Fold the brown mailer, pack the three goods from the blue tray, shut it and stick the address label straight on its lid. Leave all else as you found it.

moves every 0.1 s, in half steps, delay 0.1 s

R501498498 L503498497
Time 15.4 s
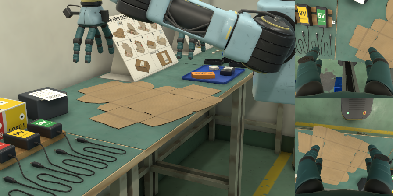C517 R538567593500600499461499408112t519434631i519566631m481566631r481434631e603504633 L466559551500600500540500592112t519566631i519434631m481434631r481566631e502516484

B500496499
B501487496
L502500501 B502473492
B503460487
R507502511 B504449484
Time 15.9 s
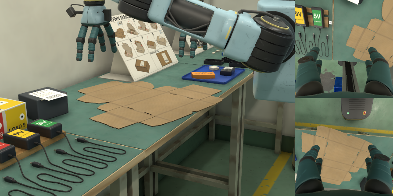C517 R541567599500600500459500409112t519434631i519566631m481566631r481434631e606504638 L468559558500600501541499591112t519566631i519434631m481434631r481566631e504516490

L506498508 B504443482
B504440482
B503441482
B503446483
B503454485
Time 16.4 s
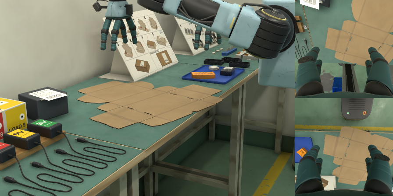C517 R558567632500600499454499411112t519434631i519566631m481566631r481434631e624504664 L482559596500600500547500588112t519566631i519434631m481434631r481566631e512516523

B503464488
B502477493
hold
R499498491
hold
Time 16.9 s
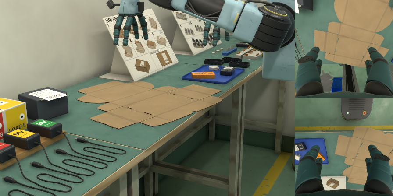C517 R566567646500600499451499413112t519434631i519566631m481566631r481434631e634503679 L489559612500600499549501587112t519566631i519434631m481434631r481566631e518516541

hold
hold
hold
hold
hold
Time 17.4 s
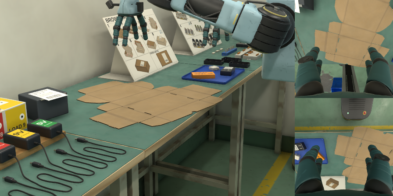C517 R565567646500600499451499413112t519434631i519566631m481566631r481434631e634504678 L489559611500600500549500587112t519566631i519434631m481434631r481566631e518516541

hold
hold
hold
hold
hold
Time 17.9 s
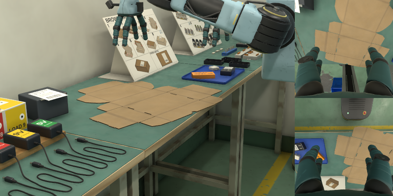C517 R565567646500600499451499413112t519434631i519566631m481566631r481434631e634504678 L488559611500600500549500587112t519566631i519434631m481434631r481566631e518516541

hold
R494500504478506509500t500512500i500488500m500488500r500512500 L492500491522492491500t500488500i500512500m500512500r500488500
R486502510454512518500 L482502485544484481500
R482504517436518527500t500511500i500489500m500489500r500511500e567602546 L474504478562474472500t500489500i500511500m500511500r500489500
R480506516428522531500t500510499i500490499m500490499r500510499 L470506475568468466500t500489499i500510499m500510499r500490499
R482506517427526534500t500511500i500490500m500490500r500510500 L471508473569462464500t500489500i500511500m500511500r500489500
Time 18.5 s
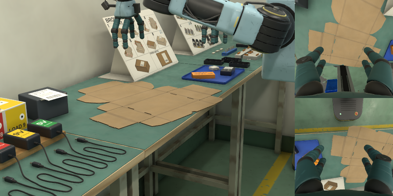C517 R564568646493598482448481417093t519446631i519555632m481555632r481445632e639511682 L487560610507599516543483588094t519555631i519445631m481445631r481555631e514519532

R487506514425528534500t500511500i500489500m500489500r500511500 L473510474566458461500t500489500i500511500m500511500r500489500
R489506513427530534500t500512500i500489500m500489500r500511500 L475512475565454459500t500488500i500512500m500512500r500488500
R491506514427530534500t500512500i500489500m500489500r500511500 L476514477561452457500t500488500i500511500m500511500r500489500
R491508514428532537500t500511500i500489500m500489500r500511500 L476518477557450456500t500488500i500511500m500511500r500489500
R492510516432536538500t500512500i500489500m500489500r500511500 L475520479553448455500t500488500i500512500m500512500r500488500
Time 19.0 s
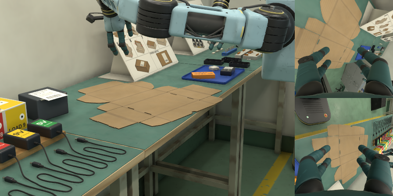C517 R560568649463571440446431451059t519464631i519539631m481539631r481461631e658534685 L481562607519576562506436577058t519536631i519461631m481461631r481539631e511533506

R492510518436540540500t500512500i500488500m500488500r500512500 L475522479550446453500t500488500i500512500m500512500r500488500
R489512520440544541500t500511500i500488500m500488500r500512500 L477522480546442452500t500489500i500512500m500512500r500488500
R484516522446550541500t500506500i500489500m500489500r500511500e561538470 L477526480542442451500t500495500i500511500m500511500r500489500
R476522526452558541500t500504500i500494500m500494500r500506500e552526471 L477528480538440450500t500497500i500506500m500506500r500494500
R470530532468568533500t500503499i500497499m500497499r500503499 L479530480536438449500t500498499i500503499m500503499r500497499
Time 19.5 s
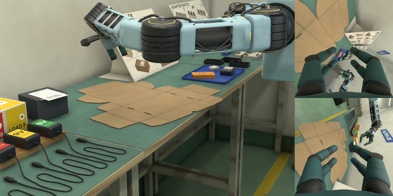C517 R557569651435534432459409493030t519479631i519525632m481525632r481475632e669544681 L477565605512550586464422551029t519521631i519476631m481476631r481524631e513542494

R462538538482576523500t500506498i500492497m500492497r500508497 L479532480533438448500t500494499i500507498m500507498r500493498
R450550542506574508500t500500499i500498500m500498500r500502500 L479534480526436448500t500499500i500501500m500501500r500499500
R440560545526568492500t500498500 L479536482522436448500e515488469
R436564546545558479500t500497501r500498501 L478538484517436449500
R437564544556548471500 L481538487515436450500r500501500
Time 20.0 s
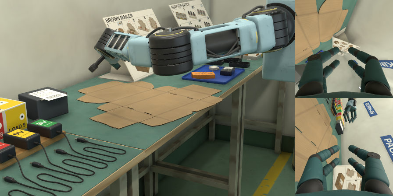C517 R548576659407516466477404517022t519481630i519519631m481519631r481481631e673547678 L472571601488532594425435513022t519519631i519481631m481481631r481519631e518546484

R445558536563534464500 L481540487513436449500t500501500
R459552526565522457500e413464538 L479542482513434449500e487386540
R473544516566508448500e418470529 L472548476508430450500e488390555
R487538508564494441500e422474524 L465554471499428453500e488406566
R490530503559484438500e417470520 L465560471484430454500e490404585
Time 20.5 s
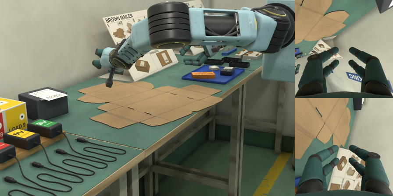C517 R538589669412547501453413485024t519480631i519520631m481520631r481480631e656540686 L467579600459533585411467469024t519520631i519480631m481480631r481520631e516527490

R490528505556476434500 L467560474469434454500e493412597
R487528506552472435500 L470560477455444451500e494422604
R484528509547470436500 L474556483450452447500e498438607
R482528511541468434500 L479552487448460442500e496458604
R480528510540468433500 L482548492451466439500e488496591
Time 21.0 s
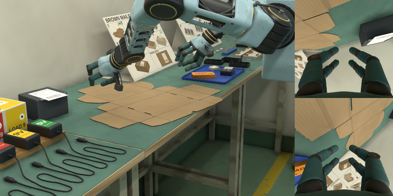C517 R536596670437577511429450451024t519480631i519520631m481520631r481480631e638532688 L459591594444563554422483440024t519520631i519480631m481480631r481520631e515514507

R480526510538468433500 L486546497457472433500e478542573
R480526508538468433500 L487550500466474427500e467590559
R484520505530474443500 L494544500478480433500e471592547
R489512501521482463500 L501530498488486454500e481570532
L505514497496494475500e492536518
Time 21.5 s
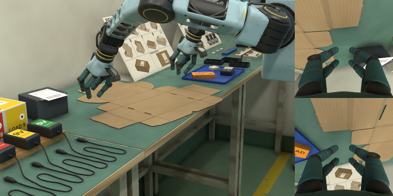C517 R533602673471593521430494429024t519480631i519520631m481520631r481480631e616524684 L456601593469592525430496429024t519520631i519480631m481480631r481520631e511525518

hold
hold
R502498501500500500500
L501500498
hold
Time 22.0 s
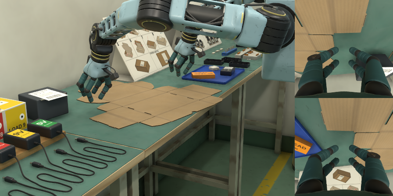C517 R533602673475594524431500427024t519480631i519520631m481520631r481480631e615524683 L456602593475594524431500427024t519520631i519480631m481480631r481520631e511526519

hold
hold
hold
R504498499 L503496497
hold
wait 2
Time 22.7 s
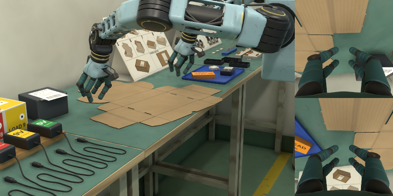C517 R533602673475594524431500427024t519480631i519520631m481520631r481480631e615524683 L456602592475594524431500427024t519520631i519480631m481480631r481520631e511526518

hold
R503520499 L502518501
R503540499 L501538503e492536510
R503556499 L501556504
R501560498500502500500 L501562504
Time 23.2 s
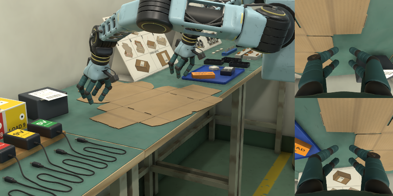C517 R533605673475594524431500427024t519480631i519520631m481520631r481480631e614524683 L456605593475594523431500428024t519520631i519480631m481480631r481520631e511527519

R501552496 L504554501
R504540493 L509540499
R508526484 L518524496
R510512478 L526512492
R510508478500496500500 L532508486500498500500
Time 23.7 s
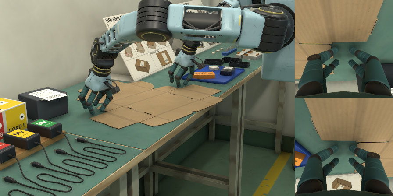C517 R533613672475594524430500428023t518480631i519519631m481520631r481480631e612528683 L458613593475594524431500427024t518521631i519481631m481480631r481520631e510533519

R506508483500492500500 L535508478500494500500e501504466
R504508489500488500500 L540508469501490498500e500502462
R503508491500486500500i500503501e503514503 L543506462499488497500
R505508491498486499500i500504501e508518507 L546506458499486497500e505498455
R505506491498486499500t501502500e510522508 L546506458499486497500i500497501e505504453
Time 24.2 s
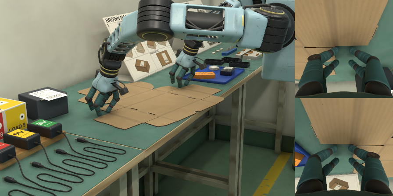C517 R534613670473594523435500424023t518478631i519518631m481520631r481480631e612529684 L464613588474594523435500424022t518520631i519481631m481480631r481520631e510531512

R504506493498488499500i500505501e507516504 L543506462500486500500
R504506493500488500500t502503500e507512504 L539506467500488500500t501500501
R503506492i500505501 L533506471498490499500i500497501
R502506494500494500500 L525506477
R500498500498496499500t502503500 L510498484499496497500
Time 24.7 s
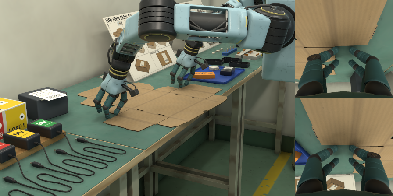C517 R534613669472594521441500419025t518479631i519520631m481520631r481480631e614531684 L470613583472594521441500419023t518519631i519480631m481480631r481520631e511531506

R497486508i500504501 L495486490
R496462505 L493462496t501502500
R497438501 L498438499
R501426496t499499500i500499500 L508426503i500501500
R504430493i500497500 L510430501t499500500
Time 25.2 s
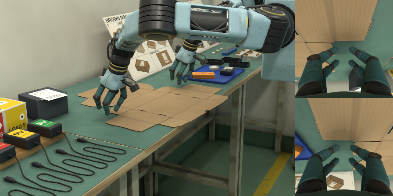C517 R533608670472594520442500418025t520482631i519523632m481520631r481480631e615530685 L470608582472594520442500419026t519520631i519478632m481480631r481520631e512530504

R502452494 L508450501
R501472496t499499500
hold
hold
hold
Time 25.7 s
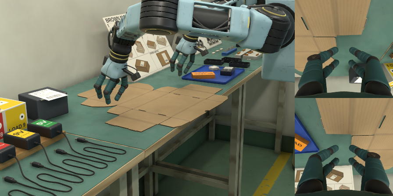C517 R533600669472594520442500419024t519480631i519520632m481520631r481480631e617527685 L471600582472594520442500419025t518520631i519479632m481480631r481520631e512527502

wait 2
Lt500506502i500494502m500493502r500507503
Lt500521503i500479503m500479503r500521504
Lt500536502i500465502m500464502r500534503
Lt500537498i500463498m500461498r500537498
Lt500526496i500471496m500470496r500530496
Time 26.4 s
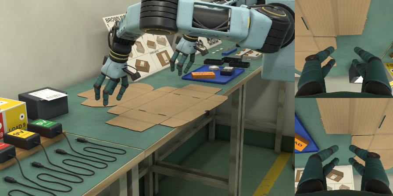C517 R533600669472594520442500419024t518480631i519520632m481520631r481480631e617527685 L471600582472594520442500419073t518546635i519457635m481457635r481542635e512527502

Lt500514496
Lt500506499m500493498
Li500496499
Lm500499500
Rt500493502i500507502m500507502r500493502
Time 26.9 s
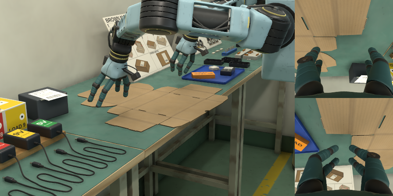C517 R533600669472594520442500419024t518480631i519520632m481520631r481480631e617527685 L471600582472594520442500419112t518566631i519434631m481434631r481566631e512527502

Rt500478504i500521504m500521504r500479504
Rt500464502i500536502m500535502r500466502
Rt500463498i500538498m500538498r500463499
Rt500473496i500530496m500530496r500470496
Ri500517496
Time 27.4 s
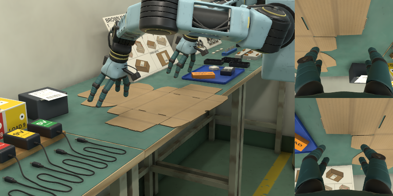C517 R533600669472594520442500419095t518443634i519554634m481554634r481447634e617527685 L471600582472594520442500419112t518566631i519434631m481434631r481566631e512527502

hold
hold
R499500497498500499500t500506500i500495500m500495500r500506500 L511500504498500499500t500494499i500507500m500506500r500494500
R497500497497500497500t500512500i500489500m500489500r500512500 L521502507497500497500t500488499i500513500m500512500r500488500
R494502494493500496500i500489500m500489500r500512500 L533504513496500494500m500512500r500488500
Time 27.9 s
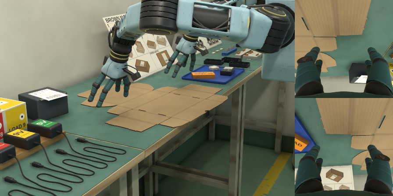C517 R533600669473594519442500419105t518440632i519561632m481561632r481440631e617527685 L472600582473594519442500419105t518560631i519439631m481439631r481561631e512527502

R492502493492500493500t500510499i500490499m500490499r500511499 L545504517494500492500t500489500i500512500m500511500r500489500
R491504490490500492500t500511499i500490499m500490499r500511499 L556506521493500489500t500487499i500512500m500511500r500489500
R491504490489500490500t500511497i500489499m500489499r500512496 L566506524492500487500t500487494i500512495m500511497r500489497e495494534
R489506490487498489500t500512489i500488492m500488493r500513489 L571508526490500486500t500487488i500512490m500511492r500489492e495492539
R487506489485498489500t500517483i500487487m500487487r500518483 L573508529489500484500t500484483i500516484m500513486r500487486e496492543
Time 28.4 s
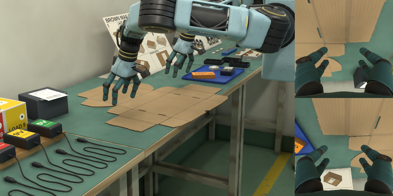C517 R531601668478597513442498419071t518457628i519545630m481545630r481458628e613527684 L482602586479597515442500419067t518541626i519457628m481456629r481544629e512526507

R485506489483498488500t500515484i500484483m500483483r500515484 L574508529489500484500t500486485i500515484m500516483r500484483e496494543
R484506486483498488500t500511489i500487486m500486485r500511488 L574508529489500484500t500489489i500512487m500514486r500486486e497496547
R484506486484500486500t500504496i500490490m500490490r500504495 L574510529491500484500t500496496i500508491m500510489r500490489
R484504484483500488500t500502498i500496495m500496495r500502497 L574510529491500484500t500497498i500503497m500504496r500496496
R486504487485500489500i500499500m500499500r500501500e467504485 L574510529491500484500i500502498m500502497r500498497
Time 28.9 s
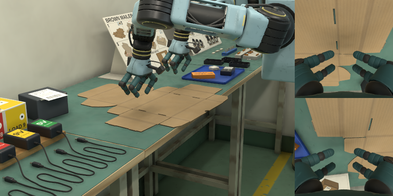C517 R528602665485599503442494419038t519473612i519528612m481527612r481473612e609529682 L495603591488599508442500418036t519526610i519474611m481473611r481527611e511525514

R488504485487498489500t500504498i500495499m500495499r500506498e471506486 L573508529490500486500i500502500m500502500r500499500
R489504488488498492500t500501499i500497499m500498499r500502499e473504487 L568508525490500486500t500497498i500506497m500506498r500494498
R491504490490498492500t500503499i500494497m500494497r500505498e476512490 L560506522492500487500t500499499i500502499m500502499r500498499
R494502494492500493500t500498501i500502499m500502499r500498500e482512492 L549506519493500489500t500497498i500505497m500505497r500495497
R496502494493500496500e485508493 L538504513494500492500t500502501i500498501m500498500r500502500
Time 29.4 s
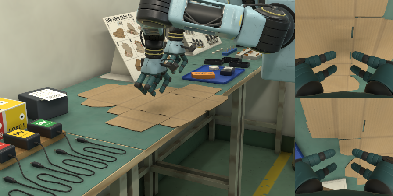C517 R526603663492600494443491419031t519476610i519523610m481523610r481477610e604530680 L508605596497600502442500418030t518523609i519478609m481477609r481523610e511525522

R497500495 L525502508t500502501r500502500
Rt500499500r500498500 L514500503i500497501
L506500500501500498500
hold
hold
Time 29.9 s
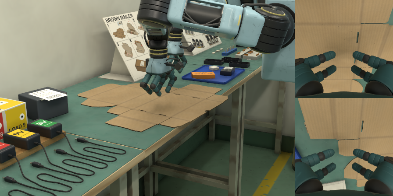C517 R525604663494599492442489419037t519474611i519526610m481526610r481474611e603531679 L512606598500600500442500418033t518525609i519476609m481475610r481524609e511526525

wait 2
L503498499
R500504500 L503508499
R500514500501498498500 L503524499
R499534502 L503544499
R500558500 L502558501
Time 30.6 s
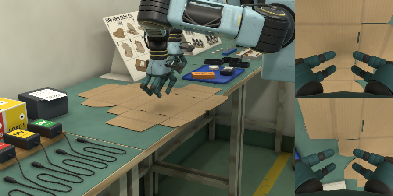C517 R525605663494599492443490419037t519474611i519526610m481526610r481474611e602531679 L512608598500600500442500418033t518525609i519476609m481475610r481524609e511526525

R501572498 L504562501
R501574498 L502554501
R501562498 L503544499500498500500e499518515
R501546496 L503536497
R497528490 L503528497
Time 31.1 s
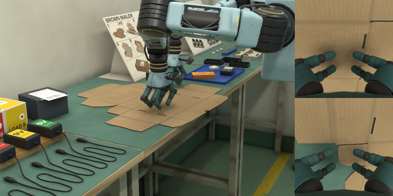C517 R525617663495599492443490418037t519474611i519526610m481526610r481474611e600537678 L512618598500600500443500418033t518525609i519476609m481475610r481524609e511532528

R494514485
R489506482
R486504478 L501510498
R487498481 L501510498500500500500
R492490487 Li500499501
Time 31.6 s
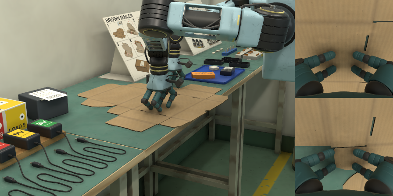C517 R523619661495600492443490418036t519474610i519526610m481526610r481474610e598539677 L512620598500600500443500418033t518525609i519476609m481476609r481524609e511532529

R493474489 Lr500501501
R494458487e499476497
R489442482
R482434471 Lt501500501
R476434460t500502499i500498499m500498499r500503499 Lm500499502
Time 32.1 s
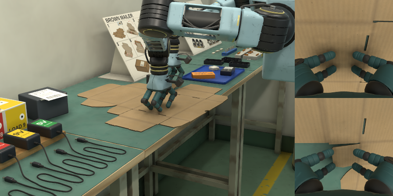C517 R522613659494600492443490419038t519472612i519526610m481526610r481473612e597536677 L512620598500600500443500418033t518525609i519476609m481476609r481525609e511532528

R467438449t500504498i500495498m500495498r500506498 Lt500500502r500501502
R460450438 Li500498502
R454466430 Lm500498502
R451484426t500502500r500504500
R452502425t500501500i500501501m500501501r500502500e449504451 Lt500501501
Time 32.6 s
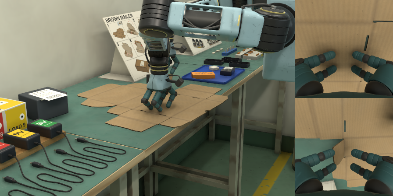C517 R515602649495600492443491418029t519476609i519522609m481522609r481477609e590532671 L512619598500600500443500418032t518524609i519476609m481476609r481524609e511532529

R453520427497500501500t500499501i500502501m500502501r500500501e452510450 Lm500498501
R455536432i500503501m500503501r500498501
R460550438r500497502
R467560449t500496503i500502501m500502501r500496503
R474566459 Lt500502502
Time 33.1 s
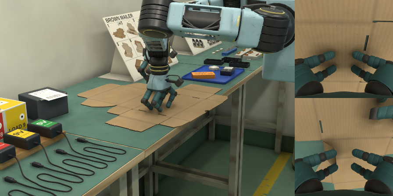C517 R507606637495600492443490418029t519479608i519524610m481524610r481479608e583533663 L512619598500600500443500418032t519524609i519475609m481475609r481524609e511532529

R482566473r500495503
R487550481t500497502i500502501m500502501r500496502 Lt500503502m500498502r500502502
R494532487t500498500r500496501
Rr500498500 Lr500502502
Rt500499500m500501500
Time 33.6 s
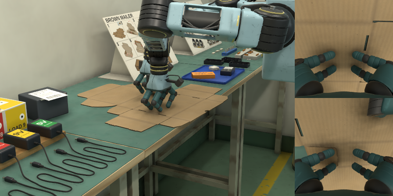C517 R504616633495599491443490418036t519474611i519526611m481526611r481474611e578540657 L512619598500600500443500418032t519524609i519475609m481476609r481524609e511532528

Lt500503502r500503502
hold
Li500498502
Lt500504502
Lm500497502
R500500500
R498502499
hold
Lm500496502
hold
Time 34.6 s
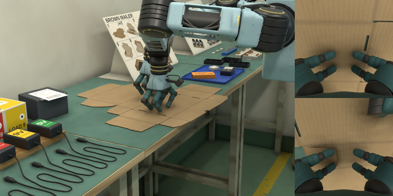C517 R504616632494599491443490419037t519474611i519526611m481526611r481474610e578541656 L512619598500600500443500418033t518525609i519476609m481476609r481525609e511532529

hold
R504480506 Li500497502
R510460514
R518436527
R530426537e531450540
R539426547e544452551
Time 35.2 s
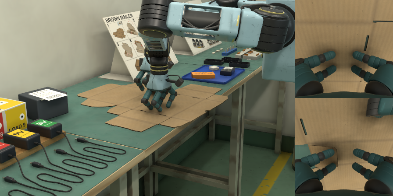C517 R505612634494599491443490419037t519474611i519526611m481526611r481474610e579538659 L512619598500600500443500418033t518525609i519476609m481475609r481525609e511532529

R551436549e553456556
R568454536e562466561
R589474518e568468561
R617492497e581472566
R646504482e595474568 Li500496502
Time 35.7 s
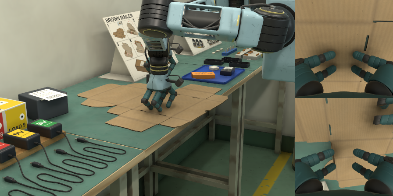C517 R515601642493599492443489419037t519473611i519526611m481526611r481474610e589530670 L512619598500600500443500418033t518525609i519476609m481475609r481525609e511532528

R668510472e608480568
R680514468e612484561
R682514467
R676516467 Lr500503502
R650520468 Lm500496501
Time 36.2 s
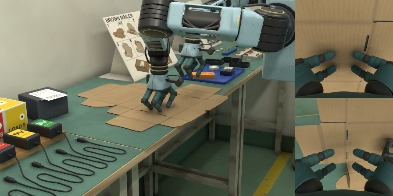C517 R548602637493599492443489419037t519473611i519526611m481526611r481474610e614526684 L512619598500600500443500418033t518525609i519475609m481475609r481525609e511532528

R620530475
R582550481
R553570486e512526508
R529578491e492526504
R513574494e481524500
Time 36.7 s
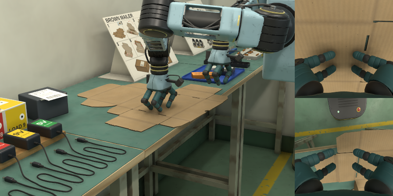C517 R566609633493599492443489419037t519473611i519526611m481526611r481474610e623529687 L512619598500600500443500418033t518525609i519475609m481475609r481525609e511532529

R504558495 Lt501503502
R500540494
R496524488
R491510484 Lm500497501
R486504480r500499501 Lt499503502
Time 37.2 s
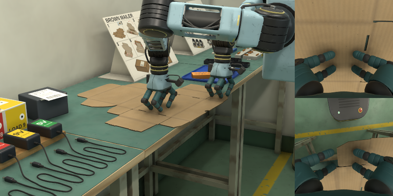C517 R568619632494599492443490419037t519473611i519526611m481526611r481474610e619533686 L512619598500600500443500418034t520525609i519475610m481475609r481525610e511532529

R486502478 Lr500502501
R489494484r500498502
R492482487
R492466487 Lm500498501
R490452486t500501499
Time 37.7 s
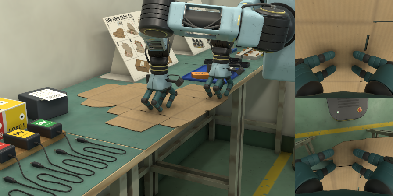C517 R566619630494600492443490419037t519473611i519526611m481526611r481473611e616533685 L512619598500600500443500418034t519525609i519475609m481475609r481525610e511532529

R484438478
R477432467e482466490 Lt499502502
R469436456t500503498r500501499e464466481
R462444445t500503497e450468474 Li500498501r500501501
R454460436r500502499e437474468
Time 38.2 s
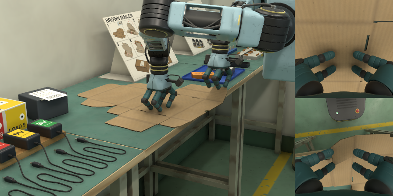C517 R564608627495600492443490419038t519472612i519526611m481526611r481472612e615528684 L512619598500600500443500418035t519525610i519475610m481475609r481525610e511532529

R450476428r500501499
R447494425
R447512425
R450530430r500497503 Lm500499501
R454544436t500498503r500496504 Lt500501502
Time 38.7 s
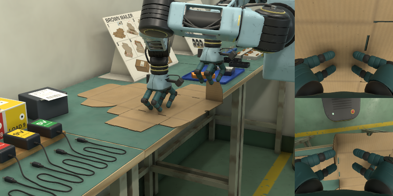C517 R555602613495600493443491418033t519477607i519526611m481526611r481477607e598524675 L512619598500600500443500418034t518525610i519475610m481475610r481525610e511532529

R462556445t500496504r500494505
R469564456t500494504r500493505e449532464 Li500499501r500501500
R477566467t500493505r500491506e460532469
R485562476t500494503e469528475
R491540484t500499500r500495502 Lm500500501r500500501
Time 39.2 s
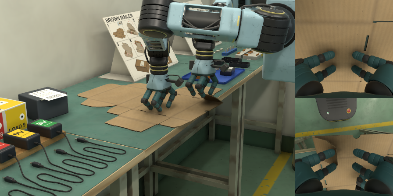C517 R548612604495600492443491419037t519473612i519526611m481527611r481473612e588530668 L512619598500600500443500418034t518524610i519475610m481475610r481525610e511532529

Rt500501499
R499510496r500498500 Lt501503502
Rr500499500 Li500500501r500499500
Rr500499500
Rr500499499 Lt500502501r500499500
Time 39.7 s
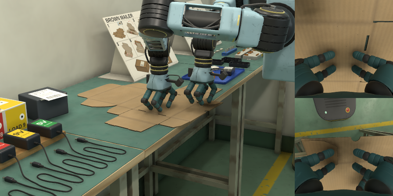C517 R547616603494600492443490419037t519473611i519526611m481527611r481472612e586531667 L512619598500600500443500418034t519525610i519475610m481475610r481525610e511532529

R499500497r500499499 L501510498t500504502i500497502m500498501r500501501
R503482503r500500499 L501498498t500504503m500497502r500502502
R510458514 L501482498
R520434528 L501460498t499505503i500496502
R528422541500498500500r500500499 L501438498i500499501
R533424551500492500500 L499426497t499500500i500500499m500500499
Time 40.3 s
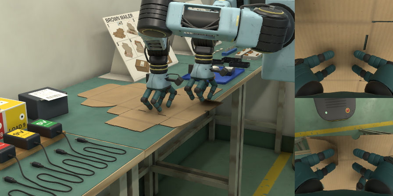C517 R548612604494599491443490419037t519473611i519526611m481527611r481473611e589529669 L512618598500600500443500418039t519528612i519473611m481473611r481526611e511531528

R529436556500484500500 L491428495t500499498i500501499m500501499r500500499
R517456550502474501500 L477440494503500499500t500498498e503474484
R497476539504462499500 L463454492e501484484
R476494534506440500500 L442472489503500497500e500494481
R457504534508418501500r500500501 L425484485505500497500
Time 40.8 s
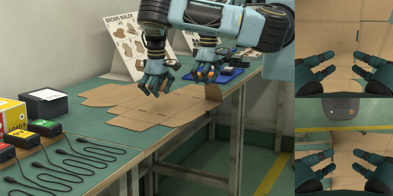C517 R552600614495599491455490411037t519473611i519526611m481527611r481474610e600525676 L508605597501600501443501418037t519526611i519474611m481474611r481526611e511526523

R440510539508392501500e477516488 L405494481506500496500
R429512541510374501500e467518480 L391498478508500496500
R423512546510364501500e463518477 L388500477508500496500
R423512546509362503500e465520478 L392502476508500496500
R433512541509376503500 L406506479508500496500
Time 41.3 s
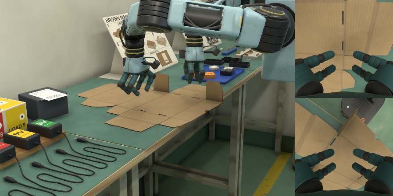C517 R541602621499600494517494402037t519473611i519526611m481527611r481474611e596527674 L492604595504600505443506418037t519526611i519474611m481474611r481526611e510529521

R444514536509394503500 L424514483
R457524528508418503500 L445528488504500499500
R467538523506436502500 L463540492
R478560514504458501500 L478554497
R489574509 L490562499
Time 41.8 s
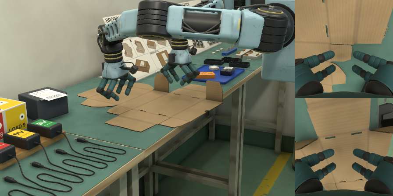C517 R530606628501600499575498434037t519473611i519526611m481526611r481474611e591531671 L477607592506599508443510418037t519526611i519474611m481474611r481526611e510534522

R497574503501488503500e483532488 L497562501
R500564500 L502552501
R503550499 L504540501
R503540499 L506528502
R502528501 L509516510
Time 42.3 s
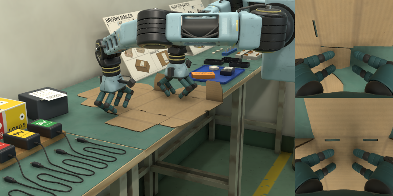C517 R529619629500600500582500443037t519473611i519526611m481526611r481474611e588537669 L475618592506599508443510418037t519526611i519474611m481474611r481526611e510540524

Rr500499500 L512508515
L513504519
L512502521
R502520501 L509494516e501492511
Rr500499501 L508484513e501486509
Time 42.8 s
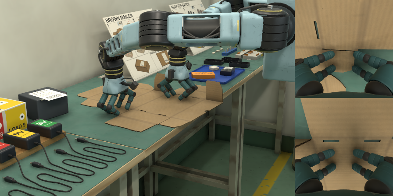C517 R529619629500600500582501443035t519474610i519526610m481525610r481474610e588538669 L477619593505600508443510418036t518526610i519474611m481474611r481526610e510541526

Ri500502502m500502502 L508468513
L511450516
L516436527t500498499i500502499m500502499r500497499
Rt500498502m500503503r500498502 L524432536t500496498i500505498m500505498r500494497
Ri500503503 L532436549t500494497i500508497m500507497r500491496
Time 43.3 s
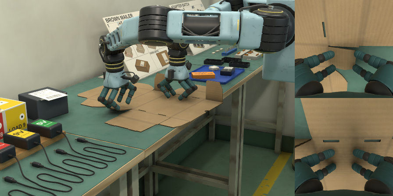C517 R529619629500600500582500443035t519474610i519525610m481525610r481474610e588538669 L478613595505600508443510418038t519528612i519474611m481474610r481528612e510537526

L539446560t500496498i500504499m500504499r500494498
L545462568
L547478573e511488548
Rm500504503r500497502 L549496574t500498500i500498501m500498501r500497500e512496553
Ri500504504m500504504 L549512574t500500501i500497501m500497501r500499500e513506555
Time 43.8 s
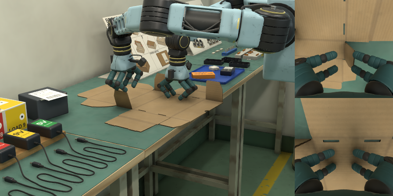C517 R529619629499600500582501443035t519474610i519525610m481525610r481474610e588538669 L485602605505600508443509418028t519524609i519479609m481479609r481523609e512532534

Rt500498503r500497503 L546530570t500502501i500497501r500502501e516514554
Rt500497503m500505504 L541542565t500503502i500497501m500497501
Ri500505504m500505504 L536554556
L531562546r500504502
Rr500496502 L522564535t500504502i500499500
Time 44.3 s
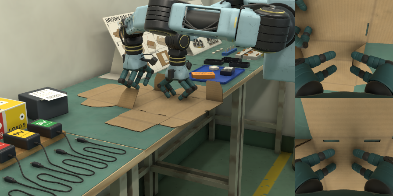C517 R529619629499600500582501443035t520475610i519525610m481525610r481474611e588538669 L493606617505600508443509418030t519522608i519476610m481476610r481521608e514534542

Rt499496503m500506504 L515562524
Ri500505504 L510542514t500503502i500498501m500498501r500503502
Rt499495503 L506524508t500502501
Ri500506504 Lr500502501
Rr500495502 Li500499500r500501500
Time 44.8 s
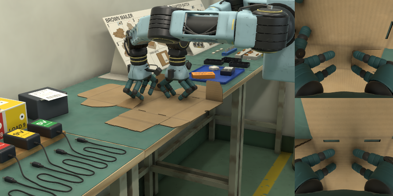C517 R529619629500600500582500443035t519475611i519526610m481525610r481474611e588538669 L497615622506599508443510418036t519526611i519474611m481474611r481526611e516540547

Rm500507504
L500502500
hold
Ri500507504
Rt500495502 L497502501
L497504501
Rm500508504
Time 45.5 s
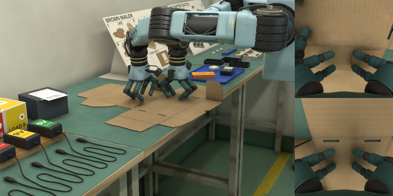C517 R529619629500600500582500443036t519474611i519526610m481525610r481474611e588538669 L497616622506599508443510418037t519526611i519473611m481474611r481526611e516540548

L497504501
hold
Ri500508504
Rt500495502
Rt500495503m500509505
L499496497
L494476492
Ri500508505 L487454483e491472476
L479432470e488456468
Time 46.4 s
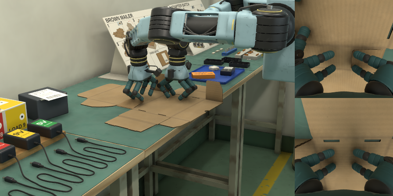C517 R528619629500600500582500443036t519474611i519526610m481526611r481474611e588538669 L496616622506599508443510418037t519526611i519473611m481474611r481526611e516540547

L472426457
L471430444
Rr500496502 L477442431
Rm500509504 L498462419
Ri500508504 L523480407
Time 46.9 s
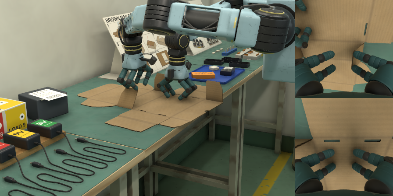C517 R528619629500600500582500443037t519474611i519526611m481526611r481473611e588538669 L492603614505599509443510418037t519526611i519474611m481474611r481526611e513532538

L551496386e487472377
L573508366e495474359
L589512351e506482344
Rt500495502 L597514345e519488344
L599514346
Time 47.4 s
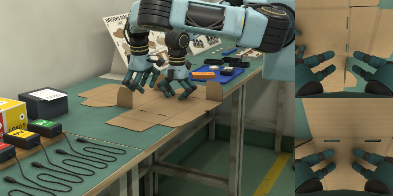C517 R528619629500600500582500443037t519474611i519526611m481526611r481473611e588538669 L501601589504599509443510418037t519526611i519474611m481474611r481526611e511526508

L592518358
L579524379
L561538409
L541558440
Rm500509504 L525574464
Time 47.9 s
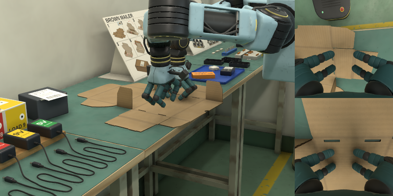C517 R528619629500600500582500443037t519473611i519526611m481526611r481473611e588538669 L515605566505599510443511419037t519526611i519474611m481474611r481526611e517529488

L514580484
L508572494e492536510
L506554500e492530510
L504534506e493518508
Ri500508505 L509518511
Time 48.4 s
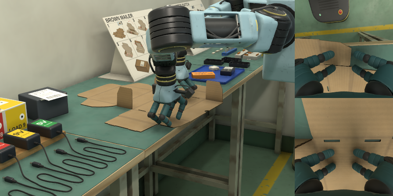C517 R528619629500600500582500443037t519473611i519526611m481526611r481473611e588538669 L519618562506599508443510418037t519526611i519474611m481474611r481526611e517535486

R504522499 L511508516
L514508522
L514504522
L509494516
L510482514
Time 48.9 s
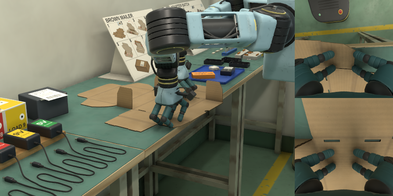C517 R528619629500600500582500443037t519473611i519526611m481526611r481473611e588538669 L520619563505600508443509418037t519526610i519474611m481474611r481526610e515535489

Rt500496502r500497502 L510466514
L513448519
L518434527t500498498
Ri500509504 L524434540r500497498
L533440551t500497497r500497497e488466540
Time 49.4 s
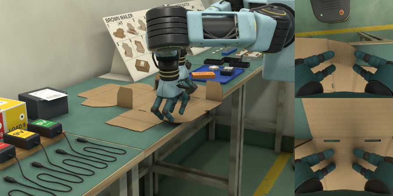C517 R528619629500600500582500443037t519473611i519526611m481526611r481473611e588538669 L521613565505600508443510418039t519529613i519474611m481474611r481529613e516534489

L540452562t500496497r500496497e483470556
L548466571t500496497r500496497e480474565
Rr500497501 L550484576t500498498r500498498e479484573
L550504576503500497500e480492578
L547520573
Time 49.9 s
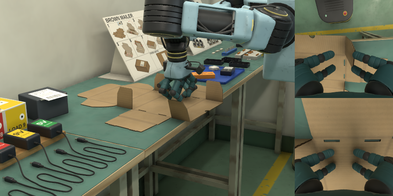C517 R528619629500600500582500443037t519473611i519526611m481526611r481473611e588538669 L528602575505600507443509418034t519524608i519474611m481474611r481524608e513527499

L545534568t500502503r500502503
L540548562t500503503r500503503
Rt499496501 L535560554t500505504r500505504
L528564543t500507505r500507505
L521566532t500508505r500508505
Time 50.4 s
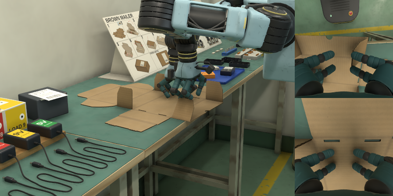C517 R528619629500600500582500443037t518474611i519526611m481527611r481473611e588538669 L537608588505600507443509418033t519523609i519474611m481474611r481522608e510530517

Rt501496502 L516554522r500503502
L510536514
Lr500499499
hold
Lt500501499
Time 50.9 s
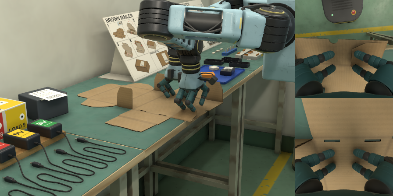C517 R528619629500600500582500443037t518474610i519527611m481527611r481473611e588538669 L540616592506599508443510418038t519528612i519474611m481474611r481527611e510533521

Ri500508504
Rt501495502 Lt500500499
Rr500498501 L498496499
L494476492e503480486
L487452483
L477430467t500501500
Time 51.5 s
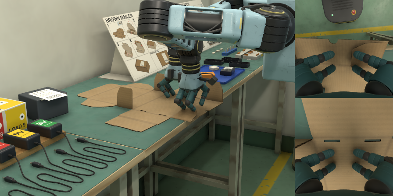C517 R528619629500600500582500443037t518473611i519527611m481527611r481473611e588538669 L539615591506599509443510418037t519526611i519474611m481474611r481526611e510531520

L467424455
L452428442
Rt500496502 L433444435t500501500
Rm500508504 L407466431t500499500
L382488430t500499500e521510408
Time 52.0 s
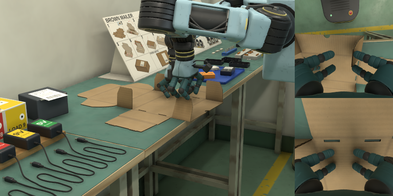C517 R528619629500600500582500443037t518473611i519527611m481527611r481473611e588538669 L533603583506599509443511418037t519526611i519474611m481474611r481526611e511527507

L356502426t500499500e522516417
L338512422t500501500e521518431
L332516418t500501500e519518445
L338520422
L361524432
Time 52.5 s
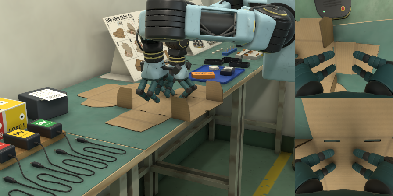C517 R528619629500600500582500443037t518473611i519527611m481527611r481473611e588538669 L507602570507599509443512419037t519526611i519474611m481474611r481526611e515530492

L390536446
L424556464
L453574478
L476582490
Rr500498500 L491576497
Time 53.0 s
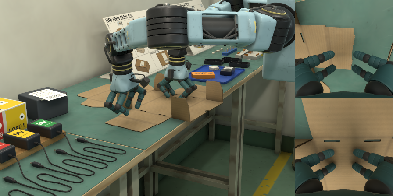C517 R528619629500600500582500443037t519473611i519527611m481527611r481473611e588538669 L486609560507599509443511419037t519526611i519474611m481474611r481526611e515534490

L499556502
L504536508e493508515
L508518513e496498511
L511508516
L514508522
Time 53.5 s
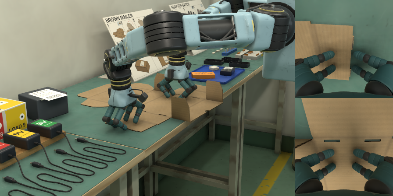C517 R528619629500600500582500443037t519473611i519527611m481527611r481473611e588537669 L485619560506599509443511418037t519526610i519474611m481474611r481526610e514537492

Rt500497501 L514504522
L511494516
L510480514
L510466514
L513450517
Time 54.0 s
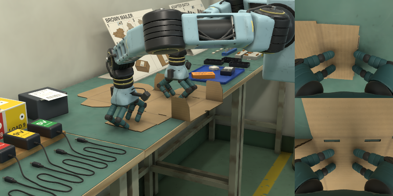C517 R528619629500600500582500443037t519473611i519527611m481527611r481474611e588538669 L487619562506600508443510418038t519527612i519474611m481474611r481527612e514537494

L519438525
Rm500507503 L526436536t500498498r500498498
L533440547t500497497r500497497
L530450542503500497500
L514472520511500493500t500496497r500496497
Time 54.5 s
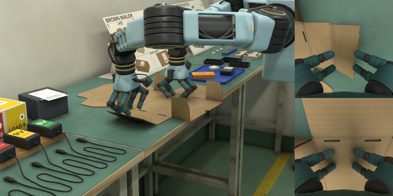C517 R528619629500600500582500443037t519473611i519527611m481527611r481474611e588538669 L489608565505600508443510418039t519528612i519474611m481474611r481528612e514533493

L493492489519500487500e513504467
L475508462527500482500
Ri500507503 L465520448533500477500t500500499r500500499
L467534453534500475500t500501501r500501501
L474548464530500479500t500502501
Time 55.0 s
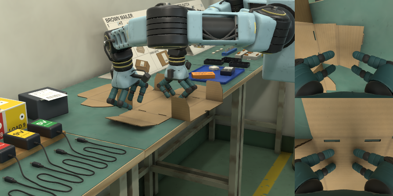C517 R528619629500600500582500443037t519473611i519527611m481527611r481474611e588538669 L488605565513597519444524420035t519525609i519474611m481474611r481525610e516534488

L484554478524500485500
L491550489516500491500r500501501
L497534497510500495500
L500520500
hold
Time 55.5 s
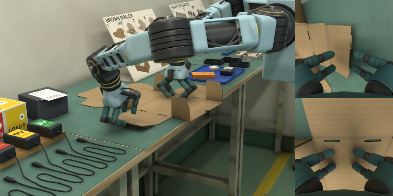C517 R528619629500600500582500443037t519473611i519527611m481527611r481474611e588538669 L485614560524591534448542426036t519526610i519474611m481474611r481526611e518540485

hold
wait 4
L499498502
hold
hold
Rr500498501
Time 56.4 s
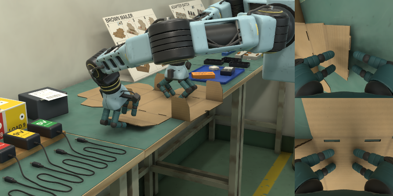C517 R528619629500600500582500443037t519473611i519527611m481527611r481474611e588538669 L485614560524591535448542426036t519526610i519474611m481474611r481526611e518541485

L501500503
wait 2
Rt501498501 L504508508
L510516514
L517516525
Rm500506503 L523512533
Rt499497502 L525506538
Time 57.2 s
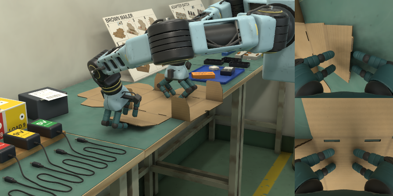C517 R528619629500600500582500443036t520474610i519526611m481527611r481474611e588538669 L486616561524591535448542426036t519526610i519474611m481474611r481526611e517541485

L525500538
L524482536
Re499510496 L523460533e496480507
Rt499496502 L521436532
L521420532
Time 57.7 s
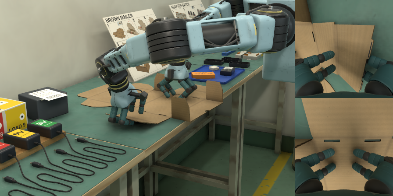C517 R528619629500600500582500443036t520474610i519526611m481526611r481474611e588538669 L491615568524591535448542426036t519526610i519474611m481474611r481526611e516541488

L525412538
L531410546
L538414557
L545422566e489468532
L550434572r500499499e487468540
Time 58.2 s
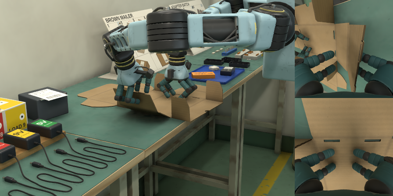C517 R528619629500600500582500443037t519474610i519526611m481526611r481473611e588538669 L496599575524591535448542426037t519526611i519474611m481474611r481527611e516535489

L552448577498500499500e486468548
Rt499496502 L555462582495500503500e483468562
Rt499496502 L558476585492500506500
Rt499496503 L559490588492500506500t500500501
L557498582
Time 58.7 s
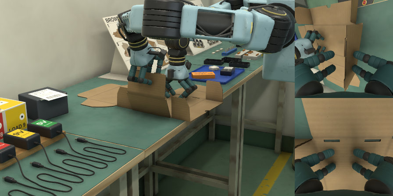C517 R528619629500600500582500443037t519474611i519526611m481526611r481473611e588538669 L506589589523592533447540425037t519526611i519474611m481474611r481526611e513529498

L535494552
L510482514
L482464473t500500499
Rr500499500 L463450447e513484456
L452446429497500501500e517486444
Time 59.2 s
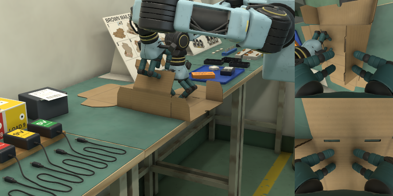C517 R528619629500600500582500443037t519473611i519526611m481526611r481473611e588538669 L511587597521593531447537424037t519527611i519474611m481474611r481526610e512527506

L448450423495500503500e519486445
L452458429
L460468442495500503500
L472480463
hold
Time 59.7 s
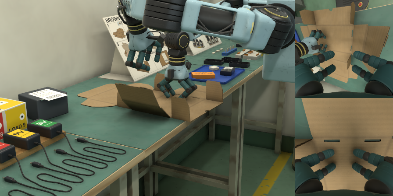C517 R528619629500600500582500443037t519473611i519526611m481526611r481474611e588538669 L503578584520594529446535423037t519526611i519474611m481474611r481526610e515525496

hold
Rt500497502i500506504
hold
hold
L516502497497514508500t500512510i500487512m500487512r500513512
L536504493495532515500t500519520i500482520m500481520r500519521
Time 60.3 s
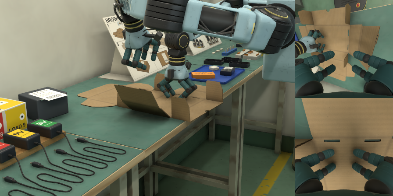C517 R528619629500600500582500443037t519473611i519526611m481526611r481474611e588538669 L501576582519594528446534423037t519526611i519474611m481474611r481526610e515525495

L564506486492558529500t500515518m500483518
L587508481490578541500r500510511e508484490
L601510475488592549500t500503503i500495504m500496504r500504504e510478491
L607514477487598551500r500502501
L603520484488596549500
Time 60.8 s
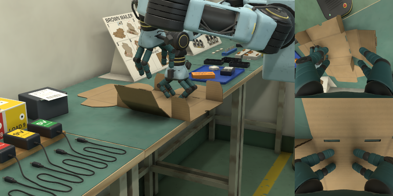C517 R528619629500600500582500443037t519473611i519526611m481526611r481474611e588538669 L514578578507598518414515452074t519545631i519455631m481455631r481545631e517522493

L595530494487594544500
L590550514488598540500e486484554
L589570530487604538500e479486581
L586588544488606536500
L581596548489600532500
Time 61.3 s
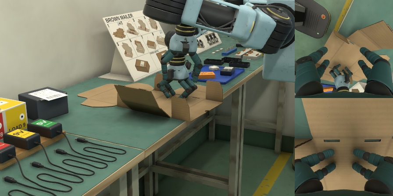C517 R528619629500600500582500443037t519473611i519526611m481526611r481474611e588538669 L529584578488599512401487507076t519546631i519453631m481454631r481546631e515519499

L562600540492578525500
L542600531495554515500
L521600518497530508500
Rt499497501 L507596511e491542545
L498588506
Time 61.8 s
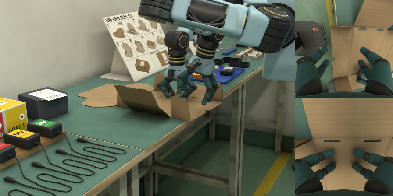C517 R528619629500600500582500443037t519473611i519526611m481526611r481474611e588538669 L540603585479597514420474554076t519546631i519453631m481454631r481546631e511523518

L494576506
L486556510
L481534513
L481516513
Rt502496503
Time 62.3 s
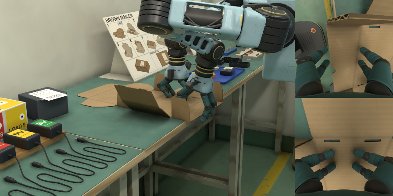C517 R528619629500600500582500443036t517474610i519526611m481526611r481474611e588538669 L539616587479597515421474555076t519546631i519453631m481454631r481546631e510530523

hold
L497502501
hold
Li500501500
Rr500499501
hold
L497490503499500497500
L494472504497500495500
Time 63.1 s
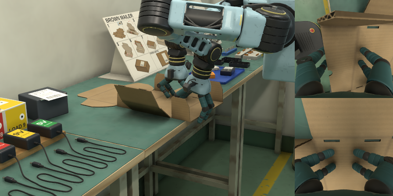C517 R528619629500600500582500443037t519473611i519526611m481526611r481474611e588538669 L538617588479597515421474555076t519546631i519453631m481454631r481546631e510530523

L486454510492500491500
L478442516490500486500i500502500
L464440526486500480500
Ri500507504 L452446535483500475500i500505500m500504500
L444462540479500470500m500506500
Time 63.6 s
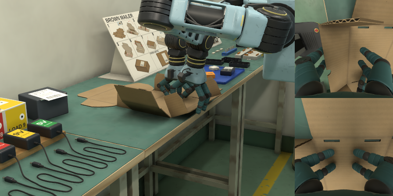C517 R528619629500600500582500443037t519473611i519526611m481526611r481474611e588538669 L535609589486599509419483557080t519546631i519449630m481449631r481546631e511527521

Rm500507504 L439484543478500465500i500508501m500508500
L442510541477500463500i500510501m500510500
L449532538477500463500i500511501m500510500
L461548529479500468500i500511501m500510501e502542556
Rt500497502 L475548519485500476500m500508501e503536541
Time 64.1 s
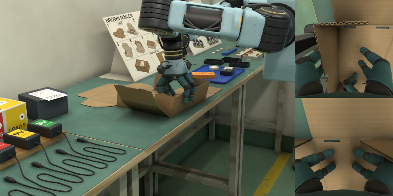C517 R528619629500600500582500443037t519473611i519526611m481526611r481474611e588538669 L525608596509599494418511557076t519546631i519454631m481454630r481546631e511530526

L489538509i500506501
Lm500504501
Li500504501
L497514501m500504501
Li500504501m500503501
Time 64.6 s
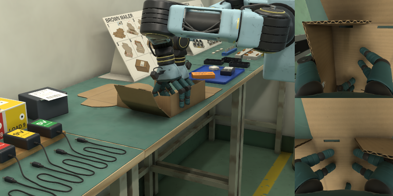C517 R528619629500600500582500443037t519473611i519526611m481526611r481474611e588538669 L524612598516598489420519556073t519545631i519456631m481456631r481545631e511534532

Lt500502501i500504501
L497512501497500497500i500504501m500503501r500502501
Rr500499500 Li500503501
Rt499498501 Li500503500
Lt500503500r500503500
R504510501500504500500t500496503i500509505m500508505r500498502 Lm500503500
R504490501500510500500m500509505
R504456501500518500500r500497502e505472504 Lt500504500
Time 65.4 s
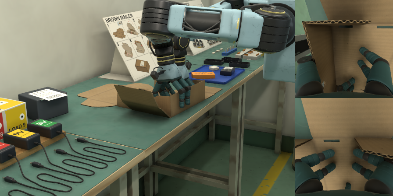C517 R529619629500600500581500442040t518472612i519528612m481528612r481472612e588538669 L523612598515598489419519556074t519544631i519455631m481455631r481545631e511534532

R502416501500526500500r500499501e511450506 Li500503500r500504500
R497386503500536500500t500502499i500498499m500497499r500503499 Lt500505500i500503500m500503500
R495382509500546500500t500506497i500489495m500489495r500508497 Lr500505500
R493402515500552500500t500502499i500497499m500497499r500502499 Lt500506500
R489432520500554500500t500505498i500492497m500492497r500506497 Lr500505500
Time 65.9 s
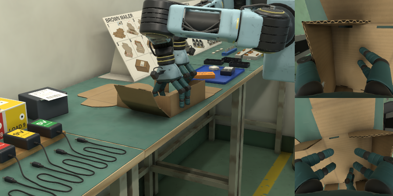C517 R528601630500600500566501425036t519474612i519526613m481525613r481476611e591529670 L523612598515598489419519556074t519544631i519455631m481454631r481544631e511534532

R485462525498556499500t500498500i500502499m500502499r500496501 Lm500502501r500506500
R483484530498560499500 Lt500507500i500502500
R478498539498574499500e499494497 Lt500507499
R473506550500592500500t500499500 Lm500502500
R467510561500610500500r500499500 Lr500507500
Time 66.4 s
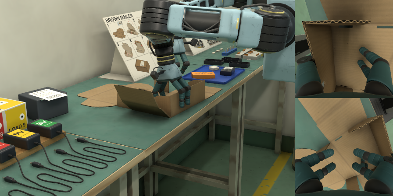C517 R526596635500600500534500406039t519473612i519527612m481527612r481473612e592528671 L523612598515598489419519556074t519545631i519454631m481454632r481545631e511534532

R463510566500622500500 Lt500506500
R466510564500618500500e491506495
R470510557502602501500e492502493 Lr500508499
R476514545502580501500e492502493 Li500502500
R483526532502558501500 Lt500504500
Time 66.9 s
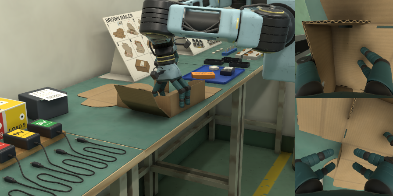C517 R519598647500600500458500409039t519473612i519527612m481527612r481473612e590528670 L523612598515598489419518556077t519547631i519454631m481454631r481546631e511534532

R487538521500538500500 Lr500507499
R492550512500522500500
R496548507 Lr500504500
Lr500502500
Lt499504500
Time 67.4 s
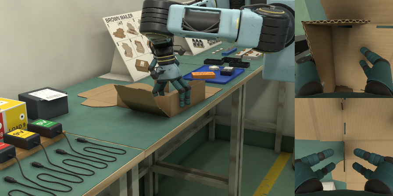C517 R518605650500600500443500418039t519473612i519527612m481527612r481473612e589531669 L523612598515598489419518556077t519547631i519454631m481454631r481550630e511534532

Lr500501501
Lt499503500m500503500r500500501
R500502500 Lr500499501
Li500502501
Rt500506506i500496503m500496503r500504503 Lr500498501
hold
Rt500506506i500496503m500496503r500504503 Lr500497501
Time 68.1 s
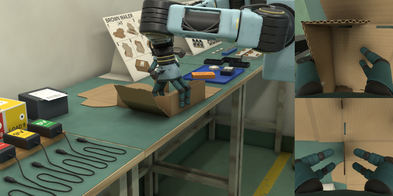C517 R518607650500600500443500418035t519475615i519526613m481526613r481474613e589532669 L523612598515598490419518556078t518547631i519453631m481454631r481549631e511534531

Rt500506505i500496503m500496503r500504503 Lt500498500i500505500m500506500r500495501
Rt500505505i500496503m500496503r500504503 Lt500494500i500510500m500511500r500489501
Rt500502506i500495503m500495503r500505503 Lt500493500i500512500m500512500r500488501
Rt500498505i500495502m500494501r500506501 Lt500494500i500510500m500510500r500489500
Rt500494506i500495503m500493500r500507500 Lt500499500i500506501m500507501r500492501
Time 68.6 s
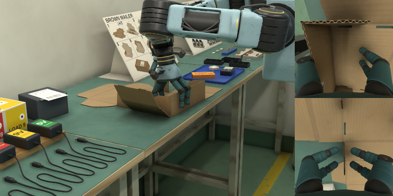C517 R518607650500600500443500418023t519481623i519520617m481520617r481480617e589532669 L523612598515598490419518556071t518541631i519454631m481455631r481549631e511534531

Rt500493505i500495502m500492499r500508499 Lt500505500i500499500m500499500r500497500
Rt500492505i500496503m500492499r500508499 Lt500506500m500499501r500497501
Rt500494503i500499502m500492498r500508498 Lt500506500
Rt500496502i500501503m500492498r500508498 Lt500507500r500497501
Ri500503503m500492498r500508498 L501512498t500508500i500502501
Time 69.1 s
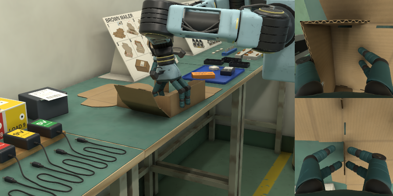C517 R518607650500600500443500418027t519472630i519515620m481511616r481489616e589532669 L523612598515598490419518556073t518542631i519452631m481452631r481547630e511534531

Ri500503503m500492497r500508497 Lt500508500m500503501r500496502
Ri500503503m500492496r500508496 Lt500509500i500503501m500504501
R508498496i500503503m500492496r500508496 Lt500509499m500504500
R519490487i500503503 Lt500508499m500504500r500495501
R536484476i500504503 Li500503501m500504500
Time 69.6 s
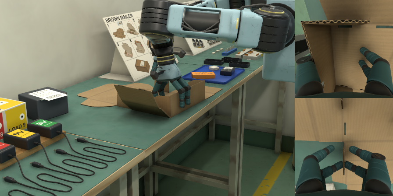C517 R518606650500600500443500418034t519470631i519520625m481507616r481493616e589532669 L523612598515598490419518556078t518547631i519452631m481452631r481547631e511534531

R549482468i500504503e527474520 Li500504501
R558486460i500504503 Lm500505501r500495501
R563496456 Lt501502500i500505500
R564506454
R563518456 Lt501501500i500505500m500505500r500494500
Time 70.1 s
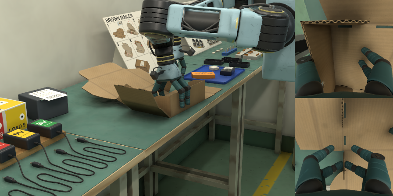C517 R527604643500600500443500418039t519470631i519525629m481507617r481493617e593528673 L523612598515598490419518556080t519549631i519453631m481453631r481547631e511534531

R560528461 Li500505500
R553536463 Lt500499500m500506500
R544538470e508506507 Lr500495501
R533536477e503506503 Lt500498501i500505501
R522528484 Lt500497501r500498501
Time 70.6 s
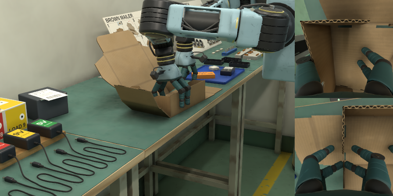C517 R536609637500600500443500418039t519470631i519525629m481507617r481493617e597528675 L523612598515598490420518557080t519549630i519453631m481453631r481544631e511534532

hold
Lt500496501r500499500
Li500506501m500506501
Lt500495501r500500501
hold
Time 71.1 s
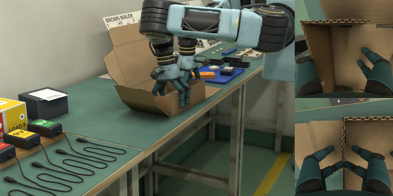C517 R538611636500600500443500418039t519470631i519525629m481507617r481493617e597529675 L523612598515598490420518557080t519549631i519453631m481453631r481544631e511534531

Lt499494502r500501501
Rt500513501i500495502 Lt499494501r500501500
Ri500487496 Lt499493501i500507501r500502500
Rt500513500i500487496
Rt500515498i500487496 Lt500493501r500503500
Rt500513498i500487495 Lt500493501
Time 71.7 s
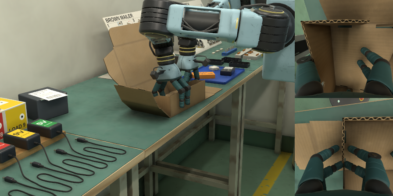C517 R538612635500600500443500418015t519483632i519515627m481507617r481493617e597529675 L523612598515598490419518556078t518548631i519453631m481453631r481544632e511534531

Ri500488494 Lm500507501r500504500
Rt500506499i500488494 Lt500492501
Rt500508497i500488493 Li500507500r500505499
hold
Lr500505499
Rt500505498 Lt500492500
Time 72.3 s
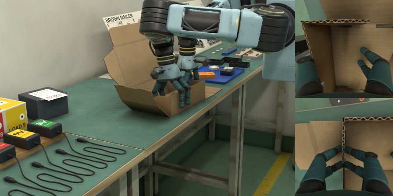C517 R538612636500600500443500418000t519492631i519506624m481507617r481493617e597529675 L523612598515598489420518557077t518547631i519454631m481454631r481546631e511534532

Rt500507496 Lr500501500
Rt500510495 Lr500498500
Rt500512494 Li500507501
Rt500514493 Lt500499500r500497501
R503502499t500516492 Lt500505500i500502501m500502501r500501501
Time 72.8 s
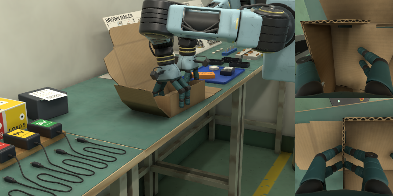C517 R538612636500600500443500418000t519492630i519506624m481507617r481493617e597529675 L523612598515598490420519556070t518540631i519454631m481454631r481549630e511534531

R503506499 Lt500507500i500501501
R501510498 L501500498t500509500m500501501
R501514498 L501480496t500510500i500501501m500501501r500502502
R501516498 L504450495t500510500i500500501
Rt500501500 L506412494m500500501r500501501
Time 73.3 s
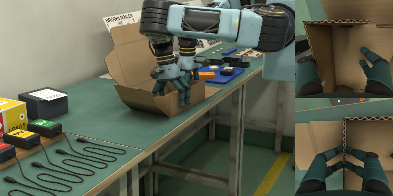C517 R538612636500600500443500418000t518494630i519507624m481507616r481493616e597529675 L523610598516598489420520556081t518550631i519453632m481453632r481551632e511533531

Rt500502500 L508390490499498497500t500501500i500499500m500499500e503450478
L505386485500492500500t500498500i500497499m500497499r500499499e505446472
Rt500506499i500490496 L491396476502478501500e505450455
Rt500510497i500492496 L473414461506458502500e502462431
Rt501514495 L450428443509432503500e503474398
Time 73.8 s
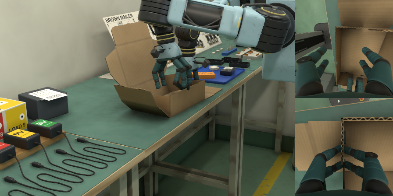C517 R538613635500600500443500418000t518491632i519505622m481507616r481493616e597529675 L523590595517598491415519549084t518550631i519451631m481451631r481550631e512524524

R502510501 L427438422513408504500e509480372
L413444409514392503500e518488358
Rt500503498 L403452400516382497500
Rt499504496 L398468396516382484500
Rt499506494 L392490394517384468500
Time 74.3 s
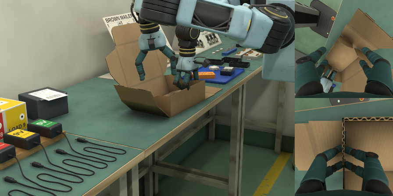C517 R538613635500600500443500418000t519491631i519505622m481507616r481493616e597529675 L507580579516598513402518487084t518550631i519450631m481450631r481550631e515523498

Rt499509493 L392512394519392451500
Rt500513492 L393526398522400442500e533550416
Rt500516493i500493497 L404530408521412444500
L422528425519428451500
L447520446513450467500
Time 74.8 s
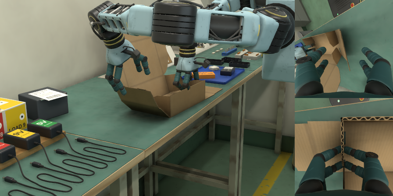C517 R538613635500600500443500418000t518493629i519506623m481507616r481493616e597530675 L489583563530588538436548440084t518550631i519450631m481450631r481550631e519530483

L470512471
L487504487503486492500
hold
L500500500
L502500501500500500500
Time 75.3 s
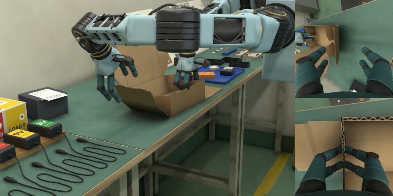C517 R538613635500600500443500418000t518494629i519508623m481507616r481493616e597530675 L483585558533582547453557433084t518550631i519450631m481450631r481550631e521533479

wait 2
L500508500508500494500t500492496i500510493m500509493r500490493
L497518497516500489500t500489490i500512489m500511489r500488488
L494532492530500481500t500486487i500515486m500515486r500484486
L493544489538500475500t500489493i500508497m500509497r500492497
L494558492546500469500t500491498i500514497m500514497r500487497
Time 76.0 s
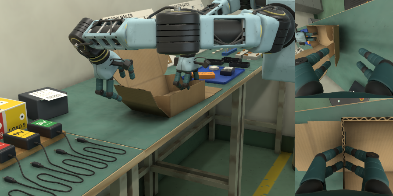C517 R538613635500600500443500418000t518494629i519508624m481507616r481493616e597530675 L483587557537577552456564437062t518539623i519461623m481461623r481538622e521535479

L497570497549500468500t500495494i500505494m500505494r500495494
L503576505546498469500t500497498i500508496m500507496r500492496
L508576509540498476500t500501496i500498495m500498495r500502495
L511564512530498481500t500498499i500503498m500503498r500497498e490562528
L511552512522498486500t500491495i500511494m500511494r500489494
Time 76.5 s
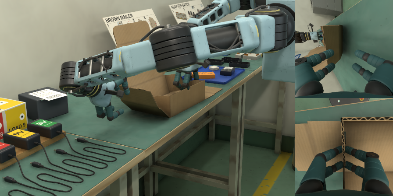C517 R538613635500600500443500418000t518494629i519508624m481507616r481493616e597530675 L483598557550550571472587459043t518531617i519472617m481471617r481528617e519545483

L508532509513498492500t500499499i500501499m500501499r500499499
Lt500496497i500506496m500506496r500494496
L503506503503500499500t500505500i500492501m500493501r500508501
hold
hold
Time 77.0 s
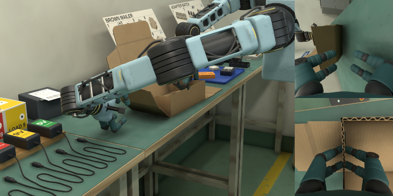C517 R538613635500600500443500418000t518494629i519508624m481507616r481493616e597530675 L484605558552539576478592468034t519526614i519476613m481476613r481523613e518552486

L502500501
Li500499500m500498500
hold
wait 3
L515498518
L528500537501500498500e503510497
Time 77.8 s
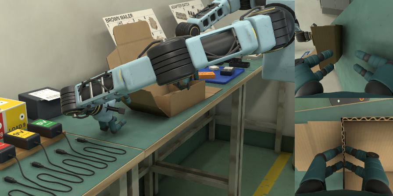C517 R538613635500600500443500418000t518494629i519508624m481507616r481493616e597530675 L484605558553539576478592468044t519530614i519470614m481470614r481530614e518552486

L540500556503500499500e509518492
L547498567e508526494
L550496570503500499500e508526496
L552492572e510528497
L552486572500500500500e506526500
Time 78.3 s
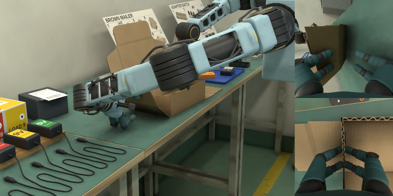C517 R538613635500600500443500418000t518494629i519508624m481507616r481493616e597530675 L492605569553538576478593469044t519530614i519470614m481470614r481530614e519555485

L551480574497500501500e506518500
L549476574494500504500
L550474572491500508500
L548480569478500514500
L548486565467500523500
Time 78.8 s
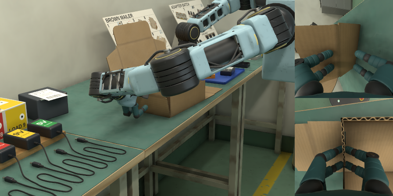C517 R538613635500600500443500418000t518494629i519508624m481507616r481493616e597530675 L501602582552541575476591466044t519530614i519470614m481470614r481530614e520558485

L538492555458500530500
L530498544455500533500
L523504533452500535500
L517508525453498533500i500498501e476460538
L513510519456498531500e478462539
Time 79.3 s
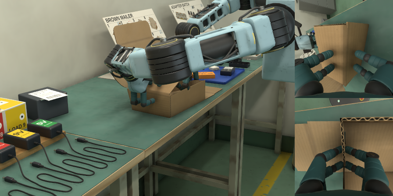C517 R538613635500600500443500418000t518495629i519508624m481507616r481493616e597530675 L507601591541571558459571442043t519530614i519471613m481471614r481530614e516551490

L510512514459498528500m500498501e479466544
L509516511459500528500e478470552
L508520509456500530500i500497502e478470558
L508524509457500528500i500496503m500498502e479474561
L509526505459502522500e482480559
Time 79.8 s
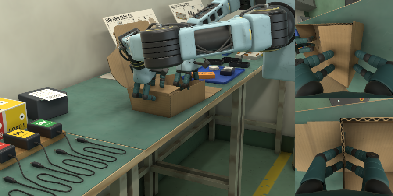C517 R538613635500600500443500418000t518495629i519508624m481507616r481493617e596529675 L508602592527587541450549429041t519530614i519473612m481472612r481530614e513545496

L515532501455502514500i500494505m500496503e482480566
L522538493447504507500i500492506m500494504
L530546485438504502500i500491507m500493506
L537554472430506495500i500490507m500491507
R499500502 L499500502500500500500t500498498i500493505m500491508r500498498
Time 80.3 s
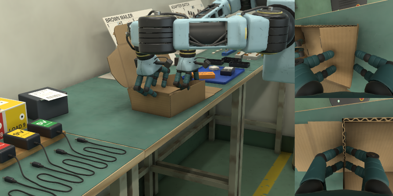C517 R539613635500600500443500418000t518495629i519508624m481507616r481493617e597530675 L509601592521597513446523419042t519531614i519472612m481477607r481531615e510539510

L495502503513500500500t500497497m500489510r500497497
Lt500496497m500487512r500496497
Lm500488510r500497497
R501502503 Li500499500m500490507r500499499
Lt500501500i500504497
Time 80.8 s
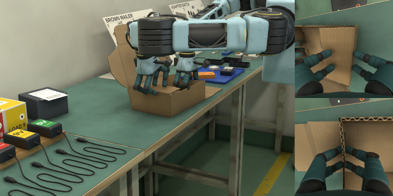C517 R538613635501600500443500418000t518495629i519509624m481507617r481493617e597530675 L508600592520596521446528421044t519527612i519467616m481470615r481527611e510540506

R501506503 Lt500501501i500505496r500501501
R504510501499500497500 Lm500494503
R505514504497500497500
R505518504496500494500 Lm500496502
R505522504496500494500 Lm500497501
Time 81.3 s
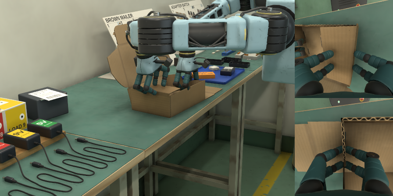C517 R538613635501600499443500418000t518495629i519509624m481507616r481493616e597531675 L508600592520596520446528421040t519528612i519472612m481469615r481528612e510540506

R508526503496500494500
R508528503496500494500 Lm500498500
R509530503496500494500 Lm500499500
R508530503496500494500
Lm500499500
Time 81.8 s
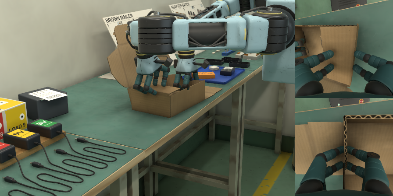C517 R539615635504600497443500418000t518497627i519510624m481507616r481493616e597532676 L508600592520596520446528421040t519528613i519472612m481469614r481528612e510540507

Lm500500499
hold
Lm500501499
R504516499 Lm500501499
Lm500502498
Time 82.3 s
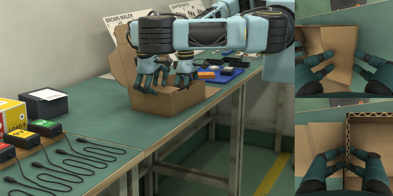C517 R539616636506600495443499418000t518499626i519512625m481505616r481494616e596533676 L508600592520596520446528421041t519528613i519472612m481470614r481528613e510540507

R504512501503500503500 L503510499
R502508501506500506500 L503514499m500502498
R499502502508500509500 L503514499t500499499m500501498
R499498504509500511500 L503516499
R499496504507500511500 Lr500499500
hold
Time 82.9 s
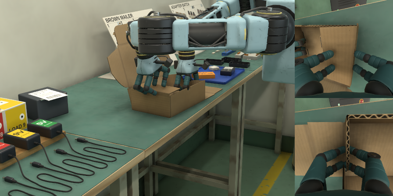C517 R539615636503600498443500418000t518499626i519512625m481506617r481494617e597532676 L508601592520596520446528421040t519528612i519472612m481472612r481528612e510540507

hold
hold
Lm500499500r500499499
Lm500499501
R499500502t500497502i500496498m500504504r500495504
Rt500483504i500505498m500508501r500492501 Lt500501501m500498501
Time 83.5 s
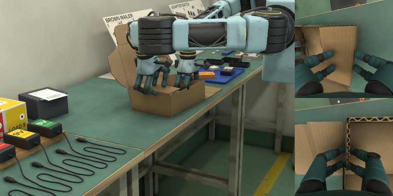C517 R539615636500600499443499418000t518498627i519512625m481507618r481493618e598532676 L508601592520596520446528421039t519527612i519472612m481473611r481528612e510540506

Rt500483504i500508500m500512505r500488505
Rt501482504i500511502m500512505r500488505 Lm500498501
Rt501480504i500511503m500510504r500490504
Rt501477504i500506502m500507503r500493503 Lm500498502
Rt500475504i500501501
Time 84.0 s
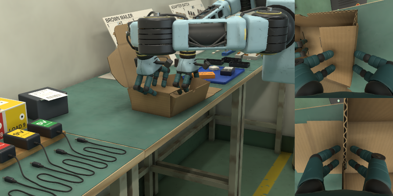C517 R538614636500600500443500418027t519481630i519524627m481521624r481478624e597531676 L508601592520596520446528421040t519528613i519472612m481473611r481528612e510540506

Rt499475503 Lm500497502
Rt498475501m500501501
Rt498480500 Lr500500501
Rt498492499 Lm500497502
Rt499500500
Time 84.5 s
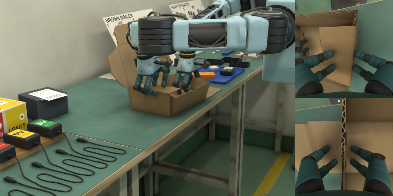C517 R538614636500600500443500418048t517459632i519523627m481523625r481476625e597531676 L508601592520596521446528421040t519528613i519472612m481473612r481528612e510540506

hold
Rt499500500 Lm500497503r500499500
Lt500499500
Lm500496503r500499499
R499496502t499498500
R499482504t499497500 Lt500499499
R499470504
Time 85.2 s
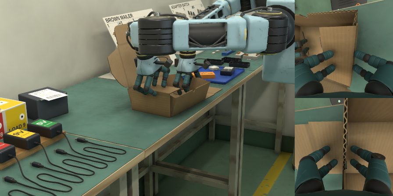C517 R539614636501600500443501418048t516459631i519523627m481523625r481476625e597531676 L508601592520596521446528421040t519528613i519472612m481473612r481528612e510540506

R499460502i500500502m500500502r500500502e511478504
R500466500t500499500i500499502m500497502r500503502 Lm500496504
Rm500496502r500505502 Lm500495504
Ri500500502m500497502r500504502
Ri500500502m500498502r500502502
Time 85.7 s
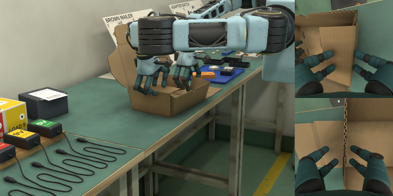C517 R538608636500600500443500418050t516457631i519522629m481521627r481479627e599528676 L508601592520596521446528421040t519528612i519472612m481472612r481528612e510540506

Rm500500502r500500502
Rm500501502r500499502
Rm500503502r500498502
Rm500502502r500498502
Lt500500501m500495504
R501500503
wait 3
Rt501493499i500496500m500496500r500504500 Lt500500499r500499499
Rt502517500i500489497m500488497r500512497 Lm500494504
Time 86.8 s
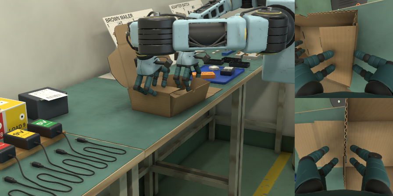C517 R538608637500600500443500418050t516457631i519523631m481522631r481478631e599528676 L508601592520596521446528421040t519528613i519472612m481472612r481528612e510540506

Rt502516502i500487497m500487496r500513496
Rt502519500i500488496m500487495r500513495 Lm500494505
Rt501517499i500489497m500488496r500512496
Rt501518498i500490497m500490496r500510496 Lr500499500
Rt500516498i500491497m500490496r500510496
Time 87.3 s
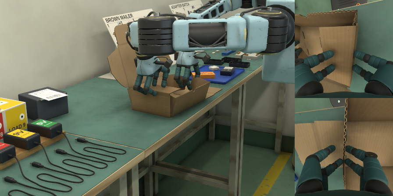C517 R538608636500600500443500418013t519478631i519507627m481508627r481492627e599528676 L508601592520596521446528421040t519528612i519472612m481472612r481528612e510540506

Rt500516497i500492497m500489495r500511495
Rt500516496i500494498
Rt500516495i500491496
Rt500518492
R502502501i500488494
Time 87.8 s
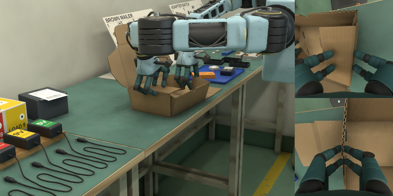C517 R538608637500600500443500418000t519491631i519505627m481507627r481493627e599528676 L508601592520596521446528421040t519528612i519472612m481472612r481528612e510540506

hold
hold
L502506501
R502504501 L502500501
R502508501 L504494501
R502512501 L504492501r500499500
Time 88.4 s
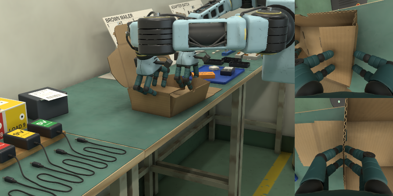C517 R538608637500600500443500418000t519493631i519506628m481507627r481493627e599528676 L508600592520596520446528421040t519528612i519472612m481471613r481528612e510540506

R503516499 L504492501r500500499
R503520499 Lm500498501r500500499
R503526499 Lm500500499r500500499
R503528499 L500498500m500501498r500500501
R503530497 Lm500502498r500500501
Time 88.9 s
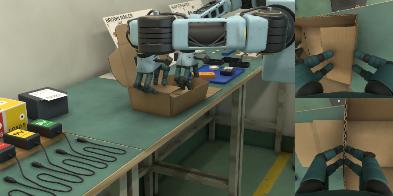C517 R538609637499600500443500418000t518494630i519507628m481507627r481493627e599529676 L509599592521596519446527420040t519528612i519472612m481467616r481528612e510540507

R505530497 Lm500502498
R505528497 Lm500502498
R505526497 L503500499m500502498
Lm500502498r500500499
hold
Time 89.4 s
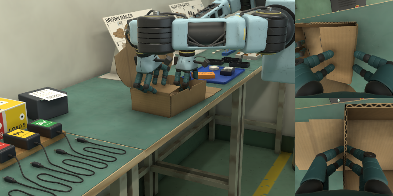C517 R538613636499600500443500418000t518495629i519509629m481507627r481493627e598531676 L508599592521596519446527420040t519528612i519472612m481471613r481528613e510540507

R505512497
hold
hold
hold
L502516501504500501500t500503502i500498502m500497502r500503502
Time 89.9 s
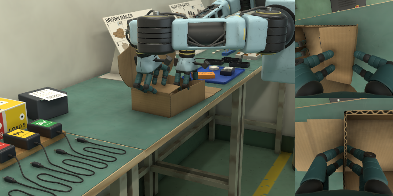C517 R538614636499600500443499418000t518496629i519509629m481507627r481493627e598531676 L508599592521596519446527420040t519528612i519472612m481472612r481528612e510540507

L499530502508500503500m500497503
L503542499505500504500m500496503r500503503e499512496
L505542497497500503500t500501501r500503502
L513536492478500501500m500497502r500501501
L522528486463502498500
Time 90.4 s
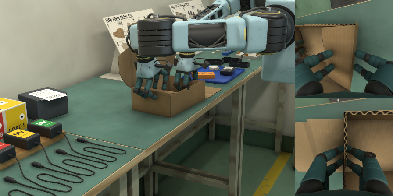C517 R538614636499600500443499418000t518496629i519509629m481507627r481493627e598531676 L508604592519596521446528421044t519530614i519470614m481470614r481531615e510541506

L525524477451504494500r500499499
L527522471447506488500
L524524466451506483500
L521528463456504479500m500500499
L516530465464504481500
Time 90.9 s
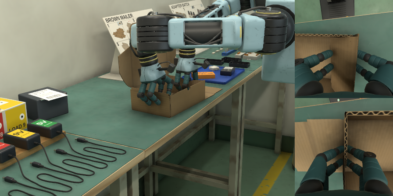C517 R538614636499600500443499418000t518496629i519509629m481507627r481493627e598531676 L512609588524597494444508417044t519530614i519470614m481468615r481530614e509541516

L513532468472504484500m500501499
L510530478480504489500
L506528487
L504520495
hold
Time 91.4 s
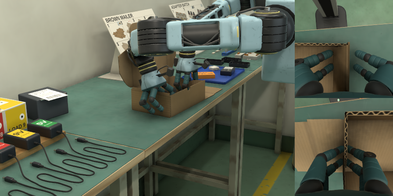C517 R538614636499600500443499418000t518496629i519509629m481507627r481493627e598531676 L515614582533591476443499418044t519530614i519470614m481469615r481530614e510544522

Lm500501499
hold
L501510496
hold
Lt500496497i500504497r500496497
hold
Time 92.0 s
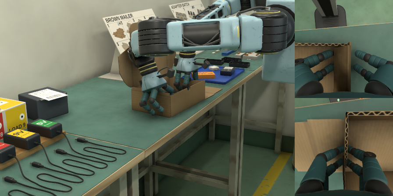C517 R538614636499600500443499418000t518496629i519509629m481507627r481493627e597531676 L515615583532592476442498418044t519530614i519470614m481470614r481530614e510545523

L502508494t500497497i500503497
Lt500498497i500502497r500498497
Lt500498498i500502498r500498498
Lt500497498i500503498r500497498
Lt500496499i500504499r500496499
Lt500495499i500504499r500496499
Lt500495500i500504500r500495500
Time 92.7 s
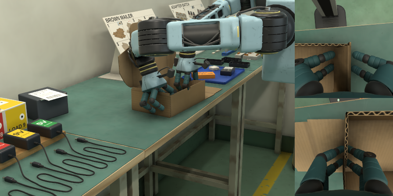C517 R538614636499600500443499418000t518496629i519509629m481507627r481493627e597531676 L515615582532592476442498418032t519524609i519476610m481470614r481524609e510545523

Lt500495500i500500499r500495500
Lt500495500r500495500
Lt500495500i500500499r500495500
Lt500495500r500495500
Lt500495500r500495500
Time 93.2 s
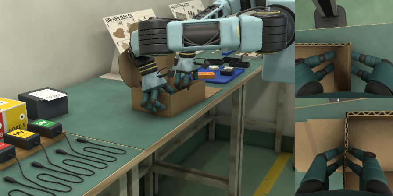C517 R538614636499600500443499418000t518496629i519509629m481507627r481493627e597531676 L515615582532592476442498418023t519515609i519476609m481470614r481517609e510545523

Lt500501500r500495500
L501508496t500500499m500501500r500499500
Lt500495496i500508496m500510496r500494495
Lt500490493i500515491m500519491r500488489
Lt500488491i500519487m500524486r500483485
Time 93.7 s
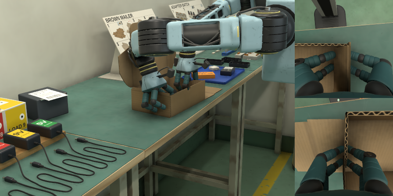C517 R538614636499600500443499418000t518496629i519509629m481507627r481493627e597531676 L515615582532592475442498418019t519513608i519478608m481472613r481514609e510545523

L501506496i500515490m500520489r500484487
Lt500490493i500511494m500514493
L501502496i500509495m500510496
L501502496500496494500
L501500498
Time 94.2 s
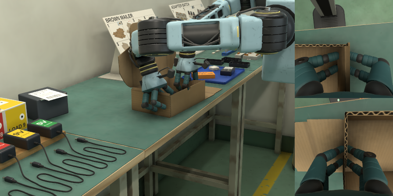C517 R538614636499600500443499418000t518496629i519509629m481507627r481493627e597531676 L515615582530592474441497419010t519511607i519485606m481481611r481511608e510544523

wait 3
L501500496
Le500496500
hold
hold
L501502498
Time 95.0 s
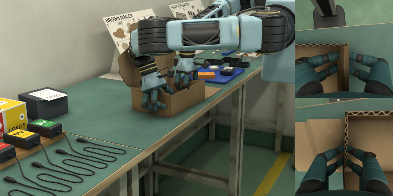C517 R538614636499600500443499418000t518496629i519509629m481507627r481493627e598531676 L515615582531592474442497419010t519510607i519484606m481480611r481510608e510543523

hold
L501504498
hold
hold
Lr500487487
hold
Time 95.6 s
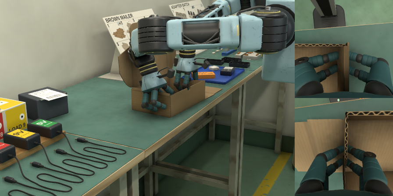C517 R538614636499600500443499418000t518496629i519509629m481507627r481493627e597531676 L515615582530592475442497419010t519510607i519484606m481481611r481510608e510543523

hold
Rt500486502i500506499m500507500r500493500
Rt500487501m500505499r500495499
Rt500488500m500505499r500495499
Rt500487501i500506499m500506499r500494499 Lr500486486
Rt500484502i500508500m500508501r500492501
Rt500480503i500509500m500510501r500490501
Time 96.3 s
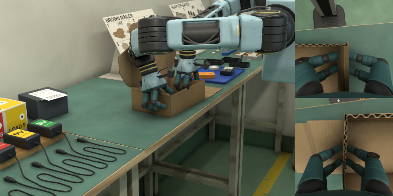C517 R538615636500600500443500418013t518486628i519515628m481512626r481487626e597531676 L515615582530592475442497419010t519510607i519484606m481481611r481510608e510543523

Rt500476503i500510501m500510502r500490502
Rt500475502i500509501m500510501r500490501
Rt499475501m500508501r500492501
Rt499479499r500495500
Rt499491500i500502500
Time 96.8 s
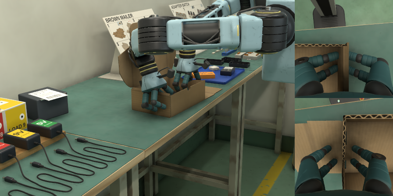C517 R538614636500600500443500418051t518459631i519527629m481525628r481474628e597531676 L515615582530592475442497419009t519510607i519484606m481481611r481510608e510543523

Rt499499500
Rt499500500 L503504499
Rt499498500
R500500500t501506499i500508494m500508494r500492494
R500482500t501512490i500499483m500500484r500500484
R500458500t501513488r500502485 Lt500492492i500509494m500509496r500486485
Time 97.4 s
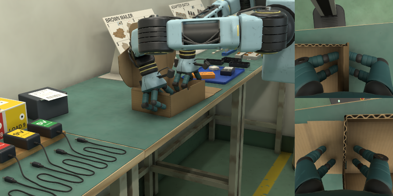C517 R538614636500600500443500418061t518455629i519532624m481531623r481469623e597531676 L515615582530592475442497419009t519510607i519485606m481481611r481510608e510543523

R500428500t501517484i500495487m500495488r500505488e516466503
R502408501t501513487i500499495m500498495r500502495e518458502 Lt500493493r500488486
R508410509t501507494i500501499m500501499r500499499 Lt500494495r500489487
R516424520497500501500t500502500i500494497m500494497r500506497 Li500508495
R531446544494500504500t500501499i500499499m500499499r500501499 L503502499
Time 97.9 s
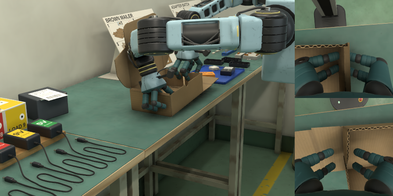C517 R539601637499600500443499418039t519472613i519528612m481527612r481473612e600526677 L514615582532592476443498418006t519508605i519485606m481483611r481507606e510544522

R549466567490500505500t500504498i500494498m500495498r500505498 Lr500490488
R564484591489500509500t500509495i500490496m500491496r500509496
R574500605487500508500t500510494i500487493m500487493r500513493e631526551
R575522608t500498500i500504501m500504501r500496501e624530540
R572542600e605534527
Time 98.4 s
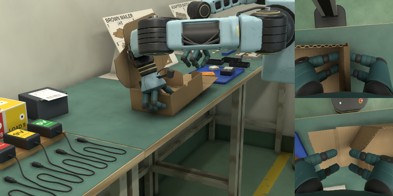C517 R548596651494600493443491418019t519481608i519516607m481516607r481484607e617526685 L515615582532592476443498418006t519508606i519485606m481483611r481507606e510544522

R560550579497500501500i500510504e579530516 Lt500495496
R545546560e552528509
R528532535
Rm500501500
R506508506
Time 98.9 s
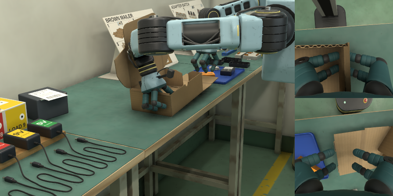C517 R558604665493599491443488418036t519474611i519526611m481526611r481474611e634532688 L515615582532592476443498418006t519508606i519485606m481483611r481507606e510544522

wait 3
R501498498
hold
R501496496
hold
R499496496
hold
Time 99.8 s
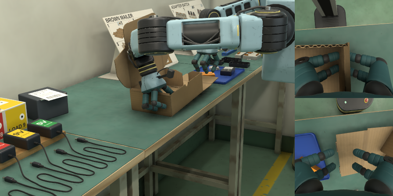C517 R558604665493599491443489418036t519474611i519526611m481526611r481474611e634532688 L515615582532592476443498418006t519508606i519485606m481483611r481507606e510544522

hold
hold
L503504499494502498500
L503504497491504501500
L503504497486506504500r500490489
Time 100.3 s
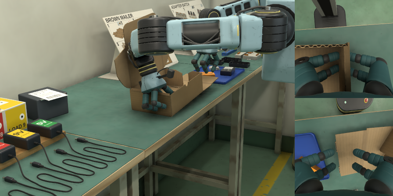C517 R558604665493599491443489418036t519474611i519526611m481526611r481474611e634532688 L515615582531592475443497418006t519508606i519486606m481483611r481507606e510544523

L503504497483508507500
L503504497483508507500
L503504497484508505500
Lm500505497
L503502497492504499500i500508494
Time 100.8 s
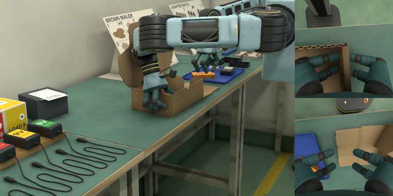C517 R558604665493599491443489418036t519474611i519526611m481526611r481474611e634532688 L514616581525591465440486421005t519507605i519486606m481484610r481507606e510543527

hold
L503502497
hold
L503502497i500508495
R501500496497500501500
R498506480487498508500
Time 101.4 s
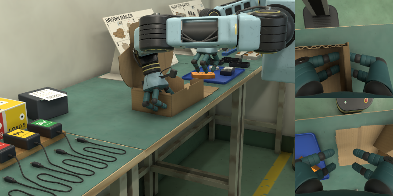C517 R558604665493599491443489418036t519474611i519526611m481526611r481474611e634532688 L514616581524590463440484422005t519507605i519486605m481484610r481507605e510543529

R495514460470498519500
R489526433449494533500
R481536411432494545500
R470542401430494546500
R461542404435498541500
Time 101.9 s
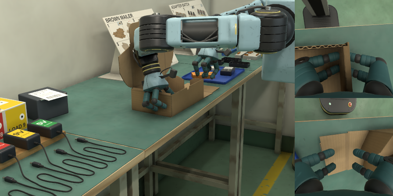C517 R556608654478591466450460423036t519474611i519526611m481526611r481474611e639537689 L514616581524590463440484422005t519507605i519486605m481484610r481507605e510543529

R459534416454500531500e480532502
R460522430470502519500e466518501
R468512445
R476504458
R494500485
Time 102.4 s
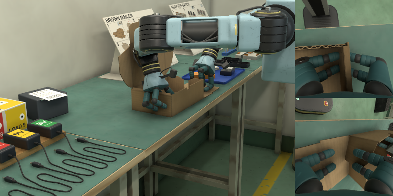C517 R548613640465575444459434437036t519474611i519526611m481526611r481474611e637543689 L514616581524590463440484422005t519507605i519486605m481484610r481507605e510543529

R509494516502500501500
R518486542516500491500
R517478561535500478500
R510468575559498463500
R505460586575500452500e433428492
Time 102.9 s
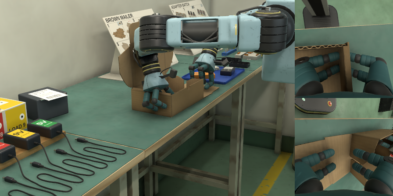C517 R550611644469581451456442432036t519474611i519526611m481526611r481474611e637541689 L514616581524590463440484422005t519507605i519486605m481484610r481507605e510543529

R507458597577500454500
R517462601568502462500 Li500508494
R526474591547502474500
R532486574 Lm500504498r500491490
R526494549
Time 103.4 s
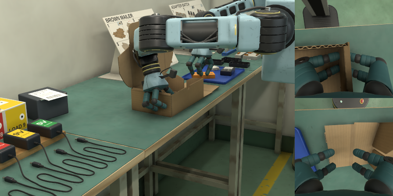C517 R553606662492599488447485417036t519474611i519526611m481526611r481474611e629531688 L514616581524590463440484422005t519507605i519486605m481485610r481507605e510543529

hold
hold
hold
hold
hold
R501512498 L503502499498500499500
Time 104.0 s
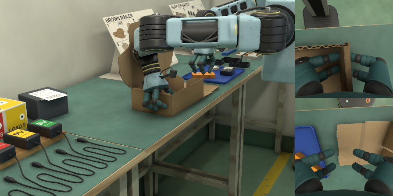C517 R556605667494599491446490416036t519474611i519526611m481526611r481474611e631531688 L514616581524590463440484422005t519507605i519486605m481485610r481507605e510543529

R501528498 L504502499496500501500
R501550498 L504502499494500500500
R502562501e481514500 L504502499494502500500
R502562501 Lr500491491
R502554501
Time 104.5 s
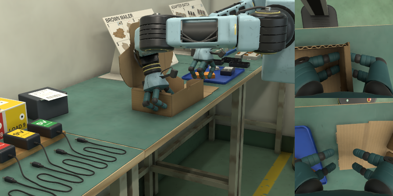C517 R555614667495599491446490416036t519474611i519526611m481526611r481474611e629533688 L515616581522589460440480422004t519507605i519486605m481485610r481507605e511543531

R501542496
R498530493
R494518487
R491508482
R489506477
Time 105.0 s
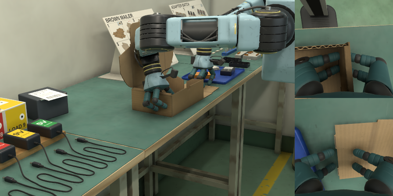C517 R555619667495599491446490416036t519474611i519526611m481526611r481474611e627535688 L515616581522589460440480423004t519507605i519486605m481485610r481507605e511543531

R487504477
R489494482
R494482487
R494468487
R491452484
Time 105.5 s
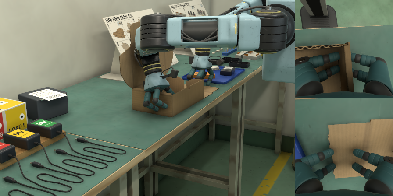C517 R554618665495600491446490416038t519472612i519526611m481526611r481473611e624534688 L515616581522589460440480423004t519507605i519486605m481485610r481507605e511543531

R487440477i500498499m500498499r500503499e493476496
R482434466t500505498i500495498m500495498r500507497e485470493
R475436456t500507496i500491496m500491496r500510495
R474444453t500506497i500495498m500495498r500508496
R486462472492500506500t500504498i500499500m500499500r500506498 Lm500503499
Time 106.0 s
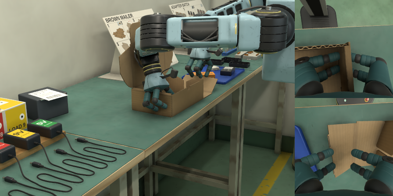C517 R551607661495600492446490416032t519473611i519521608m481521609r481474611e624530687 L515616581522589460440480423004t519507605i519486605m481485609r481507605e511543530

R504482501484500509500r500504499
R523502533473500516500t500501501i500502501m500502501r500502500
R535514552468500521500t500498501i500506502m500506502r500497501
R535528552465500522500
R530542542468500521500r500496501
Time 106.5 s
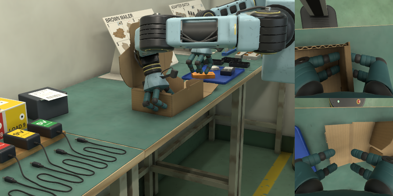C517 R552605663487597479448475418032t519475611i519523610m481523610r481477610e631532688 L515616581522589460440480423004t519507605i519486605m481485609r481507605e511543531

R518550527473500516500
R510552514481500513500
R504540506
hold
hold
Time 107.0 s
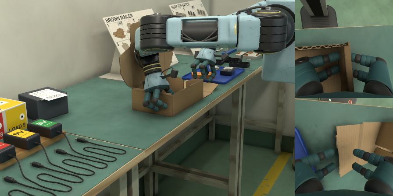C517 R555614667478591465451458423036t519474611i519526611m481526611r481474610e640539689 L515616581522589460440480423004t519507605i519486605m481485609r481507605e511543531

hold
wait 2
R499508491
R492514485
R486516474e475496500
R480510466e470494500
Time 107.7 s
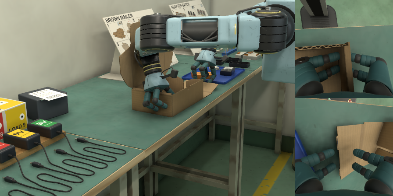C517 R555616666478591465451458424036t519473611i519526611m481526611r481474610e638540689 L515616581522589460440480423004t519507605i519486605m481485609r481507605e511543531

R477504461e468492500
R477498461
R479480463
R480458466
R481434468
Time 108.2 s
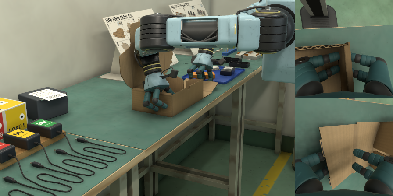C517 R550616660478591465451458424037t519473611i519526611m481526611r481474610e633538689 L515616581522589460440480423004t519507605i519486605m481485609r481507605e511543531

R482420466
R477410461499500502500
R472408451e477462494
R464412439
R458420431 Li500507496
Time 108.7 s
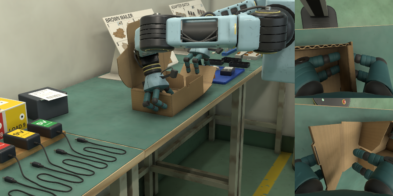C517 R547602654477591465451458424037t519473611i519526611m481526611r481474611e632534688 L515616581523589460440481423005t519507605i519487604m481484609r481507605e511543531

R454434423t500501499
R454448419
R449464415505500497500
R447476412508500494500e408468467 L501500498
R444490409508500494500e402468458
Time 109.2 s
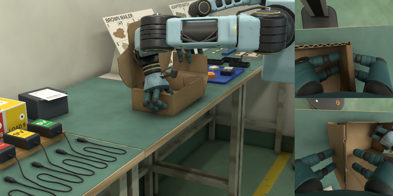C517 R537590639478591466451459423036t519474611i519526611m481526611r481474611e618526685 L515616581523589460440481422004t519507605i519486604m481484609r481507605e511543531

R449498413 Lt500496496
R468492445
R494478485
R519462525
R537450553
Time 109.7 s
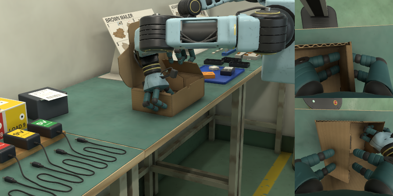C517 R530588628481593469450463422036t519474610i519526611m481526611r481474611e608523680 L515616581523589460440481423004t519507605i519486604m481484609r481506604e511543531

R548446571503500499500
R551448579505500497500e571492522 L503500499500500500500
R549456574506500496500e560492516
R539466560 Lr500492492
R527480539503500497500
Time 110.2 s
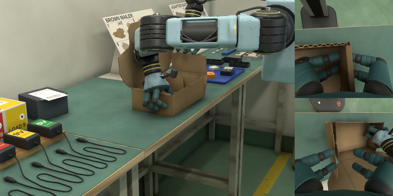C517 R538579640480593470450464421036t519474610i519526611m481526611r481474611e620522684 L515616581523589460440480423004t519507605i519486604m481484609r481506604e511543531

hold
hold
R504498501
hold
hold
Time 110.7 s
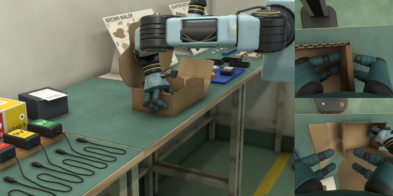C517 R541576645482594471449466421036t519474610i519526611m481526611r481474611e624522685 L515616581523589460440480423004t519507605i519486604m481484609r481507604e511543531

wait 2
R513500517497500503500t500496504i500504504m500504504r500496504
R528500541492500506500
R549502574484500511500
R565506596476500515500
R568522605468500521500
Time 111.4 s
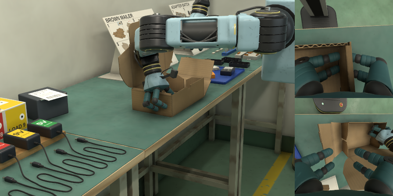C517 R545576651479592466450460423044t519470614i519530614m481530614r481470614e629525686 L515616581523589460440480423004t519507605i519486604m481484609r481507604e511543531

R565542600457500526500
R559572588444500534500
R549596574436500540500
R536614550433500543500
R520620528438502540500e495544503 Lr500492493
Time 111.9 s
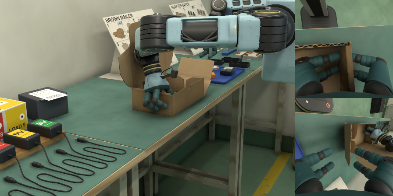C517 R556587668463570439462429441044t519470614i519530614m481530615r481470615e650538687 L515616581523589460440480423004t519507605i519486604m481484609r481507604e511543531

R506610508450504536500e473540504
R497590497463504528500e463544504
R496558492477504518500e472536503
Re485524501
R500512494
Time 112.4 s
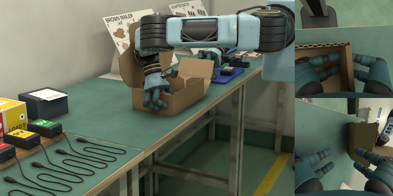C517 R556604669451540423478408467044t519470614i519530614m481530615r481470615e647547688 L515616581522589460440480423004t519507605i519486604m481484609r481507605e511543531

R499504496499500502500 Lt500495496
Rt500499500
hold
hold
R489502477
R478502459497500503500e492514499
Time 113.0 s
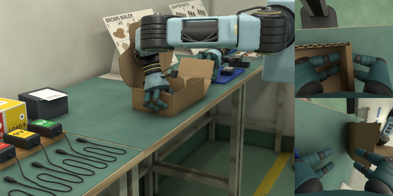C517 R556605669451541423478409466044t519470614i519530614m481530615r481470615e647547688 L515616581523589460440480423004t519507605i519486604m481484609r481507605e511543531

R466504440494500504500e485522499
R457504422t500499500r500500499e479530499
R452502418e477532499
R453490421t500499500e480530497
R455484421499500502500t499500500e480528497
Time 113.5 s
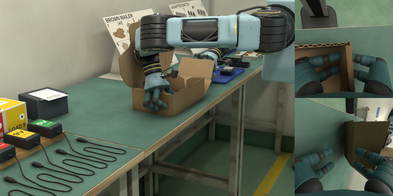C517 R550605660450539422479408468044t519470614i519530614m481530615r481470614e645550688 L515616581523589460440480423004t519507605i519486604m481484609r481506605e511543531

R454478423502500501500t500501500r500499501e475522498
R454474423505500497500t500501500
R454474423510500495500t501500500
R457478426522500486500
R460486431535500478500
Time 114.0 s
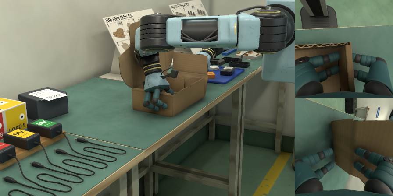C517 R541602644451541423477409465044t519470614i519530614m481530614r481469615e639554688 L515616581522589460440480423004t519507605i519486604m481484609r481506605e511543531

R466492444545500473500
R473498455549500472500m500501500 Li500507495
R480504466550500471500e429448499
R484508473550500471500i500502501e425444496
R489508484545502473500m500502501
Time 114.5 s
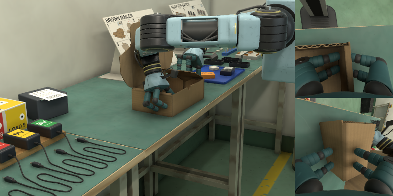C517 R535601636460565436465424445043t519470614i519529614m481530614r481469615e630548688 L515616581522589459440480423004t519507605i519486604m481485609r481507605e511543531

R493510489543502474500i500502501
R496512492543502474500
R496514492545500473500
R498514493543500474500
R500512494536500474500i500499500
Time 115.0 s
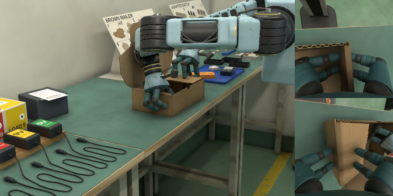C517 R534604634473586457453449428045t519470614i519531615m481530614r481469615e618539686 L515616581522589459440480423004t519507605i519486604m481485609r481507605e511544531

R509512492530498468500
R516512489526496460500
R528516486523496451500
R535520484519494443500
R542524487511494442500e430502457
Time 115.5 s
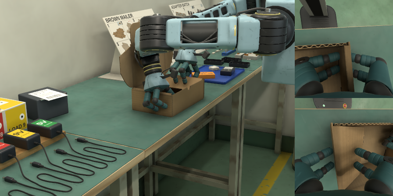C517 R536606633494597475446476419044t519470614i519530615m481531615r481469615e605535681 L515616581522589459440480423004t519507605i519486604m481485609r481507605e511544531

R545528492503494446500
R544532496497494453500
R538534500496494461500
R525534500496496473500
R515530499
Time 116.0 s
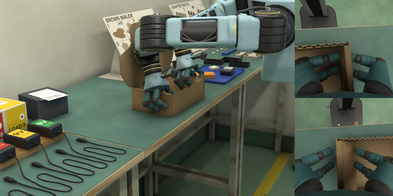C517 R544612631528594479445497416044t519470614i519530615m481531615r481469615e595537675 L515616581522589459440480423004t519507605i519486604m481485610r481507605e511543531

R509522499
hold
R503506499501500498500m500500499
hold
hold
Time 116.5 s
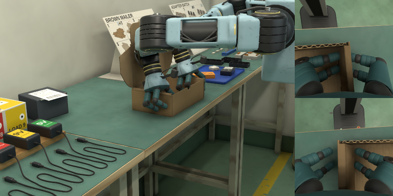C517 R546615631534592478446500416044t519470614i519530615m481531615r481469615e593539674 L515616581522589459440480423004t519507605i519486604m481485610r481507605e511543531

hold
Rt500504496i500497496r500504496
Rm500501500
R502498501i500497497m500500501
Rt500503497i500497497m500500501r500503497
Rt500503498i500497498m500499500r500503498
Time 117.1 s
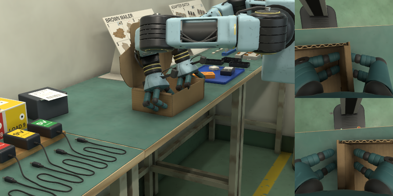C517 R546615631534591478446500416037t519474611i519527611m481531614r481473611e593540673 L515616581522589459440480423004t519507605i519486604m481485610r481507605e511543531

Rt500504499i500497498m500499500r500503498
Rt500505500i500496499r500504499
Rt500505500i500496499r500504499
Rt500505500i500500499r500505500
Rt500505500i500501500r500505500
Rt500505500r500505500
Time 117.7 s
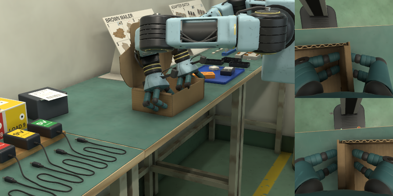C517 R546615631534591478446500416026t519482609i519524609m481531615r481479609e593539673 L515616581522589459440480423004t519507605i519486604m481485610r481507605e511543531

Rt500505500r500505500
Rt500505500r500505500
Rt500505500r500505500
Rt500499500r500505500
Rt500499500r500505500
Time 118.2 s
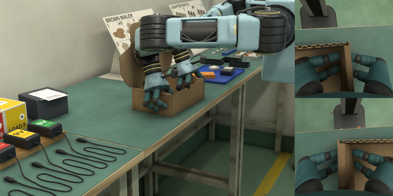C517 R546615631534591478446500416021t519487610i519525609m481531615r481486609e593539673 L515616581522589459440480423004t519507605i519486604m481485610r481507605e511543531

Rr500505500
Rt500503498i500496498m500495499r500503498
Rt500508495i500489494m500486495r500509493
Rt500511491i500482489m500477489r500514487
Rt500511491i500482488m500476487r500516486
Rt500510493i500484490m500478489r500515487
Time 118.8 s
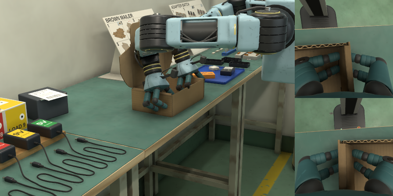C517 R546615631534591478446500416016t519489608i519521608m481528614r481490608e593539674 L515616581522589459440480423004t519507605i519486604m481485610r481507605e511543531

R501498498i500488492m500485492
R499496496i500491494m500491496
Ri500493495m500496498r500512489
R497494495i500494496m500498500 Lt500496495
hold
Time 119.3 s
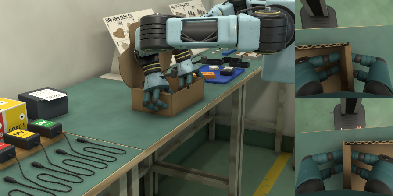C517 R547615632534592479446500416004t519493606i519513605m481514609r481494607e594539674 L515616581523589460440480423004t519507605i519486604m481485610r481507605e511543531

hold
R499496496 Li500507496
hold
hold
R499498497 Lt500495496
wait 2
R499500496
hold
R499502496r500511489
hold
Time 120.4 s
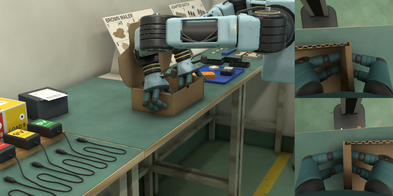C517 R547615632534592479446500416004t519493606i519514605m481515610r481494606e594539674 L515616581523589460440480422004t519507604i519487604m481485609r481507605e511543530

Rm500498500
hold
Lr500491492
hold
Rr500511488
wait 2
R501500498510494491500 L499500502508496494500
R502500501520488486500 L499500502513492492500
R502504501520488484500 L497506501513492492500
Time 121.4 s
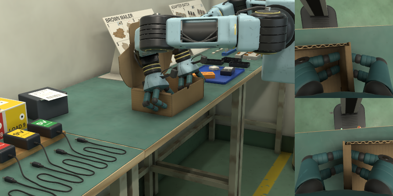C517 R547615632534592479446501416004t519494606i519514605m481515610r481494606e593539674 L515616581523589460440481422004t519507604i519487604m481485609r481507605e511543530

R503510499515490488500 L497510501
Ri500492495r500509490
Rm500495498
Lr500490491
hold
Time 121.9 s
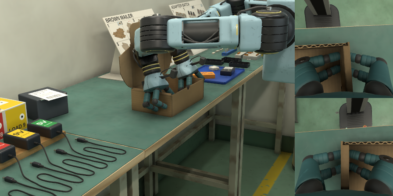C517 R547616633539591488449510415004t519495605i519515606m481517611r481496605e590539671 L515616581524590465441485421004t519507605i519487605m481486610r481508605e510544528

hold
R502510494t500502498i500496497m500497499r500505495 L498512499t500497498i500503498m500498501r500493494
R502514494t500500501i500500501m500500501r500501500 L498516499t500499498i500501499m500495502r500495495
R502516494t500501500i500499500m500499500r500501500 L496520499t500499499i500500501m500493503r500496496
R502518494t500501500i500499500m500499500r500501500 L496522499t500500501i500500499m500499499r500497498
R502520494t500501499r500501499 L497524497t500499500
R501522496 L497524497i500501499m500501499r500495497
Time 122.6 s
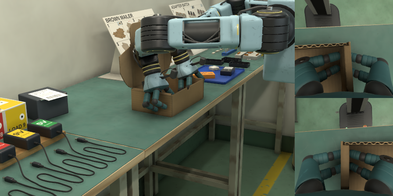C517 R547616633538592488449510414006t519494606i519516606m481518611r481495606e589539671 L515616582524591465441485420006t519509605i519487605m481483610r481509605e510544528

Lt500493498i500506498m500503495r500490496
Li500507498m500503495r500489495
Lm500503496
Rr500502499 Li500505498m500500499r500490495
Ri500498499 Lt500495498i500503499m500498501r500492496
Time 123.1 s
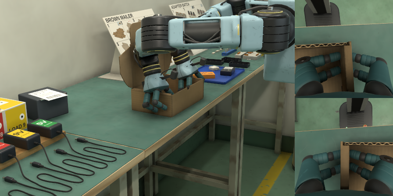C517 R547616633538592489450510414006t519494606i519516606m481518611r481495606e589539671 L515617582523591466441485420004t519508607i519488605m481487605r481508606e510544528

Ri500497499 Li500502500m500497502r500493497
Rr500503498 Lt500496499m500496502
Rt500502499m500498499 Li500501500r500494498
Rt500494499i500503500m500505499r500495499 Lt500497499r500495498
R502512494t500484501i500510505m500510499r500483501e487502487 L499514496t500499499i500501500m500501500r500498499
R502504494t500481502i500512506m500511499r500480501e487494487 L499506496t500501499i500499500m500501499r500501499
R502496494t500487502i500511506m500510499r500485502e491494490 L499498496t500503499i500497500m500499499r500503499
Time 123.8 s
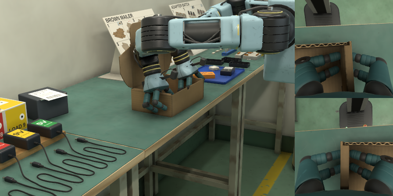C517 R547616633538592489450510414020t519485607i519521608m481522610r481487606e589539670 L515617582523591466441485420005t519509608i519488605m481483607r481510607e510544528

R502490494t500496501i500504501r500493502 L497492495t500504499i500495500m500496499r500504499
R502490494t500500501i500498498m500501499 L497490495501496492500t500512500i500488503m500493502r500512500
Ri500496498m500498500 Lt500515501i500487504m500495502r500514501
Rt500500501m500498500 Lt500512502i500487505m500497503r500511502
L503498497t500504501i500497502r500504501
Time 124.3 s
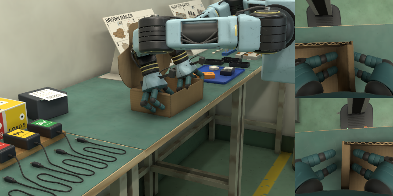C517 R547615632541591489451512414032t519477608i519525610m481525609r481476608e589538670 L514616582526590467442487419026t519520608i519478607m481478607r481519607e510544527

Lt500499501i500501501m500499502r500500501
R502500501
hold
Lm500500501
R502502501
R503502503
Lm500501500
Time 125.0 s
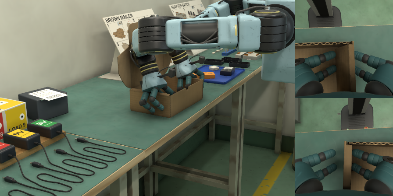C517 R547615632542590489451512414031t519477609i519523609m481524609r481476609e589538670 L514615582528590467442488419031t519523609i519476610m481476610r481523609e510544527

hold
Rm500499499
Lm500501499
hold
Lm500502499
L501498498t500495500i500505499m500501499r500495500
L498496493502500501500
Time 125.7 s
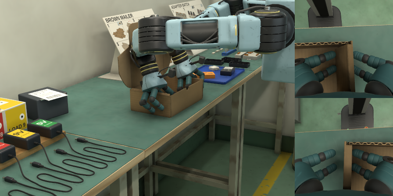C517 R547615633542590490451512414031t519477609i519523610m481523609r481476609e589538670 L514615582528590467442488419031t519523609i519476610m481476610r481523609e510544527

Lt500495500i500505500r500495500
L498496493t500495500i500505500r500495500
Rm500498500 L499496496t500495500i500499500r500495500
Lt500495500i500499499r500495500
Lt500495500i500499499r500495500
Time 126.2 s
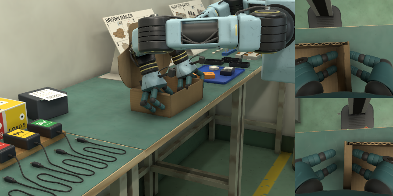C517 R547615633542590490451512414031t519477609i519523610m481523609r481476609e589538670 L514615581527590467442488419019t519515609i519480610m481477609r481516609e510543526

Lt500495500r500495500
Lt500495500r500495500
Lt500495500r500495500
Lr500495500
Lt500501500r500495500
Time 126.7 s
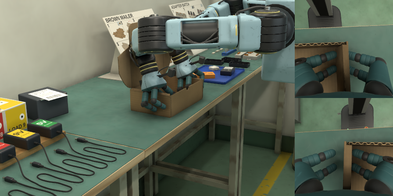C517 R547615633542590490451512414031t519477609i519523609m481523609r481476609e589538670 L514615581527590467442488419013t519508610i519479609m481477609r481509609e510543526

Lt500496497i500508496m500507497r500495496
L502502501t500492493i500515491m500514492r500490491
Lt500489490i500519486m500519487r500485485
Lt500492492i500515489m500514490r500487487
Rm500501500 L501502498t500491494i500514490m500510494r500486488
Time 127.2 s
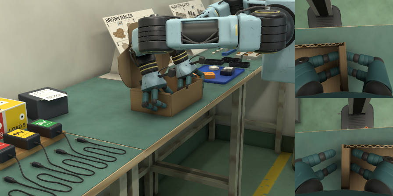C517 R547615633542590490451512414031t519477609i519523609m481522609r481476609e589538670 L514615581527591467442488419003t519504606i519485607m481486605r481505607e510543526

Li500514491
hold
Lm500510494
R501500498
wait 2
L502504501
L503508499
L503512499
L503514499
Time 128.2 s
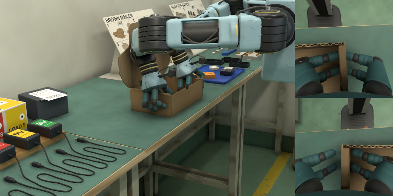C517 R547615633541590489451512414031t519477609i519523609m481523609r481476609e589538670 L514615581526591468442488419003t519504607i519485607m481485605r481505608e510543526

hold
hold
Lt500492493i500515489m500511492
L503514499
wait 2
L501518498t500496497i500508495m500506497r500493494
L501522498t500500501i500500501m500500501r500500501
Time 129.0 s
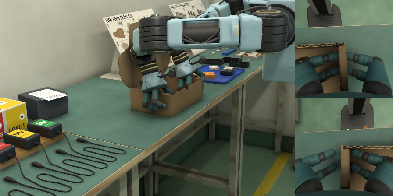C517 R547615633541590490451512414031t519477609i519523609m481523609r481476609e589538670 L514615581526591468442488419003t519504607i519485607m481486605r481505608e510544526

L501526498t500501500i500499500m500499500r500501500
L501528498
L501530496
L502528494
L504526495
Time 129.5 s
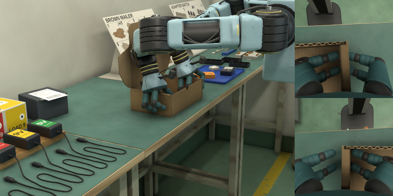C517 R547615633541590490451512414031t519477609i519523609m481523609r481476609e589538670 L513616581524592469442488419007t519507608i519484607m481485605r481508609e510544526

Lt500498499r500497498
Lt500497498
Lm500501500r500496498
Lm500504500
L504524493t500496498m500507500r500496497
Lr500495497
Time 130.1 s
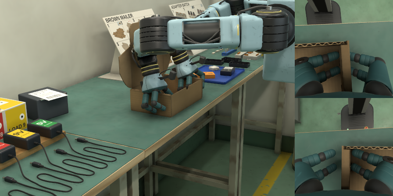C517 R547615633541590490451512414031t519477609i519523609m481523609r481476609e588538670 L513617582523592469442488419007t519507608i519484607m481486605r481508609e510544526

Lm500507499
Lt500503498i500494500m500500499r500503497
Lt500513499i500490503m500491501r500513498
L503522492497496490500t500515499i500492502m500488502r500516498
Lt500515500i500497501m500488503r500515499
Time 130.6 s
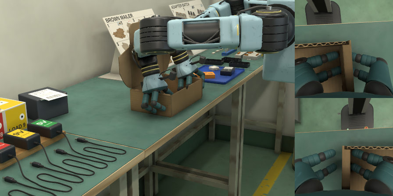C517 R547615633541590490451512414031t519477609i519523609m481523609r481476609e589538670 L514618582523592468441487420015t519511607i519480608m481487606r481512608e510544527

Lt500507502m500489505r500507501
Li500501500m500489506r500502502
L499512489t500500501m500488507r500500502
L499510489t500499501m500487508
L499506489m500486508
L499498489m500485508
L501492490m500484509e499492497
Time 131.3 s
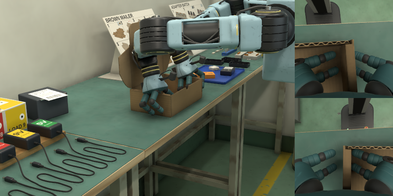C517 R547615633541591490451512414031t519477609i519523609m481523609r481476609e589538670 L514618582524591467441487420030t519523609i519477609m481481605r481523609e510545527

L501488492m500484509e499490497
L502486494e499492496
Lm500489506
hold
L503498497m500494501
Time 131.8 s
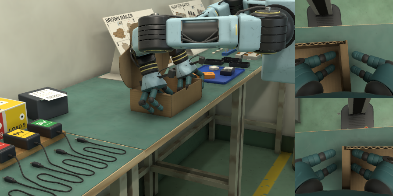C517 R547615633541590490451512414031t519477609i519523609m481523609r481476609e589538670 L514615581526591468442488419030t519523609i519477609m481471613r481523609e510543526

Lm500497500
Lm500499499
Lm500500498
R500498500501500503500 L500496500502498501500m500501497
R489484502498500512500 L496482507511496504500m500504496
R477466507498502525500 L489462513522490510500m500505497
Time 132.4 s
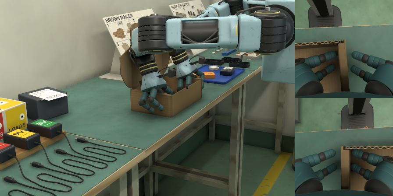C517 R547615633541590490451512414031t519477609i519523609m481523609r481476609e589538670 L514615581528591468443489419030t519523609i519477609m481472612r481523609e510543526

R465442511498502537500 L479438518532488519500
R460420518502502545500e543448529 L470416519537488527500
R461402527509500547500 L463398515535492533500
R466390533516500548500 L461392510532496536500
R473398531518500540500 L463402504525500534500
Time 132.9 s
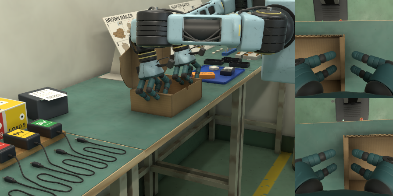C517 R540603636518598491449501414031t519477609i519523609m481523609r481476609e597529675 L508602585515598489449499414030t519523609i519477609m481476610r481523609e510535514

R480414527517500531500 L470420502518500529500e508458471
R488444517512500521500 L480448502511500518500e506472483
R494470511
L496488501503500505500
L500496500
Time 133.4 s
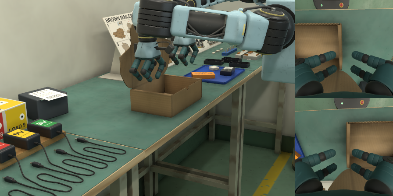C517 R536590641500600500449500414031t519477609i519523609m481523609r481476609e602523677 L503590586501600499449500414030t519523609i519477609m481476610r481523609e511530510

hold
hold
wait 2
Lt500502502i500498503m500499502r500502503
Lt500511512i500489513m500490512r500511513
Lt500525520i500474521m500474520r500526521
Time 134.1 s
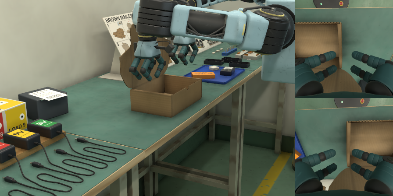C517 R536590641500600500449500414031t519477609i519523609m481523609r481476609e602523677 L503589586500600500449500414031t519523610i519477609m481476610r481523609e511530510

Lt500537519i500465520m500465520r500535520
Lt500532510i500468511m500468511r500532511
Li500481504m500481504r500519504
Li500489500m500489500r500511500
R503498499 Lt500502500
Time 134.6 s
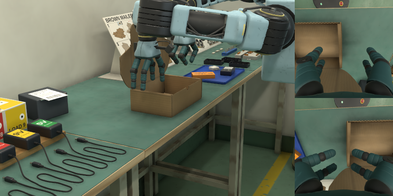C517 R536590641500600500449500414031t519477609i519523609m481523609r481476609e602523677 L503590586500600500449500414111t519565631i519438632m481438631r481562631e511530510

hold
Rt500499503i500501502m500501503r500499503
Rt500490513i500510512m500511513r500490513
Rt500476520i500526520m500526520r500474521
Rt500463518i500535519m500535519r500465519
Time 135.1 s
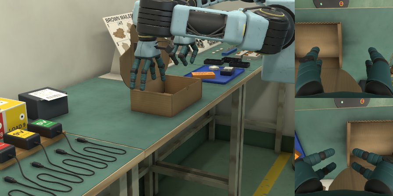C517 R536590641500600500449500414049t518467621i519532620m481532620r481468620e602523677 L503590586500600500449500414112t519566631i519434631m481434631r481566631e511530510

Rt500468510i500533512m500532511r500468512
Ri500519504m500519504r500481504
Rt500492500i500511500m500511500r500489500
hold
Rm500503500
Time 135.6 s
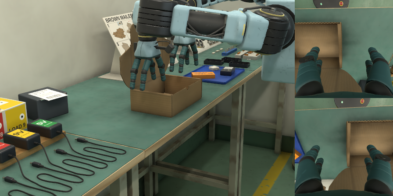C517 R536590641500600500449500414112t519434631i519565631m481565631r481435631e602523677 L503590586500600500449500414112t519566631i519434631m481434631r481566631e511530510

R502500501t500512500i500488500m500488500r500512500 L501500498t500488500i500512500m500512500r500488500
R502504501 L501502496
R501506503t500511500i500488500r500512500 L500506494t500489500m500511500
R501508503500498500500t500510499i500489499m500489499r500511499 L500508494t500489499i500509499m500510499r500490499
R501508503t500511500i500489500m500489500r500511500 L500508494500498500500t500489500i500510500m500510500r500490500
R502508501t500511500i500488500m500488500r500512500 L501508496t500489500i500511500m500511500r500489500
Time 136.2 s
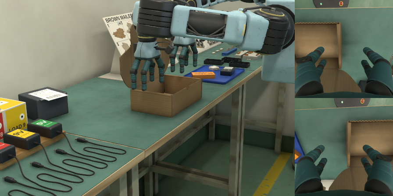C517 R536590641500600500449500414088t519447631i519552631m481552631r481448631e602523677 L503590585500600500449500414090t519552631i519446632m481447632r481554631e511530509

R502508501t500512500i500488500m500488500r500512500 L501508496t500488500i500511500m500511500r500489500
R502508501t500512500i500488500m500488500r500512500 L501508498t500488500i500511500m500511500r500489500
R502508501t500512500i500488500m500488500r500512500 L501508498t500488500i500511500m500511500r500489500
R502508501t500512500i500488500m500488500r500512500 L501506498t500488500i500511500m500511500r500489500
R503508499t500512500i500488500m500488500r500512500 L503506499t500488500i500512500m500512500r500488500
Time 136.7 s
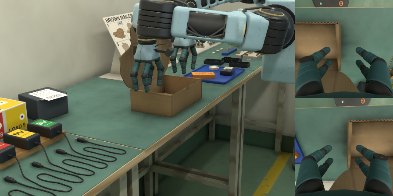C517 R536592641500600500450500414053t519466631i519535631m481535631r481465631e602524677 L503592585500600500450500414056t519534631i519461632m481462631r481538631e511531509

R503506499t500512500i500488500m500488500r500512500 L503506499t500489500i500512500m500512500r500488500
R503506499t500504499i500494499m500494499r500506499 L503508499t500495500i500513500m500513500r500487500
R503506499t500511497i500483495m500483495r500517495 L503508499t500496500i500506500m500506500r500494500
R503508499t500503499i500496499m500496499r500504499 L502508501i500506500m500506500r500494500
R503508499t500510497i500486495m500486495r500514495e497496497 L502508501t500495499i500506498m500505498r500495498
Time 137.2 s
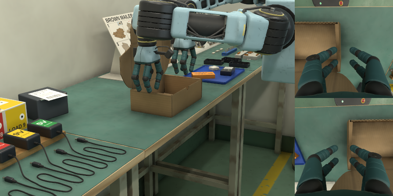C517 R536594641500600500449500414025t519480630i519520630m481521630r481480630e602525677 L503594584500600500450500414027t519521631i519478632m481478632r481522632e511531509

R503508499t500497501i500504502m500504502r500496502e497496497 L502508501t500499499i500502499m500502499r500498499
R502508501m500504502 L503508499t500501500i500501500m500501500r500499500
R503510499t500495502 L503510499t500501500
R502512501 L501512498
R503516499 L501516498
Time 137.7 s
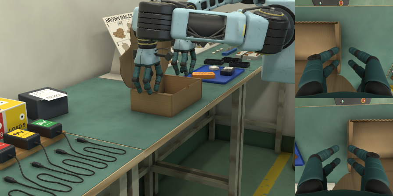C517 R536595641500600500449500414020t519481630i519518630m481518630r481482630e602524677 L503595585500600500450500414022t519519631i519481631m481481631r481519631e510532509

R503518499 L501518498
R502522501 L501522498
R502528501 L501526498
R502528501i500502502m500502502 L499528497
L499528497m500498501
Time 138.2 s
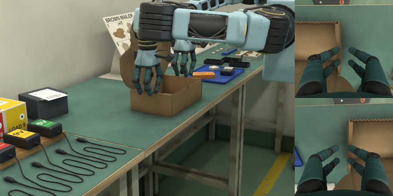C517 R536596641499600499449499414020t519481631i519517629m481517630r481481631e601525677 L503596585500600501450501414021t519519631i519482630m481483630r481519631e510533509

Ri500503503m500503502
R503526503i500504503m500504503 Lm500497502
Ri500505504m500505503 Li500497502m500496502
Li500497503
Ri500506504m500506503 Lm500495503
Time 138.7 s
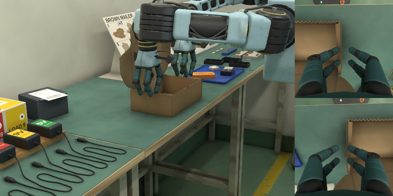C517 R536596641498600498449498414020t519481631i519517629m481517630r481481631e602526678 L503597585500600502450501414020t519519631i519482629m481483630r481519631e510533509

R503520503m500506503 L499516496i500496503
R503504503i500507504m500507503 L499500496
R502484501i500507504m500507503 L499480496i500496503m500494503
R502462501 L499458497i500496503
R501444498i500506503m500505502 L501442498e504472501
R505436497i500499499m500499499 L505434497i500501500m500501500e504470501
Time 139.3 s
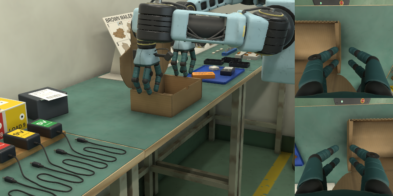C517 R535593642500600499449499414026t519481631i519523634m481523633r481481631e602524677 L502593585500600500450500414025t519519631i519478633m481478633r481519631e511532509

R507448498i500496497m500496498 L507448498i500503499m500503499e504474501
R504468499 L504468499i500503498m500503498
L500486500
Lm500501499
R501498498
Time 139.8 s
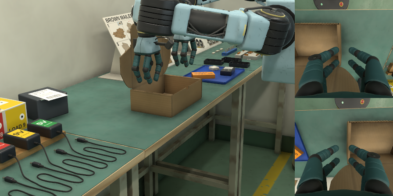C517 R536586642500600500449500414022t519481631i519519631m481520631r481481631e603522677 L502586585500600500450500414022t519519631i519481631m481481631r481519631e511528509

hold
hold
hold
R513502519t500494500i500507500m500506500r500493500 L497490490505486491500t500504500i500496500m500496500r500504500
R528504541500498500500t500482500i500519500m500518500r500481500e533502520 L492480480508472482500
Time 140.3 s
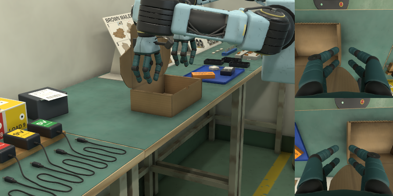C517 R536586642500600500450500414024t519480631i519520631m481520631r481480631e603522677 L502586584500600500450500413023t519519631i519481631m481480631r481520631e511528508

R550504576500496500500t500471500i500530500m500529500r500470500e566506535 L486468466515454469500
R570506606t500473500i500528500m500528500r500472500e593512544 L482460458517444462500
R586508633500494500500e615522547 L480454453520436458500
R597510649501494498500e629530544 L479452451521432456500
R605512658501492498500e634536535 L479452449522430455500
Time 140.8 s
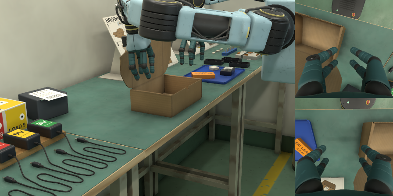C517 R546587658500600500452499412085t519449631i519550631m481550632r481450631e616523683 L500580578519597512481516403029t519523631i519477631m481477631r481523631e512530500

R608512661e631538523 L479452449522430455500
R608512661503492499500 L479452449522430455500
R607512663503494499500 L479452449522430455500
R607512663503492499500 L479452449522430455500
R605512662 L479454449522432455500
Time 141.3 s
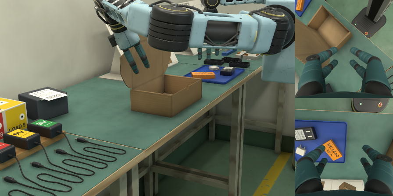C517 R566589688499600499456499410088t519448631i519552631m481552631r481448631e641530688 L496570570535586539532528409030t519523631i519477631m481477631r481523631e518533486

R601510650501494498500 L483458452519438458500
R590510634501494498500 L486466459516448465500
R572516605 L493478472510466476500
R552526577
R531540546503498499500
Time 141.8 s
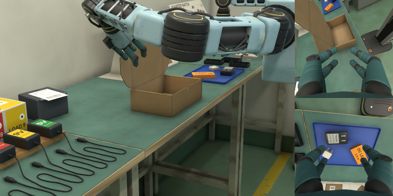C517 R583592714499600499459499409088t519448631i519552631m481552631r481448631e654537686 L493563562536572560567524430030t519523631i519477631m481477631r481523631e524536475

R517548525
R508540509
R504524501503500499500 L501498498
R503510499
hold
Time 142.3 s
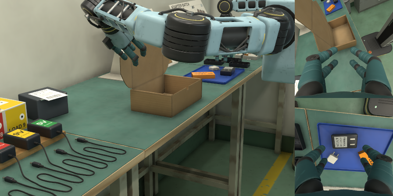C517 R586599719500600500460500408088t519448631i519552631m481552631r481448631e655538686 L493563562536571561569524431030t519523631i519477631m481477631r481523631e525536474

hold
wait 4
R501496496
hold
hold
hold
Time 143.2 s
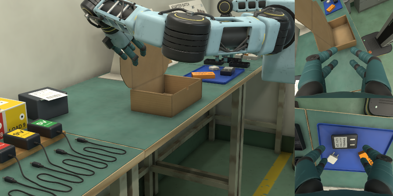C517 R586599718500600500460500408088t519448631i519552631m481552631r481448631e655538686 L493563562536571561569524431030t519523631i519477631m481477631r481523631e525536474

hold
R511514493t500494500i500505500m500506500r500495500
R519528487499498502500
R524542485m500505500r500495500
R522548484 L503500499
R516548491
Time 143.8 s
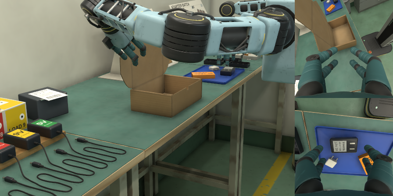C517 R588604717500600500461500408098t519442631i519557631m481558631r481443631e658540685 L493563562536571561569524431030t519523631i519477631m481477631r481523631e525536474

R511548493i500501500
R505546497
R503544497
R503530499
hold
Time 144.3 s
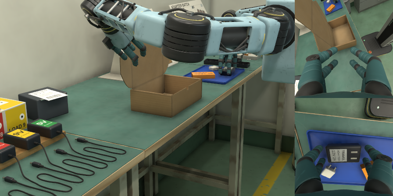C517 R589612716500600500461500408099t519442631i519558631m481558631r481442631e658541685 L493563562536571561569524431030t519523631i519477631m481477631r481523631e525536474

R501506498
hold
hold
hold
Rt500506500i500494500m500495500r500506500
Rt500512500i500488500m500489500r500512500
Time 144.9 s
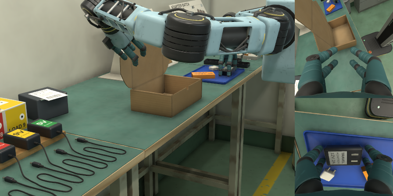C517 R589613716500600500461500408099t519442631i519558631m481558631r481442631e658541685 L493563562536571561569524431030t519523631i519477631m481477631r481523631e525536474

Rt500512500i500488500m500489500
Rt500511500i500488500m500489500r500511500
Rt500501500i500498500m500499500r500501500
Rt500504501i500493501m500494501r500506501
Rt500507501i500487501m500488501r500511501
Rt500509501i500485501m500487501r500513501
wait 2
R503476499t500508500
R503450499
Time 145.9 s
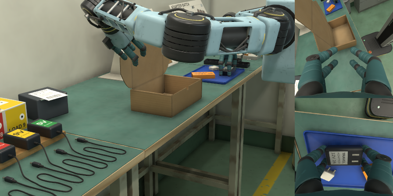C517 R589613716500600500461500408080t519452631i519549631m481549632r481452632e658541685 L493563562536571561569524431030t519523631i519477631m481477631r481523631e525536474

R501418498
R499396496500498500500
R492390485500494500500
R481394468500488500500
R464416444501480498500e482476504
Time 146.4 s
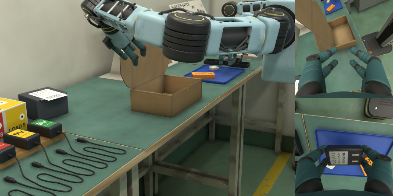C517 R589600715499600500461500408080t519452631i519549631m481549632r481452632e660540685 L493563562536571561569524431030t519523631i519477631m481477631r481523631e525536474

R447440419501472498500e468472506
R431466392500464500500e456468511
R417484371500456500500
R412492356500452500500
R406496348498448499500
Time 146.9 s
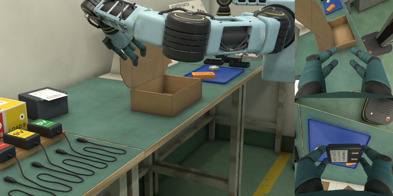C517 R577588698500600501482501402080t519452631i519549631m481549632r481452632e651534687 L493563562536571561569524431030t519523631i519477631m481477631r481523631e525536474

R405498345498448499500
R403500345497446501500e384460501
R403500345497446501500e376458492
R403500345497446501500
R403500345497446501500
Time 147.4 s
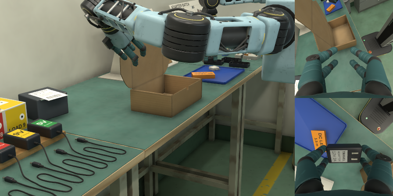C517 R560588673500600501512501401080t519452631i519549631m481549632r481452632e635528688 L492563562536571561569524431030t519523631i519477631m481477631r481523631e525536474

R403500345497448501500
R403502343497448501500e354480444
R403500345497448501500e356486432
R403500343497446501500e361490419
R403500345497446501500e365500406
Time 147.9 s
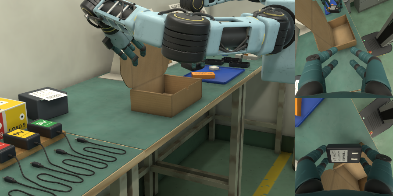C517 R539588642501600501548500412080t519452631i519549631m481549632r481452632e602523677 L492563562536571561569524431030t519523631i519477631m481477631r481523631e525536474

R403500343497446503500e370508392
R403500345499446504500e381514384
R406500348499448504500e392520375
R412500356499452504500e405522369
R425508378497458503500e426526382
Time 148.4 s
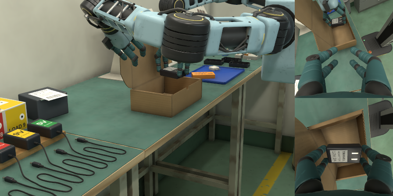C517 R522588616501600501573500432080t519452631i519549631m481549632r481452632e583524661 L492563562536571561569524431030t519523631i519477631m481477631r481523631e525536474

R440518402497468503500
R461542434497478503500
R477566461499486502500
R490586480
R496596492499496502500
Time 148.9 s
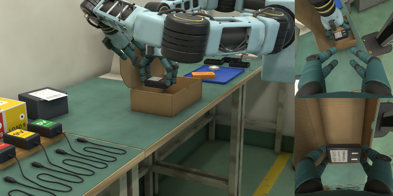C517 R511593598501600500586500448080t519452631i519549631m481549632r481452632e572529643 L492563562536571561569524431030t519523631i519477631m481477631r481523631e525536474

R501588498e492544491
R503574499e494534492
R503558499
R503546499
R504532501
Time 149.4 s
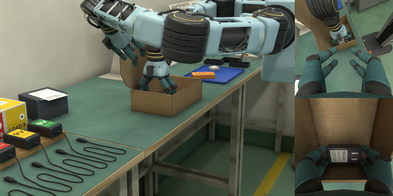C517 R510609597500600500586500450080t519452631i519549631m481549632r481452632e571537641 L492563562536571561569524431030t519523631i519477631m481477631r481523631e525536474

hold
hold
hold
hold
Rt500504500i500493500m500494500r500506500
Rt500499500i500499500m500499500r500499500
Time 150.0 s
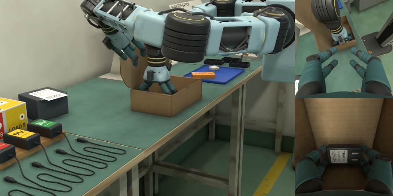C517 R510612597500600500586500450080t519452631i519549631m481549632r481452632e571539641 L493563562536571561569524431030t519523631i519477631m481477631r481523631e525536474

Rt500498500i500502500m500502500r500498500
Rt500496500i500504500m500504500r500496500
Rt500496500i500505500m500505500r500496500
hold
Rt500497500i500502500m500502500
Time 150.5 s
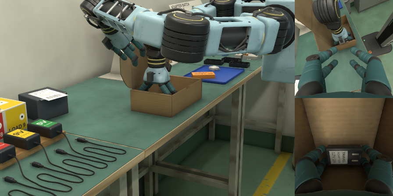C517 R510613597500600500586500450089t519448631i519553631m481553631r481448631e571539641 L492563562536571561569524431030t519523631i519477631m481477631r481523631e525536474

Ri500501500r500498500
R502486501
R502464501
R502434501
R504404501
R509392510500502500500e511442512
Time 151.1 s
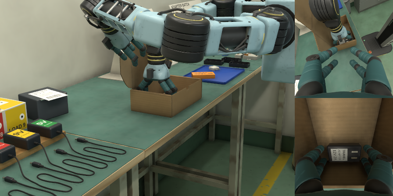C517 R510609597500600500586500450093t519446631i519554631m481554631r481446631e571537641 L492563562536571561569524431030t519523631i519477631m481477631r481523631e525536474

R518398521500504500500e515446524
R532420543500506500500e526450547
R550448570500510500500e540464575
R571470602500516500500e558472602
R589486629498520499500e581478622
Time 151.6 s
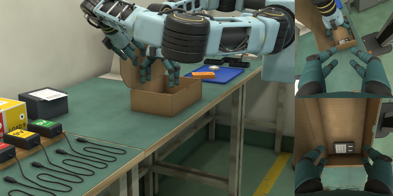C517 R513592602499600500585501447093t519446631i519554631m481554631r481446631e575528648 L492563562536571561569524431030t519523631i519477631m481477631r481523631e525536474

R604494647499524497500e600484629
R611500658499524497500e618490626
R614500661501524498500e633500619
R616502662501526498500e642504605
R614502663501528498500e651512591
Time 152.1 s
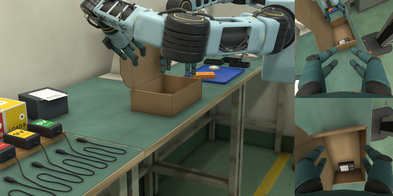C517 R533590631499600500576501435093t519446631i519554631m481554631r481446631e600524676 L492563562536571561569524431030t519523631i519477631m481477631r481523631e525536474

R609502666501532498500e649514572
R600502671501540496500e646520556
R588502678501550496500e632526540
R573504683499560497500e611530527
R559506689501572498500e592524516
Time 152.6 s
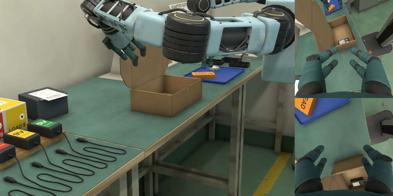C517 R551590659499600500561501421093t519446631i519554631m481554631r481446631e623527686 L493563562536571561569524431030t519523631i519477631m481477631r481523631e525536474

R545506684501576498500
R535504672501576498500
R527508644501566498500
R520518610503550499500
R514532572503534499500
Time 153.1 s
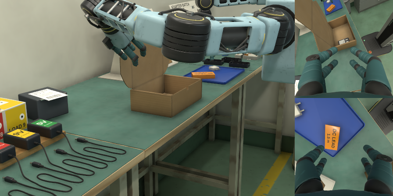C517 R559591692499600499519499402093t519446631i519554631m481554631r481446631e636531688 L493563562536571561569524431030t519523631i519477631m481477631r481523631e525536474

R509546541
R506546519
R504532508502504501500
hold
hold
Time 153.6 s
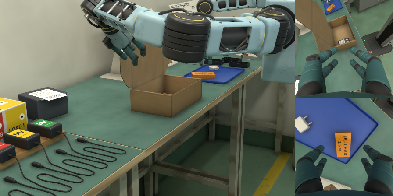C517 R561598702500600499504499400093t519446631i519554631m481554631r481446631e636533688 L493563562536571561569524431030t519523631i519477631m481477631r481523631e525536474

hold
hold
R504510499t500506500i500494500m500495500r500505500
R506522500t500512500i500488500m500489500r500511500
R508536501t500512500i500488500m500489500
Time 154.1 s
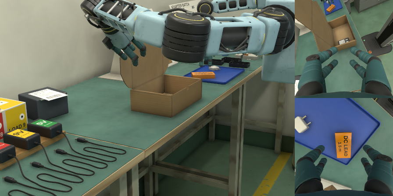C517 R561599702500600500504500400088t519448631i519552631m481552631r481448631e636534688 L493563562536571561569524431030t519523631i519477631m481477631r481523631e525536474

R510542501t500505500i500490500m500490500r500510500
R510544501t500505500i500495500m500496500r500504500e496504501
R508542501t500503500i500497500m500496500r500504500e496504501
R504538499t500504500i500496500m500496500r500503500
R503536499t500501500i500499500m500498500
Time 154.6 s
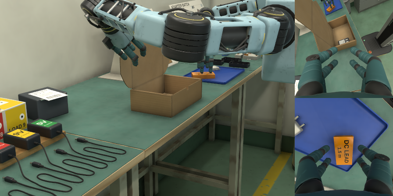C517 R562607702500600500504500400066t519459631i519541631m481542631r481458632e636535689 L493563562536571561569524431030t519523631i519477631m481477631r481523631e525536474

R502534501t500504500i500494500m500495500r500505500
R502530501t500499500i500501500m500500499r500500499
R503520499t500499500i500501500
R503512499m500502500r500498500
Rr500499500
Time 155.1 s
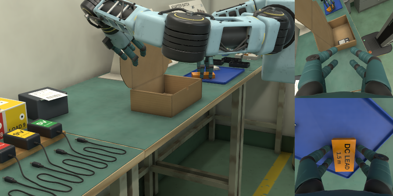C517 R562613702500600500504500400063t519460631i519539631m481539631r481460631e635537689 L493563562536571561569524431030t519523631i519477631m481477631r481523631e525536474

hold
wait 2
Rt500512500i500488500m500488500r500512500
hold
Rt500512500i500488500m500488500r500512500
Rt500501499i500498499m500498499r500502499
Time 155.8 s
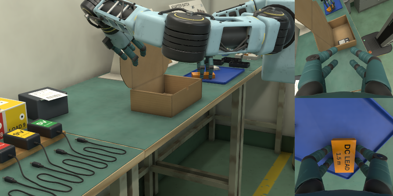C517 R562614702500600500504500400050t519467631i519533631m481534631r481467631e635537689 L493563562536571561569524431030t519523631i519477631m481477631r481523631e525536474

Rt500504499i500493499m500493499r500506499
Rt500507498i500487497m500488497r500511498
Rt500508498i500486497m500487497r500512498
hold
Rt500508499i500488498m500489498
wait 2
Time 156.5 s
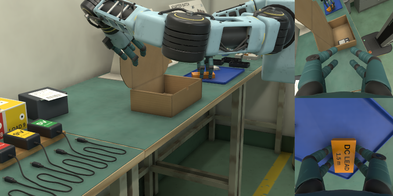C517 R562614702500600500504500400047t519468631i519531631m481531631r481468631e635537689 L493563562536571561569524431030t519523631i519477631m481477631r481523631e525536474

R501476498
R501452498
R501422498
R499400496
R497392484501504498500
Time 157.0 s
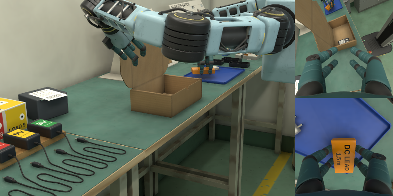C517 R562607702499600500504500400047t519469631i519531631m481531631r481468631e636536689 L493563562536571561569524431030t519523631i519477631m481477631r481523631e525536474

R494396468501508498500e501470496
R486416442501514498500e489470496
R478438416500520500500e480470495
R468464383500530500500
R460482356500536500500
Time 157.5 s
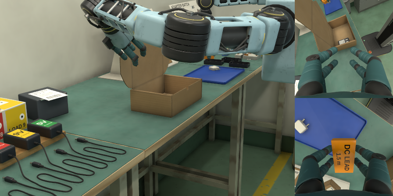C517 R559590693500600501497501400047t519469631i519531631m481531631r481468631e636531688 L493563562536571561569524431030t519523631i519477631m481477631r481523631e525536474

R451492338500540500500
R446498328498540499500e413472483
R438500327497538501500e395468473
R433500331497534501500
R425500335497528501500
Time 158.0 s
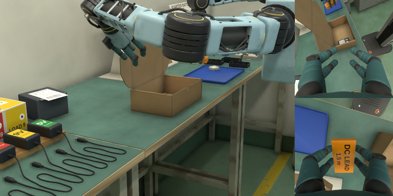C517 R548589661501600501470501405047t519469631i519531631m481531631r481468631e619525685 L492563562536571561569524431030t519523631i519477631m481477631r481523631e525536474

R419500340497524501500
R414500342497522501500e368488428
R413502346497520501500e371490414
R415502353497518501500e380494406
R420502363497516503500e393500405
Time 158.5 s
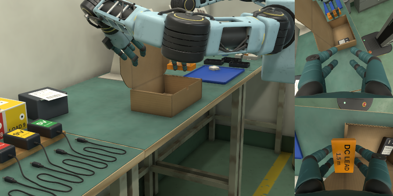C517 R533589635501600501457502410047t519469631i519531631m481531631r481468631e600522675 L492563562536571561569524431030t519523631i519477631m481477631r481523631e525536474

R434510385499514504500
R448522411499512504500
R466546440
R481568464
R491584482
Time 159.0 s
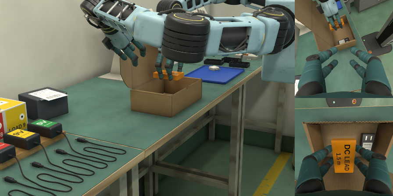C517 R521594615501600501450501414047t519469631i519531631m481531631r481468631e582525659 L492563562536571561569524431030t519523631i519477631m481477631r481523631e525536474

R498592493e482544490
R501584498e486536491
R502570501
R502554501
R504544501
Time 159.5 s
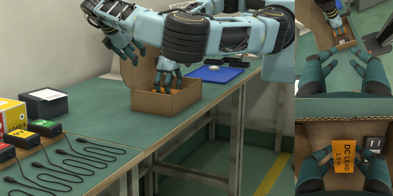C517 R520608614500600501450501414047t519469631i519531631m481531631r481468631e580530658 L492563562536571561569524431030t519523631i519477631m481477631r481523631e525536474

R504530501
hold
hold
hold
hold
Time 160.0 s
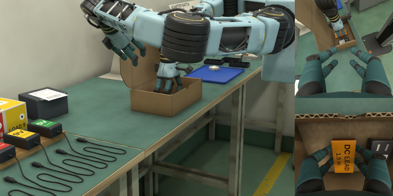C517 R521613614500600500450500414047t519469631i519531631m481531631r481468631e579533657 L492563562536571561569524431030t519523631i519477631m481477631r481523631e525536474

hold
hold
hold
R501498503
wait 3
Rt500506499i500491498m500492499r500509498
Rt500502500i500497500m500497500r500503500
Rt500499500i500501500m500501500r500499500
Rt500497500i500503500m500503500r500496500
Rt500496500i500504500m500504500r500496500
Ri500503500m500503500
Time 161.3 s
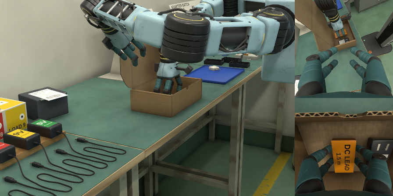C517 R520613614500600500450500414050t519467631i519533631m481533631r481467631e579533657 L492563562536571561569524431030t519523631i519477631m481477631r481523631e525536474

hold
hold
R504496501
R504476501
R504452501
R504420501
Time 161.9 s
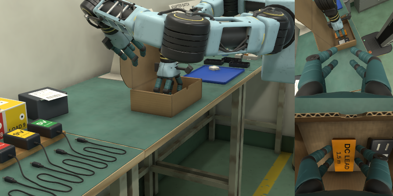C517 R520613615500600500450500414056t519464631i519536631m481536631r481464631e579533658 L492563562536571561569524431030t519523631i519477631m481477631r481523631e525536474

R505398504e513452504
R509394516500502500500
R519408532500504500500
R532436562500508500500
R545462591500512500500
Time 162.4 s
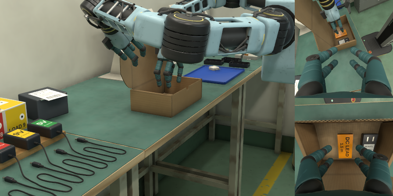C517 R522595617500600500449500414056t519464631i519536631m481536631r481464631e584524662 L492563562536571561569524431030t519523631i519477631m481477631r481523631e525536474

R561480624499516497500e582490581
R574492650501520498500e601494587
R581496665501522498500e618500588
R588500671501522498500e625506580
R587500673501522498500e626514570
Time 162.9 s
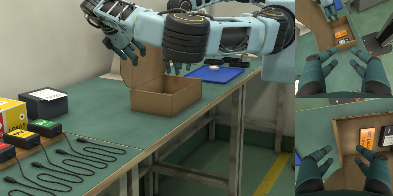C517 R532591638500600500441500420056t519464631i519536631m481536631r481464631e599523675 L492563562536571561569524431030t519523631i519477631m481477631r481523631e525536474

R589502674501522498500e626518558
R588502676501522498500e624522546
R590502676501522498500e615526535
R590502676501524498500e605528525
R590502676503524499500e598524516
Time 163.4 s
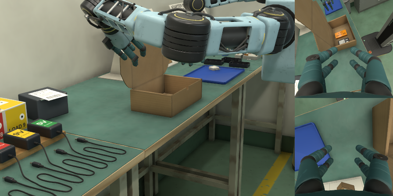C517 R548591671500600499430499429056t519464631i519536631m481536631r481464631e623526686 L492563562536571561569524431030t519523631i519477631m481477631r481523631e525536474

R588502676503524499500
R588502676503522499500
R588500676503522499500
R589502674503522499500
R583500661503522499500
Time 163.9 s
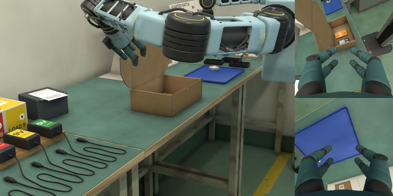C517 R566591707499600499419499441056t519464631i519536631m481536631r481464631e641532688 L493563562536571561569524431030t519523631i519477631m481477631r481523631e525536474

R574502643503518499500e506506500
R558510610503514499500e493504502
R543522580503510499500e489500501
R526536549e487504502
R514546526503504499500e489512502
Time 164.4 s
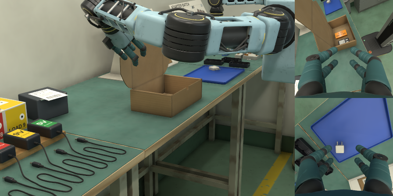C517 R577593729500600499414499449056t519464631i519536631m481536631r481464631e642533688 L493563562536571561569524431030t519523631i519477631m481477631r481523631e525536474

R507538511e491508501
Re496506501
hold
hold
hold
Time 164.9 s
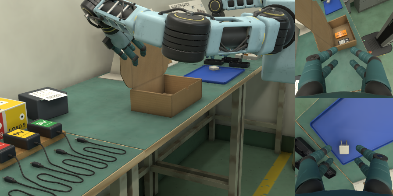C517 R579599732500600500413500451056t519464631i519536631m481536631r481464631e641534688 L493563562536571561569524431030t519523631i519477631m481477631r481523631e525536474

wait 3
R501500496
hold
hold
R501498498
hold
hold
R501512496t500501500i500498500m500498500r500502500
R503528497t500505499i500492499m500492499r500508499
R503544497t500501500i500498500m500498500r500502500
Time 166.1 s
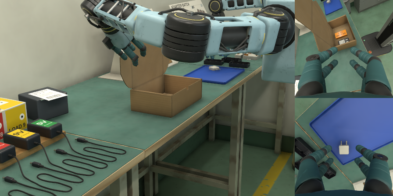C517 R579599732500600500413500451056t519464631i519536631m481536631r481464631e641534688 L493563562536571561569524431030t519523631i519477631m481477631r481523631e525536474

R503552497t500505500i500493499m500493499r500507499
R503552497t500502500i500499500m500499500r500501500
R503548497t500503500i500495500m500495500r500505500
R503542497i500501501m500501501r500499501
R503536499t500500501
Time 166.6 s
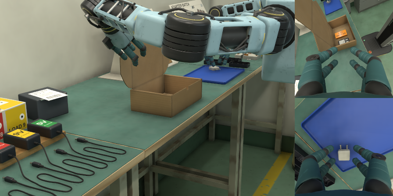C517 R579608732500600500413500451045t519469631i519530631m481530631r481470631e640537689 L493563562536571561569524431030t519523631i519477631m481477631r481523631e525536474

R503526499r500498500
Ri500501500m500501500
hold
hold
hold
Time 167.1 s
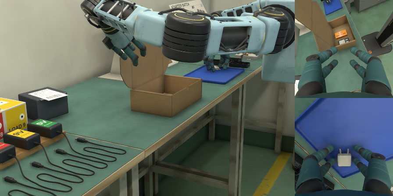C517 R579613732500600500413500451046t519469632i519531631m481531631r481469631e639538689 L493563562536571561569524431030t519523631i519477631m481477631r481523631e525536474

R501498498t500507500i500494500m500494500r500506500
Rt500513500i500488500m500488500r500512500
Rt500513500i500488500m500488500
Rt500503499i500497499m500496499r500503500
Rt500502498i500495498m500493497r500506498
Rt500504497i500492496m500488495r500512496
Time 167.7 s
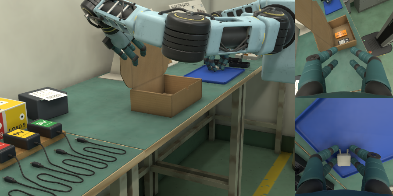C517 R579613732500600500413500451024t519481631i519521631m481524632r481475632e639538689 L493563562536571561569524431030t519523631i519477631m481477631r481523631e525536474

Rt500506498i500490497m500487496r500513496
Rr500513496
Ri500496499
Ri500498499m500487496
Rr500513496
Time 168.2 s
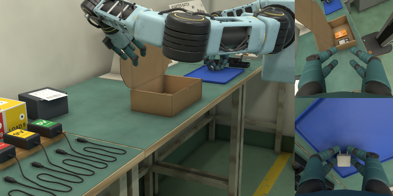C517 R579613732500600500413500451012t519485629i519513628m481523631r481476631e639538689 L493563562536571561569524431030t519523631i519477631m481477631r481523631e525536474

hold
hold
R501478498
R501452498i500500501
R501420498i500499500
R502398494
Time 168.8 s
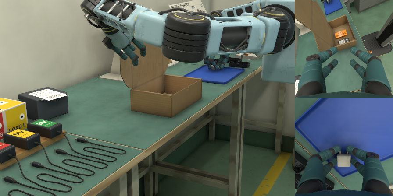C517 R579611732500600500413500451011t519485629i519513628m481523631r481476631e640538689 L493563562536571561569524431030t519523631i519477631m481477631r481523631e525536474

R498390482500504500500e514470496
R491396465500508500500
R481418439500516500500
R471442410500524500500
R461466377500534500500
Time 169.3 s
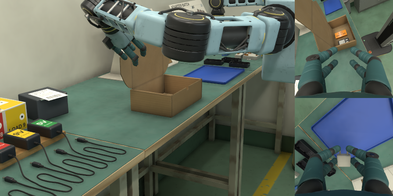C517 R577592726500600501411500455011t519485629i519512628m481523631r481476631e644533688 L493563562536571561569524431030t519523631i519477631m481477631r481523631e525536474

R452482349498542499500
R446492330498548499500e485486499
R443498320498550499500e473478499
R442500316497550501500
R443500314497550501500
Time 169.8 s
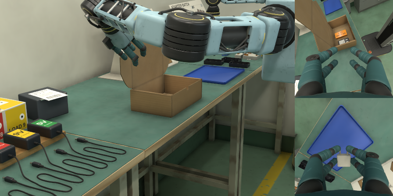C517 R567588698500600501402501481011t519485629i519512628m481523631r481476631e642530688 L493563562536571561569524431030t519523631i519477631m481477631r481523631e525536474

R438502316497550501500
R433502319497550501500e401462487
R424502324497550501500e382462479
R416502330497548501500e368460466
R408502340497546501500e358464452
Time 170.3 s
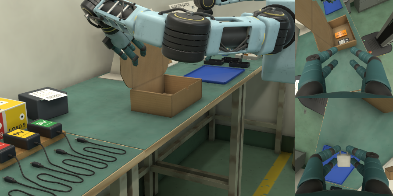C517 R555588668500600502401500511011t519485629i519512628m481523631r481476631e629525687 L493563562536571561569524431030t519523631i519477631m481477631r481523631e525536474

R400502346497544501500e354470438
R397502355497542503500e357482428
R401504363497540503500e368490422
R415508383497534503500e390502427
R432520407497528503500e412506434
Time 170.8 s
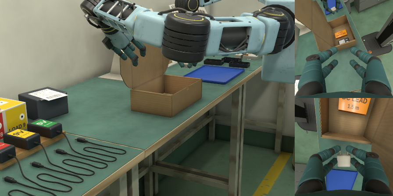C517 R537588640501600501408500538011t519485629i519512628m481523631r481476631e602519676 L492563562536571561569524431030t519523631i519477631m481477631r481523631e525536474

R454542436497520503500
R471566461
R487586481
R494594492
R501586496
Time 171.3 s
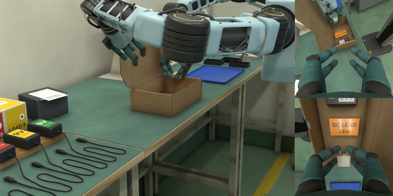C517 R527599628500600500414500550011t519485629i519512628m481523631r481476631e589524667 L492563562536571561569524431030t519523631i519477631m481477631r481523631e525536474

R503574499
R503560499
R502548501
R502530501
hold
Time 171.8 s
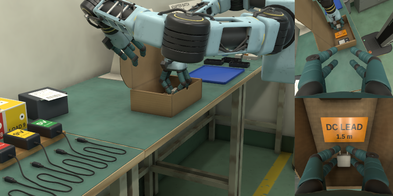C517 R526611627500600500414500550011t519485629i519512628m481523631r481476631e587529667 L492563562536571561569524431030t519523631i519477631m481477631r481523631e525536474

hold
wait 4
R504500501
R503500503e496494494
Re496494494
hold
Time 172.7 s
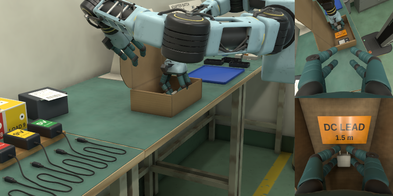C517 R527613628500600500414500550011t519485629i519512628m481523631r481476631e587530667 L492563562536571561569524431030t519523631i519477631m481477631r481523631e525536474

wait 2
Rm500488497r500512497
Rt500496501i500504501m500492498r500508498
Rt500489502i500512503m500501500r500500499
Rt500485502i500517503m500506500r500494500
Ri500515502m500507500r500494500
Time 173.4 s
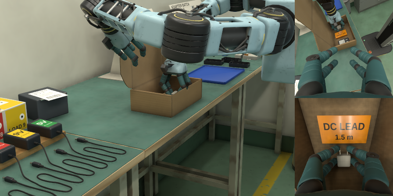C517 R526613628500600500414500550023t519479630i519518629m481525631r481475631e587530666 L492563562536571561569524431030t519523631i519477631m481477631r481523631e525536474

Rm500507500r500494500
Rm500503500r500497500
hold
R504496501
R504482501
R504464501
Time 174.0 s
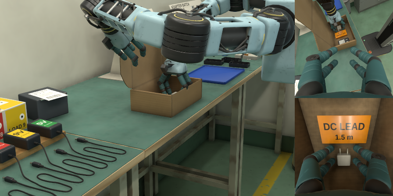C517 R527613628500600500414500550044t519470631i519530631m481531631r481470631e587530666 L492563562536571561569524431030t519523631i519477631m481477631r481523631e525536474

R502438501
R503418499
R503404499
R503400499
R504412501501500498500
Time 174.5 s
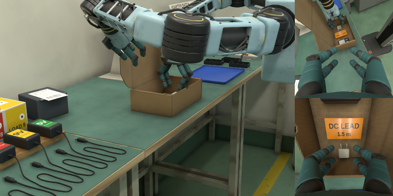C517 R526602628499600500414500550044t519470631i519530631m481531631r481470631e589525667 L492563562536571561569524431030t519523631i519477631m481477631r481523631e525536474

R502428501e508468494
R504454501
hold
hold
hold
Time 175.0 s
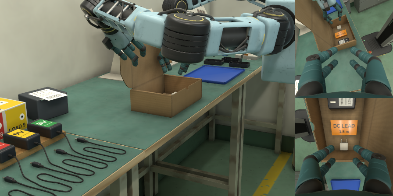C517 R527589628500600500414500550044t519470631i519530631m481531631r481470631e591519667 L492563562536571561569524431030t519523631i519477631m481477631r481523631e525536474

hold
R504480512487500508500t500505500i500496500m500495500r500505500 L502490511504496493500
R508460526468500519500 L502482526508492484500
R515428549445500532500t500505500i500496500 L502470545514488471500
R519404568425502542500t500504500i500496500m500495500r500505500 L502460564518484460500
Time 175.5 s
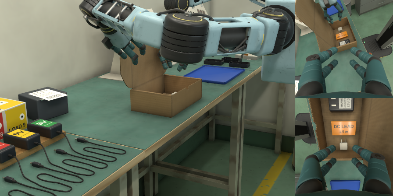C517 R527585630493599488413500550036t519475631i519527631m481527631r481473631e598520673 L492561565539567564572521434030t519523631i519477631m481477631r481523631e524536475

R522386579409502550500t500502500m500497500r500503500e658560596 L500450580524478449500e472498539
R522378584404502554500t500505499i500492499m500492499r500508499 L497446590526476441500
R522376585401500555500t500502500i500498500m500498500r500502500 L490448592527478446500
R518378584404500554500t500505499i500494499m500493499r500507499 L482454589522480455500e464520557
R508392577416502550500t500498501i500502501m500502501r500498501 L474466584517486470500e464526564
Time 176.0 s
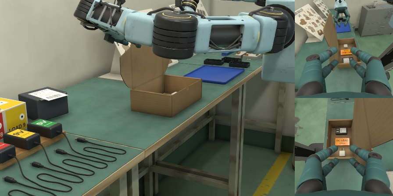C517 R530562643464568436413502550026t519479631i519521630m481521630r481479630e626533688 L491551581548541578584503447030t519523631i519477631m481477631r481523631e518537484

R493410565429502541500 L467476578e463532572
R466434545450502529500 L472488571505496491500e468530569
R442456527468500519500i500501500m500502500r500498500 L483498562
R430478502 L500508557
R431496481e446506490 L514514553e488530536
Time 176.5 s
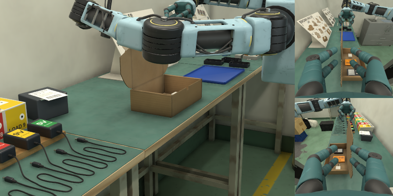C517 R525549652454537419413501550030t519477631i519523631m481523631r481477631e628539688 L487549594548535580586498449030t519523631i519477631m481477631r481523631e513541494

R441510457 L525518551
R450520443 L531518551
R460524438e451558483 L529518546e495514520
R467522440 L526516541e495512521
R478516459
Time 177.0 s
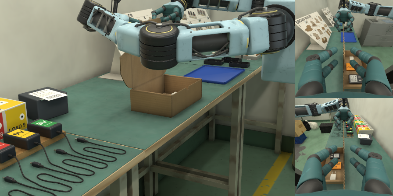C517 R514552643454535418413501550030t519477631i519523631m481523631r481477631e615544685 L491552604548535581586498449030t519523631i519477631m481477631r481523631e512546500

L512504515
L507500504
hold
hold
hold
hold
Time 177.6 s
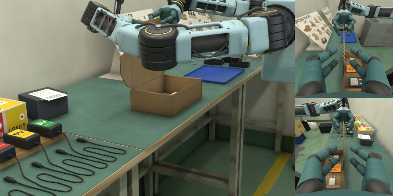C517 R512553640453535419413501550030t519477631i519523631m481523631r481477631e614547685 L493553606548535581586498450030t519523631i519477631m481477631r481523631e512546501

hold
R503498497
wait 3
R505500497504500508500t500507500i500495500m500494500r500506500 L505500497506500508500t500495501i500506500m500506500r500493500
R508500494508500515500t500512500i500489500m500488500r500512500 L510500495509500516500t500489501i500512500m500512500r500488500
R513500494512500521500t500505499i500496500m500496500r500504500 L513500494512500521500t500491500i500509500m500509500r500491500
R515500492513500523500t500508497i500489496m500489496r500511496 L513498492513500523500t500493498i500511497m500511497r500489497
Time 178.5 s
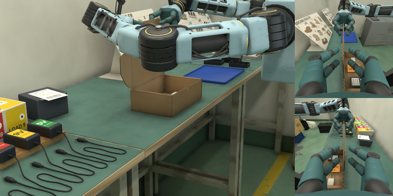C517 R512553640452534419414497550016t519485632i519517631m481517631r481484631e614547685 L493553606546534582586503450017t519516632i519484631m481483631r481516631e512547500

R515500492514500526500t500503500i500496500m500496500r500504500 L513498492515500524500t500497500i500504500m500504500r500496500
R513500492514500526500t500507498i500491497m500490497r500510497 L513500492514500526500t500493497i500510496m500509496r500490496
R518502489518500534500t500513494i500481491m500481491r500519491 L518504489518500534500t500488495i500517492m500517492r500483492
R523506487524500542500t500520489i500472483m500472483r500528483 L526506486523500544500t500486493i500521489m500519490r500479489
R534508482533500558500t500513493i500478488m500480488r500522487 L532508481533500558500t500493497i500514493m500512494r500485492
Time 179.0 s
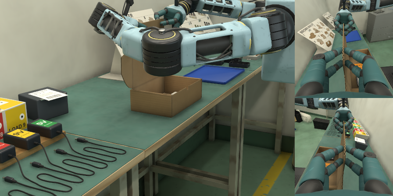C517 R515554638445533424417473549000t519494628i519508628m481506628r481492629e621549687 L496554605539533586583527452000t519506628i519492629m481494628r481509630e514548493

R541512480538500568500t500505498i500487494m500489495r500514493 L537512477540500569500t500499500i500505497m500502499r500494497e533514435
R539514479540500570500t500503499i500490496m500493497r500511495 L537516477540500570500t500501501i500504498m500500501r500496498e537518434
R534518482539498566500 L532518479538500568500e533514446
R530522485540498569500t500503499i500489495 L529522482538500570500m500501500r500494498
R529526484543498572500r500511495 L527526484541502573500
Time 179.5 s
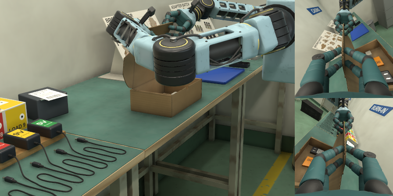C517 R521556635433526430435434538000t519494628i519509629m481506628r481492629e631552688 L502556601527526593565566462000t519507629i519491630m481493629r481509630e519551483

R526526486541500571500t500502499i500490495m500493496r500510495 L524526485540502570500i500504498r500495498
R521526488538500563500i500491496m500493497r500509496e543538491 L521524488535500565500i500504499m500501499r500497499
R515526492533500558500m500494497r500508496e531538489 L516524491533500560500t500501500i500503499m500501499e529548482
R513526494533500558500i500492496 L511524493533500558500m500500499r500498499e531566489
R511530493537500565500 L510528495538500563500e538592500
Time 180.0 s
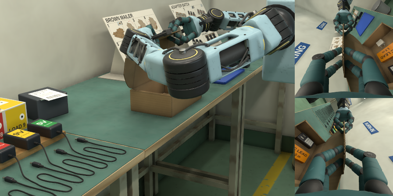C517 R525560632425512435470406517000t519494628i519509629m481507628r481492629e639559686 L506560599520512597530594482001t519508629i519490630m481492629r481509630e525556476

R510532495540500570500i500491496m500492496 L508532494541500571500i500504498m500502499r500497498e547612512
R508532496537500565500r500508496 L506530494539498566500t500498500i500506498m500504499r500495498e549608517
R505528497531502557500t500503499i500490496m500491496r500509496 L504526495533498558500t500497499i500507497m500506498r500494497
R502524501528502548500t500504499m500490496 L499522496528498548500t500496498i500508496m500507497r500493497
R499522502525502544500i500490495m500490495r500509496 L496520499525498544500t500498498i500507497m500506497
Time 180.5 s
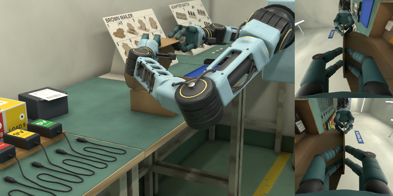C517 R526564631424495436513401492000t519493628i519508629m481508629r481493628e643575679 L507564598518495598487599507000t519507629i519492629m481492629r481508629e534576478

R494524504531500553500 L493524502531500553500t500499499i500505498m500504498r500495498
R490528505536500563500t500503499i500491496m500490496r500508497e480588434 L490526503536500563500r500496498
R490528505537500565500i500492497m500492497r500506497e474582432 L490528503537500565500t500498499i500507497m500506497r500494497
R490526505533500560500t500502499i500493497m500493497r500505498e474566440 L490524503533500558500t500497499i500508496m500508496r500493497
R493518502522500541500i500494497m500493497r500504498 L493518502523498539500i500509496m500509496
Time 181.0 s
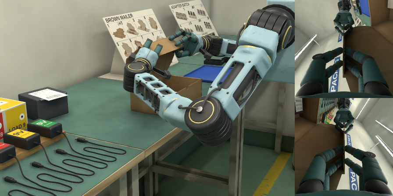C517 R525568632427483433544414474000t519493629i519508629m481508629r481493629e641587671 L506568599522483596456586526000t519507629i519492629m481491629r481507629e539588485

R496512501t500501499i500495497m500494497r500503498 L496510501514500522500
Ri500495498m500493497r500502499 L498506499
Rt500501500 Li500508496r500495497
Rt500502499i500494497m500492496r500504498 Li500507497m500508497r500495498
Rt500503499i500493497m500491496r500505498 L498502499499500502500t500498499m500507497
Li500506497r500496498
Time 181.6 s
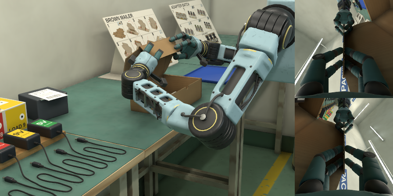C517 R525569632430478432555423467000t519493629i519508629m481508629r481493629e639592666 L506569599524478595445577532000t518507629i519492629m481491629r481506629e542593490

Lt500499500
Rm500492496r500504498 Li500505498
R500502500499498497500t500502499i500495498m500494497r500503498 L498500499498502499500i500504499m500505498r500497499
R500496500491498484500t500501499i500498499m500498499r500501499 L498496499491502484500t500499500i500501500m500502500r500499500
R498490499482498466500t500499500i500501500m500501500r500499500 L498488499481502468500t500501500i500499500m500499500r500501500e479466470
R498480499469500443500t500497500i500503500m500503500r500497500 L498478499468502445500t500503500i500497500m500497500r500503500e465440452
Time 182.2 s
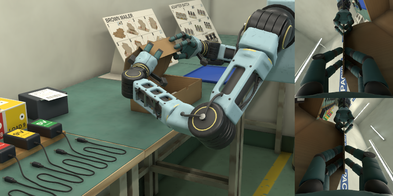C517 R525569632429479433553421469000t518492629i519509629m481509629r481493629e639592666 L505569599523479595447579530001t518508629i519491630m481490630r481507629e542592489

R500472500459500427500t500495500i500505500m500504500r500494500 L500470500459500427500t500505500i500495500m500496500r500506500e454416442
R502470501457500426500t500489502i500512501m500511501r500488502 L501468498457500426500t500511501i500489500m500489500r500512501
R501472503461500434500t500489502i500513501m500512501r500489502 L501472498462500432500t500510502i500488501m500491501r500512502
R499474504464500439500i500513502m500508502r500491502 L496474499466500438500t500508502i500488501
R494472504464500437500t500495501i500509501 L493474502466500438500t500504501i500493501m500496501r500506501
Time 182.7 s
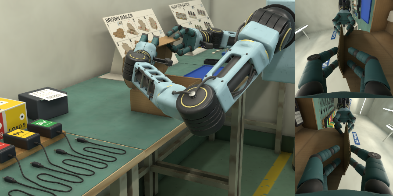C517 R524565633424495436514401491024t518481630i519522630m481520630r481483630e641578678 L505565599518495598486599508023t518518631i519479630m481481630r481518630e534579480

R491470508462502432500i500502501r500497501 L490470505462500432500t500503500
R489468509459502427500i500497500e475408538 L487468506459500429500i500501500
R490472509463502435500i500495500e478424528 L488472504462498437500t500501500i500503500
R494476511471500448500r500499500e481442519 L489476501471498450500
R508480520481500464500 L489480484479498463500i500503500
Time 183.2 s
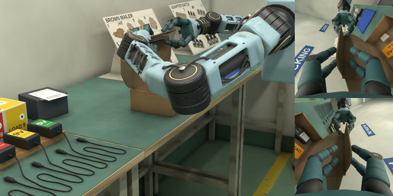C517 R522560634425512435469407518029t518478631i519523631m481522631r481479631e638560686 L502560601520512597531593482030t518522631i519476631m481478631r481522631e526564479

R526482530485500476500 L488482462486500474500
R548482550492498485500 L483482433491502484500i500501500
R564484566501496492500 L475484411493506496500e524462455
R561496582518484502500 L460498406492516516500
R548514594538470513500 L444512411493532540500
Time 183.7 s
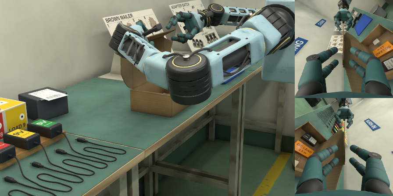C517 R530557643428518433459411521028t518478631i519522631m481522631r481478631e645554687 L498557589523518596539588474028t518522631i519478631m481478631r481522631e528557473

R532536612563450526500 L419534415490550568500
R520552627581434534500e429510503 L403550419489566587500
R513554625586430538500 L403556425488570593500
R512548608581432536500 L416550436489568589500
R508534575566446531500 L443534455493554571500
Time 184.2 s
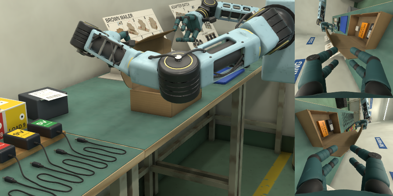C517 R534564663447538424476407471028t518478631i519522631m481522631r481478631e639555687 L483564575540537584487593465028t518522631i519478631m481478631r481522631e522560482

R506520544547460524500 L467520474497540554500
R504510520532472517500 L485510489499526535500
R501504509521482513500 L493504496501518523500
R499502502516486510500 L497500501502514518500
R498500499513486511500 L501500504502514518500
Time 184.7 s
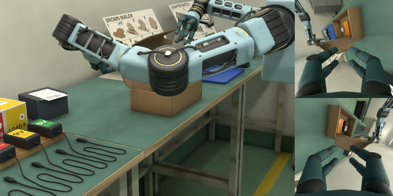C517 R535568671458552425499418443028t518478631i519522631m481522631r481478631e629555687 L477568571545552573452583471028t518522631i519478631m481478631r481522631e516558492

R494496494520478517500 L502496507506522525500
R491494490529468527500 L504494512508532539500e488486523
R484490484543452542500 L506490521514550560500
R479486480557436555500 L507488528518564578500
R475482475568422567500 L507484534522578592500
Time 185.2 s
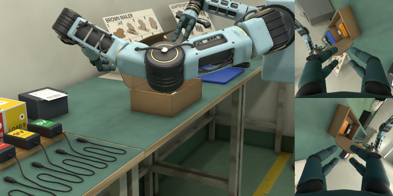C517 R533567669465560428528434431028t518478631i519522631m481522631r481478631e623554686 L477567573545560566426566490028t518522631i519478631m481478631r481522631e514556497

R475482473573416571500e450478492 L509482537524582599500
R477484475569422565500 L510482533524578592500
R480486478559432558500 L509484529519568580500
R487488483545450543500 L508490520516552560500
R489494484531464532500 L507496517511536544500
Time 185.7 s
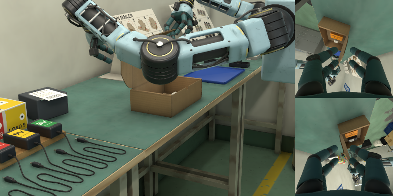C517 R529565666469574440576481438028t518478631i519522631m481522631r481478631e617551685 L478565579537574556408519535028t518522631i519478631m481478631r481522631e512554502

R488510479522476522500 L512510521509524530500
R482528471516482516500 L517528531505518523500
R479548461511488510500 L524546540504512514500
R475558456 L527558545
R477560454 L528560543e504524508
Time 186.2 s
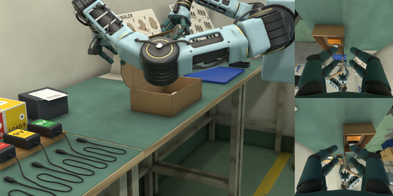C517 R525569661468578446586500449028t518478631i519522631m481522631r481478631e615552684 L481569584532578554413500550028t518522631i519478631m481478631r481522631e512555503

R480554459 L525556538
R487540470 L519538525
hold
hold
hold
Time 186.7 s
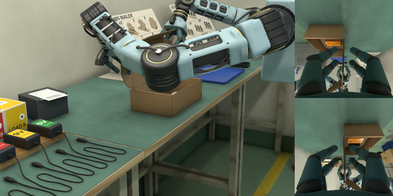C517 R522578655468578446586501450028t518478631i519522631m481522631r481478631e613557683 L484578590531578554414500550028t518522631i519478631m481478631r481522631e513559504

hold
hold
R506498496499508502500t500511500i500489500m500489500r500511500 L505500497499492502500t500489500i500511500m500511500r500489500
R508498494499516502500t500506498i500490497m500490497r500510497 L510500497501484503500t500494498i500509497m500509497r500491497
R513498492501522503500t500504500i500496500m500495500r500504500 L513500494501478503500t500496500i500504500m500504500r500496500
R514498490501526504500t500504500i500495500m500495500r500505500 L515498492503474503500t500496500i500505500m500505500r500495500
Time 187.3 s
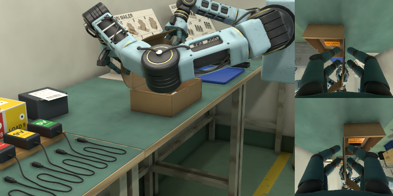C517 R522578655465578448584501446013t518485630i519514630m481514630r481486630e614557683 L485578590528578556411499546014t518515630i519485630m481486630r481515630e514560503

R515500492501526504500t500509498i500488496m500488496r500512496 L515498492503474503500t500497501i500502501m500502501r500498501
R514500490501528504500t500503500i500497500m500497500r500503500e537498510 L515500492503472503500t500496501i500503501m500504501r500496501
R515500488501534503500t500505498i500492497m500492497r500508497e539492511 L517500493502466501500t500494497i500509496m500509496r500491496
R516500484499544502500t500506497i500493496m500490495r500507496 L521500494502456501500t500487493i500519490m500519490r500481490
R517500480499556502500i500492496m500490495r500508496 L527500494503444499500t500499499i500500501m500499500r500500501
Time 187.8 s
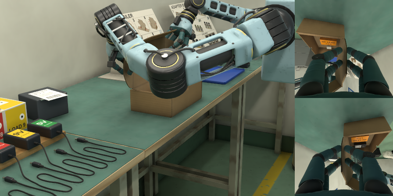C517 R524578653454577456572504431002t518489630i519507629m481509630r481492629e622557685 L487578589516578561404497529004t518511631i519491630m481491630r481509630e516561495

R520500477497566501500t500507497i500493497m500489495r500508496 L531498496503434499500t500502501i500495502m500498501r500504502
R519498475496566501500t500508497m500488495r500510496 L532498498503434497500t500499500i500498501m500503499r500499500
R515498474493562502500t500509497i500492497m500486494r500511495 L531498502503438497500t500493497i500507497m500510496r500491496
R512498472491566501500 L532500506504436495500t500490496i500511495m500512495r500488495
R509500467491570501500m500487494 L533500509504430493500r500491496
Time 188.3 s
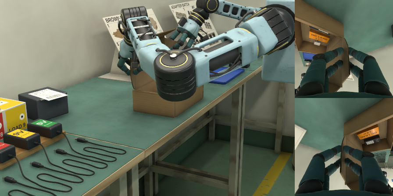C517 R527578649439576479535502407000t518490630i519505628m481508629r481493629e630556687 L492578589488577563401498485000t518511630i519495628m481491629r481507629e521559485

R507500467489570501500t500507497i500494497m500489495r500510496 L532498511507430492500i500506497
R504500470489564502500t500506497i500495498m500490495r500508496 L530500512508436490500t500494498i500505498m500509496
R500500470484564503500t500505498i500496499m500491496r500507497 L526498517510436489500i500504498r500493496
R496500469482566504500i500497499m500492497 L525500521513434486500t500495499m500507497r500493497
R494500468479566506500i500496499 L524500523515434486500i500503498
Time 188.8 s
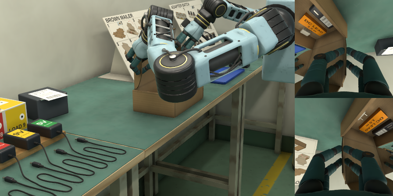C517 R528578645435576499497496400000t519490629i519505628m481508629r481493629e626557686 L496578590468576557415504448000t519510630i519495628m481493629r481508629e520560486

R491500470480564508500 L524500523517438487500t500496499m500506498
R489500471480564510500 L521500526518438489500t500497499i500504499m500505498r500494498
R487500470481564513500t500504499i500495498m500492496 L518500527520436490500t500498499i500503499m500504498r500495498
R486500472483562513500t500503499m500493496r500506497e429518466 L516500527518438491500i500502500m500503499r500496499
R487500477485556512500i500496498m500493497r500505498 L514500526517444493500t500499500m500502499r500497499
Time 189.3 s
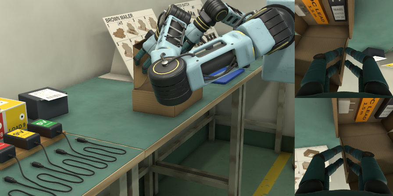C517 R526578640434573518457482411000t519491629i519506629m481508630r481493629e615562682 L499578594452573549444518419000t519510630i519494629m481492630r481508630e518565495

R491500482491540508500t500502499m500494497 L511500518512460496500i500502499
R495500490494522504500i500497498m500495497 Lt500499500m500502499
Rt500502500 Lt500499500i500502499m500501500r500497499
Rt500503500i500496498m500494497 Li500501499m500500499r500498499
Rt500504499i500494497m500492497r500507497 Lt500499500m500499500
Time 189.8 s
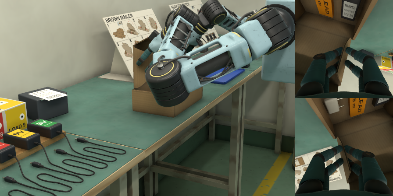C517 R524579638436571528440476424000t519490630i519507629m481508630r481492629e606563678 L500578597444571542463525410001t519511631i519493629m481492630r481509630e517569504

Lt500500499i500500499
R502500501501498498500t500502499i500496498m500495498r500505498 L502500501498504499500t500500499i501500500r500499500
R504500506506484496500t500501500i500499499m500498499r500502499 L497500495493518502500t500499500
R510500514509466492500t500499500i500501500m500501500r500499500 L494500487488534504500t500501500i500499500m500499500r500501500
R514498520514450490500t500496500i500503500m500503500r500497500 L490500480483550507500t500503500i500497500m500497500r500503500
R515498524516440489500t500494500i500505500m500505500r500495500 L487500475483560507500t500505500i500495500m500495500r500505500
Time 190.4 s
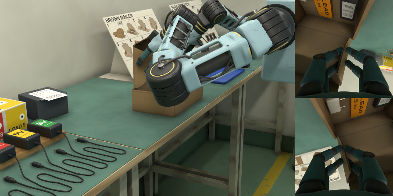C517 R525578639435572524447479418002t519490630i519508629m481509630r481491629e610562680 L500578596447572545455521413004t519512631i519492629m481491630r481511630e517567500

R514498526518438491500t500483500i500517501m500517500r500482501 L486500474482562509500t500516500i500483501m500484501r500517500
R512498527517438493500t500481501i500516502m500516501r500480501 L483498475484562511500t500517500i500484502m500485501
R509498529519436494500t500483500i500514501r500486501 L481498477485564514500t500516500i500486502m500487501r500512501
R509498530521434494500t500495501i500507501r500494501 L478496478484568516500t500504500r500505500
R507496528518440496500t500502500m500503500 L479496480487560514500t500498500
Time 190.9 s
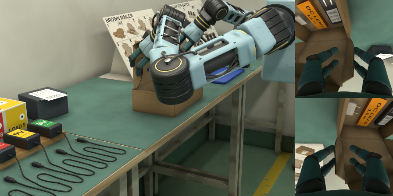C517 R527579643434574507479490403037t519470631i519523630m481524631r481474631e621559685 L497579592461575554426510434037t519530631i519477631m481476631r481526631e519563490

R509492524516452497500t500505500 L486490480490548511500
R523474518511464499500i500501500 L497474472495534509500t500497500
R538454517508476501500i500501500 L506454458496524507500
R558434515504482499500 L517434444497518503500
R567424514 L522422436497512501500
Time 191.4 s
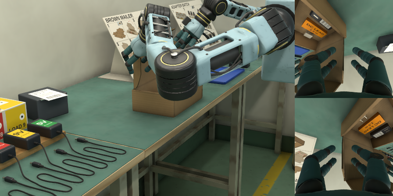C517 R529576647435576494510500401038t519473631i519526631m481527631r481472631e629555687 L495576588474576560409500460038t519528631i519474631m481473631r481527631e521558483

R559432514494496492500 L517432444496504492500
R542448512489502488500 L510448457497498484500
R522470510486506487500 L504470476496494480500
R510486508484508486500 L498486487496492480500
R502496507480510483500 L497494495496490475500
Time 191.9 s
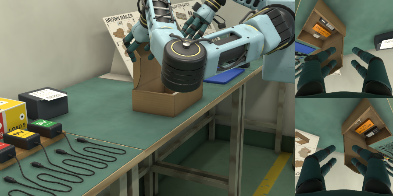C517 R539564649438578489513497401038t519473631i519527631m481527631r481473631e636549688 L498565578479578559407504463038t519527631i519474631m481473631r481527631e524552477

R499500508472516478500 L493500496495484465500
R496502513457526464500 L488504498491474444500
R494506519439536450500 L482506498488464422500
R490510524424546436500 L473510497485454402500e462506567
R489512526412552428500e442510491 L472512497482448386500
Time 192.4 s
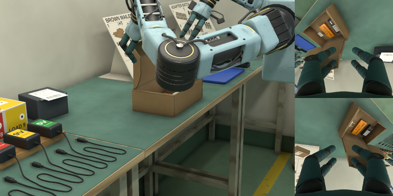C517 R539564651451584478499474403038t519473631i519527631m481527631r481473631e631549688 L496565577495584554417526451038t519527631i519474631m481473631r481527631e520553483

R488514528406556422500e442512489 L470512496482444380500
R488514528402558420500e451516488 L470512494480444377500
R490514528402558420500 L470514494481442375500
R490514530402558420500 L470516494481442375500
R492516531402558420500 L470518494481442375500
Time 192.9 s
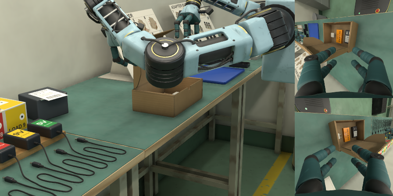C517 R537567656477576440446438442038t519473631i519527631m481527631r481473631e622552686 L491567576541576550476562425038t519527631i519474631m481473631r481527631e514554495

R492518529402558420500 L473518493481442375500
R493518527406556422500 L473518493482444380500
R494518525411552427500e505540491 L477518492482448386500
R495516520424544438500 L480514491484456404500
R499512516441536450500 L485512493488464422500
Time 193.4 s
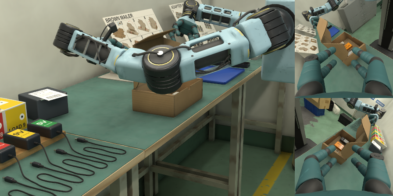C517 R535569661478537410408461506038t519473631i519527631m481527631r481473631e619559684 L486569576568537564551539423038t519527631i519473631m481473631r481527631e514561502

R499508510459526465500 L491508495493476447500
R498506506472518478500 L496506499496484463500
R491510495478514484500 L501510511496488473500
R484516486482512485500e496528488 L505516523496488475500
R474520472487508489500 L508522539
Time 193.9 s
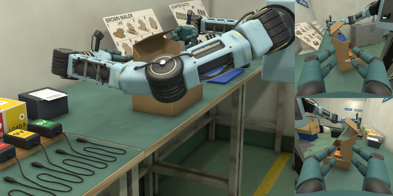C517 R534571663467515407406491532038t519473631i519527631m481527631r481473631e622565683 L484571576566514574574509433038t519527631i519474631m481473631r481527631e516566500

R469524466492504493500 L512522544
R474518470 L511518537
L509510522501498498500
Le497498503
hold
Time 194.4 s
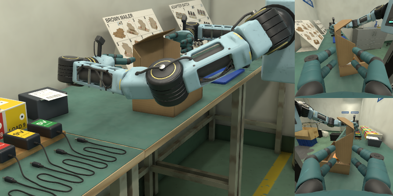C517 R529575658466511407406497534038t519473631i519527631m481527631r481473631e620568681 L485575583564511576576503435038t519527631i519474631m481473631r481527631e517568503

hold
hold
hold
R487498487497498495500 L511498512496498494500
R475496475495496490500 L520498528493496489500
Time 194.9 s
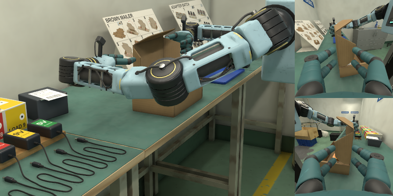C517 R529575658466511407406497534038t519473631i519527631m481527631r481473631e619568681 L485575583564511576577503436038t519527631i519474631m481473631r481527631e517568502

R465496459493496489500 L530498544
R464498450 L531498551496496492500
R468498445 L533498553
R473498442500500500500 L535498552500498500500
R483500450503500505500t500500501 L533500539504500508500
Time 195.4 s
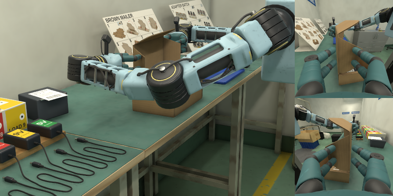C517 R522575650468510406405503532038t519473631i519527631m481527631r481473631e614569679 L490574591563510577578497437038t519527631i519474631m481473631r481527631e517570503

R494502456508500513500 L534502524509500516500
R514506465516500529500e523506506 L539506505517500531500
R532510467524500542500 L546512488523500544500t500500501
R549518468529500556500 L555518476531500559500
R558524467534500567500 L559526469534500567500e535512427
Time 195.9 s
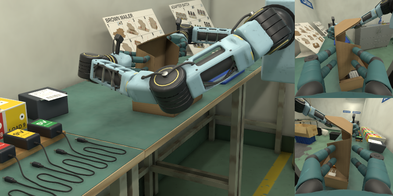C517 R524576642466514407407482532038t519473631i519527631m481527631r481473631e618571679 L498576594560514579576519438038t519527631i519473631m481473631r481527631e520573497

R559534469538500570500 L559532469538500570500e537510428
R554538472540498570500 L554538472536502569500
R544538477540496564500 L541538478531504565500
R533534484540492556500 L529534482523508563500i500502499
R522532491542488550500t500500499 L519532487517510563500t500499499
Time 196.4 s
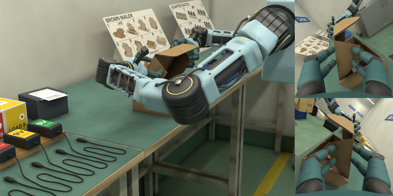C517 R532582637459520411422441522039t519473632i519528631m481527631r481473631e630574680 L506582589554520582560559446040t519527632i519472632m481473631r481527631e526574487

R515530494545486547500e513494504 L513530492512514563500
R511528498549484542500i500498500 L509528492508516564500i500503499
R508526501550484538500 L504524493504518563500
R506522502550484534500i500497500 L502522494501516559500
R505520504545486528500 L499518496499514552500i500503500
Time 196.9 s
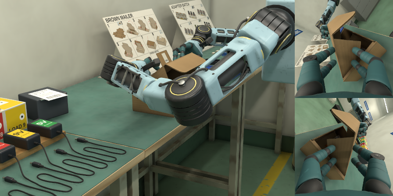C517 R535588637460535415442418494040t519472631i519528631m481527631r481473631e633573681 L508588587550535579525581448039t519527631i519472631m481473631r481527631e528574484

R504512501533488520500 L499512496498510537500i500503500
Rt500501501i500497500
Ri500496500
Lt500501500i500504500
Ri500496499r500497500
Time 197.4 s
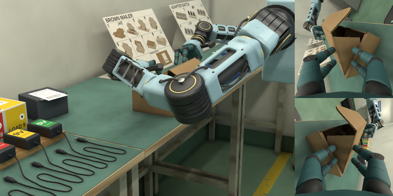C517 R535590637461545420452416475039t519473631i519528632m481527631r481475631e633572682 L508590587546545576506584446038t519527631i519472631m481473631r481527631e527572483

Ri500496499 L502500501
R501500503499502497500i500496499r500496500 L499498497
R504494518496502492500i500496499 L488492485497500495500
R509486537494502487500r500495501 L472482470493498489500
R508478558493502483500r500496501 L460468457485494482500e486472497
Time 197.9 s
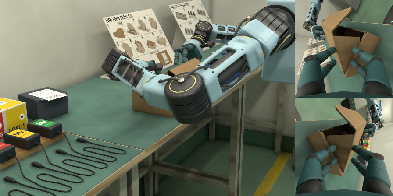C517 R536590638461546420451416476037t519473632i519527631m481527631r481473631e633572682 L507590586547545576507584446037t519527631i519474631m481473631r481527631e527572483

R503474571496500482500r500500501 L457452452475490479500i500499500
R484480573502494488500r500502500 L472430459463482479500
R458488568511488498500i500501500 L488406473449472483500
R425502565524480510500 L507378485433462486500i500498500
R399510561532472519500i500503500 L522358497419454489500
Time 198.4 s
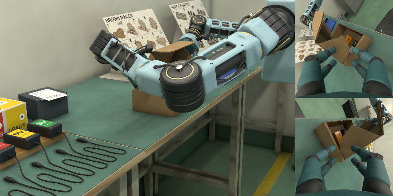C517 R533587651467549419445420474035t519473632i519525631m481527631r481472631e628569682 L501579578545555570522569431037t519527631i519474631m481473631r481527631e524565482

R392516550537470523500t500499500 L529356508413450489500
R397522535535472520500 L533366522412448491500
R413528507532478517500 L535394541417450491500e438412627
R429538480525482515500 L537420565422452493500
R440548452520486511500 L543454597422454493500
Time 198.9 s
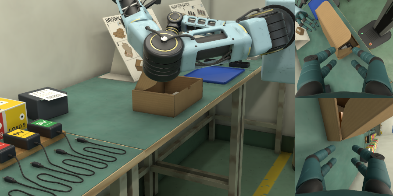C517 R513592659474562425463422449039t519473632i519527631m481527631r481473631e600563674 L506554582532586539552518417039t519527631i519473631m481473631r481527631e512547500

R449558432516490510500e452504461 L549480629422456493500e488364671
R452562423512492508500 L552500651420454494500e516354696
R459560421510494508500 L552510663420452494500e553358718
R473550430509496505500 L549516656425454498500e588398733
R488540441 L547520643435458499500e617444734
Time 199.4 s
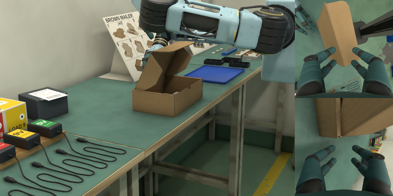C517 R504602647476566429470425441039t519473632i519527631m481527631r481473631e593564668 L514553606532595502572477434039t519527631i519473631m481473631r481527631e512528529

R501530454 L550530614453470501500e614486688
R510522465 L553540586472480501500e590514632
R510512476 L550548557e555524580
L542548538e528524543
R503500491 L528536522500498500500
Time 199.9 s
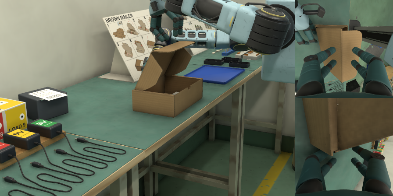C517 R504608640476567430471426439039t519473632i519527631m481527631r481473631e593568666 L523559625533593481581462455039t519527631i519473631m481473631r481527631e530522563

hold
R501500496499498502500
hold
R501498496
R501498496500500500500
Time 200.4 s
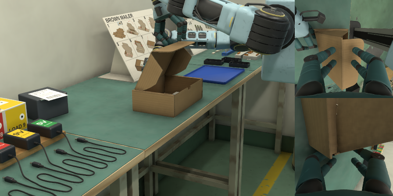C517 R504608639476567430472426439039t519473632i519527631m481527631r481473631e594569666 L526563627533593481581462456039t519527631i519473631m481473631r481527631e532524565

hold
hold
L503500492
hold
hold
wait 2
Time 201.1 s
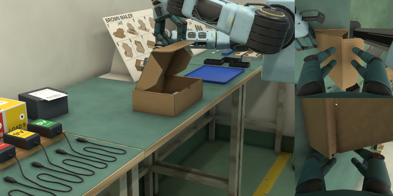C517 R504608639476567430472426439039t519473632i519527631m481527631r481473631e594569666 L526563627533593482581462456039t519527631i519473631m481473631r481527631e531524564

L506508494504500508500
L512518489508498515500
L520524486516498529500
L525524483521500539500
L528522480526500547500
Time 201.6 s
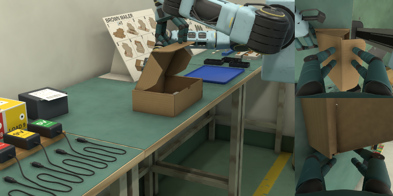C517 R504608639476567430472426439039t519473632i519527631m481527631r481473631e594569666 L527566626525596486584472455039t519527631i519473631m481473631r481527631e525522557

L532522481529500550500
L532526481531500553500t500499501e478464435
L532530481531502553500i500501500e488462447
L532534481528502554500t500498500i500505499m500505499r500497500
L529536482528502554500t500495499i500511498m500512498r500492499
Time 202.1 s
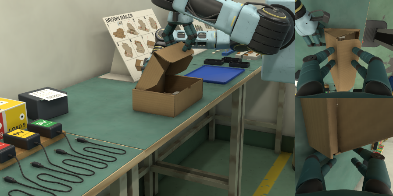C517 R504608639476567430472426439039t519473632i519527631m481527631r481473631e594569666 L531569624494600503588507453041t519527631i519470631m481470631r481527631e521516547

L527534484528500554500m500511498
L524534485528500554500
L526536486530500555500t500498500i500503500m500503500r500496500
L526540486530502555500i500501500m500501500r500498500
L527544484530502555500t500501500i500499500m500499500r500499500e536478542
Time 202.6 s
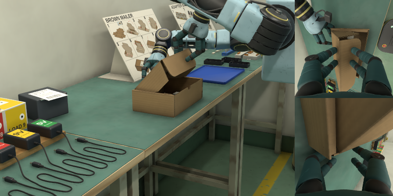C517 R504608639476567430472426439039t519473632i519527631m481527631r481473631e593569666 L535576621459589521578546458030t519524631i519477630m481477630r481523631e523510544

L527550484528502554500i500499500m500499500r500501500e543486559
L526556486527500551500e549498574
L526558486525500544500i500499500r500502500e551512581
L523552487516500527500t500501500m500499500
L521542488504500506500
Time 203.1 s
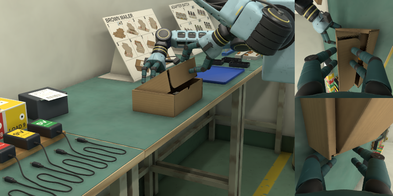C517 R504608639476567430472426439039t519473632i519527631m481527631r481473631e593569666 L540586619431563537555578470033t519525631i519475630m481476630r481524630e532508557

L516530489491500482500
L513520492482500466500
L509514492477500456500
L508512494476500452500t500502501i500499501m500499501r500503501
L508512494475500449500
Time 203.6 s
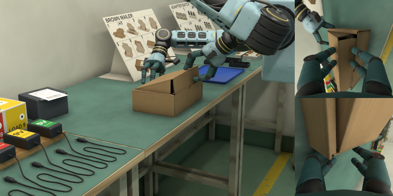C517 R504608639476567430472426439039t519473632i519527631m481527631r481473631e593569666 L543591617438571533562570466036t519525631i519474631m481474631r481525630e529511555

L506516496475500449500e462526462
L506520496476500452500r500501500
L505526497479500455500
L503530497481500462500
L503534497484500467500i500501500
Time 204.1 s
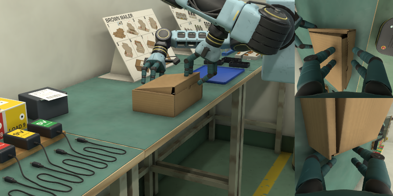C517 R504608639476567430472426439039t519473632i519527631m481527631r481473631e593569666 L545595616466592518581539456039t519527631i519472631m481472631r481527631e521517548

L501526498
L503516499494500487500m500501499
R503498499 Li500502499m500502499
hold
L501502498
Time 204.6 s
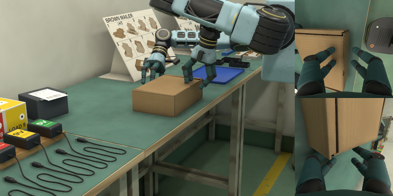C517 R504608639476567430472426439039t519473632i519527631m481527631r481473631e594569666 L545599616477597512585526454040t519527631i519471631m481472631r481527631e520521548

Li500503500
R502496501t500507500i500495501m500494500r500506500 L501498498t500494500i500506500m500505500r500495500
R500482513t500513500i500489501m500488500r500512500 L501480498i500505500
R499464527501502498500t500513499i500489500r500512500 L499460496t500494499
R505440546502518494500t500506499i500489500m500493500r500506500 L492440493501502503500i500505500m500504500r500496500
R514420560506536489500t500504500i500494500m500495500r500506500 L481436487503502503500t500497499i500504499r500497499
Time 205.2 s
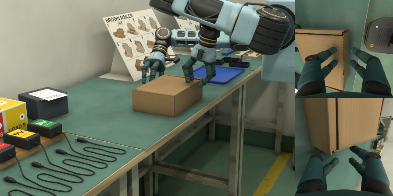C517 R504606641476567430471426439020t519483631i519520631m481519631r481481631e593568667 L545597616477597512585526454030t519522631i519476631m481476631r481523631e520520547

R524408567509564480500t500502499i500497499m500497499r500504499 L457448477506504508500t500493498i500510497m500509497r500490497e491470451
R532402568511584474500t500508497i500491496m500490496r500511496 L432466464508504513500t500499500i500503500m500503500r500497500
R538410557510590470500t500502499i500496499m500497499r500504499 L401482450511506518500t500495499i500509498m500509498r500491498
R536424542509586467500t500505499i500491497m500492498r500508497e562456548 L378492437514506522500t500503502i500497502m500498502r500504502
R535444522505574468500t500496502i500504502m500504502r500496502 L361496430515508524500t500503501i500497501r500504501
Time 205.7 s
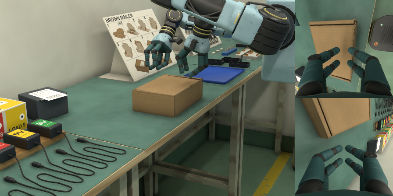C517 R508590654460574446441434452004t519490629i519510629m481510629r481491629e605562677 L536588612472595516582532453018t519517630i519483630m481483630r481516630e517515537

R530460506502562469500t500497502i500504502m500503502 L356498426517508525500
R530474491501556466500 L354498425516508527500e489518370
R534480480500556462500 L354498425516508527500e497524370
R540482469499566453500 L354498425516508527500m500499500e505532373
R548484459498576444500 L352498425518508527500e513538375
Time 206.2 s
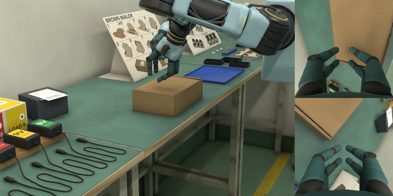C517 R514583656459585466414451483009t519487631i519512631m481512631r481487631e610556682 L508588600460587528574549454023t519520631i519481631m481481631r481520631e514518513

R552484452496584437500 L352498425518508527500e520540386
R554484453497586435500 L352500425518508527500e524540398
R548486459496576442500 L352500425518508529500
R541488467497562453500 L352500425516508529500
R527492477498540468500 L352500425516508529500e526552429
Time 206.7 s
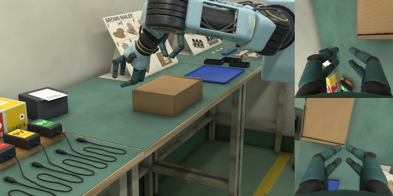C517 R524580648482597481407490535010t519487631i519513631m481512631r481487631e603550680 L477587585447574542560567457024t519520631i519480631m481480631r481520631e518527488

L352498425516508527500
L356498426516508527500
L363498430517508525500
L385498442514506522500
L410498455511504518500
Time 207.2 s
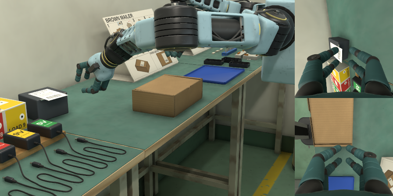C517 R526579646490598482412500547010t519487631i519513631m481513631r481487631e601549679 L452587574440561552547579461024t519520631i519480631m481480631r481520631e521533480

L443496470508502513500
hold
hold
hold
hold
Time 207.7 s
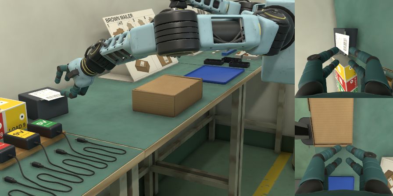C517 R526579646490598482412500547010t519487631i519513631m481513631r481487631e601549679 L440587568436553556540585465024t519520631i519480631m481480631r481520631e521535479

hold
hold
hold
L503498503
L504498508
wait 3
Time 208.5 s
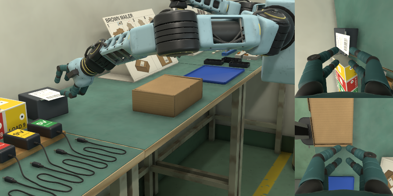C517 R526579646490598482412500547010t519487631i519513631m481513631r481487631e601549679 L440587568436553556540585465024t519520631i519480631m481480631r481520631e521535480

hold
L499514504504500506500
L497532509509500511500
L491552514513500517500
L490562518516500520500
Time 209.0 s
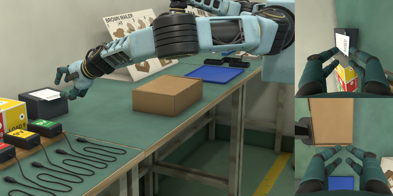C517 R526579646490598482412500547010t519487631i519513631m481513631r481487631e601549679 L439589569435550557537587467024t519520631i519480631m481480631r481520631e520537480

L485558520517500518500
L480548523514500515500
L475532525511500512500
L472518526508500509500
L471508528
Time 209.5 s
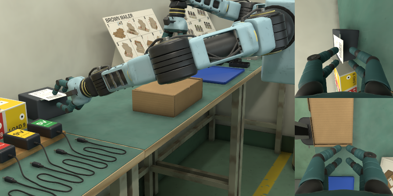C517 R526579646490598482412500547010t519487631i519513631m481513631r481487631e601549679 L435599574430538561528593475024t519520631i519480631m481480631r481520631e519551483

L475504525503500505500
L481500519
hold
hold
L502498501502500501500
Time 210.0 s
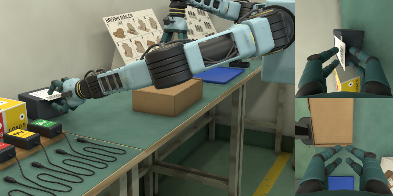C517 R526579646490598482412500547010t519487631i519513631m481513631r481487631e601549679 L431599578429535562526594477024t519520631i519480631m481480631r481520631e517555489

hold
hold
hold
Lt500495500i500504500m500506500r500496500
hold
Lt500495500i500504500r500496500
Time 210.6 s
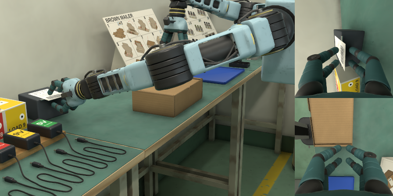C517 R526579646490598482412500547010t519487631i519513631m481513631r481487631e601549679 L431599578429534562526594477020t519518631i519482631m481482631r481519631e517555489

Lt500495500i500504500m500506500r500496500
Lt500495500i500504500m500506500r500496500
Lt500495500i500504500m500506500r500496500
L502498501t500495500i500504500m500506500r500496500
Lt500495500i500504500m500506500r500496500
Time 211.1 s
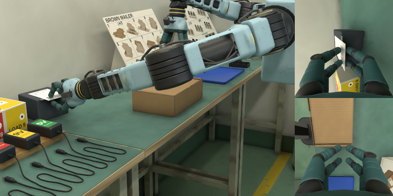C517 R526579646490598482412500547010t519487631i519513631m481513631r481487631e601549679 L431600578429534562526594477008t519511631i519487631m481490631r481514631e517555489

Lt500495500i500504500m500501499r500496500
Lt500496500i500504500m500500499r500496500
Li500504500r500496500
Li500499500r500496500
Li500501499m500502499r500499500
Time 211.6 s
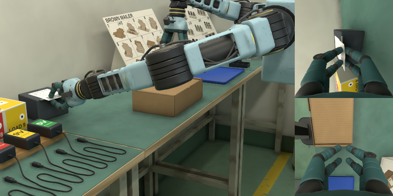C517 R526579646490598482412500547010t519487631i519513631m481513631r481487631e601549679 L431599578429534562526594477000t519506632i519491631m481491631r481508631e517555489

Lt500494498i500508497m500508497r500495498
Lt500491496i500515494m500514494r500489495
Lt500489494i500518491m500517491r500486492
Li500517492m500517492
Li500516492m500516492
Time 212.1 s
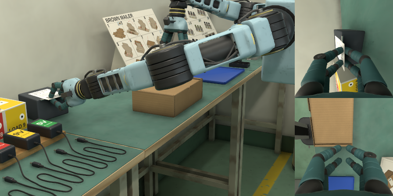C517 R526579646490598482412500547010t519487631i519513631m481513631r481487631e601549679 L431599578429534562526594478000t519504631i519492631m481492631r481506630e517555489

hold
hold
L504490499499500497500r500488494
L504478499495500496500
L510458495494500494500
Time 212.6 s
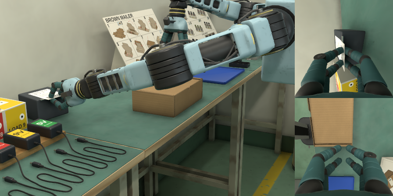C517 R526579646490598482412500547010t519487631i519513631m481513631r481487631e601549679 L430598578430535562526594477000t519504631i519492630m481493630r481505630e517554489

L516438489491500490500e492412493
L530416481489498488500
L539404477490498486500
L555412487490496486500
L573428504491496489500
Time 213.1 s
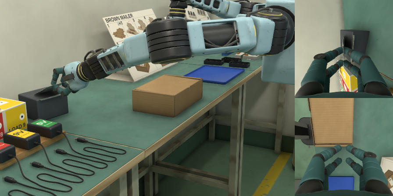C517 R526579646490598482412500547010t519487631i519513631m481513631r481487631e601549679 L434586576432542559532591472000t519504630i519492631m481493630r481505630e517540486

R502500501 L600450530492494491500
L625468555494492492500
L646478573496490494500
L658482583497490497500
L665484587497488497500
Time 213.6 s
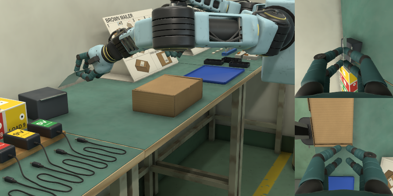C517 R526579646490598482412500547010t519487631i519513631m481513631r481487631e601549679 L455579582432549554538587470000t519504630i519492631m481493630r481505630e519533483

L667484588499488497500
L668486589499488497500e460478598
L668486589499488497500e461470622
L668486591499488497500e465470647
L667488588499488497500e476476665
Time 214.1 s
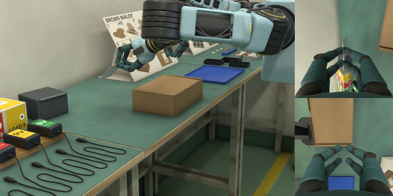C517 R526579646490598482412500547010t519487631i519513631m481513631r481487631e601549679 L485576599428551548542586472000t519504630i519492631m481493630r481505630e513530496

L665488587499488497500e489482676
L658488583499490497500e509476678
L639490570499492497500e521480657
L613496553499492497500e525490627
L585508529e522500590
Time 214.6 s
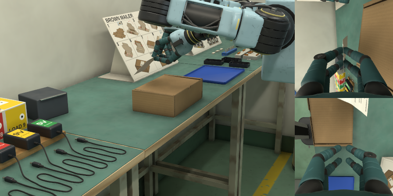C517 R526579646490598482412500547010t519487631i519513631m481513631r481487631e601549679 L514574614426553542546585474000t519504630i519492631m481493630r481505630e512526528

L563518509
L539518496
hold
hold
L503502497
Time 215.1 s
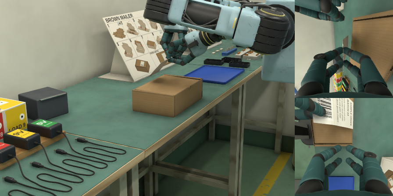C517 R526579646490598482412500547010t519487631i519513631m481513631r481487631e601549679 L524577616426553540547585475000t519504630i519492631m481493630r481505630e515526541

hold
hold
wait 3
L499500496
hold
hold
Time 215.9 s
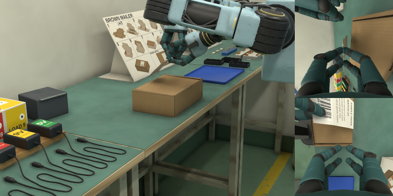C517 R526579646490598482412500547010t519487631i519513631m481513631r481487631e601549679 L524577616426553540547585474000t519504630i519492631m481493630r481505630e515526541

hold
hold
L511512491
L522524486
L527536484499500497500
L526540486497500495500
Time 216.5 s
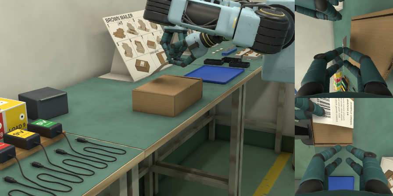C517 R526579646490598482412500547010t519487631i519513631m481513631r481487631e601549679 L525578615426553540547585474000t519504630i519492631m481493630r481505630e515527541

L523542487496500492500t500491496i500516491r500489494
L523542487493500489500
L523544487492500485500e499518504
L522544486491500482500
L518542489491500482500
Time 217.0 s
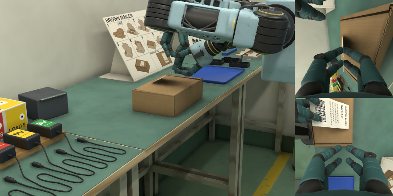C517 R526579646490598482412500547010t519487631i519513631m481513631r481487631e601549679 L530587613428558539551581472000t519504630i519493630m481493630r481505630e515532543

L516538491491500482500
hold
L506514496
hold
hold
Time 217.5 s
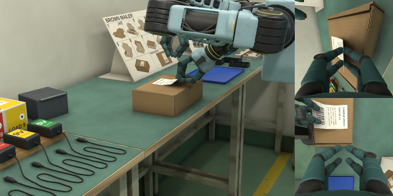C517 R526579646490598482412500547010t519487631i519513631m481513631r481487631e601549679 L532593611434566536558575468000t519504630i519493630m481493630r481505629e515534543

hold
hold
R492504480504502499500
R480510459508502496500
R465520429515500492500
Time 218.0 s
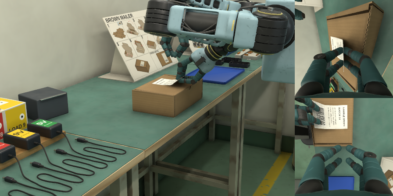C517 R526579646490598482412500548010t519487631i519513631m481513631r481487631e601549678 L532594611435567535559574468000t519504630i519493630m481493630r481505629e514535543

R451526407520500490500
R447532395523500489500
R447534393523500489500
R457538409520500492500e430490419
R471544429515500494500
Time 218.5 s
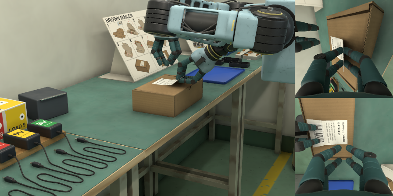C517 R518585631497600493412501548010t519487631i519513631m481513631r481487631e586548667 L532594611435567536559574468000t519504630i519493630m481493630r481505629e514535543

R488552454
R501556473504500499500
R507550485
R506540494
R506530496
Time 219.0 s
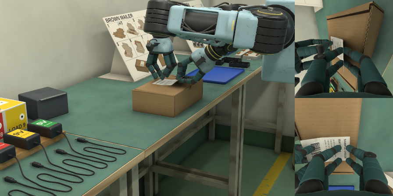C517 R514594621500600500412500548010t519487631i519513631m481513631r481487631e580549659 L532594611435567536559574468000t519504630i519493630m481493630r481505629e514535543

R504526499
hold
R503524499
Rm500501501
Rt500499500
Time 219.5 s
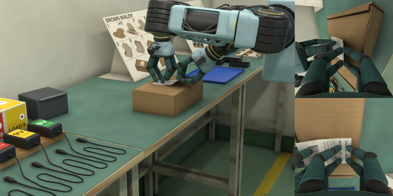C517 R515596621499600500412499548010t519487631i519513631m481513630r481487631e580551659 L533594611434567535559575468000t519504631i519493630m481493630r481505629e514535543

hold
hold
Lt500504499i500497500m500497500r500503500
hold
Rm500501502
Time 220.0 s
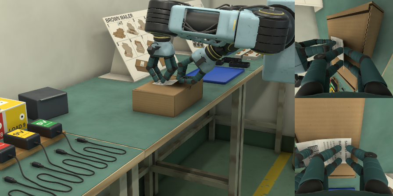C517 R515596621499600500412499548010t519487631i519513630m481512630r481487631e580551659 L533594611434567535559575468000t519505631i519492630m481493630r481505629e514535543

Ri500501502r500499501 Lt500504499i500497499m500497499r500503500
Rm500502502 Lt500506501i500497500r500504501
Lt500507501m500497499r500505501
hold
hold
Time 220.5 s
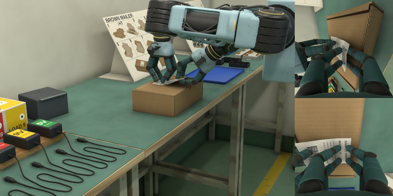C517 R515596621499600501412498548010t519487631i519512631m481512631r481487631e580551659 L533594611434567535559574468009t519513631i519488630m481489629r481511630e514535543

Rt500500501
Rm500503502 Lt500495500i500496500m500495501r500501501
Ri500502502 Lt500496501
Rm500503502
Lt500496501i500497500
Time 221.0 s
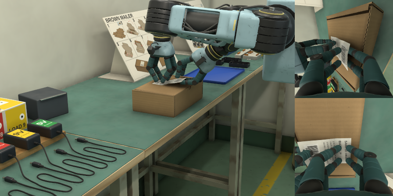C517 R515596621499600500412498548009t519487631i519513631m481512631r481487631e580551659 L533593611435567536559574468010t519512631i519485630m481484630r481513631e514535542

Rm500503502 Lt501495500
Lt501495499
Lr500501499
Rm500504502 L496502501t500499498
L495502503t500503499r500502499
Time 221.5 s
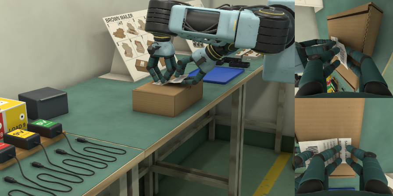C517 R515596621498600500412498548009t519487631i519513631m481512631r481487631e580551659 L533593611435567536559574468008t519507631i519483630m481483630r481512630e514535542

Rt500499500i500502502 Lt499504499r500503500
Lt499505499r500502501
Lt499505500r500500501
Lt499504501
Ri500503502m500505502 Lt499500502r500498500
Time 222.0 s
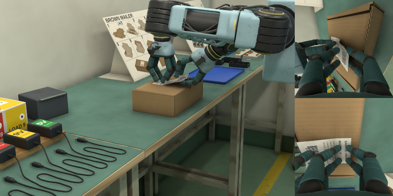C517 R515596621498600500412498548009t519487631i519512631m481512631r481487631e580551659 L532594611435567536559574468013t518512630i519483630m481483630r481514631e514535542

Lt500496501
L494500492500496500500t500498500r500499500
L486500480500488500500t500501499r500501500
L476500464498478499500t500503499i500502500m500502500
Ri500503502 L468500451498470499500
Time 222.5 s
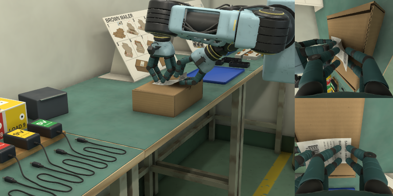C517 R515596621498600500412498548010t519487631i519513631m481512631r481487631e580551659 L532594611434567535559575469012t518511630i519483630m481483630r481513631e514535542

Rm500506503 L462500443498466499500i500502500
Rm500507503 L459502440500462500500e491496476
L457502439497460501500i500501500e498482487
Rm500508503 L460502444497462501500e499468489
Rt500501500m500507502 L467500455497470501500e503466492
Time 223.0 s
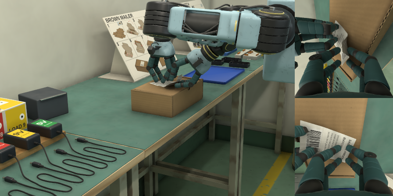C517 R515596620498600500412499548010t519487631i519513631m481511631r481487631e580551659 L525593600429567520565574483015t519516631i519485630m481485630r481514631e513534538

Rm500508502 Lt499495499e501474492
L482500477499488502500t498493499
Rm500509502r500498501 Lt498491498
Lt498489497
Rt500499500 Lt497488497
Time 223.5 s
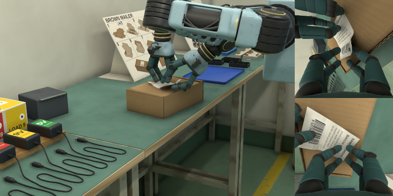C517 R515596620498600500412499548009t519488631i519513631m481512631r481488631e580551659 L523593597427567512566574490018t520520632i519485630m481485630r481514631e513531538

Rr500497501 Lt497488496
L493500496t497489496
L496498499t497489496
Ri500504502m500508503 L499498502
L503498505e506490513
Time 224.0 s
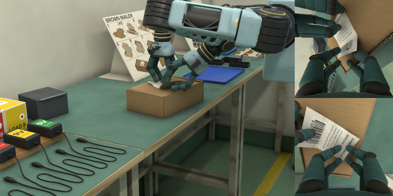C517 R515596620498600500412499548009t519487631i519512631m481513631r481487631e580551659 L523594596427567511566574490011t518513630i519485630m481485630r481514631e513531538

L504498506e506486513
Lt499495497
Rr500497502 Lt499497498
Ri500505503
Rm500509503 Lt500499499
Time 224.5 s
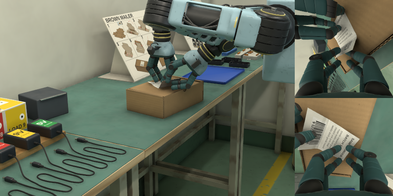C517 R515596620499600500412499548009t519487631i519512631m481513631r481487631e580551659 L523594597426567511566575490007t516509629i519485630m481485630r481514631e514529540

Lt501500500
Lt501501500
Ri500506503r500496502 Lt502502500
Lt501503500
Lt501503501
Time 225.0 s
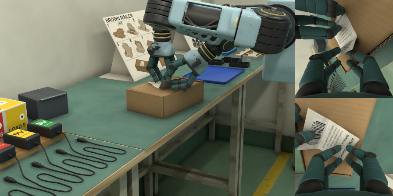C517 R515596620499600500412499548009t519487631i519512631m481513631r481488631e580551659 L523593597426567511566575490008t517510628i519485630m481485630r481514631e514529540

L503500503t501504501
hold
Lt501504501
Rr500495502 Li500495501m500495501
Ri500506503
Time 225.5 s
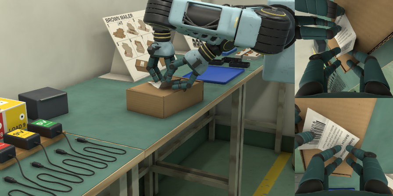C517 R515596620499600500412499548010t519487631i519512631m481513631r481488631e580551659 L523593597426567511566575490012t518514629i519485630m481485630r481514631e514529540

Li500495501
Ri500507503 L499500502i500495500m500496500
Li500496500m500496500
Li500496500m500496500
Rm500509503r500494502 Li500495500m500495500
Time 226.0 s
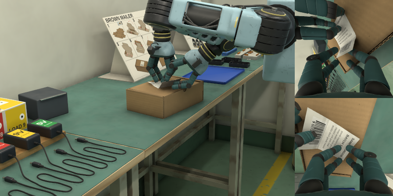C517 R515596620499600500412499548010t519487631i519512631m481513631r481488631e580551659 L523593597426567511566575490020t519514630i519478631m481479631r481514631e514529540

Li500495500m500495500
Li500495500m500495500
Lm500496500
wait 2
Ri500508503
hold
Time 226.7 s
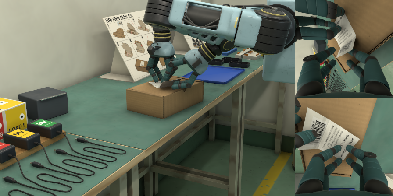C517 R515596620499600500412499548010t519487631i519513631m481513631r481488631e580551659 L523593597426567511566575490026t519515630i519472631m481472631r481514631e514529540

Rr500493502 L501500503
hold
hold
hold
R503504505t500501500
R503486505
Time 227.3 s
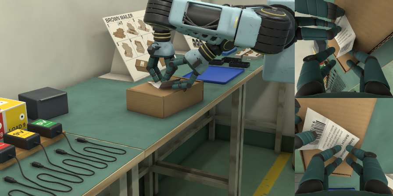C517 R515596620499600500412499548010t519487631i519512631m481513631r481487631e580551659 L524593597426567511566575490026t519515630i519472631m481472631r481514631e514529540

R504474508501506498500i500508503
R508468509501514498500t500499500m500507503r500497501 L502500501498502499500
R517472512500530500500t500499500i500499500m500498499r500503499 L501500498499514497500
R524484517500546500500i500495498m500493498r500505499 L499500496499528497500
R531494527500566500500i500494497 L495500496497540497500
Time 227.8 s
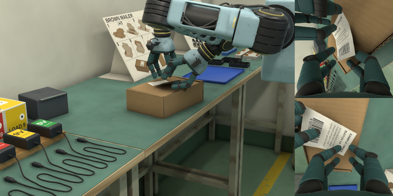C517 R516592623500600500418499558015t519487631i519518633m481518633r481484632e581549661 L523593598428568514566574486026t519515630i519472631m481472631r481514631e514529538

R535502533500582500500m500495498r500503499e530508536 L494500498497548495500
R540504539500590500500r500502499 L494500500497550495500
R542504539500590500500i500499500 L496500501497550495500
R535504533500576500500 L497500501497550495500e495484422
R528506524500560500500 L497500503497550495500
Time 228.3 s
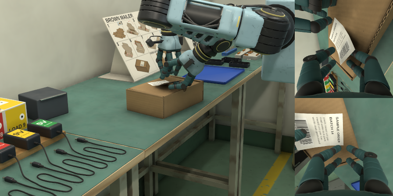C517 R523592629500600500460499592011t519487631i519514631m481513631r481487631e588551668 L522593598438570534560571465026t519515630i519472631m481472631r481514631e511526525

R518516515500538500500 L497500503497550495500
R512526508500522500500 L497498503497550495500
R505530504 L497500503497550495500
R504530501 L499498504497550495500
L498500506497550495500e512492434
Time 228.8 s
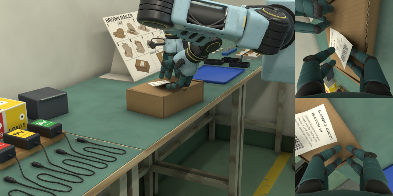C517 R525596631500600501476499597010t519487631i519513631m481513631r481487631e590554669 L521594599454573551548568445026t519515630i519472631m481472631r481514631e512524510

R503516499 L498500506497548495500
L498500506497536497500
Rm500500501
hold
hold
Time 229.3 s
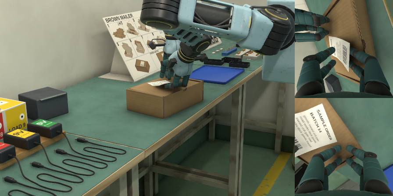C517 R525596631499600501477499597010t519487631i519513631m481513630r481487631e590554669 L521594600467575558536567435026t519515630i519472631m481472631r481514631e513523503

hold
Rm500500502
hold
Rt500501501
Ri500501501m500501502 L500498500
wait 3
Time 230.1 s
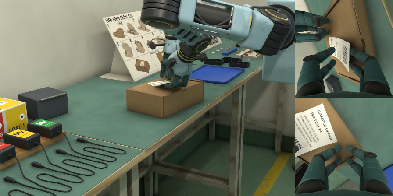C517 R525596631499600501476499597010t519488632i519513631m481513631r481487631e590554669 L521593600468575558536567434026t519515630i519472631m481472631r481514631e513523503

L502500501t500496501i500504500m500504500r500497500
Li500503501m500503501r500495499
Rt500499499 Lt500496501
Lt500494500i500503501m500503501r500495499
Lt500494499i500504500m500504500r500495499
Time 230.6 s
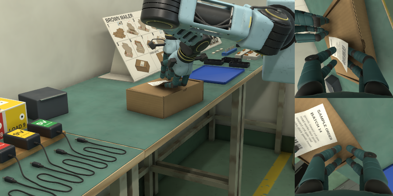C517 R525596631500600501476499597010t519487631i519513631m481513631r481487631e590554669 L522593600468575558536567434020t519511631i519475632m481474632r481511630e513523503

Li500504500m500504500r500495499
Li500505500m500505500r500496499
Li500504500m500505500
Rm500502501 Li500505500m500505500
Rm500503501 Li500505499m500505499
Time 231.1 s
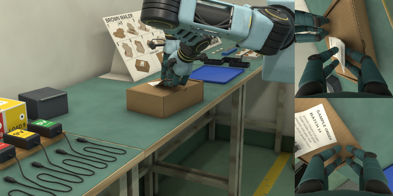C517 R525596631499600501477498597010t519487631i519513631m481512631r481487631e590554669 L522593600468575558536567434009t519505630i519480632m481481632r481505629e513523503

Li500505499m500505499
Li500505499m500505499
Rt500500501i500501502 Li500505499m500505499
Li500504499m500505499
Rm500504502 Li500503500m500503500
Li500503500m500503500
L500500500i500503500m500503500
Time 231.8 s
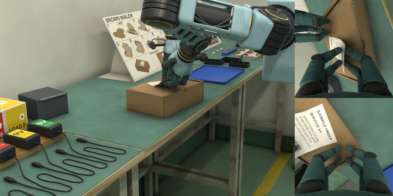C517 R525596631498600501477499597010t519487631i519513631m481512631r481487631e590554669 L522593600468575558536567434001t519505630i519488630m481489631r481505629e513523503

Ri500502501 Li500504500m500504500
hold
Rm500504501 Lm500504499
Li500504499m500505499r500497499
Ri500502502m500505501 Li500505498m500506497r500496498
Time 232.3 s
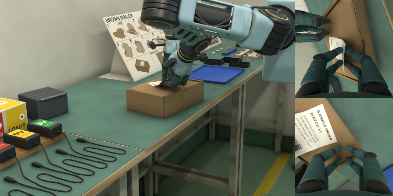C517 R525596631499600501477499597010t519487631i519513631m481512631r481487631e590554669 L522593600468575558536567434000t519506630i519491631m481491631r481506630e513523503

Lt500498499i500506497m500506497
Li500506497m500506497r500495497
hold
hold
L498490506500498500500
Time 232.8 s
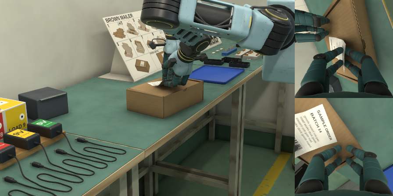C517 R525596631498600501477499597010t519487631i519513631m481513631r481487631e590554670 L522593600468575558536567434000t519506630i519492631m481492631r481506629e513523503

Rt500499500 L494480511
Rm500505502 L492472516500496500500
L492470516500496500500
L492472516498496499500
L493472515t500499500i500503499m500503499r500498500
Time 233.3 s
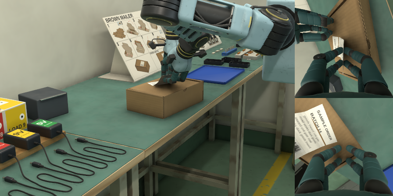C517 R525596631498600501477499597010t519487631i519513631m481512631r481487631e590554670 L521590602467575558537567435000t519506630i519492630m481492631r481505629e514521504

L494474513496498499500i500504499m500505498
Rm500506502 L497476509i500504500r500497500
L497478509497500497500t500497499m500505498
L497478508t500495498i500504499r500494497
Lt500494497i500504498
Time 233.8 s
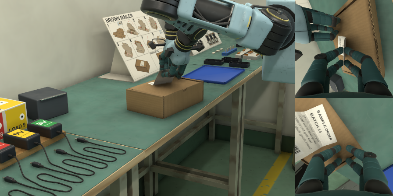C517 R525596631498600501477499597010t519487631i519513631m481512631r481487631e590554670 L519586605467576556538565434000t519507631i519493631m481493630r481507631e514518506

L499492504
Rm500506502
Rm500507502
Ri500503502
hold
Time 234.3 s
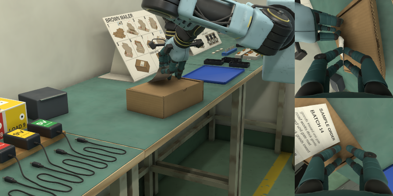C517 R525596631498600501477499597010t519487631i519513631m481513631r481487631e590554670 L519584605468577556539564434000t519505630i519492631m481493630r481507630e515517506

L499500502
L498494506
L495486509
L494480511e504484506
L494476513
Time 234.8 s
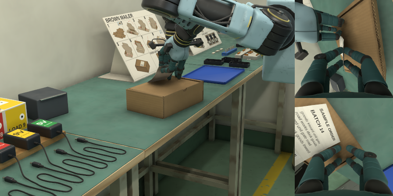C517 R525596631498600501477499597010t519487631i519513631m481513631r481487631e590554670 L519583606468577556539564434000t519505630i519492631m481493630r481507630e515517506

Rm500507502 L494476511501500503500
L494478511505500504500
L495476509509500505500
L496474507513500506500
L499470504516500510500
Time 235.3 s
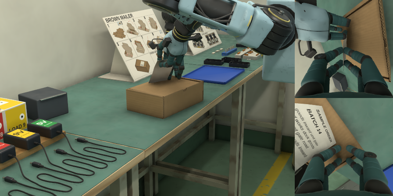C517 R525596631498600501477499597010t519487631i519513631m481513631r481487631e590554670 L517578608466575558538567436000t519505630i519492631m481493630r481507630e515514506

L500470500518500510500
L500476500514500509500
hold
hold
Rm500507502
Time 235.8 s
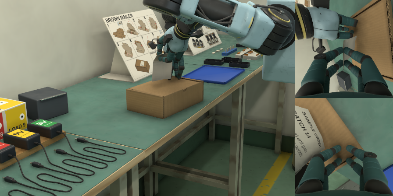C517 R525596631498600501477499597011t519487631i519513631m481513631r481487631e590554670 L517574608463567564534574442000t519505630i519492631m481493630r481507630e516515503

hold
hold
R503498503
R506478506497496497500 L501502503500498500500
R510458514496486499500i500502502 L508504507505486504500
R516440522494472504500 L519504513509474510500
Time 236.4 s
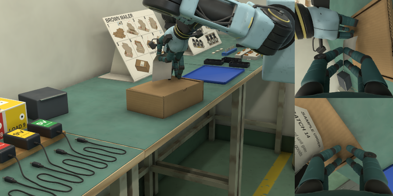C517 R525596631499600501477499597011t519487631i519514632m481514631r481487631e590554670 L517574608463567564534574442000t519505630i519492631m481493630r481507630e516516503

R520438528492452512500i500499499m500497499 L528504518514460513500e491492588
R522444535488436517500i500498498m500495498e545480541 L531502521516454516500
R520450541487426519500m500494498 L530502525518452517500
R519452542487422521500 L528502522518456515500
R519458536487430519500 L522502516513468511500
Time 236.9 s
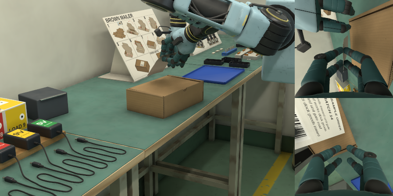C517 R528585636493600494449502586011t519487631i519514631m481515631r481487631e596550675 L520574611444559558540580456000t519505630i519492631m481493630r481507630e515514518

R516468529490442516500 L515502507508480507500
R511478516494462511500 L508500503
L503500499
hold
hold
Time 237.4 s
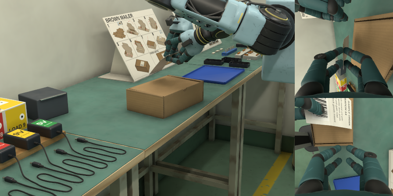C517 R530579642487598484422499562011t519487631i519513631m481513631r481487631e604550680 L523575613433553552542585467000t519505630i519492631m481493630r481507630e516515530

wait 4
L501500496
hold
hold
hold
L506514489500502500500
L510528484
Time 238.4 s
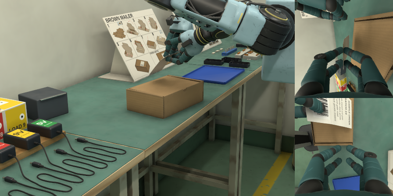C517 R530579642487598484422499562011t519487631i519513631m481513631r481487631e604550680 L522575613433553552542585467000t519505630i519492631m481493630r481507630e516515529

L511540480500504500500
L513542481
L512542483499502497500e496518507
L516542484496500494500e495516509
L518540485492500491500e496514507
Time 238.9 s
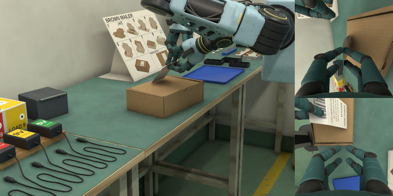C517 R530579642487598484422499562011t519487631i519513631m481513631r481487631e604550680 L524582610434554553541584466000t519505630i519492631m481493630r481507630e514518530

L518540485491500489500e496514505
L518540485490500486500
L518540485488500485500
L515536488488500485500
L512532489490500486500
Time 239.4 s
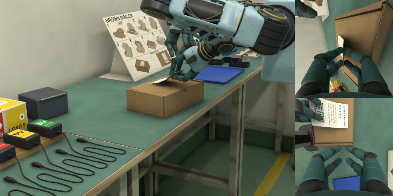C517 R530579642487598484422499562011t519487631i519513631m481513631r481487631e604550680 L528591607439563549548578460000t519505630i519492631m481493630r481507630e514521531

L509522492493500489500
hold
hold
hold
hold
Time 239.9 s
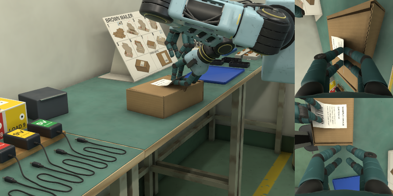C517 R530579642487598484422499562011t519487631i519513631m481513631r481487631e604550680 L529594606442567547552574458000t519505630i519492631m481493630r481507630e513523531

R487504481503500497500
R472512463506500494500
R452520437512500489500
R435528417517500487500 L501500498
R427530404520500486500
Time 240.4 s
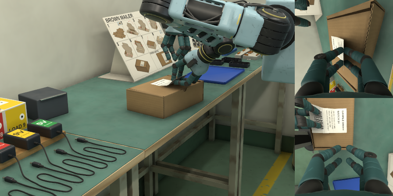C517 R526581637491599487422501562011t519487631i519513631m481513631r481487631e598549677 L529594606442567547552574458000t519505630i519492631m481493630r481507630e513523531

R425532403522500486500
R440538414518500489500
R457544433515500492500
R480552453
R495558471
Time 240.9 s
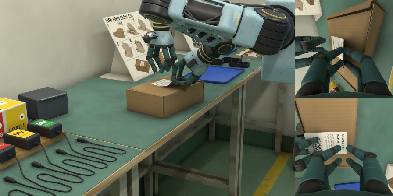C517 R514588621500600499422500562011t519487631i519513631m481513631r481487631e580548660 L528594606443567547552574458000t519505630i519492631m481493630r481506630e513523531

R503552484e498518493
R504542493
R505532497500500500500
R503526499
R503524499
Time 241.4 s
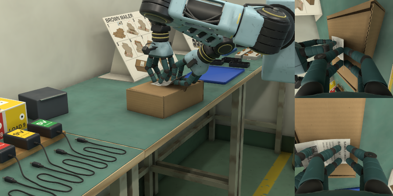C517 R514596619499600500422499562011t519487631i519513631m481513630r481487631e579551657 L529593606442567547552574458000t519505630i519492631m481493630r481506630e513523531

R503524499t500501500m500500501
hold
Rt500504499i500495499m500495499r500505499
Rt500507498i500491497m500491497r500510497
hold
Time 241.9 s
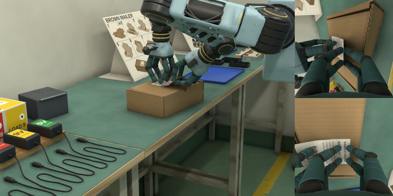C517 R514596619499600501422499562009t519488631i519513630m481512630r481488630e579551657 L529594606442567547552574458000t519505630i519492631m481493630r481506630e513523531

Rt500504499m500494498r500507498 Lt500506501i500497500m500497500r500504501
Rt500501500i500499500m500499500r500502499 Lt500505500r500503500
Rt500499501i500501501m500501501r500499501
Rt500498501i500503501m500502501r500498501 Lt500504499i500497499m500497499r500503499
Rt500497502i500504502m500503502r500497502 Lt500505500i500497500m500497500r500503500
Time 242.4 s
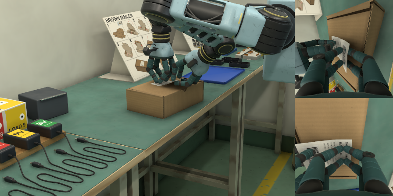C517 R514597618500600500421500562000t518492629i519506628m481507628r481493628e579551657 L529594606442567547552574458005t519510630i519490631m481490630r481509630e513523531

Ri500505502m500504502 Lt500506501i500497500m500497500r500503500
Rr500497502 Lt500508502i500496501m500496501r500505501
hold
hold
Rt500497502r500496502 Lt500495500i500499500m500499500r500500501
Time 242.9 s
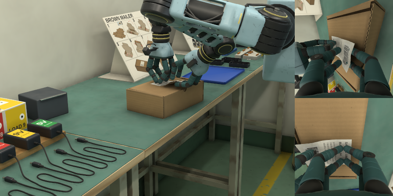C517 R514597618500600500421500562000t518491629i519507628m481507628r481493629e579551657 L529594606442567547552574458017t518519632i519486631m481486630r481514631e513523531

Rm500505502 Lt500493499r500498500
Ri500505502 Lt500493499
Lt500492498r500498500
Lr500499500
Lt500497499
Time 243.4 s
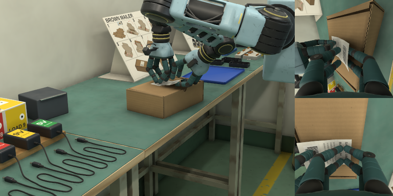C517 R514597618500600500421500562000t518491629i519507628m481507628r481493629e579551657 L529593606442567547552574458009t519510630i519485631m481486630r481512631e513523531

Lt500502501r500502500
Lt500508502r500503500
L497502501t500509502
L495502503t500508501r500503499
Lt500506501
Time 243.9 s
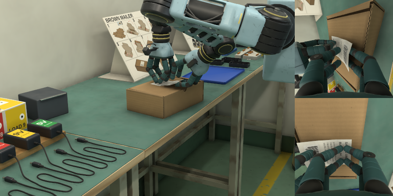C517 R514597618500600500421500562000t518491629i519507628m481507628r481493629e579551657 L529594606442567547552574458016t519517632i519485631m481486630r481515631e513523531

Lt500502500r500500499
Lt500497499r500498500
Lt500491498
Lr500497501
Lt500493499r500497501
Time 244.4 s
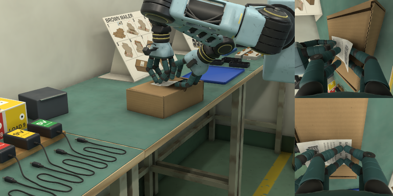C517 R514597618500600500421500562000t518491629i519507628m481507628r481493629e579551657 L528594606442567547552574458012t519513631i519485631m481486630r481513630e513523531

hold
hold
hold
hold
hold
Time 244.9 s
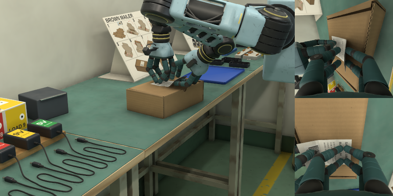C517 R514597618500600500421500562000t518491629i519507628m481507628r481493629e579551657 L528594606442567547552574458009t519510630i519485631m481486630r481511631e513523531

Lt500506501r500503500
Lt500507501
Lt500507501
Lt500507501r500503499
Lt500504501
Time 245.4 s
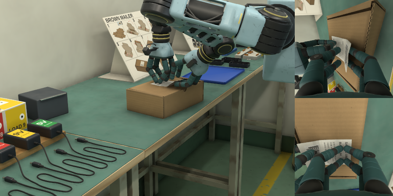C517 R514597618500600500421500562000t518491629i519507628m481507628r481493629e579551657 L528594606442567547552574458015t519516631i519485631m481486630r481514631e513523531

L501500498t500500501
L503500497t500495500r500499500
L508500494t500493499r500497500
L511500491t500491498
L511500491t500492498r500497501
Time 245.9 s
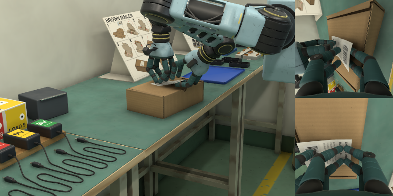C517 R514597618500600500421500562000t518491629i519507628m481507628r481493629e579551657 L529594606442567547552574458013t519514632i519485631m481486630r481514631e513523531

Ri500504502m500504502 Lt500494498
Rr500498502 L509498492t500499498
Rt500498501i500503502m500503502r500498501 Lt500504499r500502500
Lt500504499
Lt500505500
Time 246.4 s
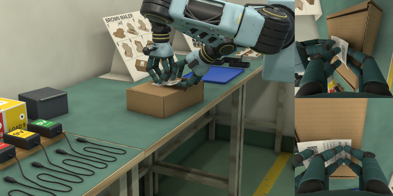C517 R514597618500600499421500562001t518491629i519507628m481507628r481492629e579551657 L529594605442567547552575458010t519511630i519485631m481486630r481512632e513523531

Rt500499501r500499501 Lt500507501r500503500
Rt500500501i500502501m500502501r500500501 Lt500507501i500497499m500496500
Lt500506502r500503499
Lt500500501i500497500m500496500r500500499
Lt500496500i500495500m500495500
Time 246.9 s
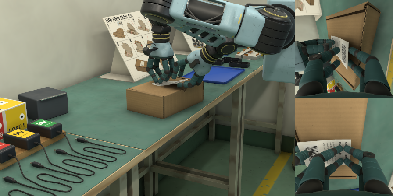C517 R514596618500600500422500562000t518491629i519507629m481507628r481492629e579551657 L531593605442567547552574458020t518519631i519483630m481483630r481515631e513523531

Rt500499501i500502501m500502501r500499501 Li500495501m500495501
Rt500498501i500503501m500503501r500498501 Lt500497499i500495500m500495500r500499500
Lt500498500i500495501m500495501
Ri500503502m500503502 Li500495500m500495500
Rt500499501i500502501m500502501r500499501 Li500496500m500496500
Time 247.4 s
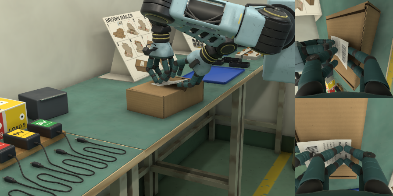C517 R514597618500600500422500562001t518491629i519508628m481507628r481492629e579551657 L530593605442567547552574458021t518514631i519477631m481477631r481514631e513523531

Rt500500501i500500501m500500501r500501501 Li500497500
hold
hold
Ri500501501m500501501 L507498492491498490500
Rt500499501i500502501m500502501r500499501 L514496484482498479500
Rt500498501i500503501m500503501r500498501 L511490474476498471500e500478462
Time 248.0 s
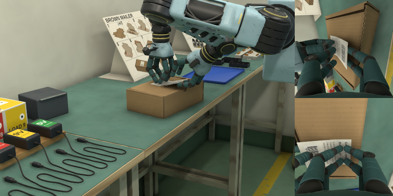C517 R514596618500600500422500562000t518491629i519507629m481507629r481492629e579551657 L531593604443569546553573457024t518514631i519474631m481473631r481514631e513523531

Rr500497501 L499484466474498466500
Ri500504502m500504502 L474472451467498459500
Rt500497502 L452460435464500450500
Rt500499501i500502501m500502501r500499501 L429450423467502442500
L413444415475504437500
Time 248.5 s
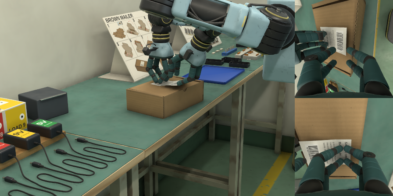C517 R514597618500600500422500562001t518491629i519507629m481507628r481492629e579551657 L528590595462588529569547445024t518514631i519473631m481473631r481514631e513519519

L397442412488506437500
L387444411500508437500
L382446412508508439500
L385452415508508444500
Ri500501501m500501501r500500501 L402460429509506455500
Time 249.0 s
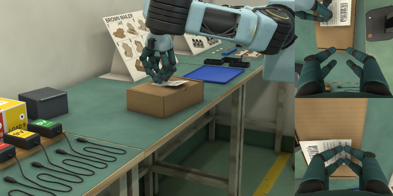C517 R514597618500600500422500562000t518491629i519508628m481507628r481492629e579551657 L509579579502597524579513440024t518514631i519473631m481473631r481514631e516525492

L424468445506504464500e509508480
L450480466503502478500e505500491
Le500500500
L489496494
hold
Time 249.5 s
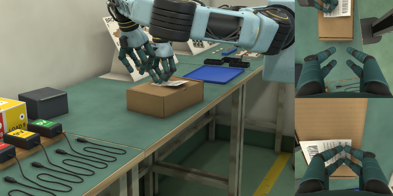C517 R514597618500600500422500562000t518491629i519507628m481507628r481492629e579551657 L498574570522594527578500438024t518514631i519473631m481473631r481514631e518528487

Ri500502501m500502501r500499501
hold
Rt500498501r500498501
Rt500489504i500512504m500512504r500488504
Rt500473505i500531505m500531505r500469505
Rt500460503i500542504m500542504r500459503
Rt500459501i500545501m500546501r500455500
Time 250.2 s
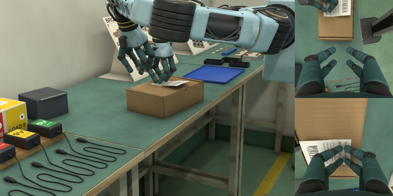C517 R514596618499600500422500562017t518482631i519516630m481515630r481484631e579551657 L497574570521594527578500438024t518514631i519473631m481473631r481514631e518528487

Rt500461496i500542496m500541497r500458496
Rt500469494i500536493m500535494r500465493
Rt500486497i500522496m500532494r500476494
Rt500502501i500501500r500490497
Rt500509503i500491503m500496501r500503502
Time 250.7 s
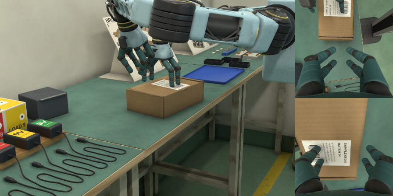C517 R513598619500600500422500562111t518436628i519563628m481561629r481436627e579551657 L497574570521594527578500438024t518514631i519473631m481473631r481514631e518528487

Rt500516504i500483504m500480505r500519505
Rt500521504i500476503m500469505r500530505
Rt500525503i500470501m500465502r500536503
R501510503t500519503i500480501m500478501r500528503
R507514498t500508502i500491501m500490501r500514502
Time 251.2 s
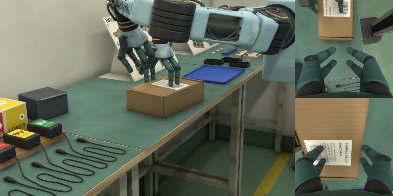C517 R514597618501600498422502562085t518447631i519548632m481548631r481447630e579551657 L497574570521594527578500438024t518514631i519473631m481473631r481514631e518528486

R512516496t500500501i500499500m500498500r500504501
R513518494t500492499i500509499m500508499r500493499
R513518494
R515518492
R515516492t500497500r500490500
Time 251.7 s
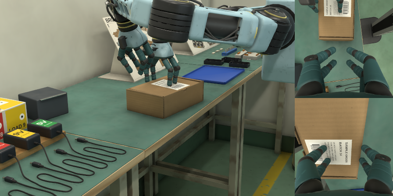C517 R514597618502600499422502562088t518448631i519552631m481551631r481458631e579551657 L497574570521594527578500438024t518514631i519473631m481473631r481514631e518528486

R515516492
R515516492
R515516492
R515516492
R516516491
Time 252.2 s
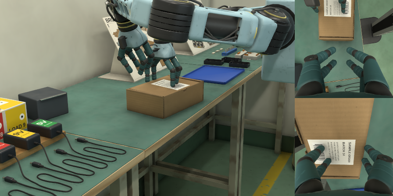C517 R516597617502600500422501562094t518446631i519557631m481555630r481458630e579552657 L497574570521594527578500438024t518514631i519473631m481473631r481514631e518528486

R516516491
R516516491
R516516491t500501500i500493502r500490501
R516516491
R516516491i500492502
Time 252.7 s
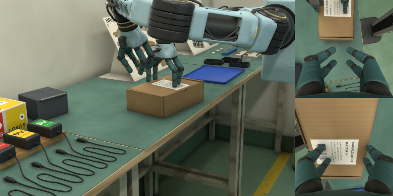C517 R517597615501600500422501562097t518447631i519560630m481558630r481457631e580552658 L497574570521594527578500438024t518514631i519473631m481473631r481514631e518528486

R516518491
R516518491t500501500m500493501r500491500
R516518491i500493501r500491500
R516518489t500499500m500494502r500486500
R516518491t500499500i500490502m500494502r500484500
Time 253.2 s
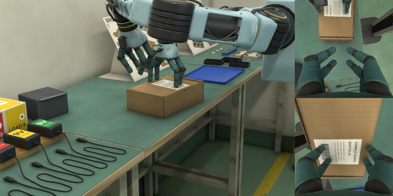C517 R519597614501600501422500562096t518448631i519560630m481557630r481459631e580552658 L497574570521594527578500438024t518514631i519473631m481473631r481514631e518528486

Ri500490502m500494502r500482499
Ri500489502m500492502r500482498
Ri500488502m500491502r500485498
R507516498i500487502m500489502r500494499
Ri500487502m500488503r500504501
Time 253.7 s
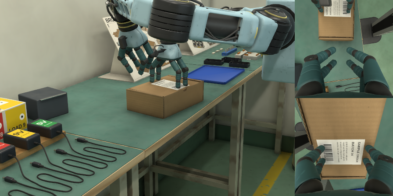C517 R520597613499600501422499562094t518447631i519557630m481558630r481439630e581553659 L497574570521594527578500438024t518514631i519473631m481473631r481514631e518528486

Rt500501500i500490502m500491502r500505501
R507512498t500505501i500488503m500488503r500510503
R505496497t500506501i500487502m500486502r500510502
R504476499t500505501i500489502m500488502r500508502
R508456507496500499500t500502500i500491501m500491501r500504500
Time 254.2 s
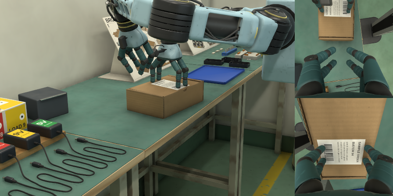C517 R521597613499600501422499562090t518449631i519555631m481556631r481445632e581553659 L497574570521594527578500438024t518514631i519473631m481473631r481514631e518528486

R520438517493500502500t500496500i500502500m500501500r500497499
R543434536489500509500t500495499i500506499m500505499r500497498
R564438553483500513500r500498499e568492580
R585440573477500518500
R598440584473500518500
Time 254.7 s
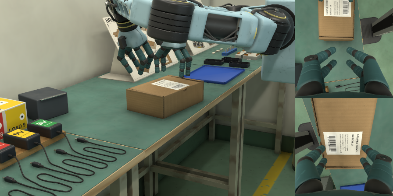C517 R525587616496600496422499562088t518448631i519552631m481552631r481447631e585551665 L497574570521594527578500438024t518514631i519473631m481473631r481514631e518528486

R605440588470500519500i500501500
R604442586472500520500
R591450573477500518500
R573460559483500513500
R547474537489500509500
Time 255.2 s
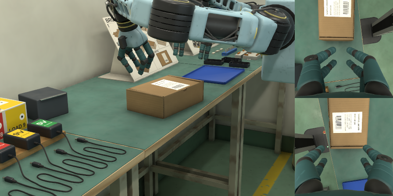C517 R543576631482596478422499562090t518447631i519553631m481553631r481447631e611552683 L497574570521594527578500438024t518514631i519473631m481473631r481514631e518528486

hold
hold
hold
hold
hold
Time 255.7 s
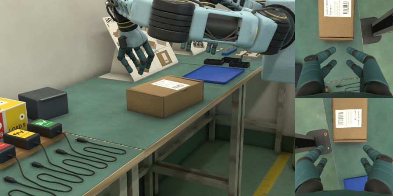C517 R548573636478594474422499562090t518447631i519553631m481553631r481447631e620552686 L497574570521594527578500438024t518514631i519473631m481473631r481514631e518528486

hold
hold
hold
hold
hold
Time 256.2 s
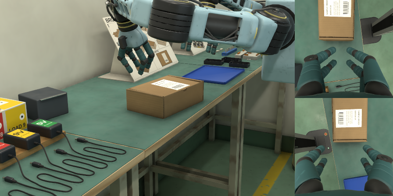C517 R548573636478594474422499562090t518447631i519553631m481553631r481447631e620552686 L497574570521594527578500438024t518514631i519473631m481473631r481514631e518528486

hold
hold
hold
hold
hold
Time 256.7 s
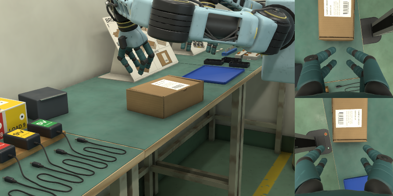C517 R548573636478594474422499562090t518447631i519553631m481553631r481447631e620552686 L497574570521594527578500438024t518514631i519473631m481473631r481514631e518528486

done
